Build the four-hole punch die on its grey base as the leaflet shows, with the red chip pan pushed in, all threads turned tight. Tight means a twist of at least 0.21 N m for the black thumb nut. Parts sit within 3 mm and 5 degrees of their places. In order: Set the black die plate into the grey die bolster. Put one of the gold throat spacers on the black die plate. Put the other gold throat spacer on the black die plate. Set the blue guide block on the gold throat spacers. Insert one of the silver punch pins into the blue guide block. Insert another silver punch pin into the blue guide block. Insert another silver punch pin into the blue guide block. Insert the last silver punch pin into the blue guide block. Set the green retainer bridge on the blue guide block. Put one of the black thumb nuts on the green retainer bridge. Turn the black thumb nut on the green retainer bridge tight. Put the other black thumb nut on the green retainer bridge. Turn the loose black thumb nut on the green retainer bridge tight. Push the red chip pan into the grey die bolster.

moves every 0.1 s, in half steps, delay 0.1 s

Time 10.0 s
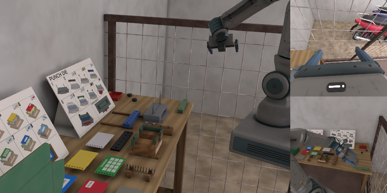C520 R596579640535557574593482470110e638499556

hold
B505500500
B516500500
B532500500
B547500500
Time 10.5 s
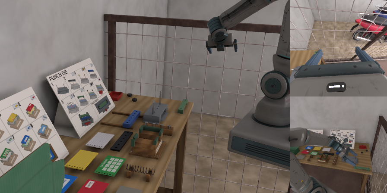C520 R594579642535557575594482470110e636499558

B558500500
B562500500
B560500500
B553500500
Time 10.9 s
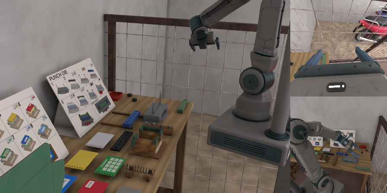C520 R574579655535557574594482470110e618499569

B541500500
B525500500
hold
hold
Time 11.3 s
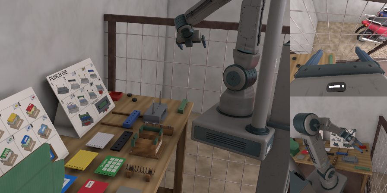C520 R561579663536557574593481470110e603499579

hold
hold
hold
hold
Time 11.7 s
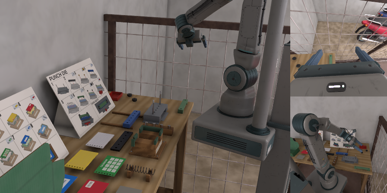C520 R562579663535557574593482470110e604499579

R493506492499500502460
R482516483497500501460
R467532465495500504460
R454546451493500505478
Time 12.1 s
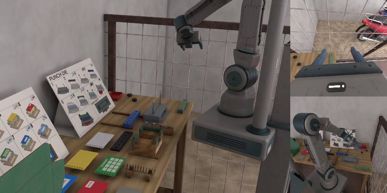C520 R560581660535558574594482470070e603499579

R441558437492500507500
R433566431492500507500
R428570428491500509500
R431570427489500508500
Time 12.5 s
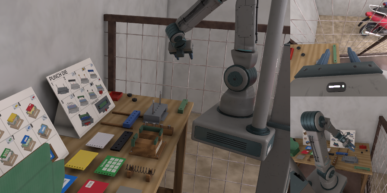C520 R548593647532563571594485471058e595499584

R431570427489498508500
R431570427489498508500
R431570427488500509500
R430568429488500509500
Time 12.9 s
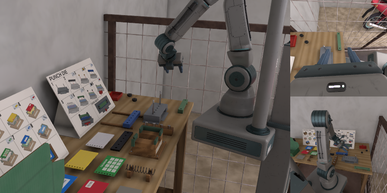C520 R535607632528569566595487473058e581502591

R431568427491500509500
R431568427491498509500
R431570427489498508500
R432570430489500508500
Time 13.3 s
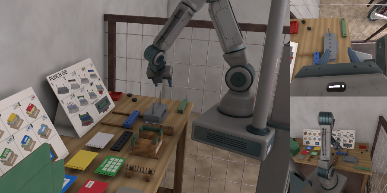C520 R522620617524575561596491474058e564507595

R430568429489500508500
R431568427491500509500
R431568427491498509500
R433570428491498509500
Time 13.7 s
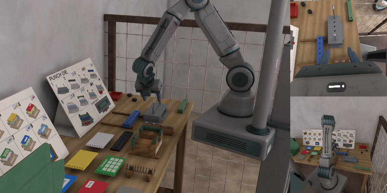C520 R508634602520581556596494474058e547517595

R430568429488498509500
R433568428488500509500e435562489
R431568427489500508500e437566485
R433568428491498509500e440568480
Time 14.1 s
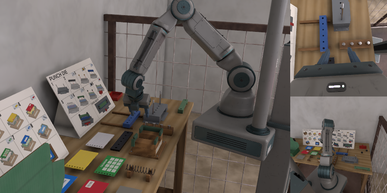C520 R495647587516586549597497475058e533529592

R436564434491498509500e449562476
R445556442492498507500
R461540460493500505500
R475524475495500504500
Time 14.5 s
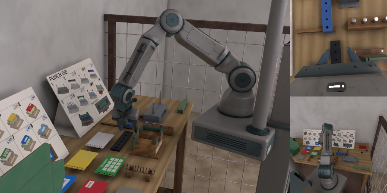C520 R483660574512589544597499476058e522542587

R488510489
hold
hold
hold
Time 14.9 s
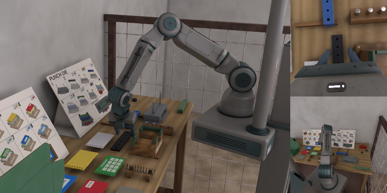C520 R481662572511590543597500476058e520545586

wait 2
R496506503500502500500
R494512503500504500500
R496518503500504500500
R499516502
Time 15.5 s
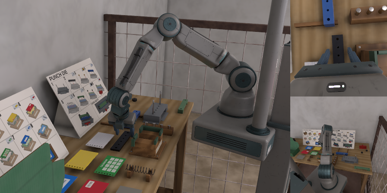C520 R480663572511590542597500474058e519546586

R500512500
hold
hold
R502498501500500500460
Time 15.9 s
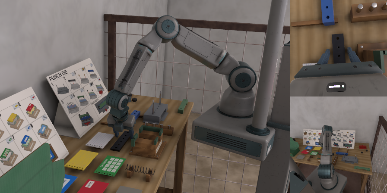C520 R480665572512590542596500473058e518548585

R502498501500500500460
R500500500500500500461
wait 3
R500488500
R502476501
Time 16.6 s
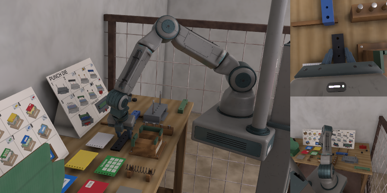C520 R480665572512590542596500474040e518548585

R504456509
R508444523
R516442550
R527454575
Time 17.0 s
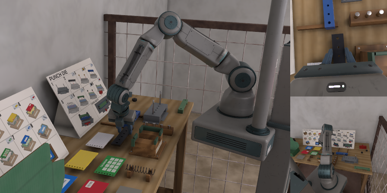C520 R481658574511590543596500474040e522543587

R535464593
R536470600
R536470603e547460556
R538470604
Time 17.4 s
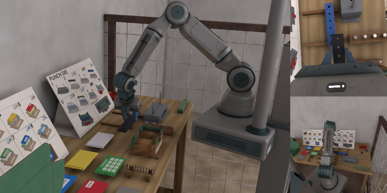C520 R486651591511590543596500474040e530533596

R538468604498498499500
R538468604
R536468603
R536470603
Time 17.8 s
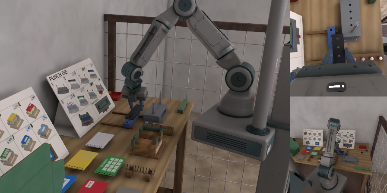C520 R493645612511590542597500475040e540526606

R538470604
R537470601
R533472592
R528476580
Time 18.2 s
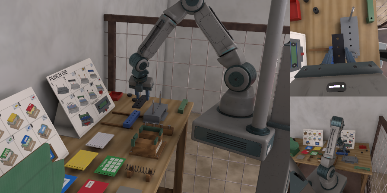C520 R500640633511590542597500475040e549520613

R521482557
R513486535
R506492515
hold
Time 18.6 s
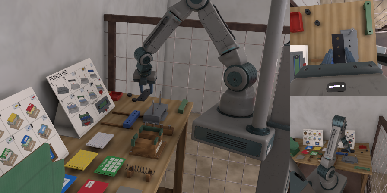C520 R504637646511590542597500475040e555518617

hold
hold
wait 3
R512498502
R527498508
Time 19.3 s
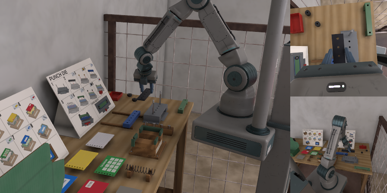C520 R504636646512590542597500475040e555518617

R549500514499500502500
R564500517
R559500517
R542500512
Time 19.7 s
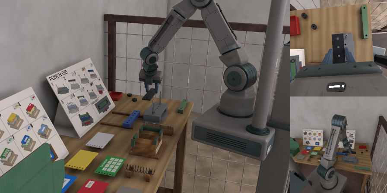C520 R512637649511590542597500475040e560515616

R520500505
hold
hold
R500496500
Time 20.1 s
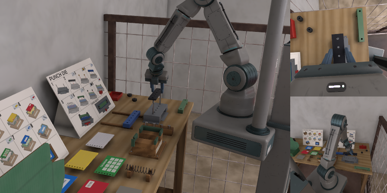C520 R518637651511590542597500475040e562514616

hold
hold
R500504500500498500500
R500512500
R501520498e488512514
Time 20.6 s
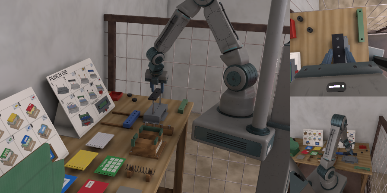C520 R518638651511590543597500475040e562514616

R501528498e484516516
R501536498e480520516
R501538498e479522513
R500538500e481520514
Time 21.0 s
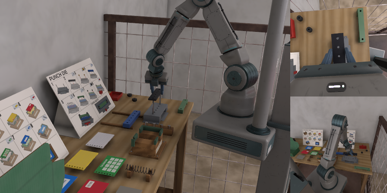C520 R518639651511589544597500475040e561515618

R500536500497500501500e482518515
R502532501
R502518501
R502508501
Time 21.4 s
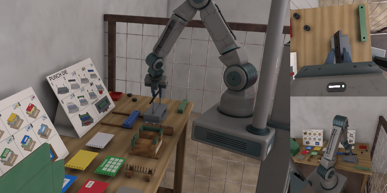C520 R517644651511590543597500475009e558517619

R504498497
hold
R500496500
R492496502
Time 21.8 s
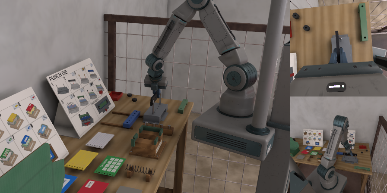C520 R517645651511590543597501474008e557518620

R481496510500498500500
R471498516501500503500
R462498527502500508500
R452498540505500516500
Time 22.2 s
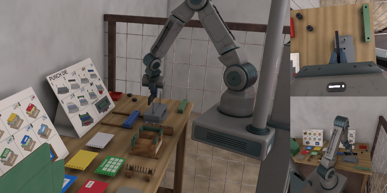C520 R513645653510590543597502475008e556519621

R444504556506500522500
R436516565509500525500
R434530569510500526500
R440546565510500526500
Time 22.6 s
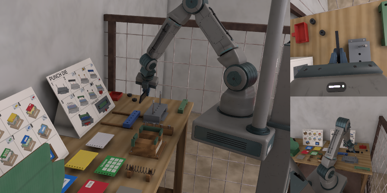C520 R501647664497588547595517475008e553523623

R453556556508500523500e459554528
R465560542505500519500e463554530
R478550527504500514500e473544524
R491536511
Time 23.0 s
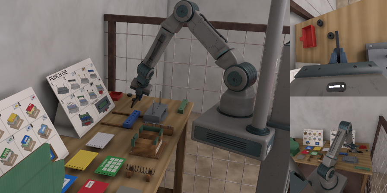C520 R492658675484584552592532476008e545533628

R499520502501500503500
hold
R501500498
hold
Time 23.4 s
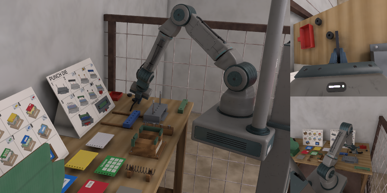C520 R491662675483584552591534476008e542537630

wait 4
R501504498
R501508498
R500510500
R500510500500500500510
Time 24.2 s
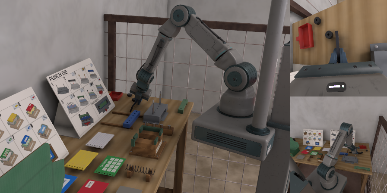C520 R491664675483584552591534476008e541538631

R502504501499500497507
R503498499498500492505
R503496499494500485500
R504498497493500480508
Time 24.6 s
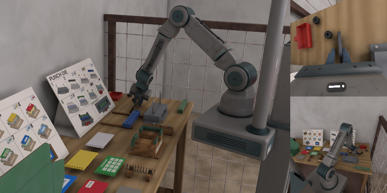C520 R491664675486585552592530476023e540539631

R506502497493500475500
R508504498492500473508
R512506495491500472500
R512506495491500475506
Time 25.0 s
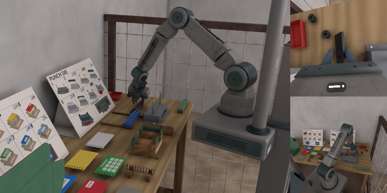C520 R493665675501588547596513475040e540541632

R512504495494500483500
R511504497495500488508
R513500498
R511500497499500497500
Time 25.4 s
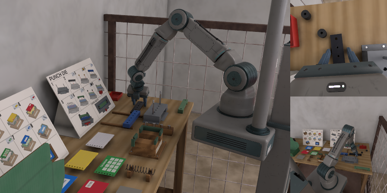C520 R495665674511589544597500474054e540544635

R508500498
hold
hold
hold
hold
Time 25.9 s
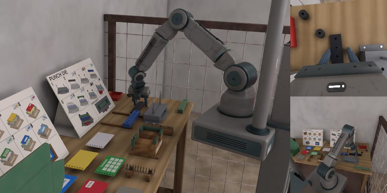C520 R496666674512589544597500474054e540543635

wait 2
R495500493498498499500
R489500487497498501500
R485500482496498503500
R486500483496498503500
hold
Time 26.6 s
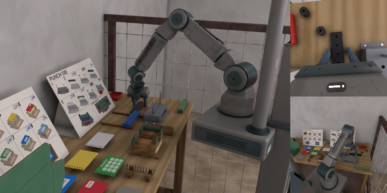C520 R494666672511590543597500475054e540543635

R496498495
hold
R500500500500500500460
R502500501500500500460
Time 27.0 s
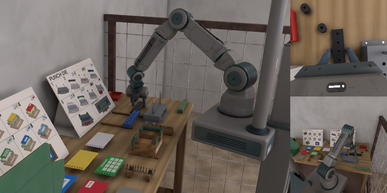C520 R493665670510590542597500476054e540543634

R500500500500500500461
hold
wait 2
R500488500
R500472500
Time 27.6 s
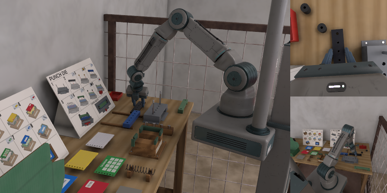C520 R493665670510590542597500476040e540543634

R504440497
R511416488500502500500
R525398473
R541398456500502500500
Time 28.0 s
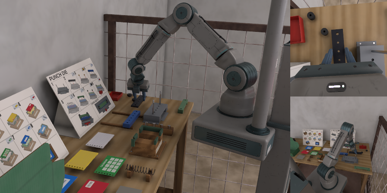C520 R495653669510590542597500476040e544536632

R557410443500502500500
R567426430500504500500
R570438425
R566448427
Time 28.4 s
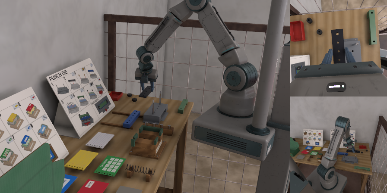C520 R507637657511590542597500474040e556520623

R557468440500502500500e546460459
R544490454
R526510473498502499500
R512520486
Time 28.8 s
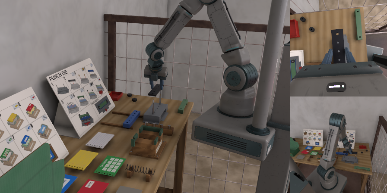C520 R517632647511590542596501474040e566512614

R502518497
hold
hold
hold
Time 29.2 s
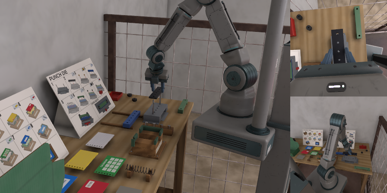C520 R518635646512590542596500473040e564512614

hold
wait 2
R501504498
R501512498500502500500
R501520498
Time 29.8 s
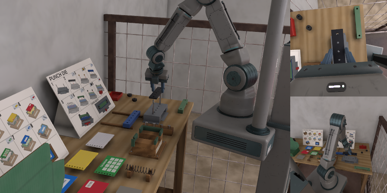C520 R518635646512590542596500473040e564512614

R500522500
R501520498
R503516499
R501514498
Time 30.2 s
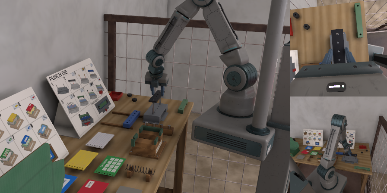C520 R518640646512590542596500472040e561515616

R500510500
hold
R500500500
hold
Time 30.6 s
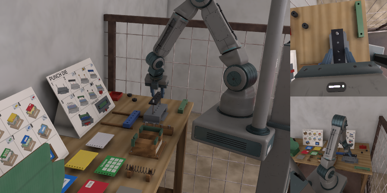C520 R518642646512590541596500472040e559516617

hold
R501508498
R501520498
R501538498
R500548500
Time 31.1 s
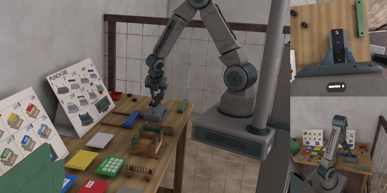C520 R518645646512590542596500473040e558517618

R500550500
R501544498
R501530498
R501518498
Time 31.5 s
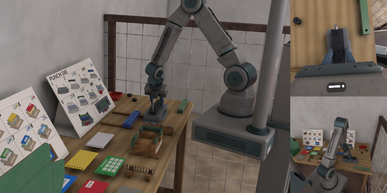C520 R518655646512590541596500472040e551523620

hold
hold
hold
R500502500500500500514
hold
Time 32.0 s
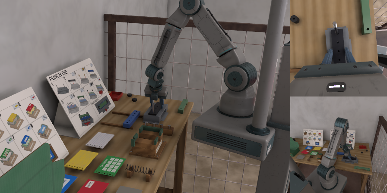C520 R518656646512590541596500472040e549524621

hold
hold
R500492500
R500482500
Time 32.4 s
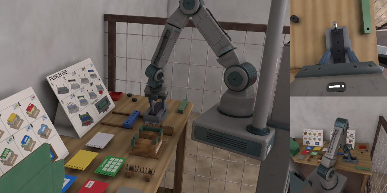C520 R518657646512590541596500472054e549525621

R500460500502494501500
R497434496503484499500
R487416486503472499513
R470412472503466499500
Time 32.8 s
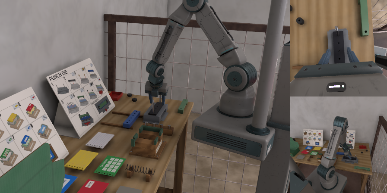C520 R518649646510590543597500477054e554520618

R452428455504462500500
R432452437505462498500
R421478424505464498500
R413494419503466499500e464514487
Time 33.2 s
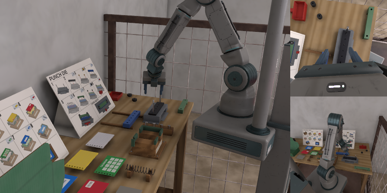C520 R510635637499589546600500502067e561512609

R413502419502468501500
R414504420503468502500
R414504420503468502500
R413502417503468502500
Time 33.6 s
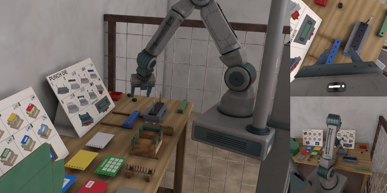C520 R493634620488587547597500524067e554515606

R414504420503468502500
R414504420503468502500
R414502420503468502500
R415502418503468502500
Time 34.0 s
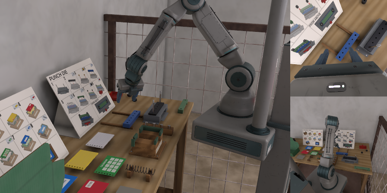C520 R476635604477586545589500545067e544520602

R415502418503468502500e453536481
R415504418503468502500e455540482
R414504420503468504500e456540480
R414504420503468504500
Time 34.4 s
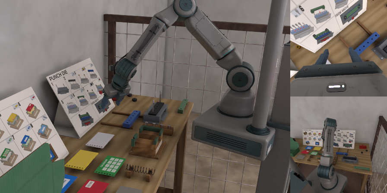C520 R460635587467585541577499564067e535528597

R414502420503468504500
R414502420503468504500
R414504420503468504500
R413506422503466504500
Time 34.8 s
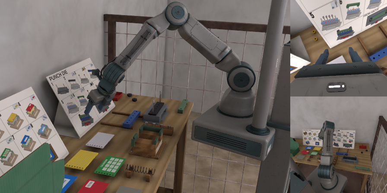C520 R443636570457584534562499579067e526536591

R411520430502464505500
R409538445502462505500
R416556466500464504500e457580499
R428566489501470503500e463580509
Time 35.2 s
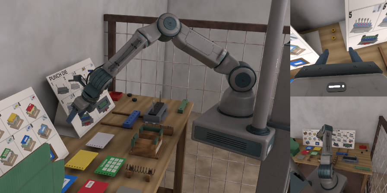C520 R426640555448582524541499591067e518548585

R449560506501478503500
R467542509
R483522506
hold
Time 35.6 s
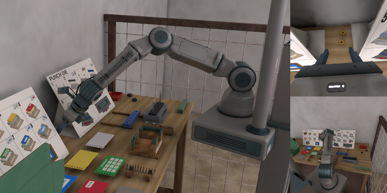C520 R414651554444581516526499597067e512561586

R499504502
hold
hold
hold
hold
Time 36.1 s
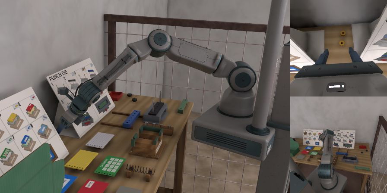C520 R413652554443581516526500597067e512563586

hold
R494506503
R483514506
R464528512
R453538515499502502500
R454546516
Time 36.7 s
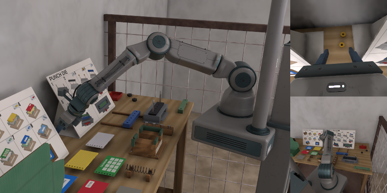C520 R410655555444581516526500596067e510567586

R465546510
R481536505
R493524501
hold
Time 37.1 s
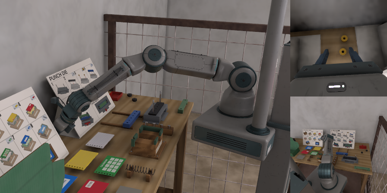C520 R402664557443581516527500596067e507580583

hold
hold
R500500500500500500460
R500500500500500500460
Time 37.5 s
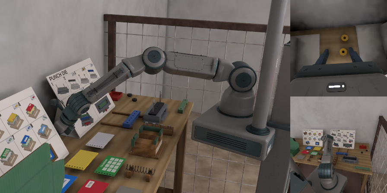C520 R402665557443581516527500596067e507581583

R500500500500500500460
R502498501500500500473
hold
hold
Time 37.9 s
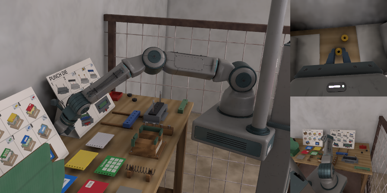C520 R402665557443581516527500596021e507581583

R500500500
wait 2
R503488499
R508474498
R525456493
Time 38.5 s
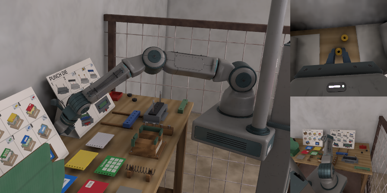C520 R402665557443581516527500596021e507580583

R546444487
R564428481e527402517
R574418478500502500500e534398517
R580416480499508497500
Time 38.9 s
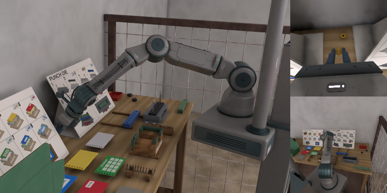C520 R410654555443580516527500596021e511566585

R583420491501514498500
R589434513501518498500
R591450537500522500500
R589468566498522499500
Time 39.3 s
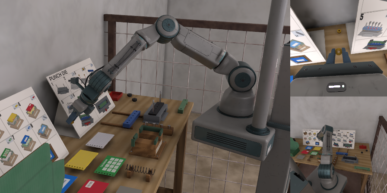C520 R427639554444580520534500594021e520546587

R583482581498522499500
R579492588499520497500e546450537
R579496588501520498500e545454534
R579496588501520498500e547456531
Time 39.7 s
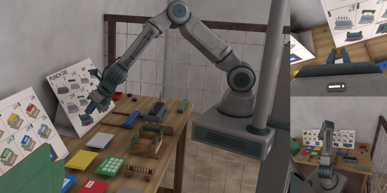C520 R443634569448581527547501588021e530532592

R579494588500520500500e550456526
R579494588500520500500
R578494590501518498500
R579494588501518498500
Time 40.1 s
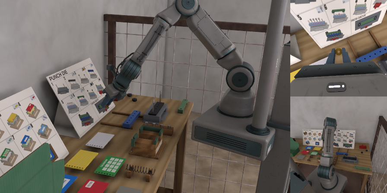C520 R459633587452581534559501581021e539524598

R577494587500520500500
R579496588500520500500
R577494587498520499500
R580494586499518497500
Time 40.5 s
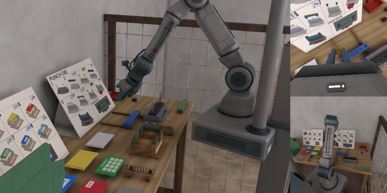C520 R474632605457581540569500573021e550517602

R578494585500518500500
R579496588500518500500
R577494587500520500500
R579494588501520498500
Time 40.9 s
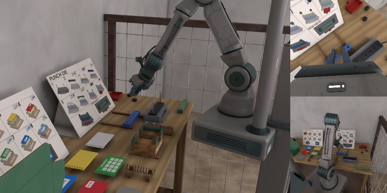C520 R489631622462581545577501564021e559511604

R577494587501520498500e543486517
R579496588500518500500
R579494588500518500500
R578494585500518500500
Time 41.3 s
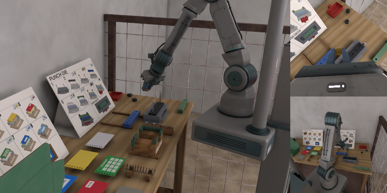C520 R504630640469581550585500553021e568508607

R574496581501518498500
R564504570501518498500
R549514552500514500500
R526522531500510500500
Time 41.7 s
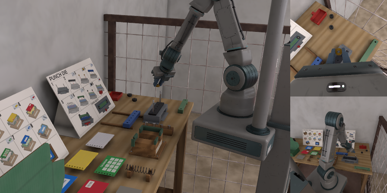C520 R518630657476581553591500542021e574507610

R513524514502508501500
R503516504
hold
hold
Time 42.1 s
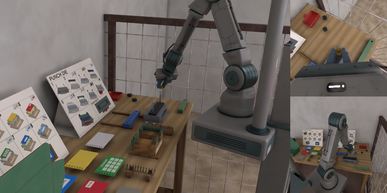C520 R521634661478581555593500536021e572509614

hold
hold
R500500500
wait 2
R500508500498500499500
R501516498499500497500
R500524500
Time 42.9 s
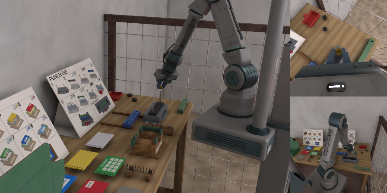C520 R521635661478581555593500537021e572509615

R500528500
R500526500
R500522500
R500518500
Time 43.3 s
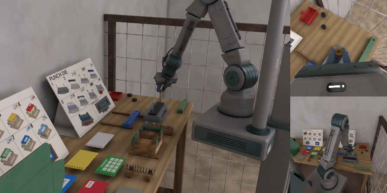C520 R522639661479581555593499537021e569512619

R500512500
R500508500
R500502500
hold
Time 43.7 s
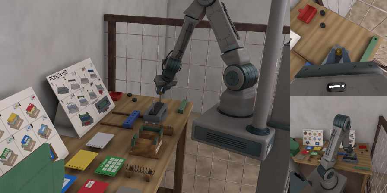C520 R521642661479581555593499537021e567514621

hold
R500508500
R500520500
R500536500
R500546500
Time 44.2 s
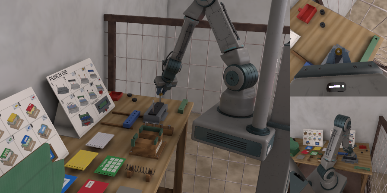C520 R521644661479581555593499537021e566515623

R503546499
R503538499
R501526498
R500518500
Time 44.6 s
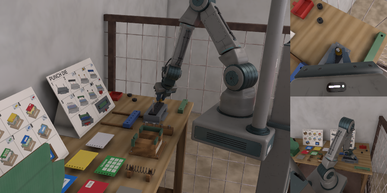C520 R521652661479581555593500537021e562522630

hold
hold
hold
R500500500500500500517
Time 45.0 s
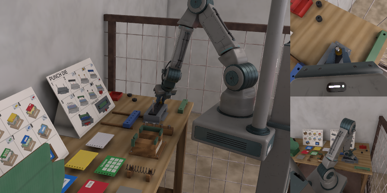C520 R521655661479581555593500537021e560524632

hold
hold
hold
R500494500
R500482500
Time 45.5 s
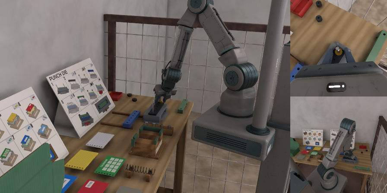C520 R521655661479581555593500537038e560524632

R500458500500496500500
R500432500500492500500
R493412492500486500540
R480406478500482500540
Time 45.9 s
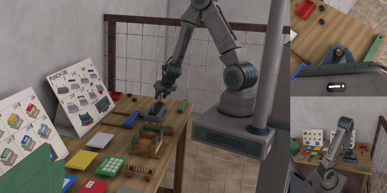C520 R521647661478581554592499539038e565518626

R460422457502480501533
R441448437502480501500
R428476420502482501500
R420494414502482501500
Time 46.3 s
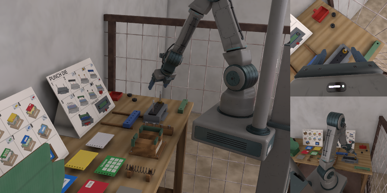C520 R515632653470580552586499551083e572508611

R420504409500482500500
R421504412499482502500
R421504412501482503500
R422504410502482501500
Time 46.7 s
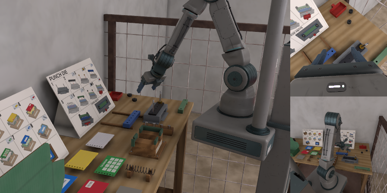C520 R500632635464580548579499561083e566509606

R420504409502482501500
R419504411500484500500e454522492
R420504409499484502500
R421504412499482502500
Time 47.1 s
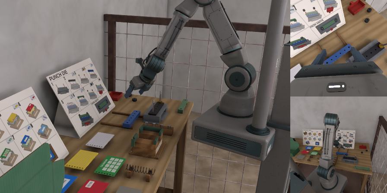C520 R485632616458579544572499570083e556513603

R422504410501482503500
R420504409502482501500
R419504411502482501500
R421504412501482503500
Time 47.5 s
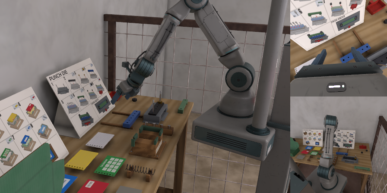C520 R469633598453579539563499578083e546519600

R422504410501482503500
R422504410501482503500
R419504411499482502500e450544479
R421504412499482502500e450546479
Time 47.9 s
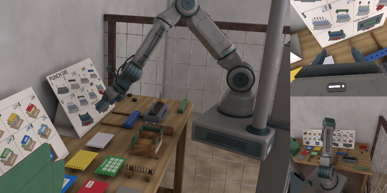C520 R454634580447578533553499585083e536526594

R421504412501482503500e451550473
R422504410501482503500
R416510421501482503500
R408522439501480503500
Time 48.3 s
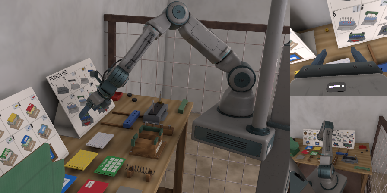C520 R439635561443578527542500591083e527536589

R402538466501480503500
R405550493501482503500
R413554516499486502500
R423552523
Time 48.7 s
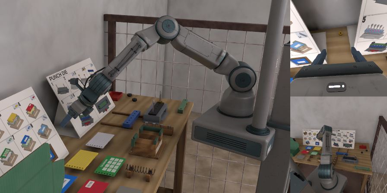C520 R420641552440577520531500595083e517551584

R426548525
R430548523
R432546524
R433546522
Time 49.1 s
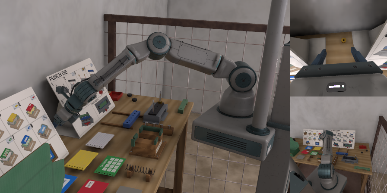C520 R405651556439577517528500596083e510568583

R443538521501500503500
R460530514
R476514510
hold
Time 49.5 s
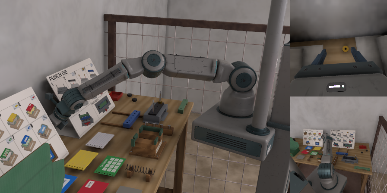C520 R393659559439577517528500596083e507585579

R497500501
hold
hold
hold
hold
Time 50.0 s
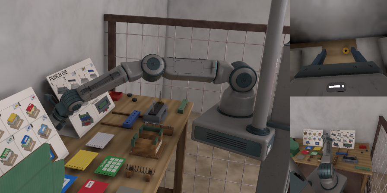C520 R392660560438577517528501596083e507588579

hold
R496504503
R494510506
R494518506501498498500
R495522504
R496520503502500501500
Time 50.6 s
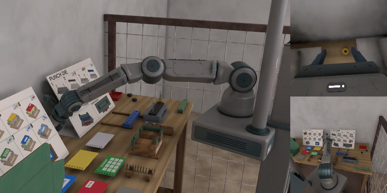C520 R391662561439577517527500596083e506590578

R499516502
hold
hold
hold
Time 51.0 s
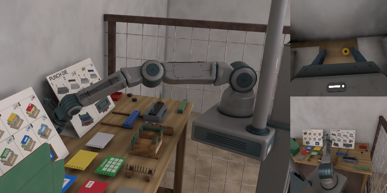C520 R391665561438577518527499596083e506594577

R500500500500500500460
R500500500500500500460
R500500500500500500460
R500498500500500500460
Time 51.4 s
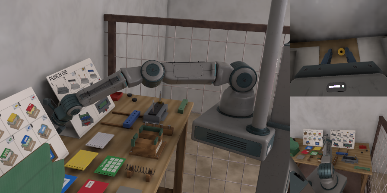C520 R391665561438577518527499596032e506594577

R500498500500500500469
hold
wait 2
R504490500
R511478497
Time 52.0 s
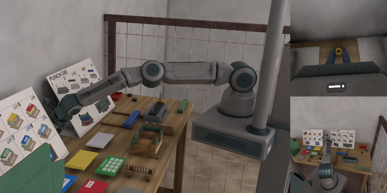C520 R391665561438577518527499596021e506594577

R528462491e506432531
R552452485498500499500e510400535
R572442478e520378534
R587434475e527374522
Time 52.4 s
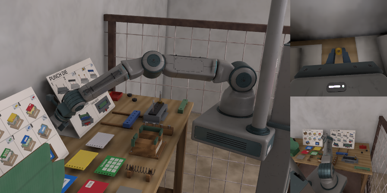C520 R396659559438576518527500596021e507581581

R592432471501502498500
R593432474501506498500
R596434480499514497500
R599438491499520497500
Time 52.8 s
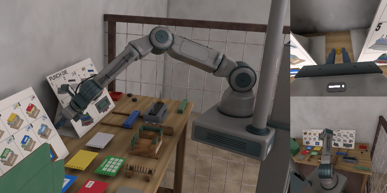C520 R414646555438576519528500596021e514557584

R601450513500522500500e548416504
R600464533500522500500
R597478557501522498500
R593484571501522498500
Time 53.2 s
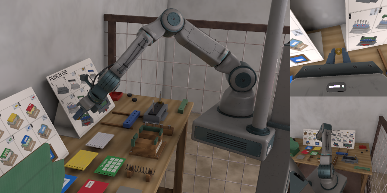C520 R434636557441576526541500591021e524539585

R592490577501522498500
R592492577501520498500
R590492576501520498500e548456525
R589492578500522500500
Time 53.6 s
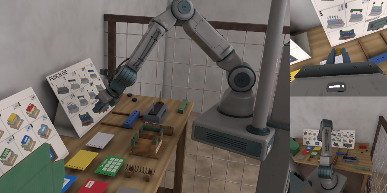C520 R452633571446576535553499585021e534528589

R589492578500522500500
R589492578501520498500
R591492574499520497500
R590492576499520497500
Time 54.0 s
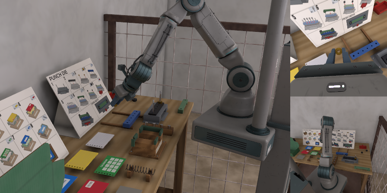C520 R469632587451576542564499577021e544519593

R590492576500520500500
R589492575500520500500
R589492575501520498500
R590492576501520498500
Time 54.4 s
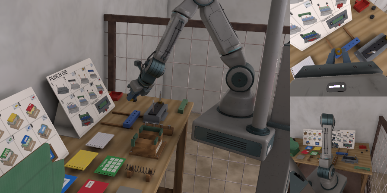C520 R487630603457577548574499567021e555512596

R589492575501520498500
R584494570500520500500
R572502559500518500500
R555512545500516500500
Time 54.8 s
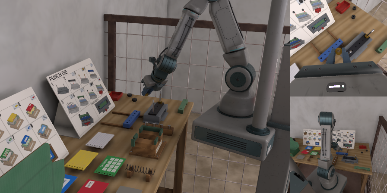C520 R504629618465577554582498557021e566507596

R533520528501512498500
R514524512501508498500
R504518505
hold
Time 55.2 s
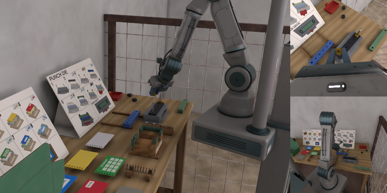C520 R511632625470577557587498549021e565508599

hold
hold
hold
hold
hold
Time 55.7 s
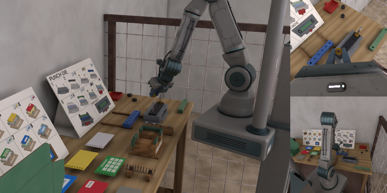C520 R511633625470577557587498549021e564508599

R499508497
R499518497
R499528497e469518522
R500530500
R501526498
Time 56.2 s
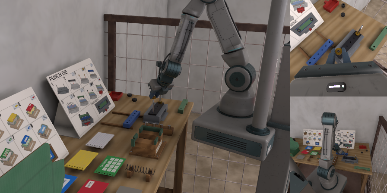C520 R511636625470577557587498549021e561510601

R500522500
R501518498
R500514500
R500508500
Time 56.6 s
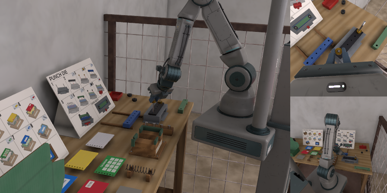C520 R511641624470577557587498549021e555513604

hold
hold
hold
R500508500
R502518501
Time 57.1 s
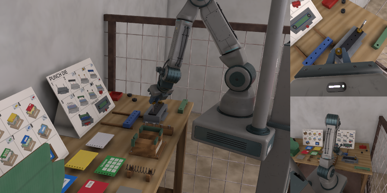C520 R511642624470577557587498549021e554514605

R502534501
R500544500
R500546500
R500540500
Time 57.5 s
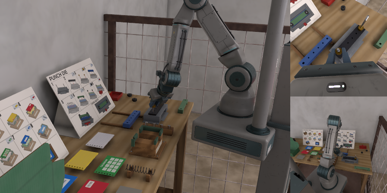C520 R511648624470577557587498549021e548519608

R503528499
R500516500
R500506500
R500502500
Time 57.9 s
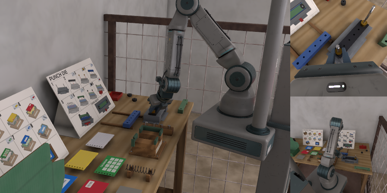C520 R511654624470577557587498549021e542525611

hold
hold
hold
R500500500502502501517
hold
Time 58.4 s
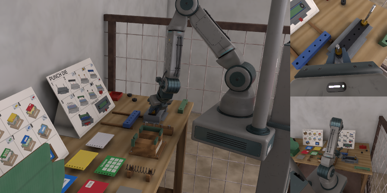C520 R511654624470577557587498549021e542525611

R500500500500500500500
hold
R500492500
R500482500
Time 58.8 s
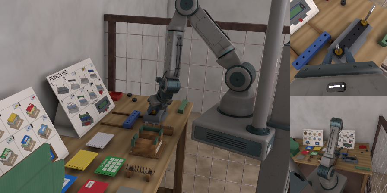C520 R511654624470576557587498548038e542525611

R500462500498506499500
R500438500496516500500
R494420499492528498500
R484418496490534497500
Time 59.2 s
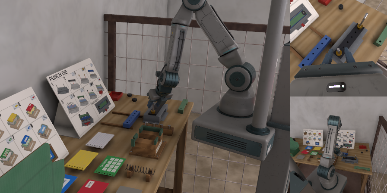C520 R511645624474578558591499542038e549519607

R466432490488536498512
R450456488487538499500
R434484483487540499500
R420514478488540498500
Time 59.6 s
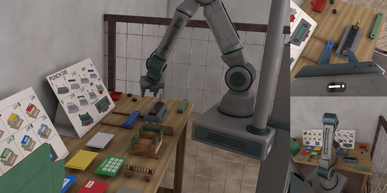C520 R504633622490583556598500518050e558512601

R419538477487538499500
R428560480488538500500
R451572489489536503500e424572529
R472578493492532502500
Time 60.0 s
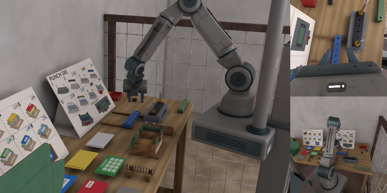C520 R489642618505587549600499491050e543522605

R489568499494524503500
R497550501495516502500
R500528500496510503500
R500512500
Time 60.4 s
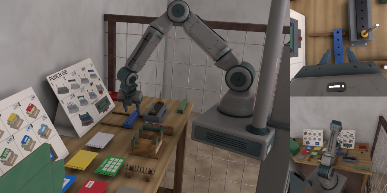C520 R486654617511589543597499476050e533533609

hold
hold
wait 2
R500506500
R499516502497500501500
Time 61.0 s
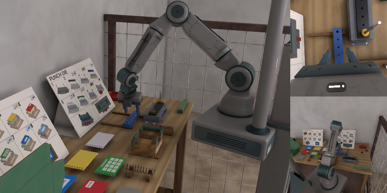C520 R486655617511590543597500475050e532534609

R499528502
R499532502
R501528498
R501518498
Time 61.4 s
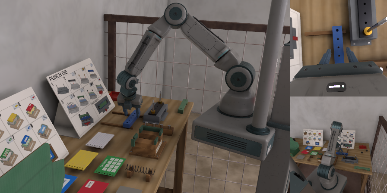C520 R486659617511590542597500475050e530537610

R500508500
hold
hold
R500500500500500500460
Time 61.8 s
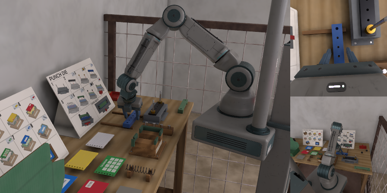C520 R486662617511590542597500475050e529538610

R500500500500500500460
R500500500500500500461
hold
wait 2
R500490500
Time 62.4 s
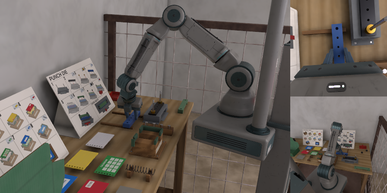C520 R486662617511590542597500475034e529539610

R502476501
R504452505
R511432509500502500500
R528418520
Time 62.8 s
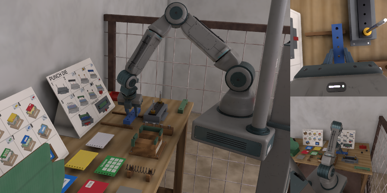C520 R487656617511590542597500475034e531536610

R545416534
R562426549
R572440556
R577448559
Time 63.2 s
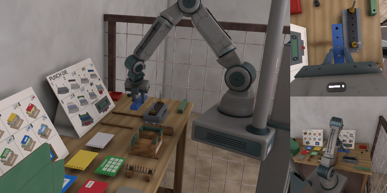C520 R496641625511590542597500474034e544523611

R577448559e580452504
R572450556
R565458552
R551478540
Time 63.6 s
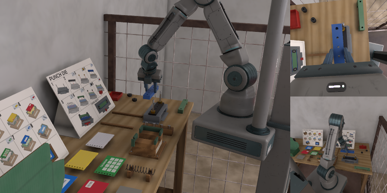C520 R511631637511590542597500474034e560513612

R537500528
R521516516
R508520507
R502514501
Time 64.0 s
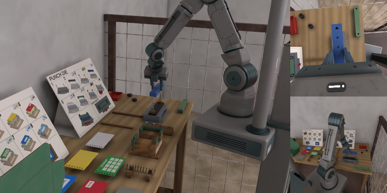C520 R517632643512590542597500474034e566511612

hold
hold
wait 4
R501506498
R501514498502502501500
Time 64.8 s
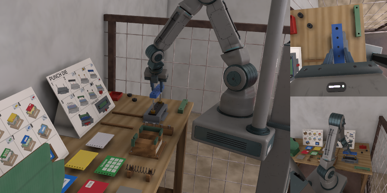C520 R517633643512590542597500474034e564512613

R501522498
R500524500
R500524500
R500520500
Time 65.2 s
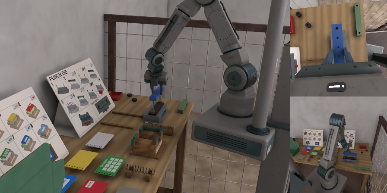C520 R517637642512590542596500473034e562513614

R500516500
R500512500
R500506500
hold
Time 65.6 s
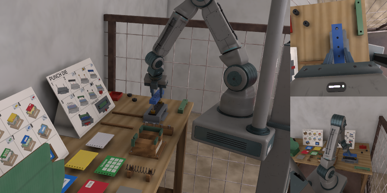C520 R517641642512590542596500473034e559515615

hold
R500510500
R500524500
R501540498
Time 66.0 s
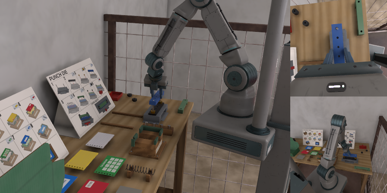C520 R517643643511590542596500473034e558516616

R501544498
R500536500
R500520500
R500508500
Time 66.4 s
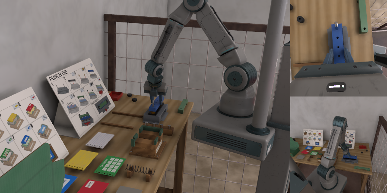C520 R517651643511590542596500473034e552520618

hold
hold
hold
R500502500500500500514
hold
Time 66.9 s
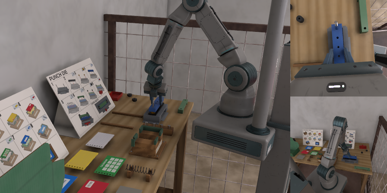C520 R517651642511590542596500473034e552521618

hold
R502500501
R502494501
R500484500
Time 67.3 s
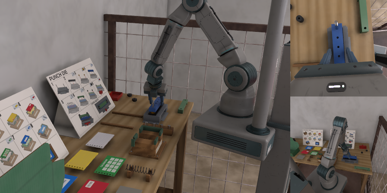C520 R517651642511590542596500473048e551521618

R501464498500498500500
R500440496500494500500
R502426485500490500475
R507426467500486500500
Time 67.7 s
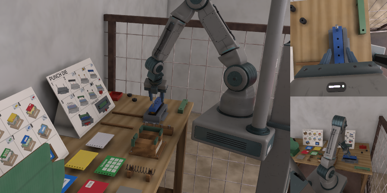C520 R517645642511590542597500475048e556517616

R512448442500482500500
R515476419500480500500
R518504402500482500500
R520522394498484499500e492496470
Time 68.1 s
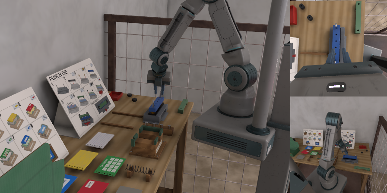C520 R520634632506590544599501486023e566509607

R521532393498484499500e477504476
R523534394500484500500e468508475
R521534393500484500500e462512470
R521534393500484500500
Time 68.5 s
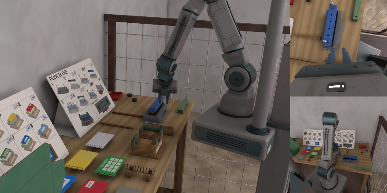C520 R524639611501590544600501498023e562509601

R519538405498484499500
R516544426498486499500
R510544453498490499500
R506538478500492500500
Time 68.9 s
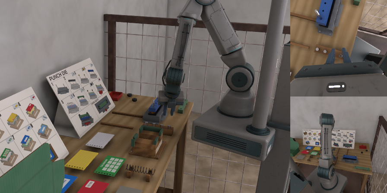C520 R529647593496590544600500509023e553513594

R501524494
R503512499
R500502500
R500500500
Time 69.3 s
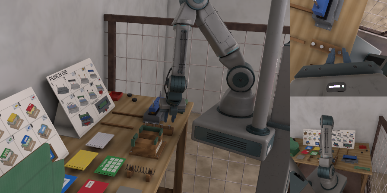C520 R529652590494590544599501512023e546517593

hold
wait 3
R502506501
R502514501498500499500
R502524501
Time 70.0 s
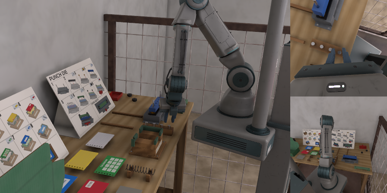C520 R529652590494590544599501512023e546518593

R502526501
R502522501
R500514500
R500508500
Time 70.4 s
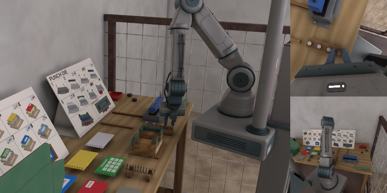C520 R530657590495590543599500512023e541521593

hold
hold
R500498500500500500477
hold
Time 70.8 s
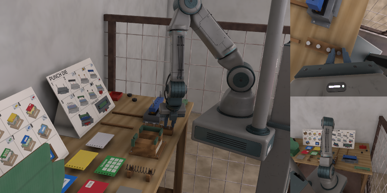C520 R530658590495590543599500512023e540522593

R500500500
hold
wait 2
R500488500
R500476500
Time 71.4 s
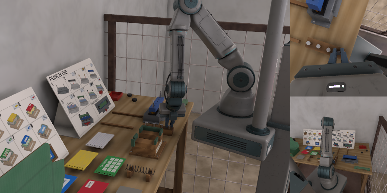C520 R530658590495590543599500512012e540522593

R500460500
R500450504
R493440521
R485436542
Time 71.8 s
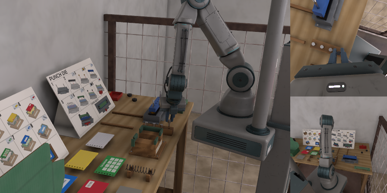C520 R530650590495590543599500512012e547516593

R476438567
R470444586
R469448597
R468448599
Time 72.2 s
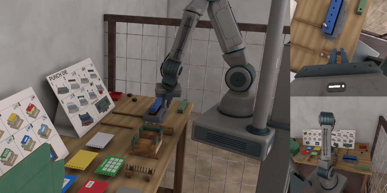C520 R524638604495590543599500512012e563508596

R469448597
R467454596
R471474589
R474498575
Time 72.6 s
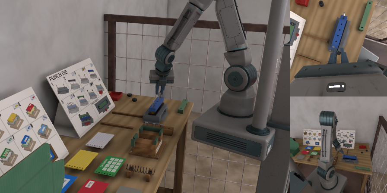C520 R517629623495590543599500512012e572505600

R481532554
R489552533
R496552516
R500536504
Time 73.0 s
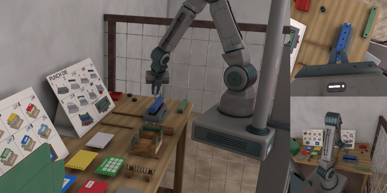C520 R514635633495590543599500512012e567509607

R502518501
hold
hold
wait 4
R500508500
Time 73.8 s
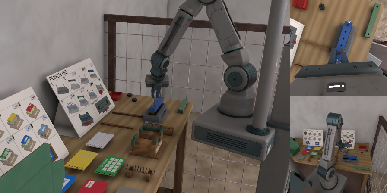C520 R514638633495590543599500512012e563511609

R500516500
R500520500
R500520500
R500524500e481514517
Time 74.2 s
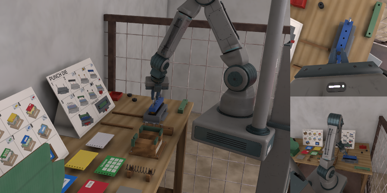C520 R514641633495590543599500512012e561512610

R500530500
R500526500
R500518500
R500508500
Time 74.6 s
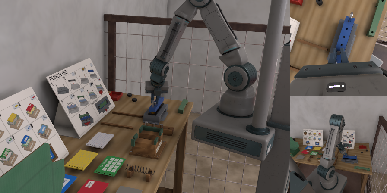C520 R513646633495590543599500512012e557515613

hold
hold
R500504500500500500513
hold
hold
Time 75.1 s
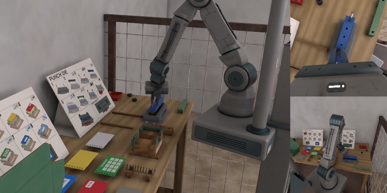C520 R514647633495590543599500512014e556516613

hold
R500496500
R500488500
R500476500500498500500
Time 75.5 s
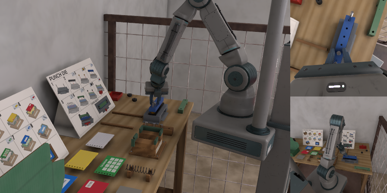C520 R513647633495590543599500512025e556516613

R500454496498492499500
R500438491496484500500
R504438477494478499500
R505454462494474499500
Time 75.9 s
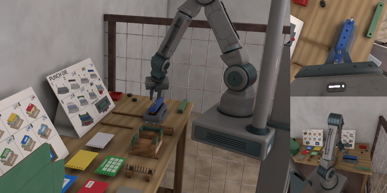C520 R513639632493591541598500517025e563511610

R506486439494472499500
R508514424492472498500
R510538412492474498500
R512550408493476496500
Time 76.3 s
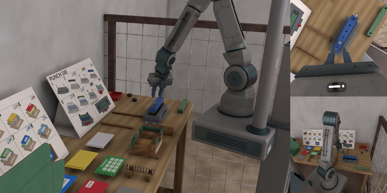C520 R515635621487592536594500535025e570507604

R513556404495474497500
R512556406495474497500
R513552416495478497500
R511544428495482497500
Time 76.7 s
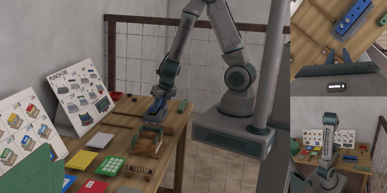C520 R518645603483594529586500551025e561510602

R506530448497486498500
R505518466497490498500
R503510486
R502504497
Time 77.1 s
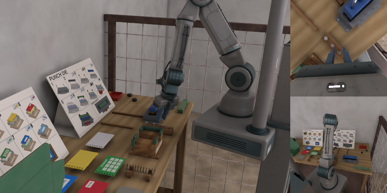C520 R520652592482595525580500560025e552514600

hold
hold
hold
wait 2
R500506500
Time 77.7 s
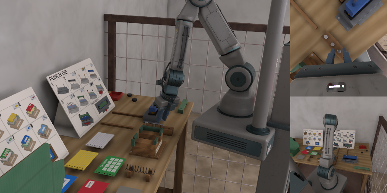C520 R520652591482595525580500560025e552515600

R502514501
R502524501
R503528499e472526521
R503524499e476524519
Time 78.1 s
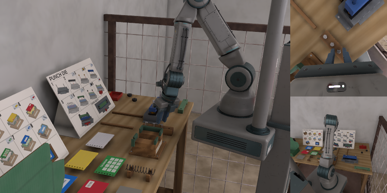C520 R521655591482595525580500560025e549517602

R502516501e484514512
hold
hold
hold
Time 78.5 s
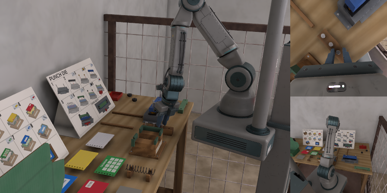C520 R521658591482595524580500560025e545520604

R500500500500500500475
hold
hold
hold
hold
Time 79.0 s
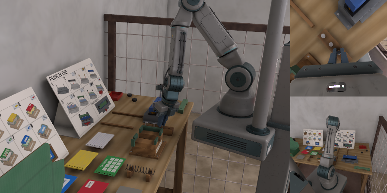C520 R521658591482595524580500560012e545520604

hold
R500490500
R500476500
R499460502
R500450504498502499500
R498444520498504499500
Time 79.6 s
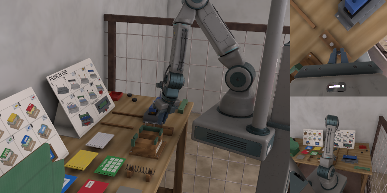C520 R521654591482595525580500560012e550516602

R496442539499504502500
R493446570500506500500
R492454592500506500500
R490460604500506500500
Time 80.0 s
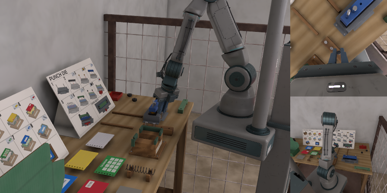C520 R520643599482595525581500558012e564508600

R490460607502506501500
R491458605502506501500
R494460604
R494470597500504500500
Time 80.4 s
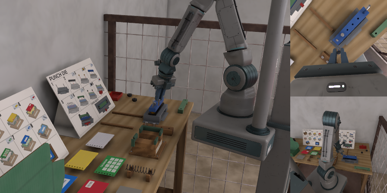C520 R517635619484595525584500554012e574506605

R494484588500506500500
R493512565501506498500
R496536544503504499500
R497542521503504499500
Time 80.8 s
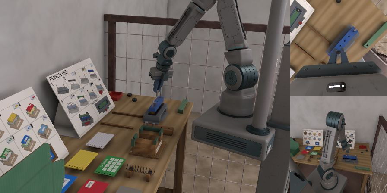C520 R516632637485595526586500551012e577507612

R501532507
R502516501
hold
hold
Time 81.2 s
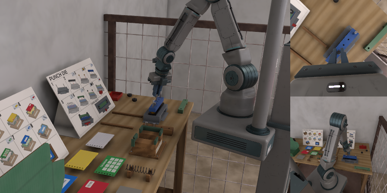C520 R515639640486595527587499549012e571510616

hold
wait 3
R500508500
R500516500
R498520499
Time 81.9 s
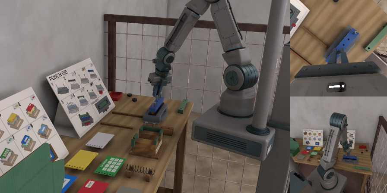C520 R515640639485595527587499549012e571510616

R500518500
R500522500
R502528501
R500526500
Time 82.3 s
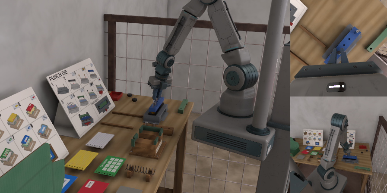C520 R515644639485595527587499549012e567512617

R500520500
hold
hold
hold
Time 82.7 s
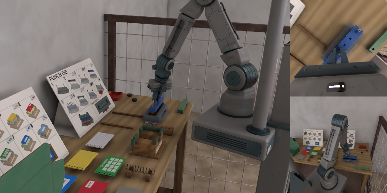C520 R515647639485595527587500549012e564514618

R500502500500500500513
hold
hold
hold
R500494500
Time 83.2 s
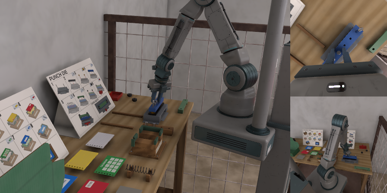C520 R515648639485595527587499549025e564514618

R500482500
R499462497499498502500
R499438493501494503500
R498432478503490502503
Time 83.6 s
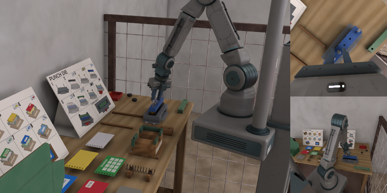C520 R515644639485595527587500550025e567512617

R496440459505488503500
R492468433507486504500
R488498411506486506500
R487524396505486503500e469502469
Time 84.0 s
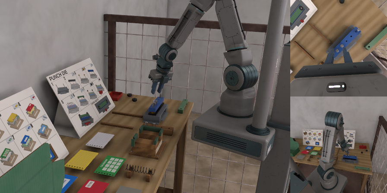C520 R515633632481594529583500556028e575506608

R487538392505488503500e453510481
R489542393505488503500
R489544393504488505500
R490546403503490504500
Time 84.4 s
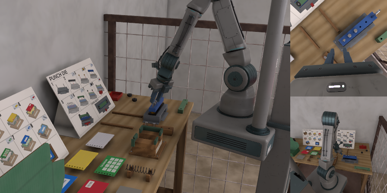C520 R513639611475592530577500564028e567507602

R492552424503490504500
R495550451503492504500
R498542476503494502500
R500526491
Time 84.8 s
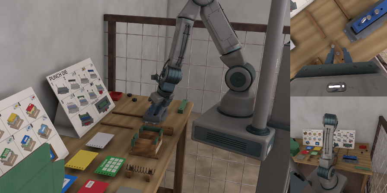C520 R511649595471591531572500569028e553514600

R501512498500498500500
hold
hold
hold
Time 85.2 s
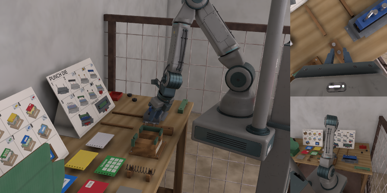C520 R511652594470590531571500570028e548517601

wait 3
R500506500
R500514500
R500524500
R500528500
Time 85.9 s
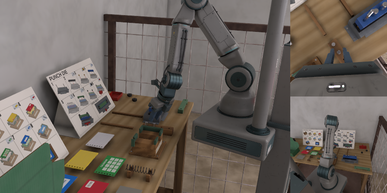C520 R511653594470590531571500570028e547518602

R502524501
R500516500
hold
R500502500
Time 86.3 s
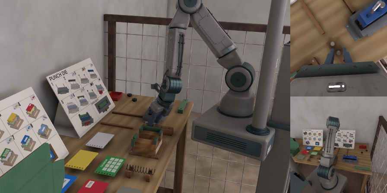C520 R511658594470590531571500570028e542523604

hold
R502500501500500500472
hold
R500500500
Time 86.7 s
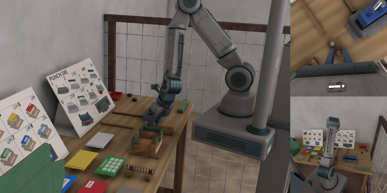C520 R511658594470590531571500570014e542523604

hold
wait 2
R500488500
R500472500
R500454500500502500500
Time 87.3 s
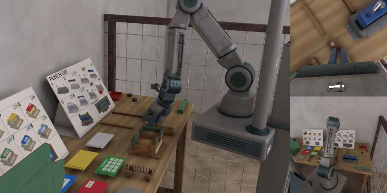C520 R511657594470590531571500570012e543522604

R501440503500504500500
R501420514500506500500
R502404529499510502500
R506404554499512502500
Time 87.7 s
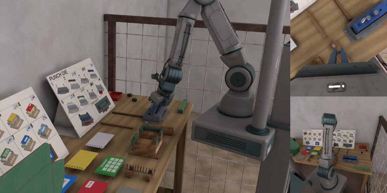C520 R512644596471590532573500568012e555512599

R511418579500514500500
R513446604500514500500
R515470616500512500500
R517486622500510500500
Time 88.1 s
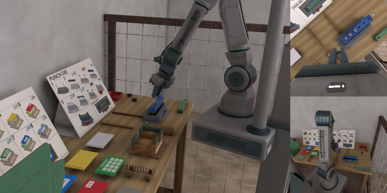C520 R513629612473590534579501561012e576503595

R518492623501510498500
R518498620501512498500
R515508612500512500500
R513530587500510500500
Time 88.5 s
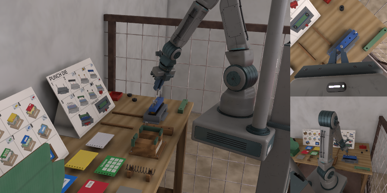C520 R516628636477591535584500555012e579503601

R510550560502510501500e462526555
R504550530e459524544
R500538512500504500500e470518529
R502520501500502500500
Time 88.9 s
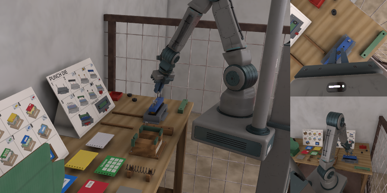C520 R517637647478590537587501550012e573508611

hold
hold
hold
hold
hold
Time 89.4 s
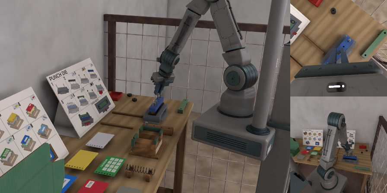C520 R517639647478590537587501549012e570509612

hold
R500508500
R500514500501500498500
R500518500
R498518499
R500524500
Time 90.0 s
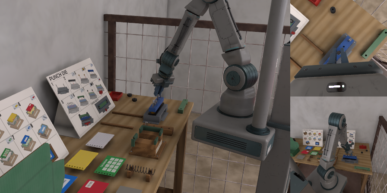C520 R517641647479590537587500549012e569510614

R500530500
R502528501
R501520498
hold
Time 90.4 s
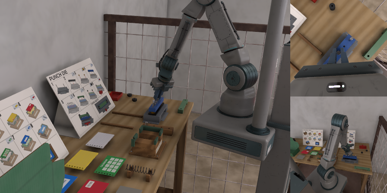C520 R517646647479590537587500549012e565513618

hold
hold
R500502500498500499513
hold
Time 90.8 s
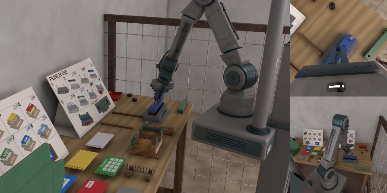C520 R517647647479590538587500549012e565514619

R500502500500500500500
hold
R500498500
R500490500
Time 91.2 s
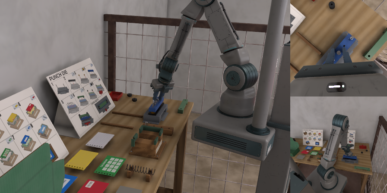C520 R517647647479590537587500549025e564514619

R498476499
R498454495500496500500
R494438485500494500500
R489440466500492500500
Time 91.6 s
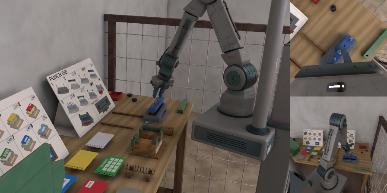C520 R517641646479590537586500550025e567511615

R480454441499490502500
R474476419500490500500
R467494404500490500500
R465506395500490500500
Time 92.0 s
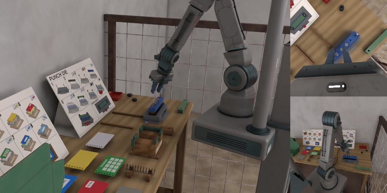C520 R513633634476590536583500556025e573506605

R466510394500488500500
R468510393500488500500
R467514395500490500500
R469532404500488500500
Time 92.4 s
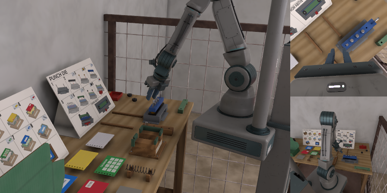C520 R507635612473590534578500562025e568506599

R474550419498488499500
R482566442498488499500
R490570465500490500500
R497558485e441542520
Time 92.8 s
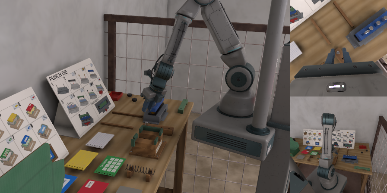C520 R503645597471590532573500568025e555512598

R500538496500496500500e464528519
R500516500
R500506500
hold
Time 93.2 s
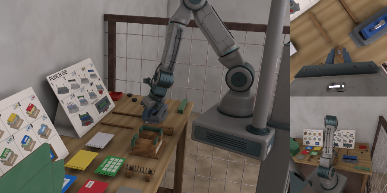C520 R503652596470590531572500570025e547518600

hold
hold
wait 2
R502506501
R502514501
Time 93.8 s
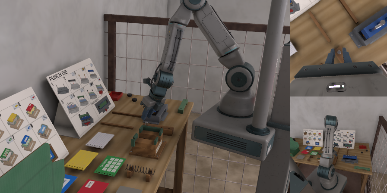C520 R503652596470590531572500570025e546518600

R502524501
R500528500
R500524500
R500516500
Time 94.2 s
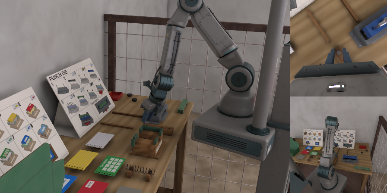C520 R503656596470590531572500570025e543522602

hold
hold
hold
R502500501500500500475
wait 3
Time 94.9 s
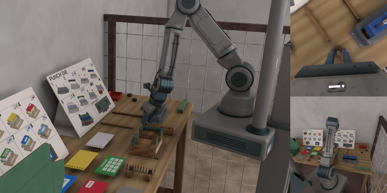C520 R503658596470590531572500570025e541523602

hold
hold
hold
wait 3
R500490500
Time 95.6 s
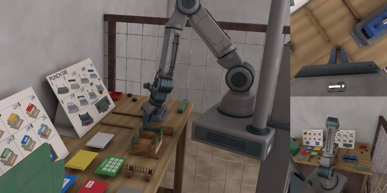C520 R503658596470590531572500570012e541523602

R498476499499500502500
R498458499
R499444502500504500500
R502424508500510500500
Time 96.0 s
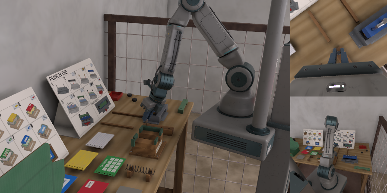C520 R503652596469590531572500570012e545520601

R505408516500516500500
R512400536500522500500
R517406555500526500500
R524430580498526499500
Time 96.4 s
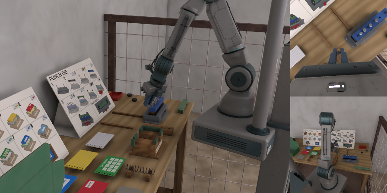C520 R504635601474590535580500561012e561509596

R531454596498526499500
R536482607500524500500
R536500612503522499500
R536514612501518498500
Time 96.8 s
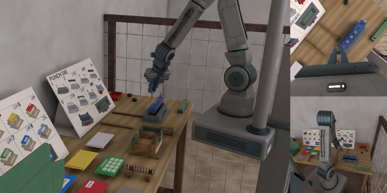C520 R510627621480590538589500546012e574504597

R536518612501518498500
R537518610500518500500
R535520605502518501500
R529528587502516501500
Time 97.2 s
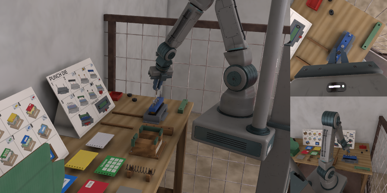C520 R516630643486591540594500535012e574506604

R521536565501514498500
R512536536501510498500
R506530515500508500500
R501518503
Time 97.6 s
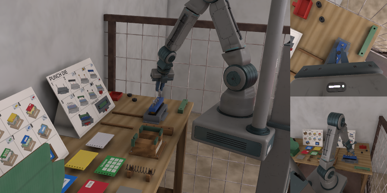C520 R519637654489590541597499526012e569509612

hold
hold
hold
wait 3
R500506500
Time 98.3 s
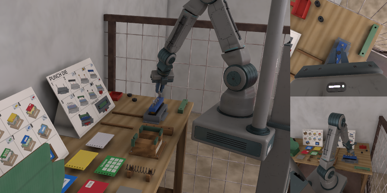C520 R519639654490590541597500525012e567510613

R498514499
R498520499
R500520500
R502524501e484514516
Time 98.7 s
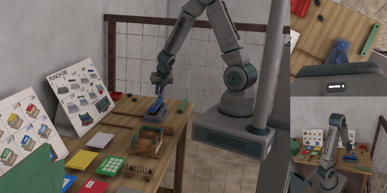C520 R519641654490590541597500525012e565512614

R500528500e481516517
R500526500e482516515
R501518498e486512508
R501508498e493506505
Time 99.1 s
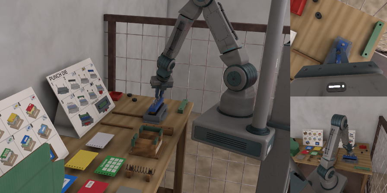C520 R519646654490590541597500525012e562514617

R500504500e496502503
R500502500e499502502
hold
hold
R500502500500500500513
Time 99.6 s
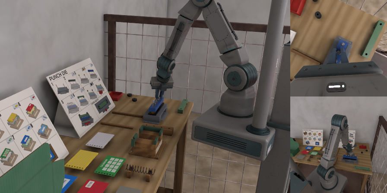C520 R519647654489590541597500525012e561515617

hold
hold
hold
R500494500
R500482500
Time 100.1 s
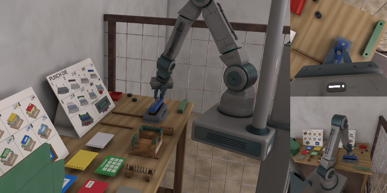C520 R519647654489590542597500525025e561515617

R502462501500504500500
R507440504500510500500
R517432510502518501519
R535442520500524500500
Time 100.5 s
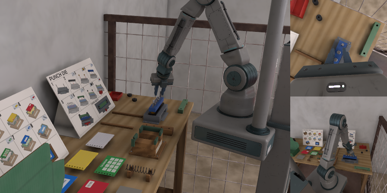C520 R520640654491590542598500522025e566511614

R555470529500526500500
R574502539500526500500
R589526545500526500500
R595540547500526500500
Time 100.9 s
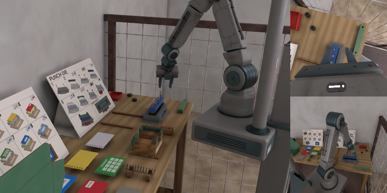C520 R529633660498590543600500505044e573508611

R594550548501526498500
R590558544501524498500
R573564537501524498500e478534559
R554572526502522501500
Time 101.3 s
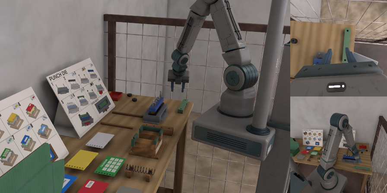C520 R547643670506590543599500488044e571511618

R531566515502518501500
R513550505500512500500
R503526502
R500512500500502500500
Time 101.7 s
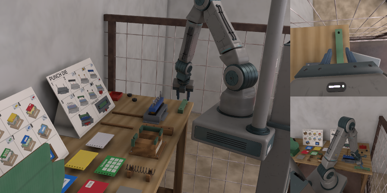C520 R555655674511590542597500475044e566519630

hold
hold
hold
hold
R501506498500502500500
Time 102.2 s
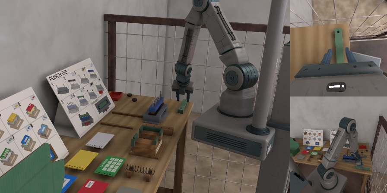C520 R555657674511590542597500474044e565520631

R502516497
R502528497
R501532498
R502528501
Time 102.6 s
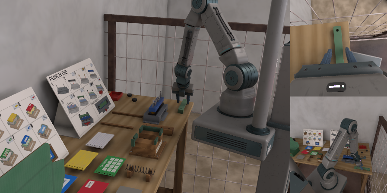C520 R555661673511590542596500473044e564522633

R502518501
R500508500
hold
hold
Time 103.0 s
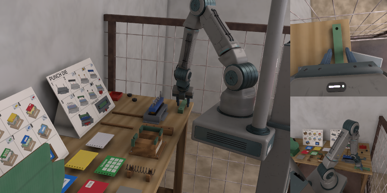C520 R555664673511590542596500473044e563526637

R500500500498500499460
R500500500498500499460
R500500500500500500470
hold
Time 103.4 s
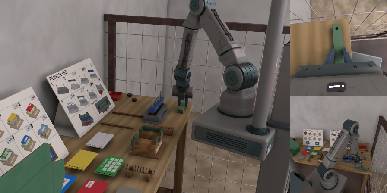C520 R555664673512590542596500473027e563526637

hold
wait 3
R500488500
R498472499
R489448491
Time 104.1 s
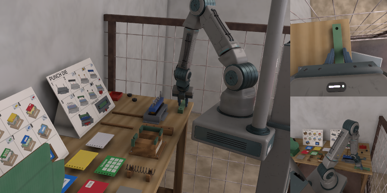C520 R555664673512590542596500473027e563525636

R476432482
R451428465
R430434449
R418438438500502500500
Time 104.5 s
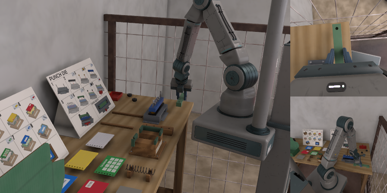C520 R551652670512590542596500473027e565516625

R414440436
R417440435
R418440438
R420442439
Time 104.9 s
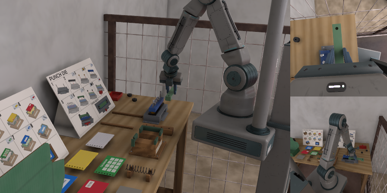C520 R535640657512590542596500473027e567511613

R424448444
R439468454
R455490466
R474512481
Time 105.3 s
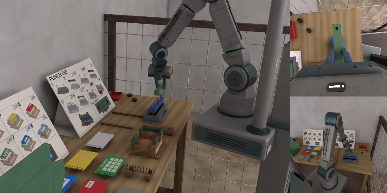C520 R520630645512590542596500473027e567509607

R488522493
R497518498
hold
hold
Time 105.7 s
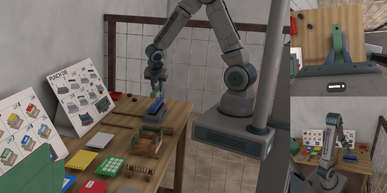C520 R517633642512590542596499473027e563511608

hold
hold
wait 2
R502508501
R502516501
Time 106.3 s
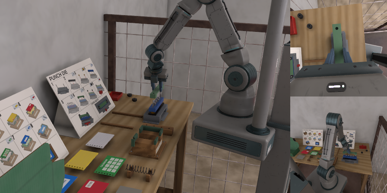C520 R517633642512590542596500473027e563511608

R502524501
R500526500
R500524500
R500520500
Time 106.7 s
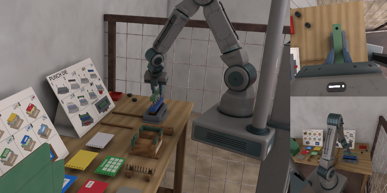C520 R517638643512590542596500473027e560513610

R500516500
R500512500
hold
hold
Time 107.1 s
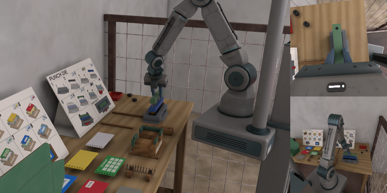C520 R517640643512590542596500473027e558514610

R500504500
R501502498
R499502497
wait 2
R502498501
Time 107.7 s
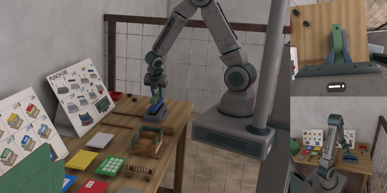C520 R517640642512590542596500473027e557514610

R502498501
R499500502
R497502501
R500504500
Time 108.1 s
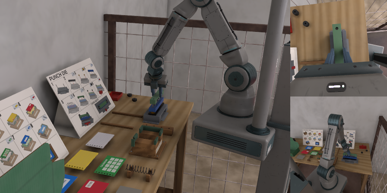C520 R517640642512590542596500473027e557514610

hold
hold
hold
R500504500
R500512500e492508509
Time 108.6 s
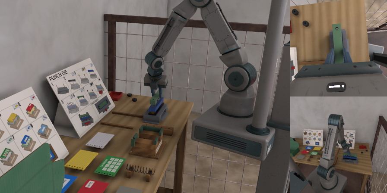C520 R517641642512590542596500473027e557515611

R500518500e489512512
R500520500
R500516500
R500512500
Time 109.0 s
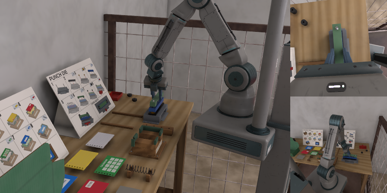C520 R517644643512590542596500473027e555516612

R500506500
hold
hold
R500504500500500500515
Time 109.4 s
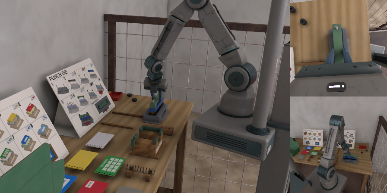C520 R517646643512590542596500473027e554517613

hold
hold
hold
R500492500
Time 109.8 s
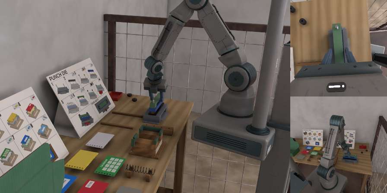C520 R517646643512590542596499473042e553518613

R500482500
R499464502
R500446504497500501500
R492448518494498503508
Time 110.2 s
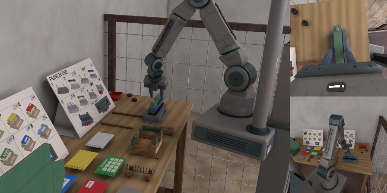C520 R517641643512590542596500473042e556516612

R481468538489498503500
R469494563487496502500
R458514582486496504500
R453524595485496506500
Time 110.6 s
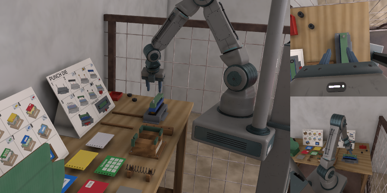C520 R512636651510593535597499475050e561514615

R451528599485496506500
R450530601486494504500
R449528600486494504500
R449528600486496504500
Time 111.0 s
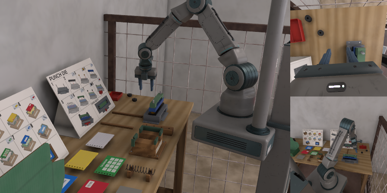C520 R502641670507596525598499478050e558524631

R449528600485496506500
R451530599485496506500
R450528598486494504500
R448528597486494504500
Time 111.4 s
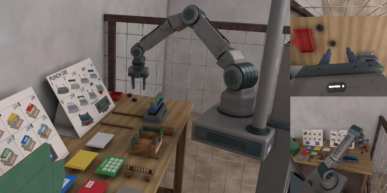C520 R491647690504599515598499480050e556540647

R448528597486496504500
R453532588486496504500
R463538571489496503500
R475542545491496504500
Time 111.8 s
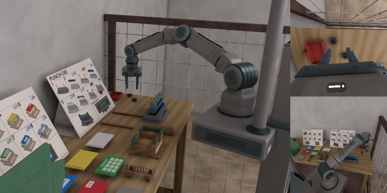C520 R481653708502600504599499484050e549564657

R487536523494498503500
R495524509
hold
R498502499
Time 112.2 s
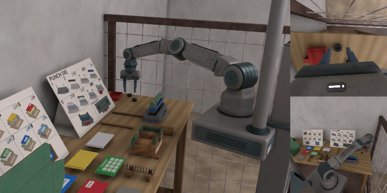C520 R478660713500600500599500485050e544581658

hold
hold
hold
R499504502
R498512503497498501500
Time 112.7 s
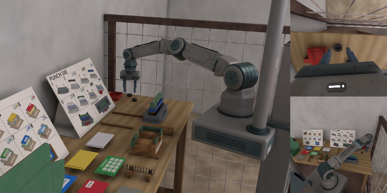C520 R478660713500600500599500485050e544581658

R498522503
R498528503
R499522502
R500516500
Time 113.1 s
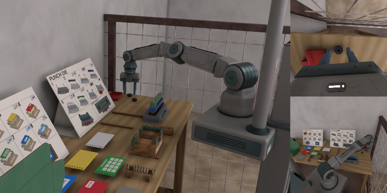C520 R478664713500600499599500486050e543586658

hold
R500502500
hold
R500500500500500500460
R500500500500500500460
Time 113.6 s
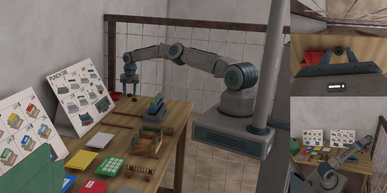C520 R478665714500600499599500486050e542588657

R500500500500500500460
R500500500500500500490
R500500500500500500490
R500500500500500500490
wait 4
R500488500
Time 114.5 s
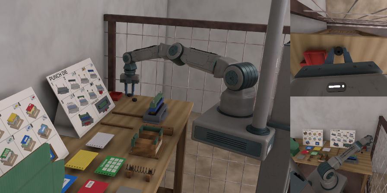C520 R478665714500600499599500486028e542588657

R501476498
R506458494500490500500
R511450488500480500500
R524446470500472500500
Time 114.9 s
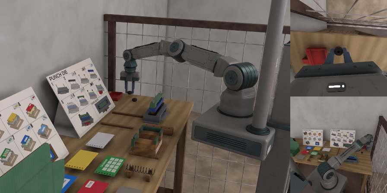C520 R478660713500600499599500490028e543584658

R540452449498468499500
R553456434498464499500e575384505
R560460426498462499500
R559462423498460499500
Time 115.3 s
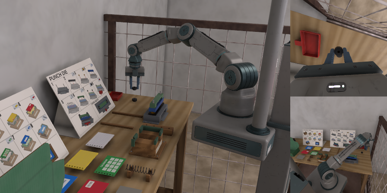C520 R487650703500600500599500513028e554563659

R560462421498460499500
R559462423498462499500
R559462423498462499500
R559462423498462499500
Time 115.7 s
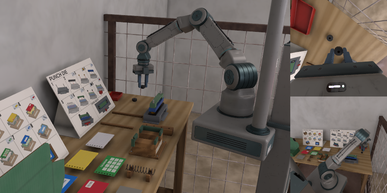C520 R499643688500600500592500539028e567544657

R559462423498462499500
R559460423497462501500
R556460424497462501500
R554464427500464500500
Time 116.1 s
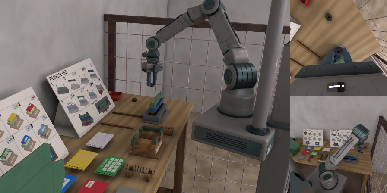C520 R511635673500600500578500562028e579530650

R548472435500466500500
R537492450498468499500
R525510468498472499500
R512522484498480499500
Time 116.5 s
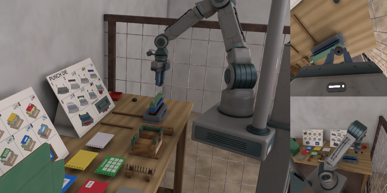C520 R521631661500600500562500579028e588521642

R504522493500488500500
R501514498
hold
R500500500500500500500
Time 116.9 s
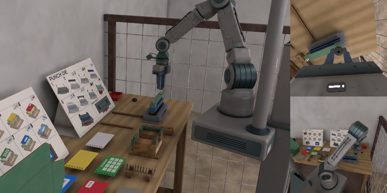C520 R522635660500600500555500583028e588522643

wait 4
R500506500
R500514500
R500518500
R500514500
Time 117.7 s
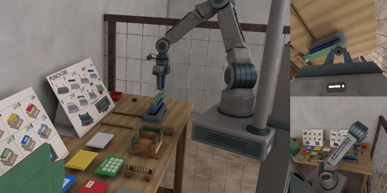C520 R522636660500600500555500583028e588522644

R500508500
hold
hold
hold
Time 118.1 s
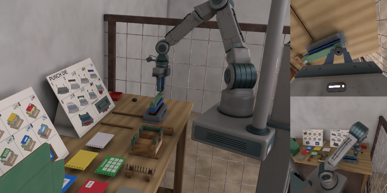C520 R522638660500600500555500583028e587523645

R500504500
R500508500
R500512500
R500510500
R500506500
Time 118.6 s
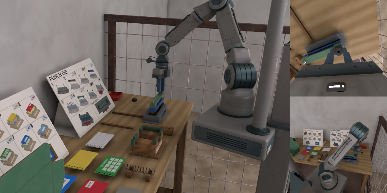C520 R522640660500600500555500583028e587524645

R500502500
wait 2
R502502501500544500500
R502502501500590500500
R500502500502618501500
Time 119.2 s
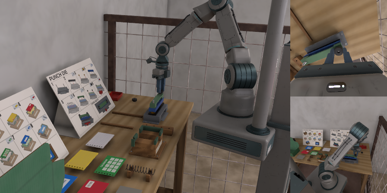C520 R522640660500600500562500578028e586524645

R500502500502620501500
R500502500500620500500
R500502500500620500500
R500502500500620500500
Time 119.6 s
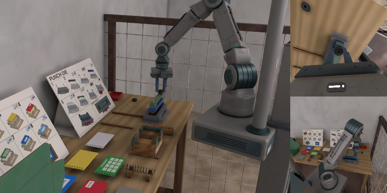C520 R522640660500600500600500508028e580520638

R500502500502620501500
R500502500502618501500
R500502500502618501500
R500500500502620501500
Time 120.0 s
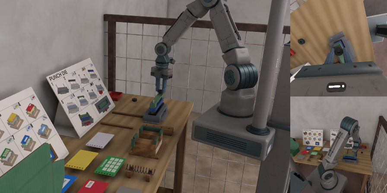C520 R522640659500600500574500432028e574517632

R499500502502620501500
R499500502502618501500
R499500502502618501500
R499500502502618501500e478498478
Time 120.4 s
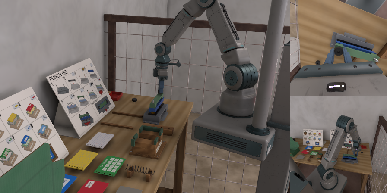C520 R522641659500600500501500400028e569516626

R499500502502620501500
R499500502502620501500
R499500502502620501500
R499500502502618501500
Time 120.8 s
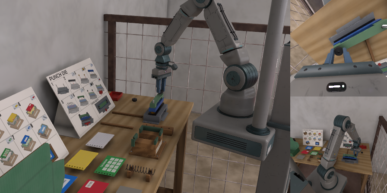C520 R522641659500600500427500432028e564515621

R501500503502618501500
R501500503502618501500
R501500503502620501500
R501498503502620501500
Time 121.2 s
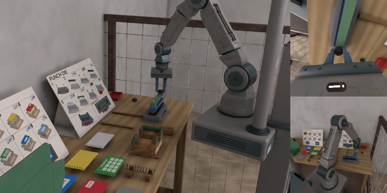C520 R522641659501600500400501507028e559516616

R501498503502618501500
R501498503503618502500
R501498503503618502500
R501498503503620502500
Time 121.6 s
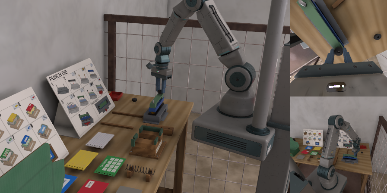C520 R522641659501600499437501578027e553517610

R501498503503620502500
R501498503503618502500
R501498503503618502500
R501498503502618501500e472512473
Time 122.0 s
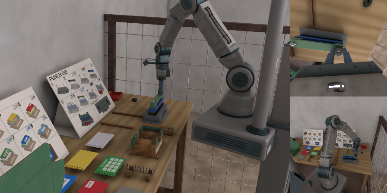C520 R522641659500600500514500599027e547519604

R502498501502612501500
R502498501502574501500
hold
R502498501500506500500
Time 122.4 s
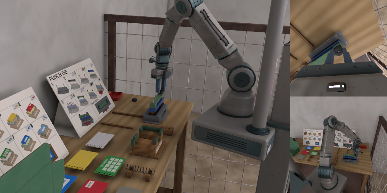C520 R522641659500600500576500565027e542522599

hold
hold
R502498501500498500515
hold
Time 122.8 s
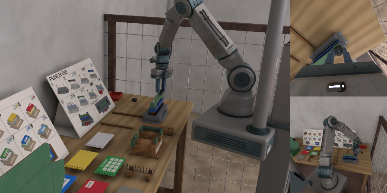C520 R522641659500600500577500563027e542522599

hold
hold
R500500500500478500500
R500500500498436499500
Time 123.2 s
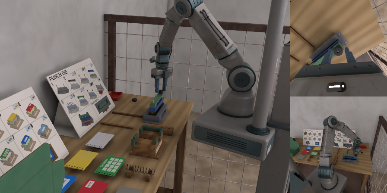C520 R522641660500600500577500564042e542522599

R500500500499402497500
R500500500499388497500
R501500498498386499500
R500500500498386499500
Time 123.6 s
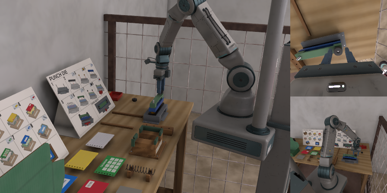C520 R522641659501600500531499595042e546519603

R500500500498386499500
R498500499500386500500
R500500500500388500500
R502500501499388497500
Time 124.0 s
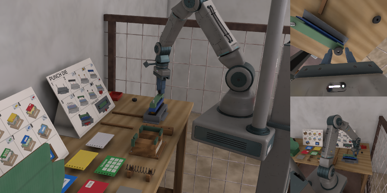C520 R522641659500600500454500589042e552517609

R500500500499386497500
R500500500498386499500
R500500500498388499500
R502500501498388499500
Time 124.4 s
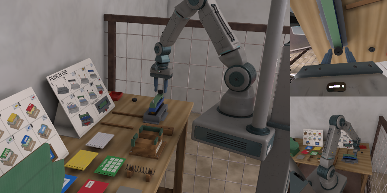C520 R522641659500600500405500530042e557516614

R500500500500386500500
R500500500500386500500
R500498500501388498500
R500500500499388497500
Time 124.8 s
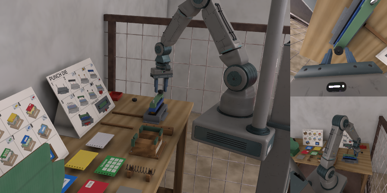C520 R522641660500600500411500454042e562515619

R500500500499386497500
R500500500498386499500
R500500500500386500500
R500500500500388500500
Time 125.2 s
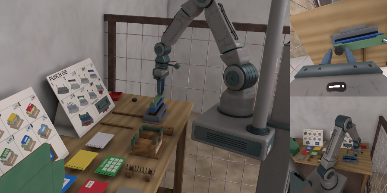C520 R522641660500600500470500405042e567516624

R501500498498388499500
R500500500498388499500
R500500500500386500500
R500500500500386500500
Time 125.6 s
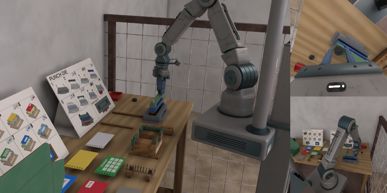C520 R522640660500600500546500411042e572517630

R501500498500386500500
R500500500500388500500
R500502500500388500500
R500500500501386498500
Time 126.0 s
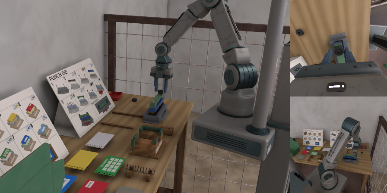C520 R522640660500600500595500470042e577518635

R500500500501386498500
R500500500498386499500
R500500500498410499500
R502500501500452500500
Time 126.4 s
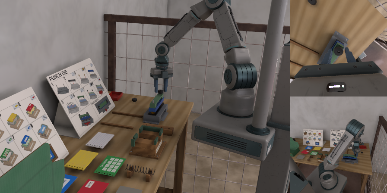C520 R522640660500600501589499546042e582521641

hold
hold
R500500500500502500460
R500500500500500500460
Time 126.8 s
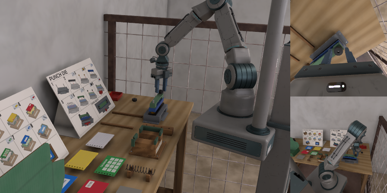C520 R522640660500600501577499564042e584522643

R498500499500500500460
hold
R500500500500524500500
R500500500500568500500
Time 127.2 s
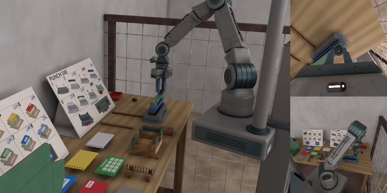C520 R522640660500600501577500564027e584522643

R500500500500602500500
R500500500500614500500
R500500500500616500500
R500500500500616500500
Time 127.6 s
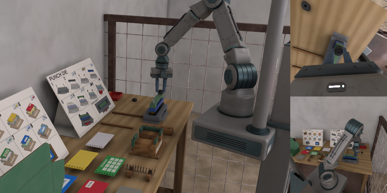C520 R522640660500600500599500511027e580520638

R500500500502616501500
R500500500502616501500
R500500500502616501500
R500500500502616501500
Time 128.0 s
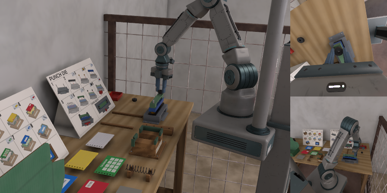C520 R522641660500600500576500436027e574517632

R499500502502616501500
R499500502502616501500
R499500502502616501500e479496477
R499500502502616501500
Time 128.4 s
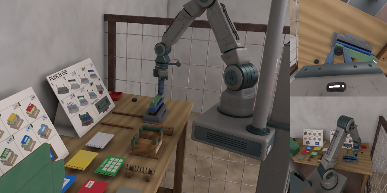C520 R522641659500600500507500400027e569516627

R499500502502616501500
R499500502502616501500
R499500502502616501500
R498500503502616501500
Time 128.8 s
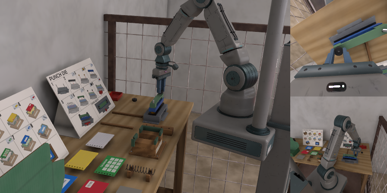C520 R522641659500600499433500426027e564516622

R498500503502616501500
R500500504503616502500
R500500504503616502500
R500500504503616502500
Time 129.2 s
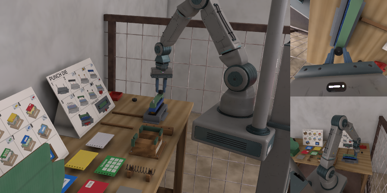C520 R522641659500600499400500497027e559516617

R501500503502616501500
R501500503503616502500
R501500503503616502500
R501500503503616502500
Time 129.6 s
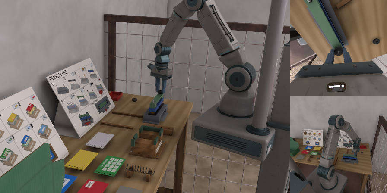C520 R522641659500600499428501570027e554517611

R501500503503616502500
R501500503503616502500e475508475
R501498503503616502500
R501498503502616501500
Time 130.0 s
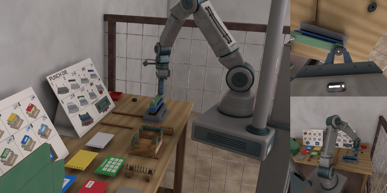C520 R522641659500600499500501600027e548519606

R502498501503616499500
R502498501503616499500
R502498501502592501500
R502498501502548501500
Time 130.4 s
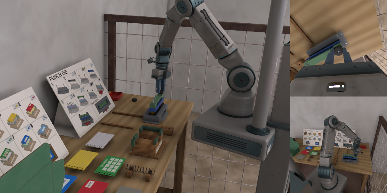C520 R522642659500600499572500569027e542522600

R502498501503514499500
hold
hold
R502498501500500500515
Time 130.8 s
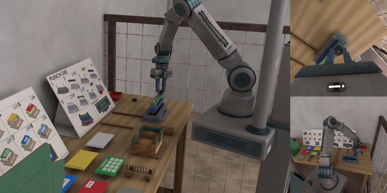C520 R522642659500600500586500552027e540523598

hold
hold
hold
R498502499501492498500
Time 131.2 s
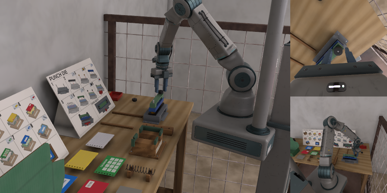C520 R522641660500600500586500552042e541523598

R500502500501456498500
R500500500501416498500
R502498501498392499500
R500498500498388499500
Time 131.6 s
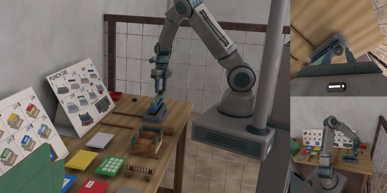C520 R522642659501600500568499573042e542521600

R500500500498386499500
R500500500501386498500
R500500500499386497500
R500500500498388499500
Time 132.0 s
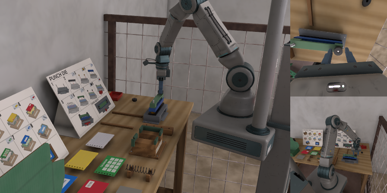C520 R522641660500600500496500600042e549518606

R500500500498388499500
R502500501498388499500
R501500498499386497500
R500500500500386500500
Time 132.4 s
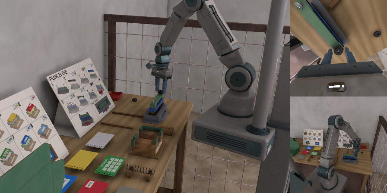C520 R522641659500600500427500568042e554517611

R500500500500386500500
R500500500498388499500
R500500500499388497500
R500500500499386497500
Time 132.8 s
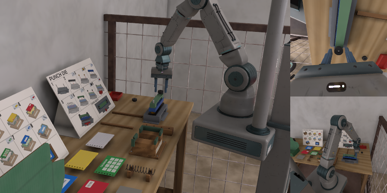C520 R522641660500600500400500496042e559516616

R500500500500386500500
R500500500498386499500
R500500500498388499500
R500500500499388497500
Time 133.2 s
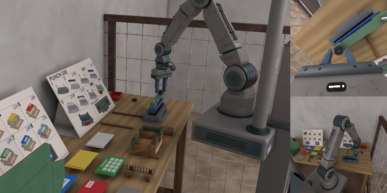C520 R522641660500600500432500426042e564516622

R500500500500388500500
R500500500500386500500
R500500500500386500500
R501500498498386499500
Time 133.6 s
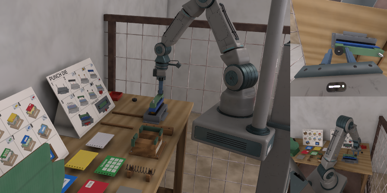C520 R522641660500600500504500400042e569516627

R501500498498388499500
R500500500500388500500
R500500500500386500500
R500500500500386500500
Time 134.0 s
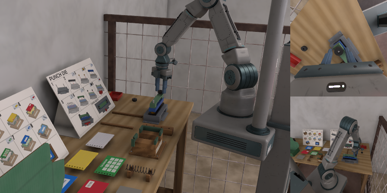C520 R522641660500600500573500432042e574517632

R500500500500386500500
R500500500500388500500e533516535
R500500500500388500500
R502502501500394500500
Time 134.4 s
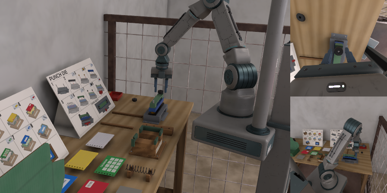C520 R522641660500600500600500504042e580520638

R500500500500430500500
hold
R498500499500496500500
R500500500500500500460
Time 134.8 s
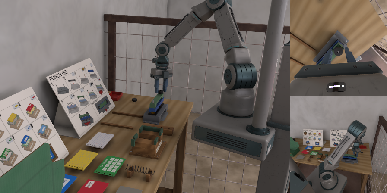C520 R522641660500600500586500552042e584522643

R500500500500500500460
R500500500500500500473
hold
R500500500500508500500
R500500500500544500500
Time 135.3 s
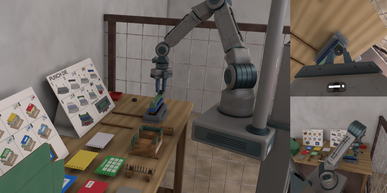C520 R522641660500600500585500552027e584522643

R500500500500584500500
R500500500500608500500
R500500500500614500500
R500500500500614500500
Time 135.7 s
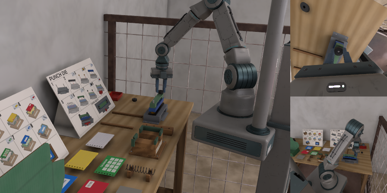C520 R522641660500600500600500507027e580520639

R500500500500614500500
R500500500502614501500
R500500500502612501500
R499500502502612501500
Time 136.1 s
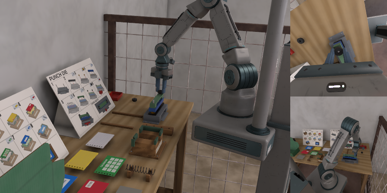C520 R522641660500600500575500434027e574518633

R499500502502614501500
R499500502502614501500
R499500502502614501500
R499500502502612501500
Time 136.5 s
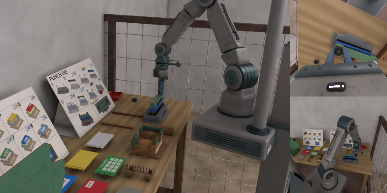C520 R522641659500600500507500400027e569516627

R499500502502614501500
R499500502502614501500
R499500502502614501500
R499500502502612501500
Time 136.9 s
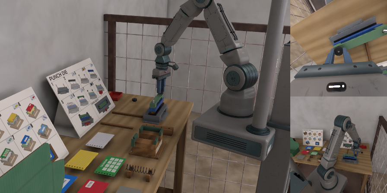C520 R522641659500600499434500425027e564516622

R501498503502612501500
R501498503502614501500
R501498503503614502500
R501498503503614502500
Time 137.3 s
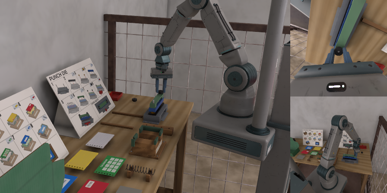C520 R522641659500600499400500493027e559516617

R501498503503614502500
R501498503502614501500
R501498503503612502500e479504477
R501498503503612502500
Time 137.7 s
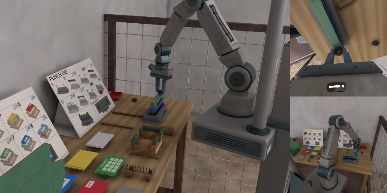C520 R522642659500600499425501566027e554517612

R501498503503614502500
R501498503503614502500
R501498503503614502500
R501498503503612502500
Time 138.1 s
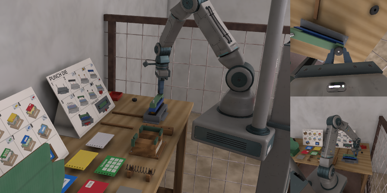C520 R522642659500600499493501600027e549518607

R501498503503614502500
R501498503502614501500
R501498503502606501500
R501498503503570499500
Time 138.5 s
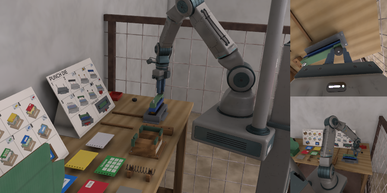C520 R522642659500600499566501575027e543521601

hold
hold
hold
R501498503503498499515
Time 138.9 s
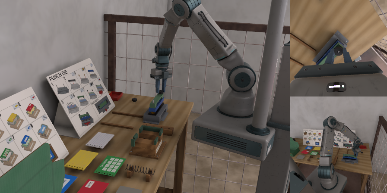C520 R522642659500600499586500551027e540523598

hold
hold
hold
R501500498500476500500
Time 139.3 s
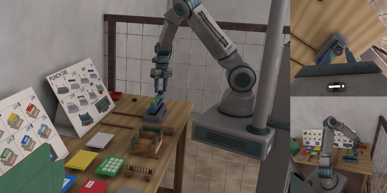C520 R522642660500600500586500552042e540523598

R501500498498436499500
R501500498498402499500
R500502500499388497500
R500500500501386498500
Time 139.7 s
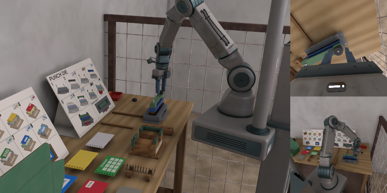C520 R522642659500600500553500585042e543521601

R500500500499386497500
R500500500498386499500
R500500500498388499500
R500500500498388499500
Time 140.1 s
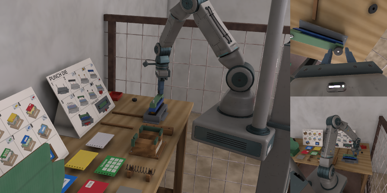C520 R522642659500600500477500597042e549518607

R501500498499386497500
R500500500499386497500
R500498500498388499500
R502498501498388499500
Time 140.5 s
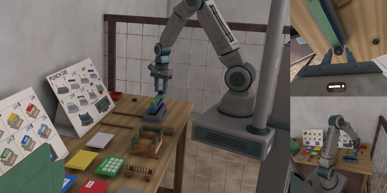C520 R522642659501600500415500552042e554517612

R502500501500386500500
R500502500500386500500
R500500500498388499500
R500500500499388497500
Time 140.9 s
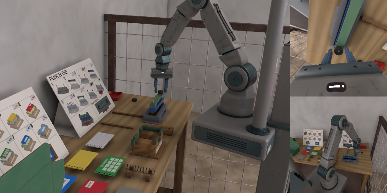C520 R522641659500600500403500477042e559516617

R500500500499386497500
R501500498498386499500
R500500500498386499500
R500500500500388500500
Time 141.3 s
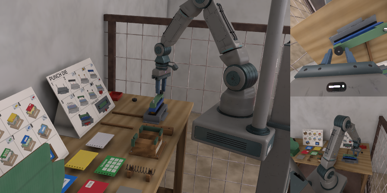C520 R522641659500600500448500415042e564516622

R500500500500388500500
R500500500500388500500
R500500500498386499500
R500500500498386499500
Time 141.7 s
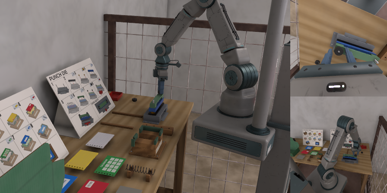C520 R522641660500600500523500403042e569516627

R500500500500386500500e531510531
R500500500500388500500
R500500500500388500500
R500500500500386500500
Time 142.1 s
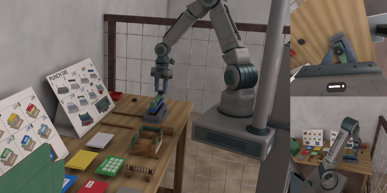C520 R522641660500600500585500447042e575518633

R500500500500386500500
R501500498500386500500
R500502500500388500500
R500500500500410500500
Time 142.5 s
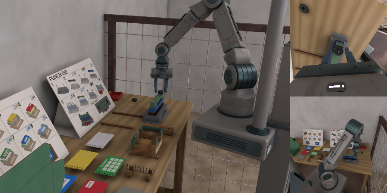C520 R522641660500600500597500524042e580520639

R500500500500452500500
hold
hold
R500500500500502500491
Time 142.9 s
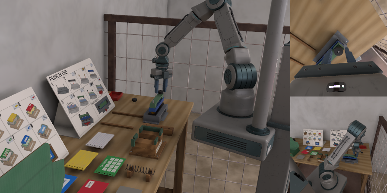C520 R522641660500600500585500552042e583522643

hold
R500500500500500500491
hold
R500500500500500500491
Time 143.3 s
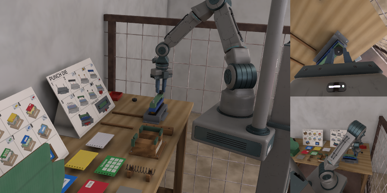C520 R522641660500600500585500552027e583522642

hold
R500500500500524500500
R500500500500568500500
R500500500500606500500
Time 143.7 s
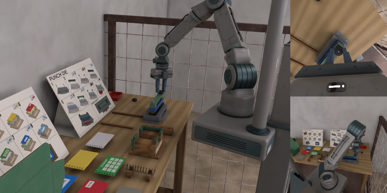C520 R522641660500600500590500543027e583522642

R500500500500620500500
R500500500500620500500
R500500500500620500500
R500500500500620500500
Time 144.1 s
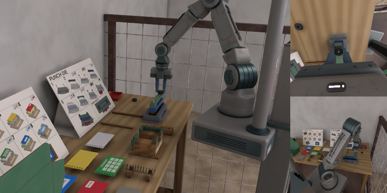C520 R522641660500600500593500464027e577519636

R500500500502620501500
R500500500502620501500
R499500502502620501500
R499500502502620501500
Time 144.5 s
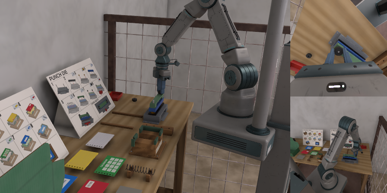C520 R522641659500600500536500407027e571517630

R499500502502620501500
R499500502502620501500
R499500502502620501500
R499500502502620501500
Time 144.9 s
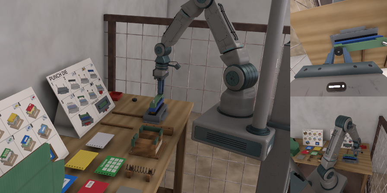C520 R522641659500600499455500411027e566516624

R499500502502620501500
R499500502503620502500
R501500503503620502500e477500476
R501500503502620501500
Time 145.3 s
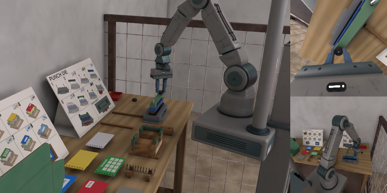C520 R522642659500600500404500473027e561516619

R501500503502622501500
R501500503502622501500
R501500503502620501500
R501498503503620502500
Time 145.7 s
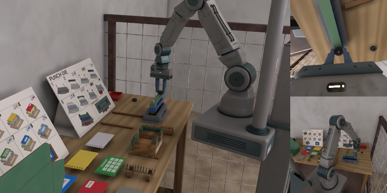C520 R522642659501600499415501553027e556517614

R501498503503620502500
R501498503503620502500
R501498503503620502500
R501498503503620502500
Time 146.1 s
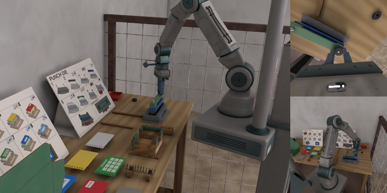C520 R522642659500600499482501598027e550518608

R501498503503620502500
R501498503503608502500
R501498503504590500500e480510478
R502498501503574499500
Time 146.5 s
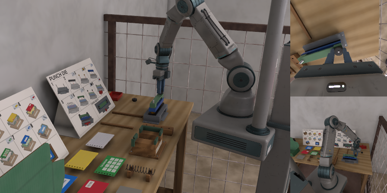C520 R522642659500600499556501583027e544521602

R502498501502568501500
R502498501502554501500
hold
R502498501500512500500
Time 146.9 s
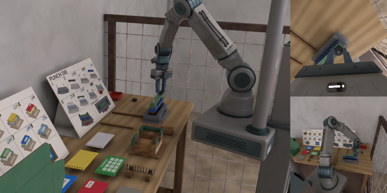C520 R522642659500600500584500555027e541522599

hold
hold
R502498501501504498517
hold
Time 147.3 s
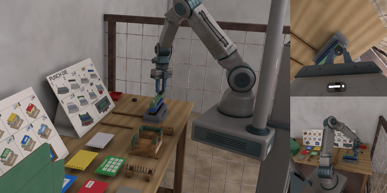C520 R522642659500600500584500554027e541523599

hold
R498500499500502500500
hold
R500488500
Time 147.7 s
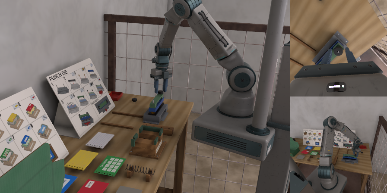C520 R522642660500600500585500552044e541523598

R501476498
R500466500500496500500
R496466503500488500506
R490472510500478500500
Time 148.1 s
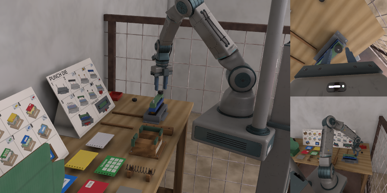C520 R522637659500600500584500554048e542521597

R480482519500470500500
R468504533498464499500
R454526545498460499500
R448542551500458500500
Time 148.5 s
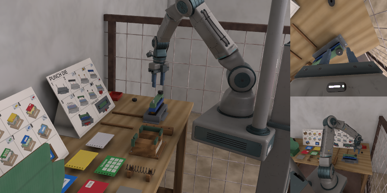C520 R517635664500600500571500571050e543521599

R446544552500458500500
R448544551500458500500
R446544552500458500500
R447544553502458501500
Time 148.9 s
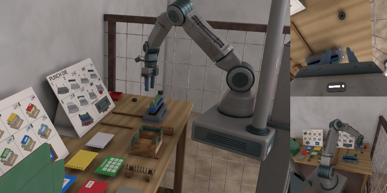C520 R506644674500600500547500588050e535531609

R448542551502458501500
R448544551500458500500
R447544550500460500500
R450542548500462500500
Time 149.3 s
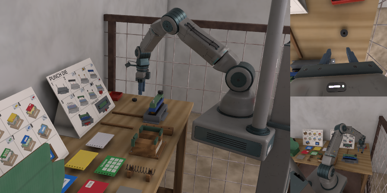C520 R495653684500600500520500598050e530543619

R457534540500466500500
R467524530500476500500
R480516519502484501500
R491508509
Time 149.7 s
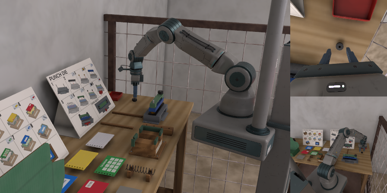C520 R487659692501600500500500600050e527555628

hold
hold
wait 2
R500506500
R502514501498500499500
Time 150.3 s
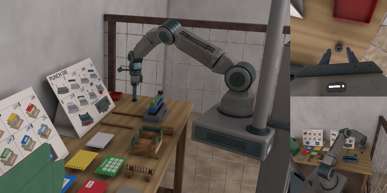C520 R486660692500600500497500600050e527556628

R501524503
R501528503
R500526500
R500516500
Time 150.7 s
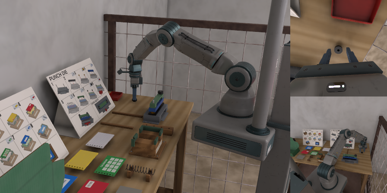C520 R486664693501600500497501600050e526559630

hold
R500502500
R501500498497500501460
R501500498498500499460
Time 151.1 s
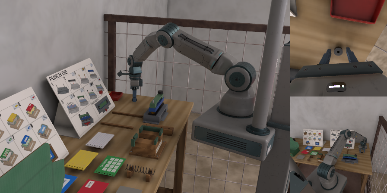C520 R486666693500600500498500600050e526560630

R500500500500500500470
hold
hold
hold
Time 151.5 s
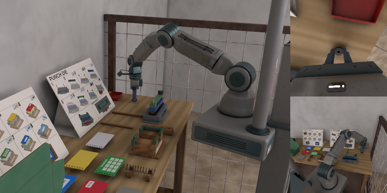C520 R486666692500600499498501600027e526561630

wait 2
R500488500
R501474498500498500500
R504452489500488500500
R510440474500478500500
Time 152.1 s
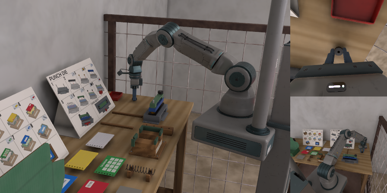C520 R486664692500600499497501600027e527559630

R520440445500470500500
R527450419498466499500
R532456401498464499500
R535456396498462499500
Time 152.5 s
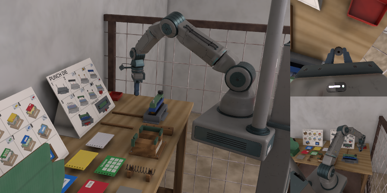C520 R490653682500600499478501598027e530545623

R536458394498462499500
R536458392498462499500
R535458393498462499500
R535456393498462499500
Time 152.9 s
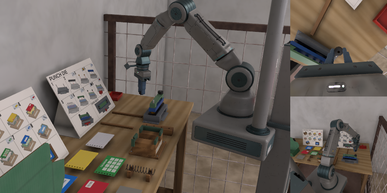C520 R498644662500600499453501588027e539528610

R536458394498462499500
R535458393500462500500
R534460398500464500500
R530464405499466497500
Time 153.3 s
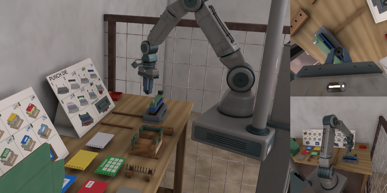C520 R505636640500600499431501573027e551515599

R523484426499470497500
R516504447498474499500
R508520473498480499500
R504524489498478499500
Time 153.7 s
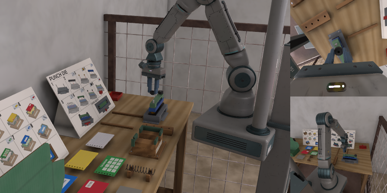C520 R511632625501600499417501556027e560509592

R501518498500446500500
R501508498499410502500
R502500501499386502500
R500498500498380499500
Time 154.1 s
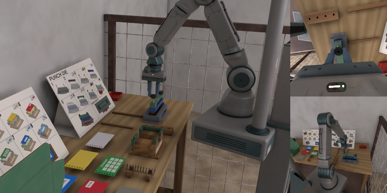C520 R512635623501600499403501523027e559510594

R499500502498380499500
R500500500500380500500
R500500500499380502500
R500500500499380502500
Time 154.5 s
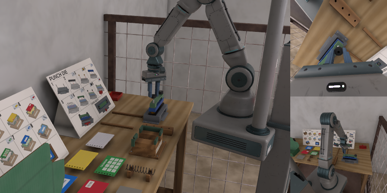C520 R512635624501600499417501444027e562509600

R500500500498380499500
R500500500498380499500
R500500500500380500500
R500500500499380502500
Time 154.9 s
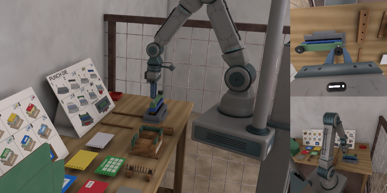C520 R512635623501600499485499401027e564510605

R501500498499378502500
R500500500497378501500
R502502501500380500500
R500502500499380502500
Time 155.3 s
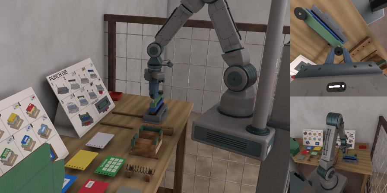C520 R512635623501600499564499423027e566510610

R501500498499380502500
R500498500497380501500
R500500500500380500500
R500502500499380502500
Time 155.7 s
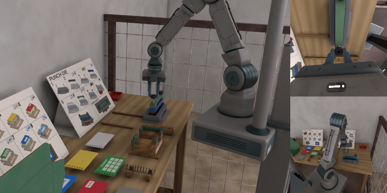C520 R512635623501600499600499495027e569511616

R501500498499380502500
R502500501499380502500
R500500500499378502500
R500500500499386502500
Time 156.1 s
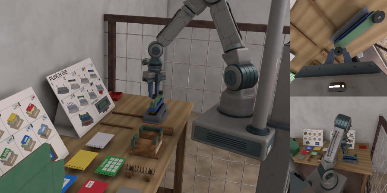C520 R512635624501600499571500571027e572513623

R500500500500426500500
R500500500500470500500
hold
hold
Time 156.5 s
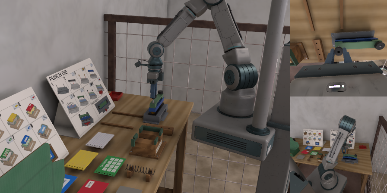C520 R512635624501600499524500597027e574516629

hold
R500500500500500500500
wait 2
R502506501
R502514501501498498500
R502518501
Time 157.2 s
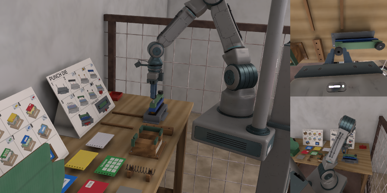C520 R512636624501600499524500597027e574516629

R500518500
R500516500
R500516500
R500510500
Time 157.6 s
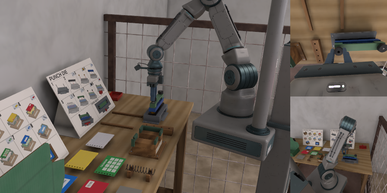C520 R512639624501600500523500597027e571517630

R500504500
hold
hold
R500504500502546501500
R500504500502592501500
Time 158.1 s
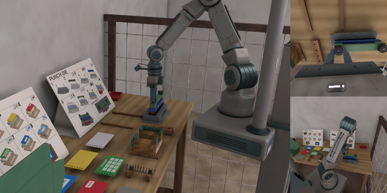C520 R512640624501600500524500597027e571518631

R500504500502618501500
R500504500503620499500
R500504500503620499500
R500502500503620499500
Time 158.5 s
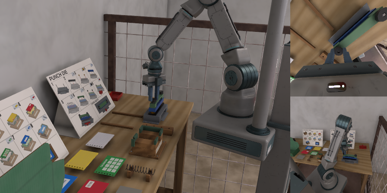C520 R512640624501600499586500551027e568515624

R500502500503620499500
R498502499503622499500
R498502499503622499500
R498502499501620498500
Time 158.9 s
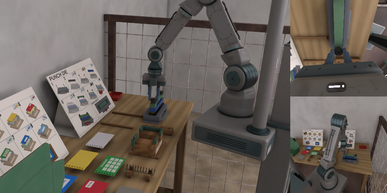C520 R512640624501600500596499472027e565513616

R498502499500620500500
R498502499502620501500
R497502501503620499500
R497500501502620501500
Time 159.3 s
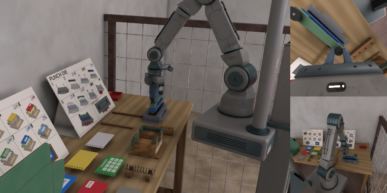C520 R512640624501600500545499411027e562512610

R497500501502622501500
R497500501502622501500
R497500501502620501500
R497500501503620502500
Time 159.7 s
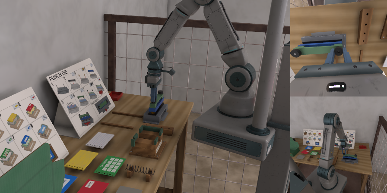C520 R512640623501600499465500406027e560511604

R496500503504620500500
R496500503503620499500
R496500503503620499500
R496500503503620499500
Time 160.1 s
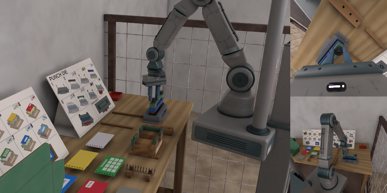C520 R512641623501600499407501462027e557512598

R498500503504620500500
R498498503504618500500
R499498502503618502500
R499498502502620501500
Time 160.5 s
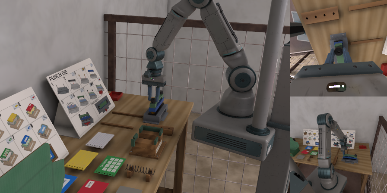C520 R512641623501600499409502542027e554512592

R499498502502620501500
R499498502503618502500
R499498502503618502500
R499498502503620502500
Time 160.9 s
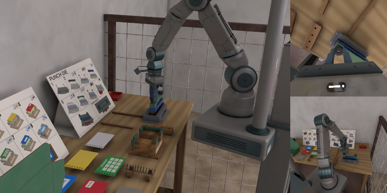C520 R512641623501600499469502595027e550514585

R499498502503620502500
R499498502504612500500
R499498502504572500500
R500498500503530499500
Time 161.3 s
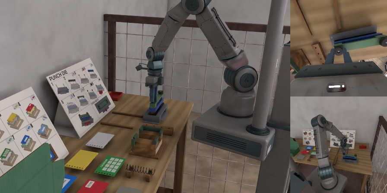C520 R512641623501600499546501589027e547517578

hold
hold
R500498500502498501515
hold
hold
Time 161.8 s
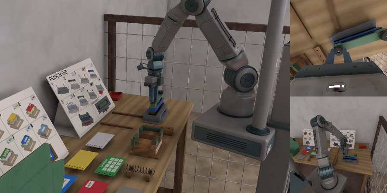C520 R512641623501600499551500586027e546517576

hold
hold
hold
hold
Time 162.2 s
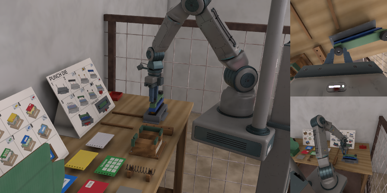C520 R512641623501600499550500586041e546517576

hold
R500500500501494498500
R500500500501458498500
R500500500498416499500
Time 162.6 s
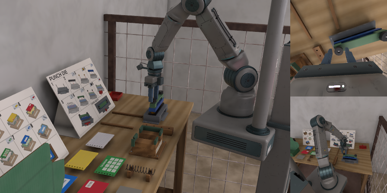C520 R512641623501600500547499588042e546517576

R501500503498392499500
R501500503498388499500
R500500500498386499500
R500498500498386499500
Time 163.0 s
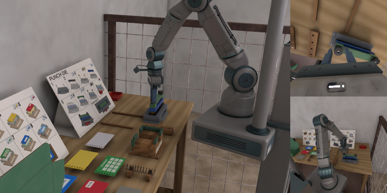C520 R512641623501600500477501597042e549515582

R502498501498386499500
R500500500498388499500
R500500500500388500500
R500500500500388500500
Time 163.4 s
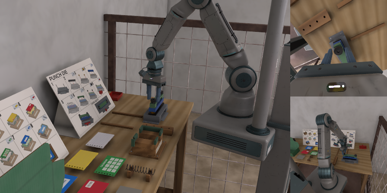C520 R512641623501600500415501552042e553513589

R501500498498386499500
R500500500498386499500
R499500502498386499500
R500500500498388499500
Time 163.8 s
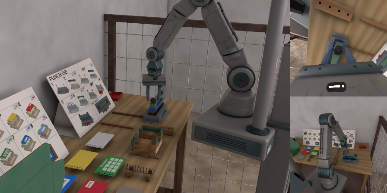C520 R512640623501600500403501476042e556512595

R500500500498388499500
R500500500498386499500
R502500501500386500500
R500500500500386500500
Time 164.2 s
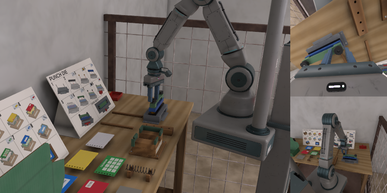C520 R512640624501600500448500415042e558511601

R500500500498388499500
R500500500498388499500
R502500501498388499500
R501500498500386500500
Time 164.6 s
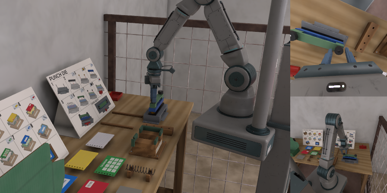C520 R512640624501600500523499403042e561512607

R500500500500386500500
R500502500498386499500
R502500501498388499500
R500500500498388499500
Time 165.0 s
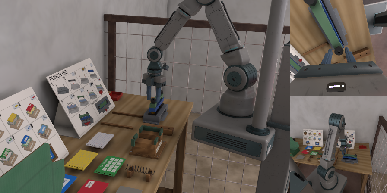C520 R512640624501600500585499448042e563512613

R500500500497386501500
R500500500497386501500
R500500500499386502500
R501500498500388500500
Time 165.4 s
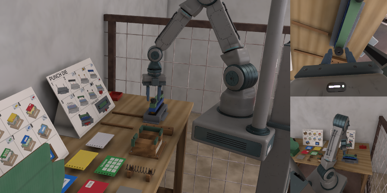C520 R512640624501600499597499524042e566514620

R501502498500388500500
R499500502498394499500
R500500500498430499500
R500500500500470500500
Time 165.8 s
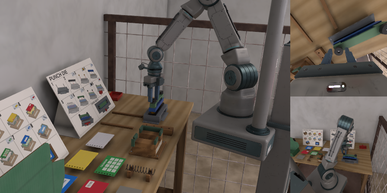C520 R512640624501600500555499583042e569516627

hold
R500500500499500502460
R500500500499502502460
R500500500500502500460
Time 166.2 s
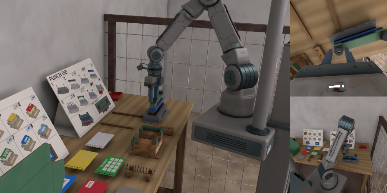C520 R512640624501600500550500586027e570517628

hold
R500500500500508500500
R500500500500544500500
R500500500500586500500
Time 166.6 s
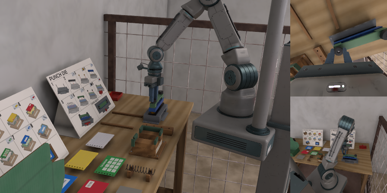C520 R512640624501600500554500584027e570517628

R500500500501610498500
R500500500503616499500
R500500500503616499500
R500500500503616499500
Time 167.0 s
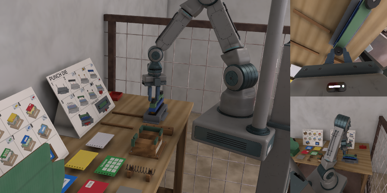C520 R512640624501600500597499525027e567514622

R498500499503616499500
R498500499503616499500
R498500499503616499500
R498500499502616501500
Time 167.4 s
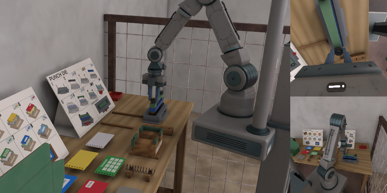C520 R512641624501600500585499448027e564513615

R498498499502616501500
R497498501502616501500
R497498501502616501500
R497498501502616501500
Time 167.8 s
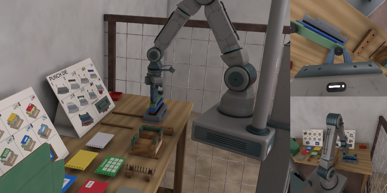C520 R512641623501600499522499402027e562512609

R497498501502616501500
R497498501503616499500
R497498501504616500500
R496498503504618500500
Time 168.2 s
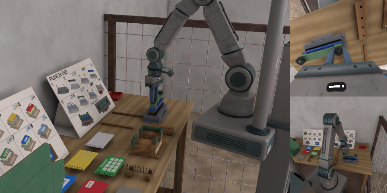C520 R512641623501600499445500417027e559512603

R496498503504618500500
R496498503503616499500
R498498503503616499500
R498498503503616499500
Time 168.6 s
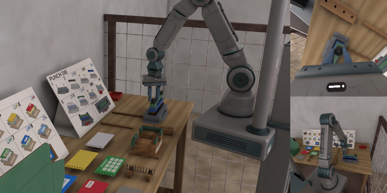C520 R512641623501600499402501482027e556512597

R498498503503616499500
R498498503504616500500
R499498502504616500500
R499498502503616502500
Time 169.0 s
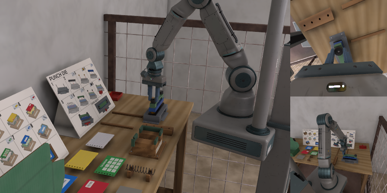C520 R512641623501600499419502559027e553513591

R499498502503616502500
R499498502503616502500
R499498502503616502500
R499498502503616502500
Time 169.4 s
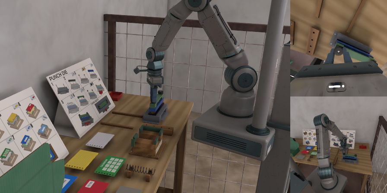C520 R512641623501600499486501599027e550514584

R499498502503616502500
R500498500503608502500
R500498500504572500500
R500498500503530499500
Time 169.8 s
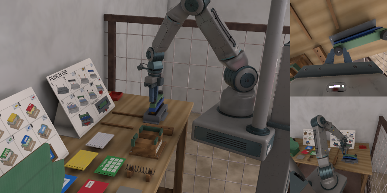C520 R512641623501600499558500581027e546517577

hold
hold
R500498500501500498515
hold
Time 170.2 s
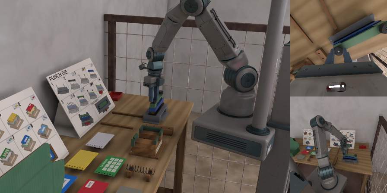C520 R512641623501600499563500577028e545518575

hold
R500500500500498500500
R500500500500492500500
R500500500500456500500
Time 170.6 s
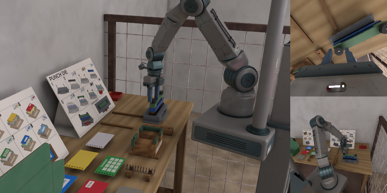C520 R512641623501600500563500578042e545518574

R502500501500416500500
R502500501498392499500
R502500501498388499500
R500500500498386499500
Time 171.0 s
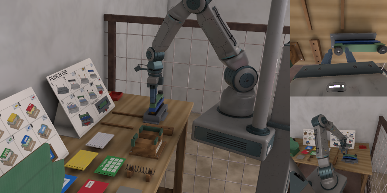C520 R512641623501600500511500599042e548516579

R500500500498386499500
R500500500498386499500
R500500500498388499500
R500498500500388500500
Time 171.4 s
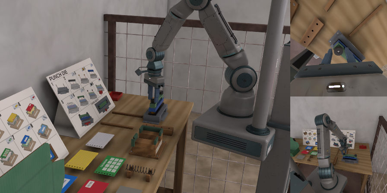C520 R512641623501600499437501578042e551514587

R500498500500386500500
R502500501498386499500
R502500501499388497500
R499500502498388499500
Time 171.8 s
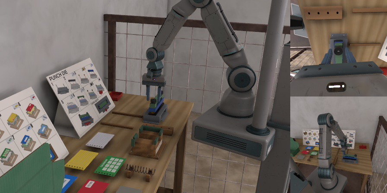C520 R512641623501600500401501511042e554512593

R498500499498386499500
R500500500498386499500
R500500500498386499500
R501500498498388499500
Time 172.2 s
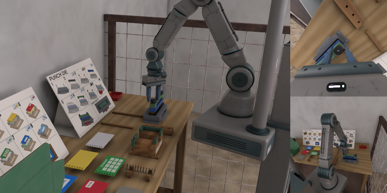C520 R512641624501600500422501437042e557512599

R500500500498388499500
R502500501500386500500
R502500501500386500500
R500500500498388499500
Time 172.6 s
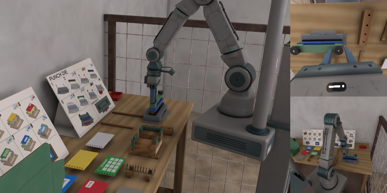C520 R512641624501600500489500401042e560512605

R500500500498388499500
R500500500498386499500
R500500500498386499500
R500500500498386499500
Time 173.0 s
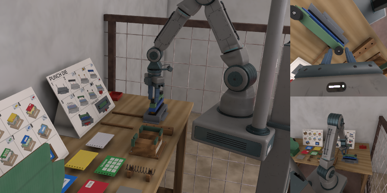C520 R512641624501600500563499422042e562512610

R500500500497388501500
R503500499497388501500
R500500500499388502500
R500502500500386500500
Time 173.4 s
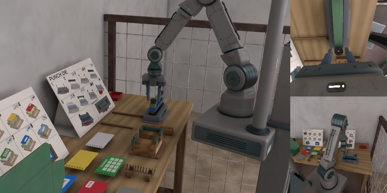C520 R512640624501600500599499489042e565513617

R500500500500386500500e511508529
R500500500498386499500
R500500500497394501500
R500500500499430502500
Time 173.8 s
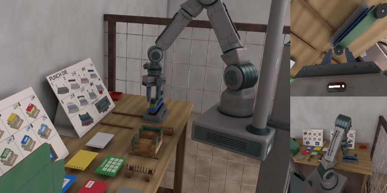C520 R512640624501600500578499563042e567515623

R502500501500472500500
hold
R500500500500500500460
R500500500500500500460
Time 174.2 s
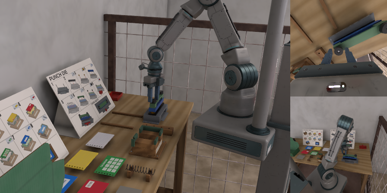C520 R512641624501600500563499578042e569516627

R500500500500500500463
hold
R500500500500508500500
R500500500500544500500
R500500500500584500500
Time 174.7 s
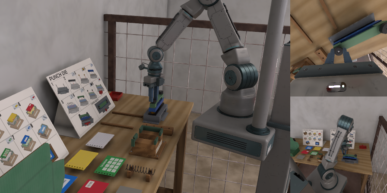C520 R512641624501600500564499577027e569516627

R500500500502608501500
R500500500503614499500
R500500500503614499500
R498500499503614499500
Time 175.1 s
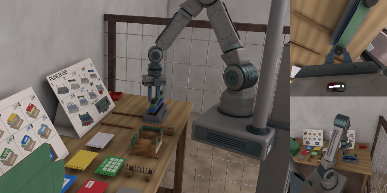C520 R512641624501600500598499522027e566514620

R498500499503614499500
R498500499503614499500
R498500499502612501500
R497500501502612501500
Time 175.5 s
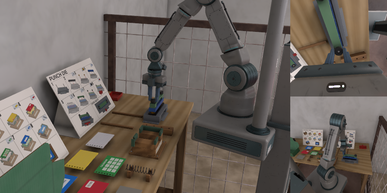C520 R512641624501600500584499446027e563512614

R497500501502614501500
R497500501502614501500
R497500501502614501500
R497500501503612499500
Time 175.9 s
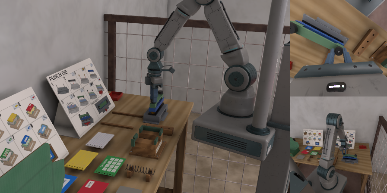C520 R512641623501600499521499402027e561512608

R497500501503612499500
R497500501503614499500
R497498501504614500500
R496498503504614500500
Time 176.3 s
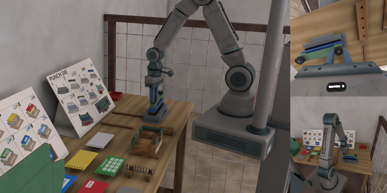C520 R512641623501600499446499416027e558512602

R496498503504612500500
R496498503503614499500
R498498503503614499500
R499498502503614499500
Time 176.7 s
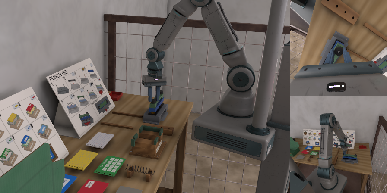C520 R512641623501600499402501478027e555512596

R499498502504612500500
R499498502504612500500
R499498502502614501500
R499498502502614501500
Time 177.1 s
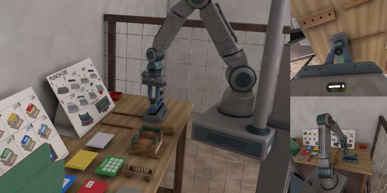C520 R512641623501600499415501553027e552513590

R499498502503614502500
R499498502503612502500
R499498502503612502500
R499498502503614502500
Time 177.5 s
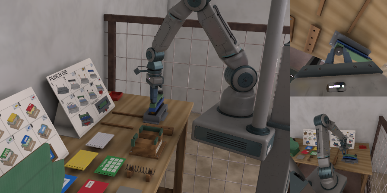C520 R512641623501600499478501598027e549515583

R499498502503614502500
R499498502504606500500
R499498502504570500500
hold
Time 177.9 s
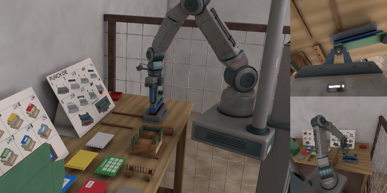C520 R512642623501600499553501585027e545518576

hold
hold
R500498500502500501515
hold
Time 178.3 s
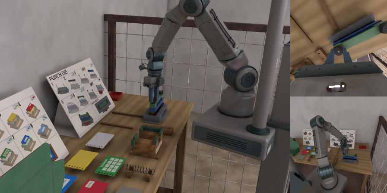C520 R512642623501600499563500577027e544518574

R501500498501498498500
hold
R500500500501476498500
R502500501500434500500
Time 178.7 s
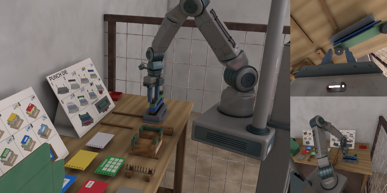C520 R512641623501600500563500578042e544518574

R502500501498400499500
R502500501498388499500
R500500500498388499500
R500500500498388499500
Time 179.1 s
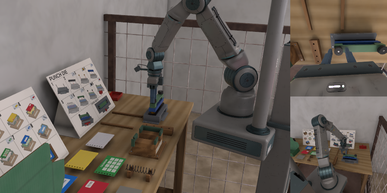C520 R512641623501600500511500599042e547516580

R500500500499386497500
R500500500498386499500
R500500500498386499500
R501500503498388499500
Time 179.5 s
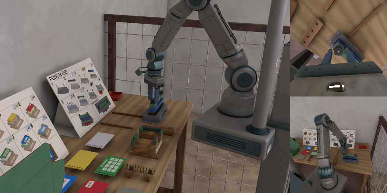C520 R512641623501600500437501578042e551514587

R500498500498388499500
R500500500498386499500
R500500500498386499500
R500500500498388499500
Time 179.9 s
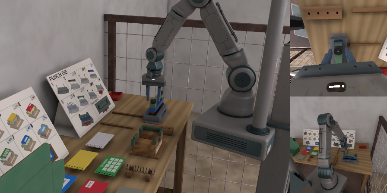C520 R512641623501600500401501511042e554512593

R500498500498388499500
R500500500498386499500
R500500500498386499500
R500500500498388499500
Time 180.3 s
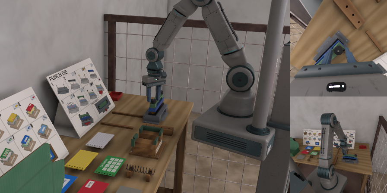C520 R512641623501600500422501437042e557512599

R500500500497388501500
R502500501497386501500
R502500501500386500500
R501500498500386500500
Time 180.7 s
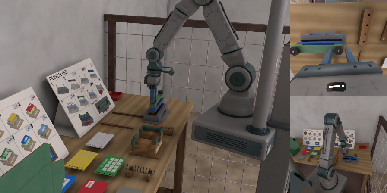C520 R512641624501600499489500401042e559512606

R499500497498388499500
R500502500498388499500
R499500502500388500500
R502500501500386500500
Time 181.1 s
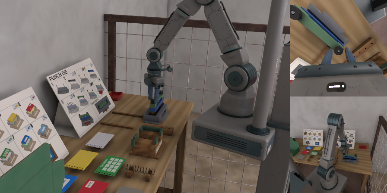C520 R512641623501600500562499422042e562512611

R500500500498386499500
R502500501498386499500
R500500500497388501500
R501500498497388501500
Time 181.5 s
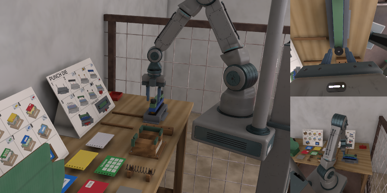C520 R512641624501600500599499489042e565513618

R500500500498386499500
R500500500500386500500
R500500500499410502500
R501500498499452502500
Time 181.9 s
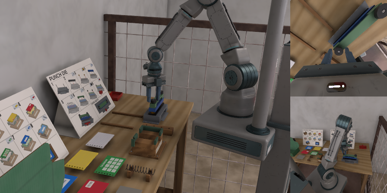C520 R512641624501600500578499563042e568516625

R499500502500486500500
hold
R500500500500502500491
hold
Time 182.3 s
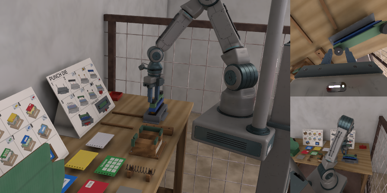C520 R512641624501600500563499578042e569516627

R500500500500500500491
hold
R500500500500500500491
hold
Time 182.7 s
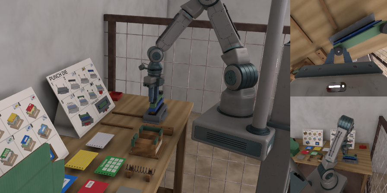C520 R512641624501600500563499578027e569516627

R500500500500526500500
R500500500500570500500
R500500500500604500500
R500500500500618500500
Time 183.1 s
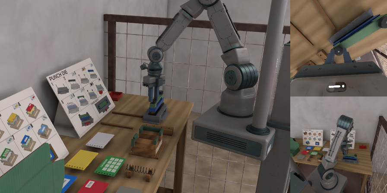C520 R512641624501600500577499563027e568516625

R500500500503620499500
R498500499503620499500
R498500499503620499500
R498500499502620501500
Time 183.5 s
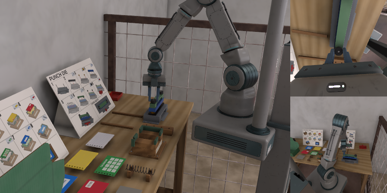C520 R512641624501600500599499487027e565513618

R498500499502620501500
R498500499502620501500
R497500501502620501500
R497500501503620499500
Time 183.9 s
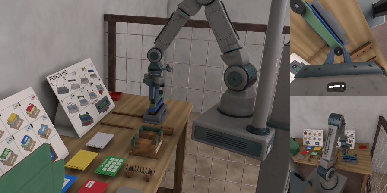C520 R512641624501600499557499418027e562512611

R497500501503620499500
R497500501503620499500
R497500501503620502500
R497500501504620500500
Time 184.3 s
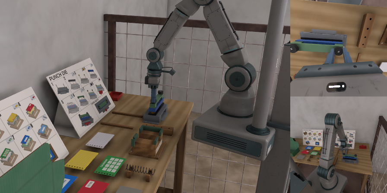C520 R512641623501600499478499402027e559512605

R497500501504620500500
R497500501503620499500
R496500503502620501500
R498500503502620501500
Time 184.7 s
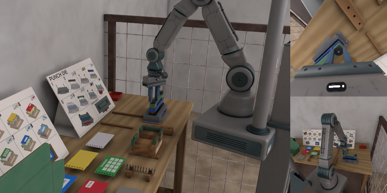C520 R512641623501600499413501451027e556512599

R498498503503620499500
R498498503504620500500
R499498502504620500500
R499498502503620502500
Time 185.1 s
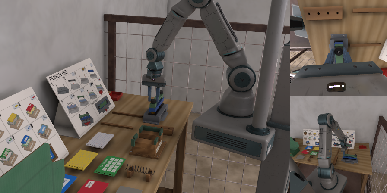C520 R512642623501600499405501531027e553513592

R499498502502620501500
R499498502503620502500
R499498502503620502500
R499498502503620502500
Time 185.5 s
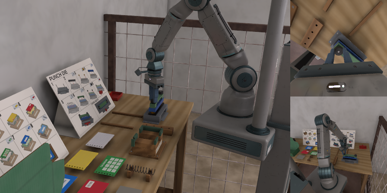C520 R512642623501600499459502591027e550514585

R499498502503608502500
R499498502503590502500
R499498502503574502500
R500498500503566499500
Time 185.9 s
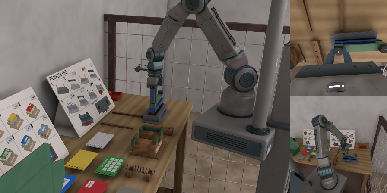C520 R512642623501600499531501595027e546517578

R500498500503552499500
R500498500503530499500
hold
hold
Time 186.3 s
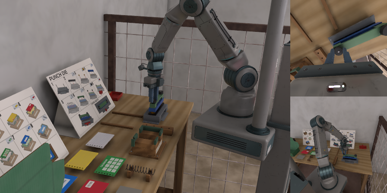C520 R512642623501600500561500579027e544518574

R500498500500502500517
hold
hold
hold
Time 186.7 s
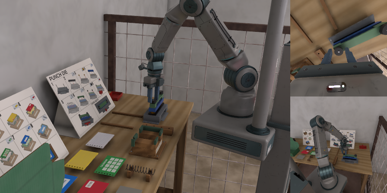C520 R512642623501600500562500578044e545518574

R500502500500492500500
R500500500498454499500
R502500501499412497500
R502498501498386499500
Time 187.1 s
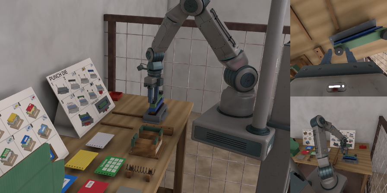C520 R512642623501600500546500589044e545518575

R500498500498380499500
R500498500498380499500
R500498500500380500500
R501498498498380499500
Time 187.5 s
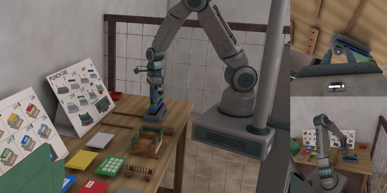C520 R512641623501600500466501594044e549515583

R500498500498380499500
R500498500498380499500
R500498500498380499500
R503498499498380499500
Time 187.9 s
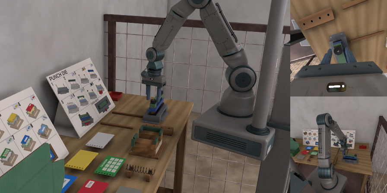C520 R512641623501600500407501538044e553512590

R500496500498388499500
R500488500500426500500
R500478500500468500500
R500474500
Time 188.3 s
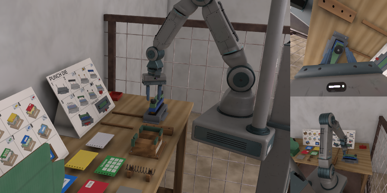C520 R512639623501600500403501475044e556511596

R500474500
R500484500
hold
hold
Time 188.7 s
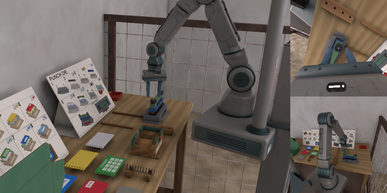C520 R512635623501600500403501475044e560509595

hold
B504500500
B516500500
R499500502 B533500499
B546500499
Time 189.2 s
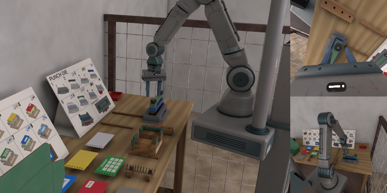C520 R511635624501600500403501475044e558509596

B548500499
B540500499
B523500499
hold
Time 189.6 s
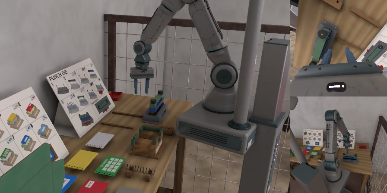C520 R495635635501600500403501475044e543509606

hold
hold
hold
hold
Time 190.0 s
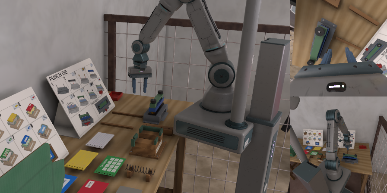C520 R494635635501600500403501475044e542509607

hold
R496502511500496500500
R487504527500490500500
R478508552500482500500
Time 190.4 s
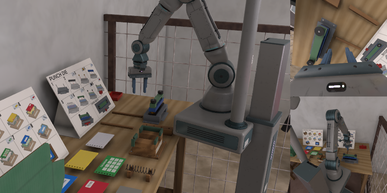C520 R494635636501600500403501474044e542509607

R468512574500474500500
R459516594500466500500
R450518605500462500500
R450518610500460500500
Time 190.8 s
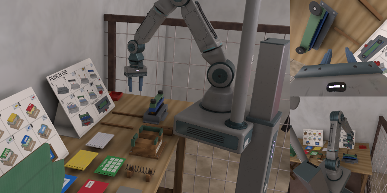C520 R487637649501600500409501458044e535514615

R450520610502460501500
R450520610502460501500
R448520606500460500500
R441522602500458500500
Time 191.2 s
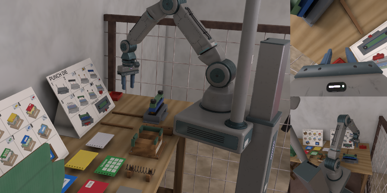C520 R476641671501600500424501435044e528525629

R434524598502458501500
R426526591502458501500
R423528585500460500500
R418530578500460500500
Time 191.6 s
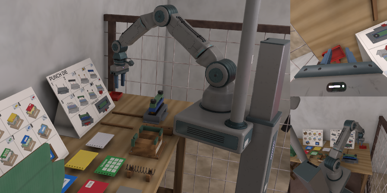C520 R463645690501600500446500416044e521541643

R415530569502462501500
R425534552502466501500
R441538536502470501500
R466536520501478503500
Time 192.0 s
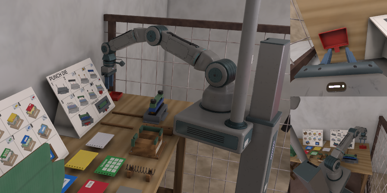C520 R447652704501600500469500405044e513568652

R483530509501488503500
R496518503
R498508499500498500500
hold
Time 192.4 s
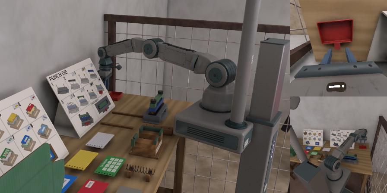C520 R442658707500600500479500402044e510581654

hold
hold
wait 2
R503508504
R506518506499502502500
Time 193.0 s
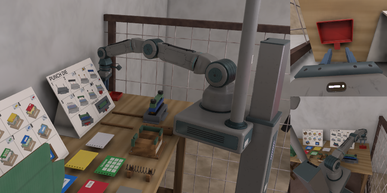C520 R442658707500600500480500402044e510581654

R506532506
R503536504
R502532501
R502520501
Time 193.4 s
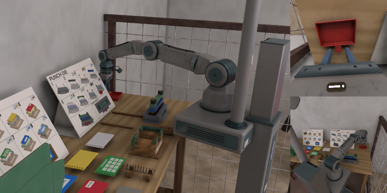C520 R443663708499600499479499402044e510584655

R502508501
hold
hold
R500500500500500500460
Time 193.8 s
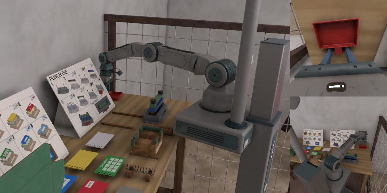C520 R443666708499600499479499402044e510586655

R500500500500500500460
R500500500500500500477
hold
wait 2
R501488498
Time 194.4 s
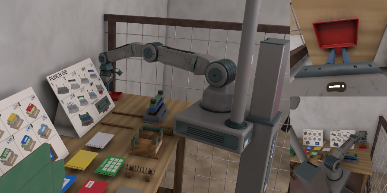C520 R443666708499600499479499402021e510586655

R505476498500496500500
R524460498500488500500
R547456494500478500500
R568462492500474500500
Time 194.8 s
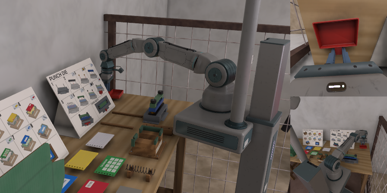C520 R446661707499600499484499401021e511580655

R577480490498472499500
R566494493498478499500
R544498495498486499500
R522498498501494498500
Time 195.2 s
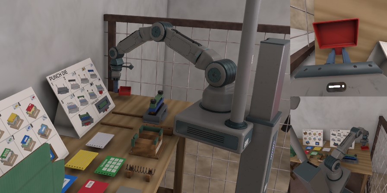C520 R459657706499600499501499400021e519560656

hold
R500500500
hold
hold
B496500500
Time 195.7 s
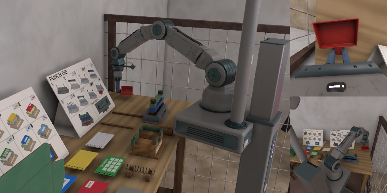C520 R461657706499600500503500400021e521558656

B484500500
B467500500
B452500500
B444500500
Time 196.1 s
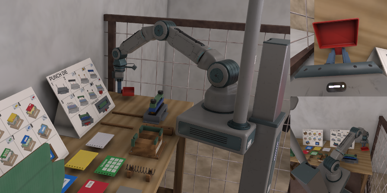C520 R465658703500600499503499400021e525558653

B443500500
B450500501
B463500501
B480500500
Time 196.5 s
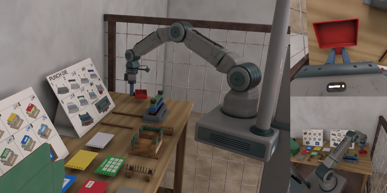C520 R484657690499600500503500400021e544558641

hold
hold
hold
hold
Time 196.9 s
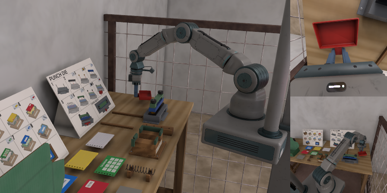C520 R488657688499600500503500400021e548558638

hold
hold
R506500501500496500500
R516498500500490500500
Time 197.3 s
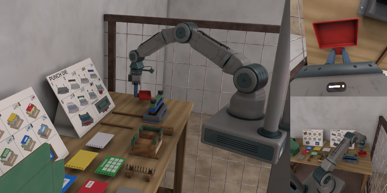C520 R488657688499600500503500400021e548558638

R531498501500482500500
R545498502500474500500
R556498502500466500500
R564498501498462499500
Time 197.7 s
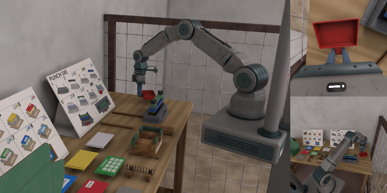C520 R495657688499600500517500401021e551554640

R565498502498460499500
R565498502498460499500
R566498500501460498500
R566498496501460498500
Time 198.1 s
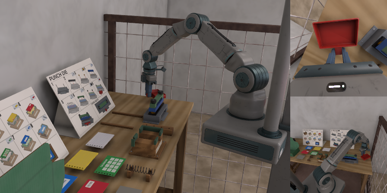C520 R507657689499600499543499410021e560548643

R566500493500460500500
R564500492498460499500
R565498491498460499500
R562500487500460500500
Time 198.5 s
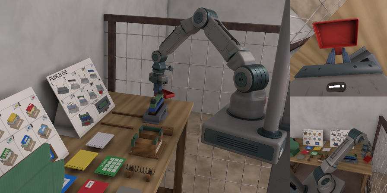C520 R520657688500600499567500426021e569542645

R563500485500460500500
R563500482500460500500
R562500480498460499500
R561502477498460499500
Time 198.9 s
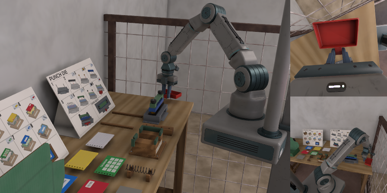C520 R533657685499600499585500447021e579536646

R561502477500460500500
R562502475500460500500
R560500474500460500500
R558500475498460499500
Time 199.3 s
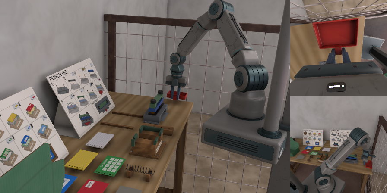C520 R545657681500600499596500473021e588532645

R554502473498460499500
R549502470500460500500
R544502467500460500500
R537502466500460500500
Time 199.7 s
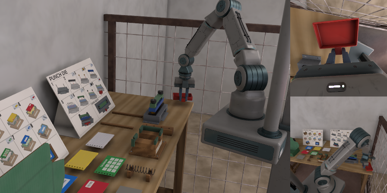C520 R556658676500600499600500501021e596529645

R531502465500460500500
R528504463500460500500
R521502459500460500500
R516504456498460499500
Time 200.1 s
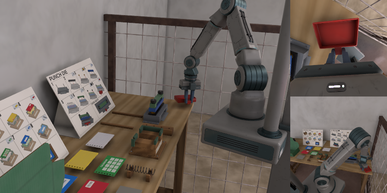C520 R563658669500600499596500529021e601526643

R509504455498460499500
R504504452500460500500
R496504450499460502500
R491504447499460502500
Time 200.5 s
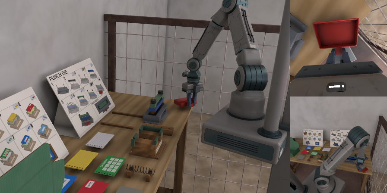C520 R565659660501600499584500554021e602524641

R486504444500460500500
R482504442500460500500
R476506441500458500500
R476506441500460500500
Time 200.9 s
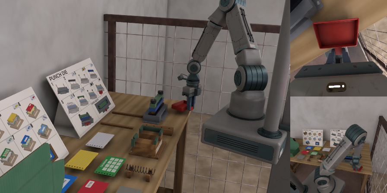C520 R562660648501600499566500576021e598522638

R474506440500460500500
R473506441500460500500
R474510449498464499500
R474512460497468501500
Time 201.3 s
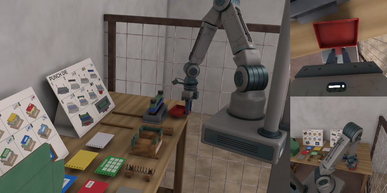C520 R557662636501600500542500591021e590521635

R479512472499476502500
R485508485500486500500
R492504493500494500500
hold
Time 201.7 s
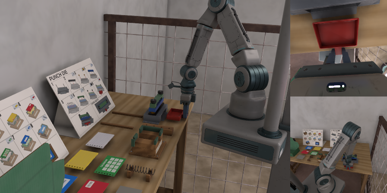C520 R554664631501600499528501596021e584523634

hold
hold
hold
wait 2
R490502501
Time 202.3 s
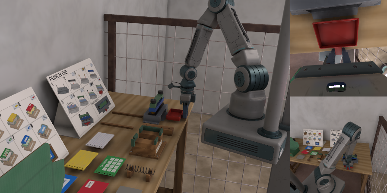C520 R554664631501600499528501596021e584523635

R479504504
R470504508
R464500512502498501500
R461500512
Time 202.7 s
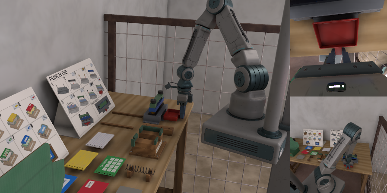C520 R549664632501600499528501596021e583525636

R456500512
R453500515
R446500518
R447500516500500500500
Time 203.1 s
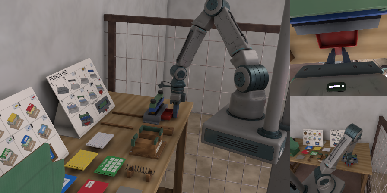C520 R540664635501600499527500596021e581528638

R453500515
R465500510
R475500509
R483500506
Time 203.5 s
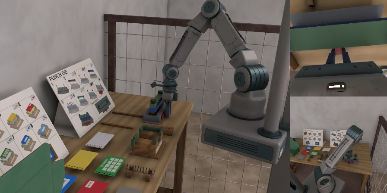C520 R531664637501600499527500596021e578532641

R485500506
R489500503
hold
hold
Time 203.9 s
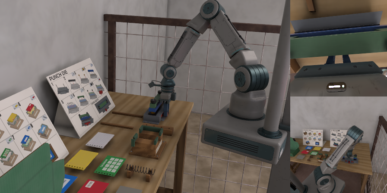C520 R529665638501600499527500596021e577533642

R497500501500500500523
hold
hold
R500500500
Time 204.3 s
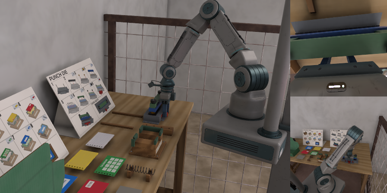C520 R529665638501600499527500596044e577533642

R505496498
R512490495
R527476492500500500526
R541458489
R546436487
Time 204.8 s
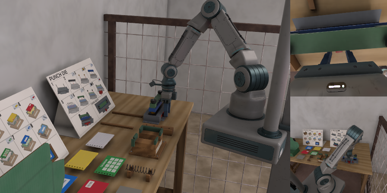C520 R531663637501600499527500596058e579531640

R540412486
R531404490
R523408492e580456464
R515428494e570474482
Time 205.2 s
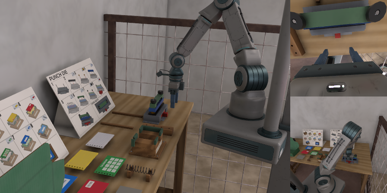C520 R540647635501600500527500596070e592519632

R508450498e551488492
R504474497e527494497
R501490498
hold
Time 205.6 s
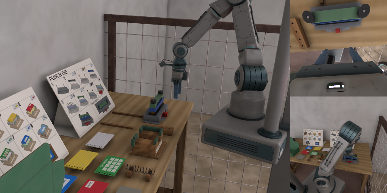C520 R542636634502600500527500596070e603515630

hold
hold
hold
hold
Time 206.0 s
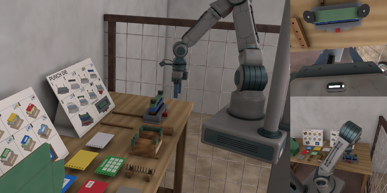C520 R542636634502600500527500596070e603515630

hold
hold
hold
hold
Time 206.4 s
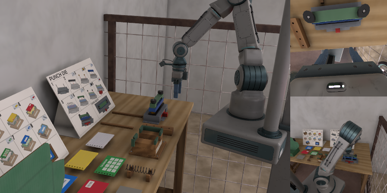C520 R542636634502600500527500596070e603515630

hold
hold
hold
hold
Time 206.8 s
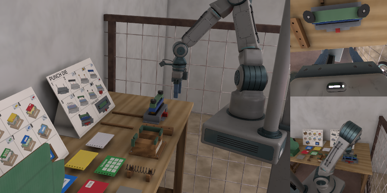C520 R542636634502600500527500596070e603515630

done
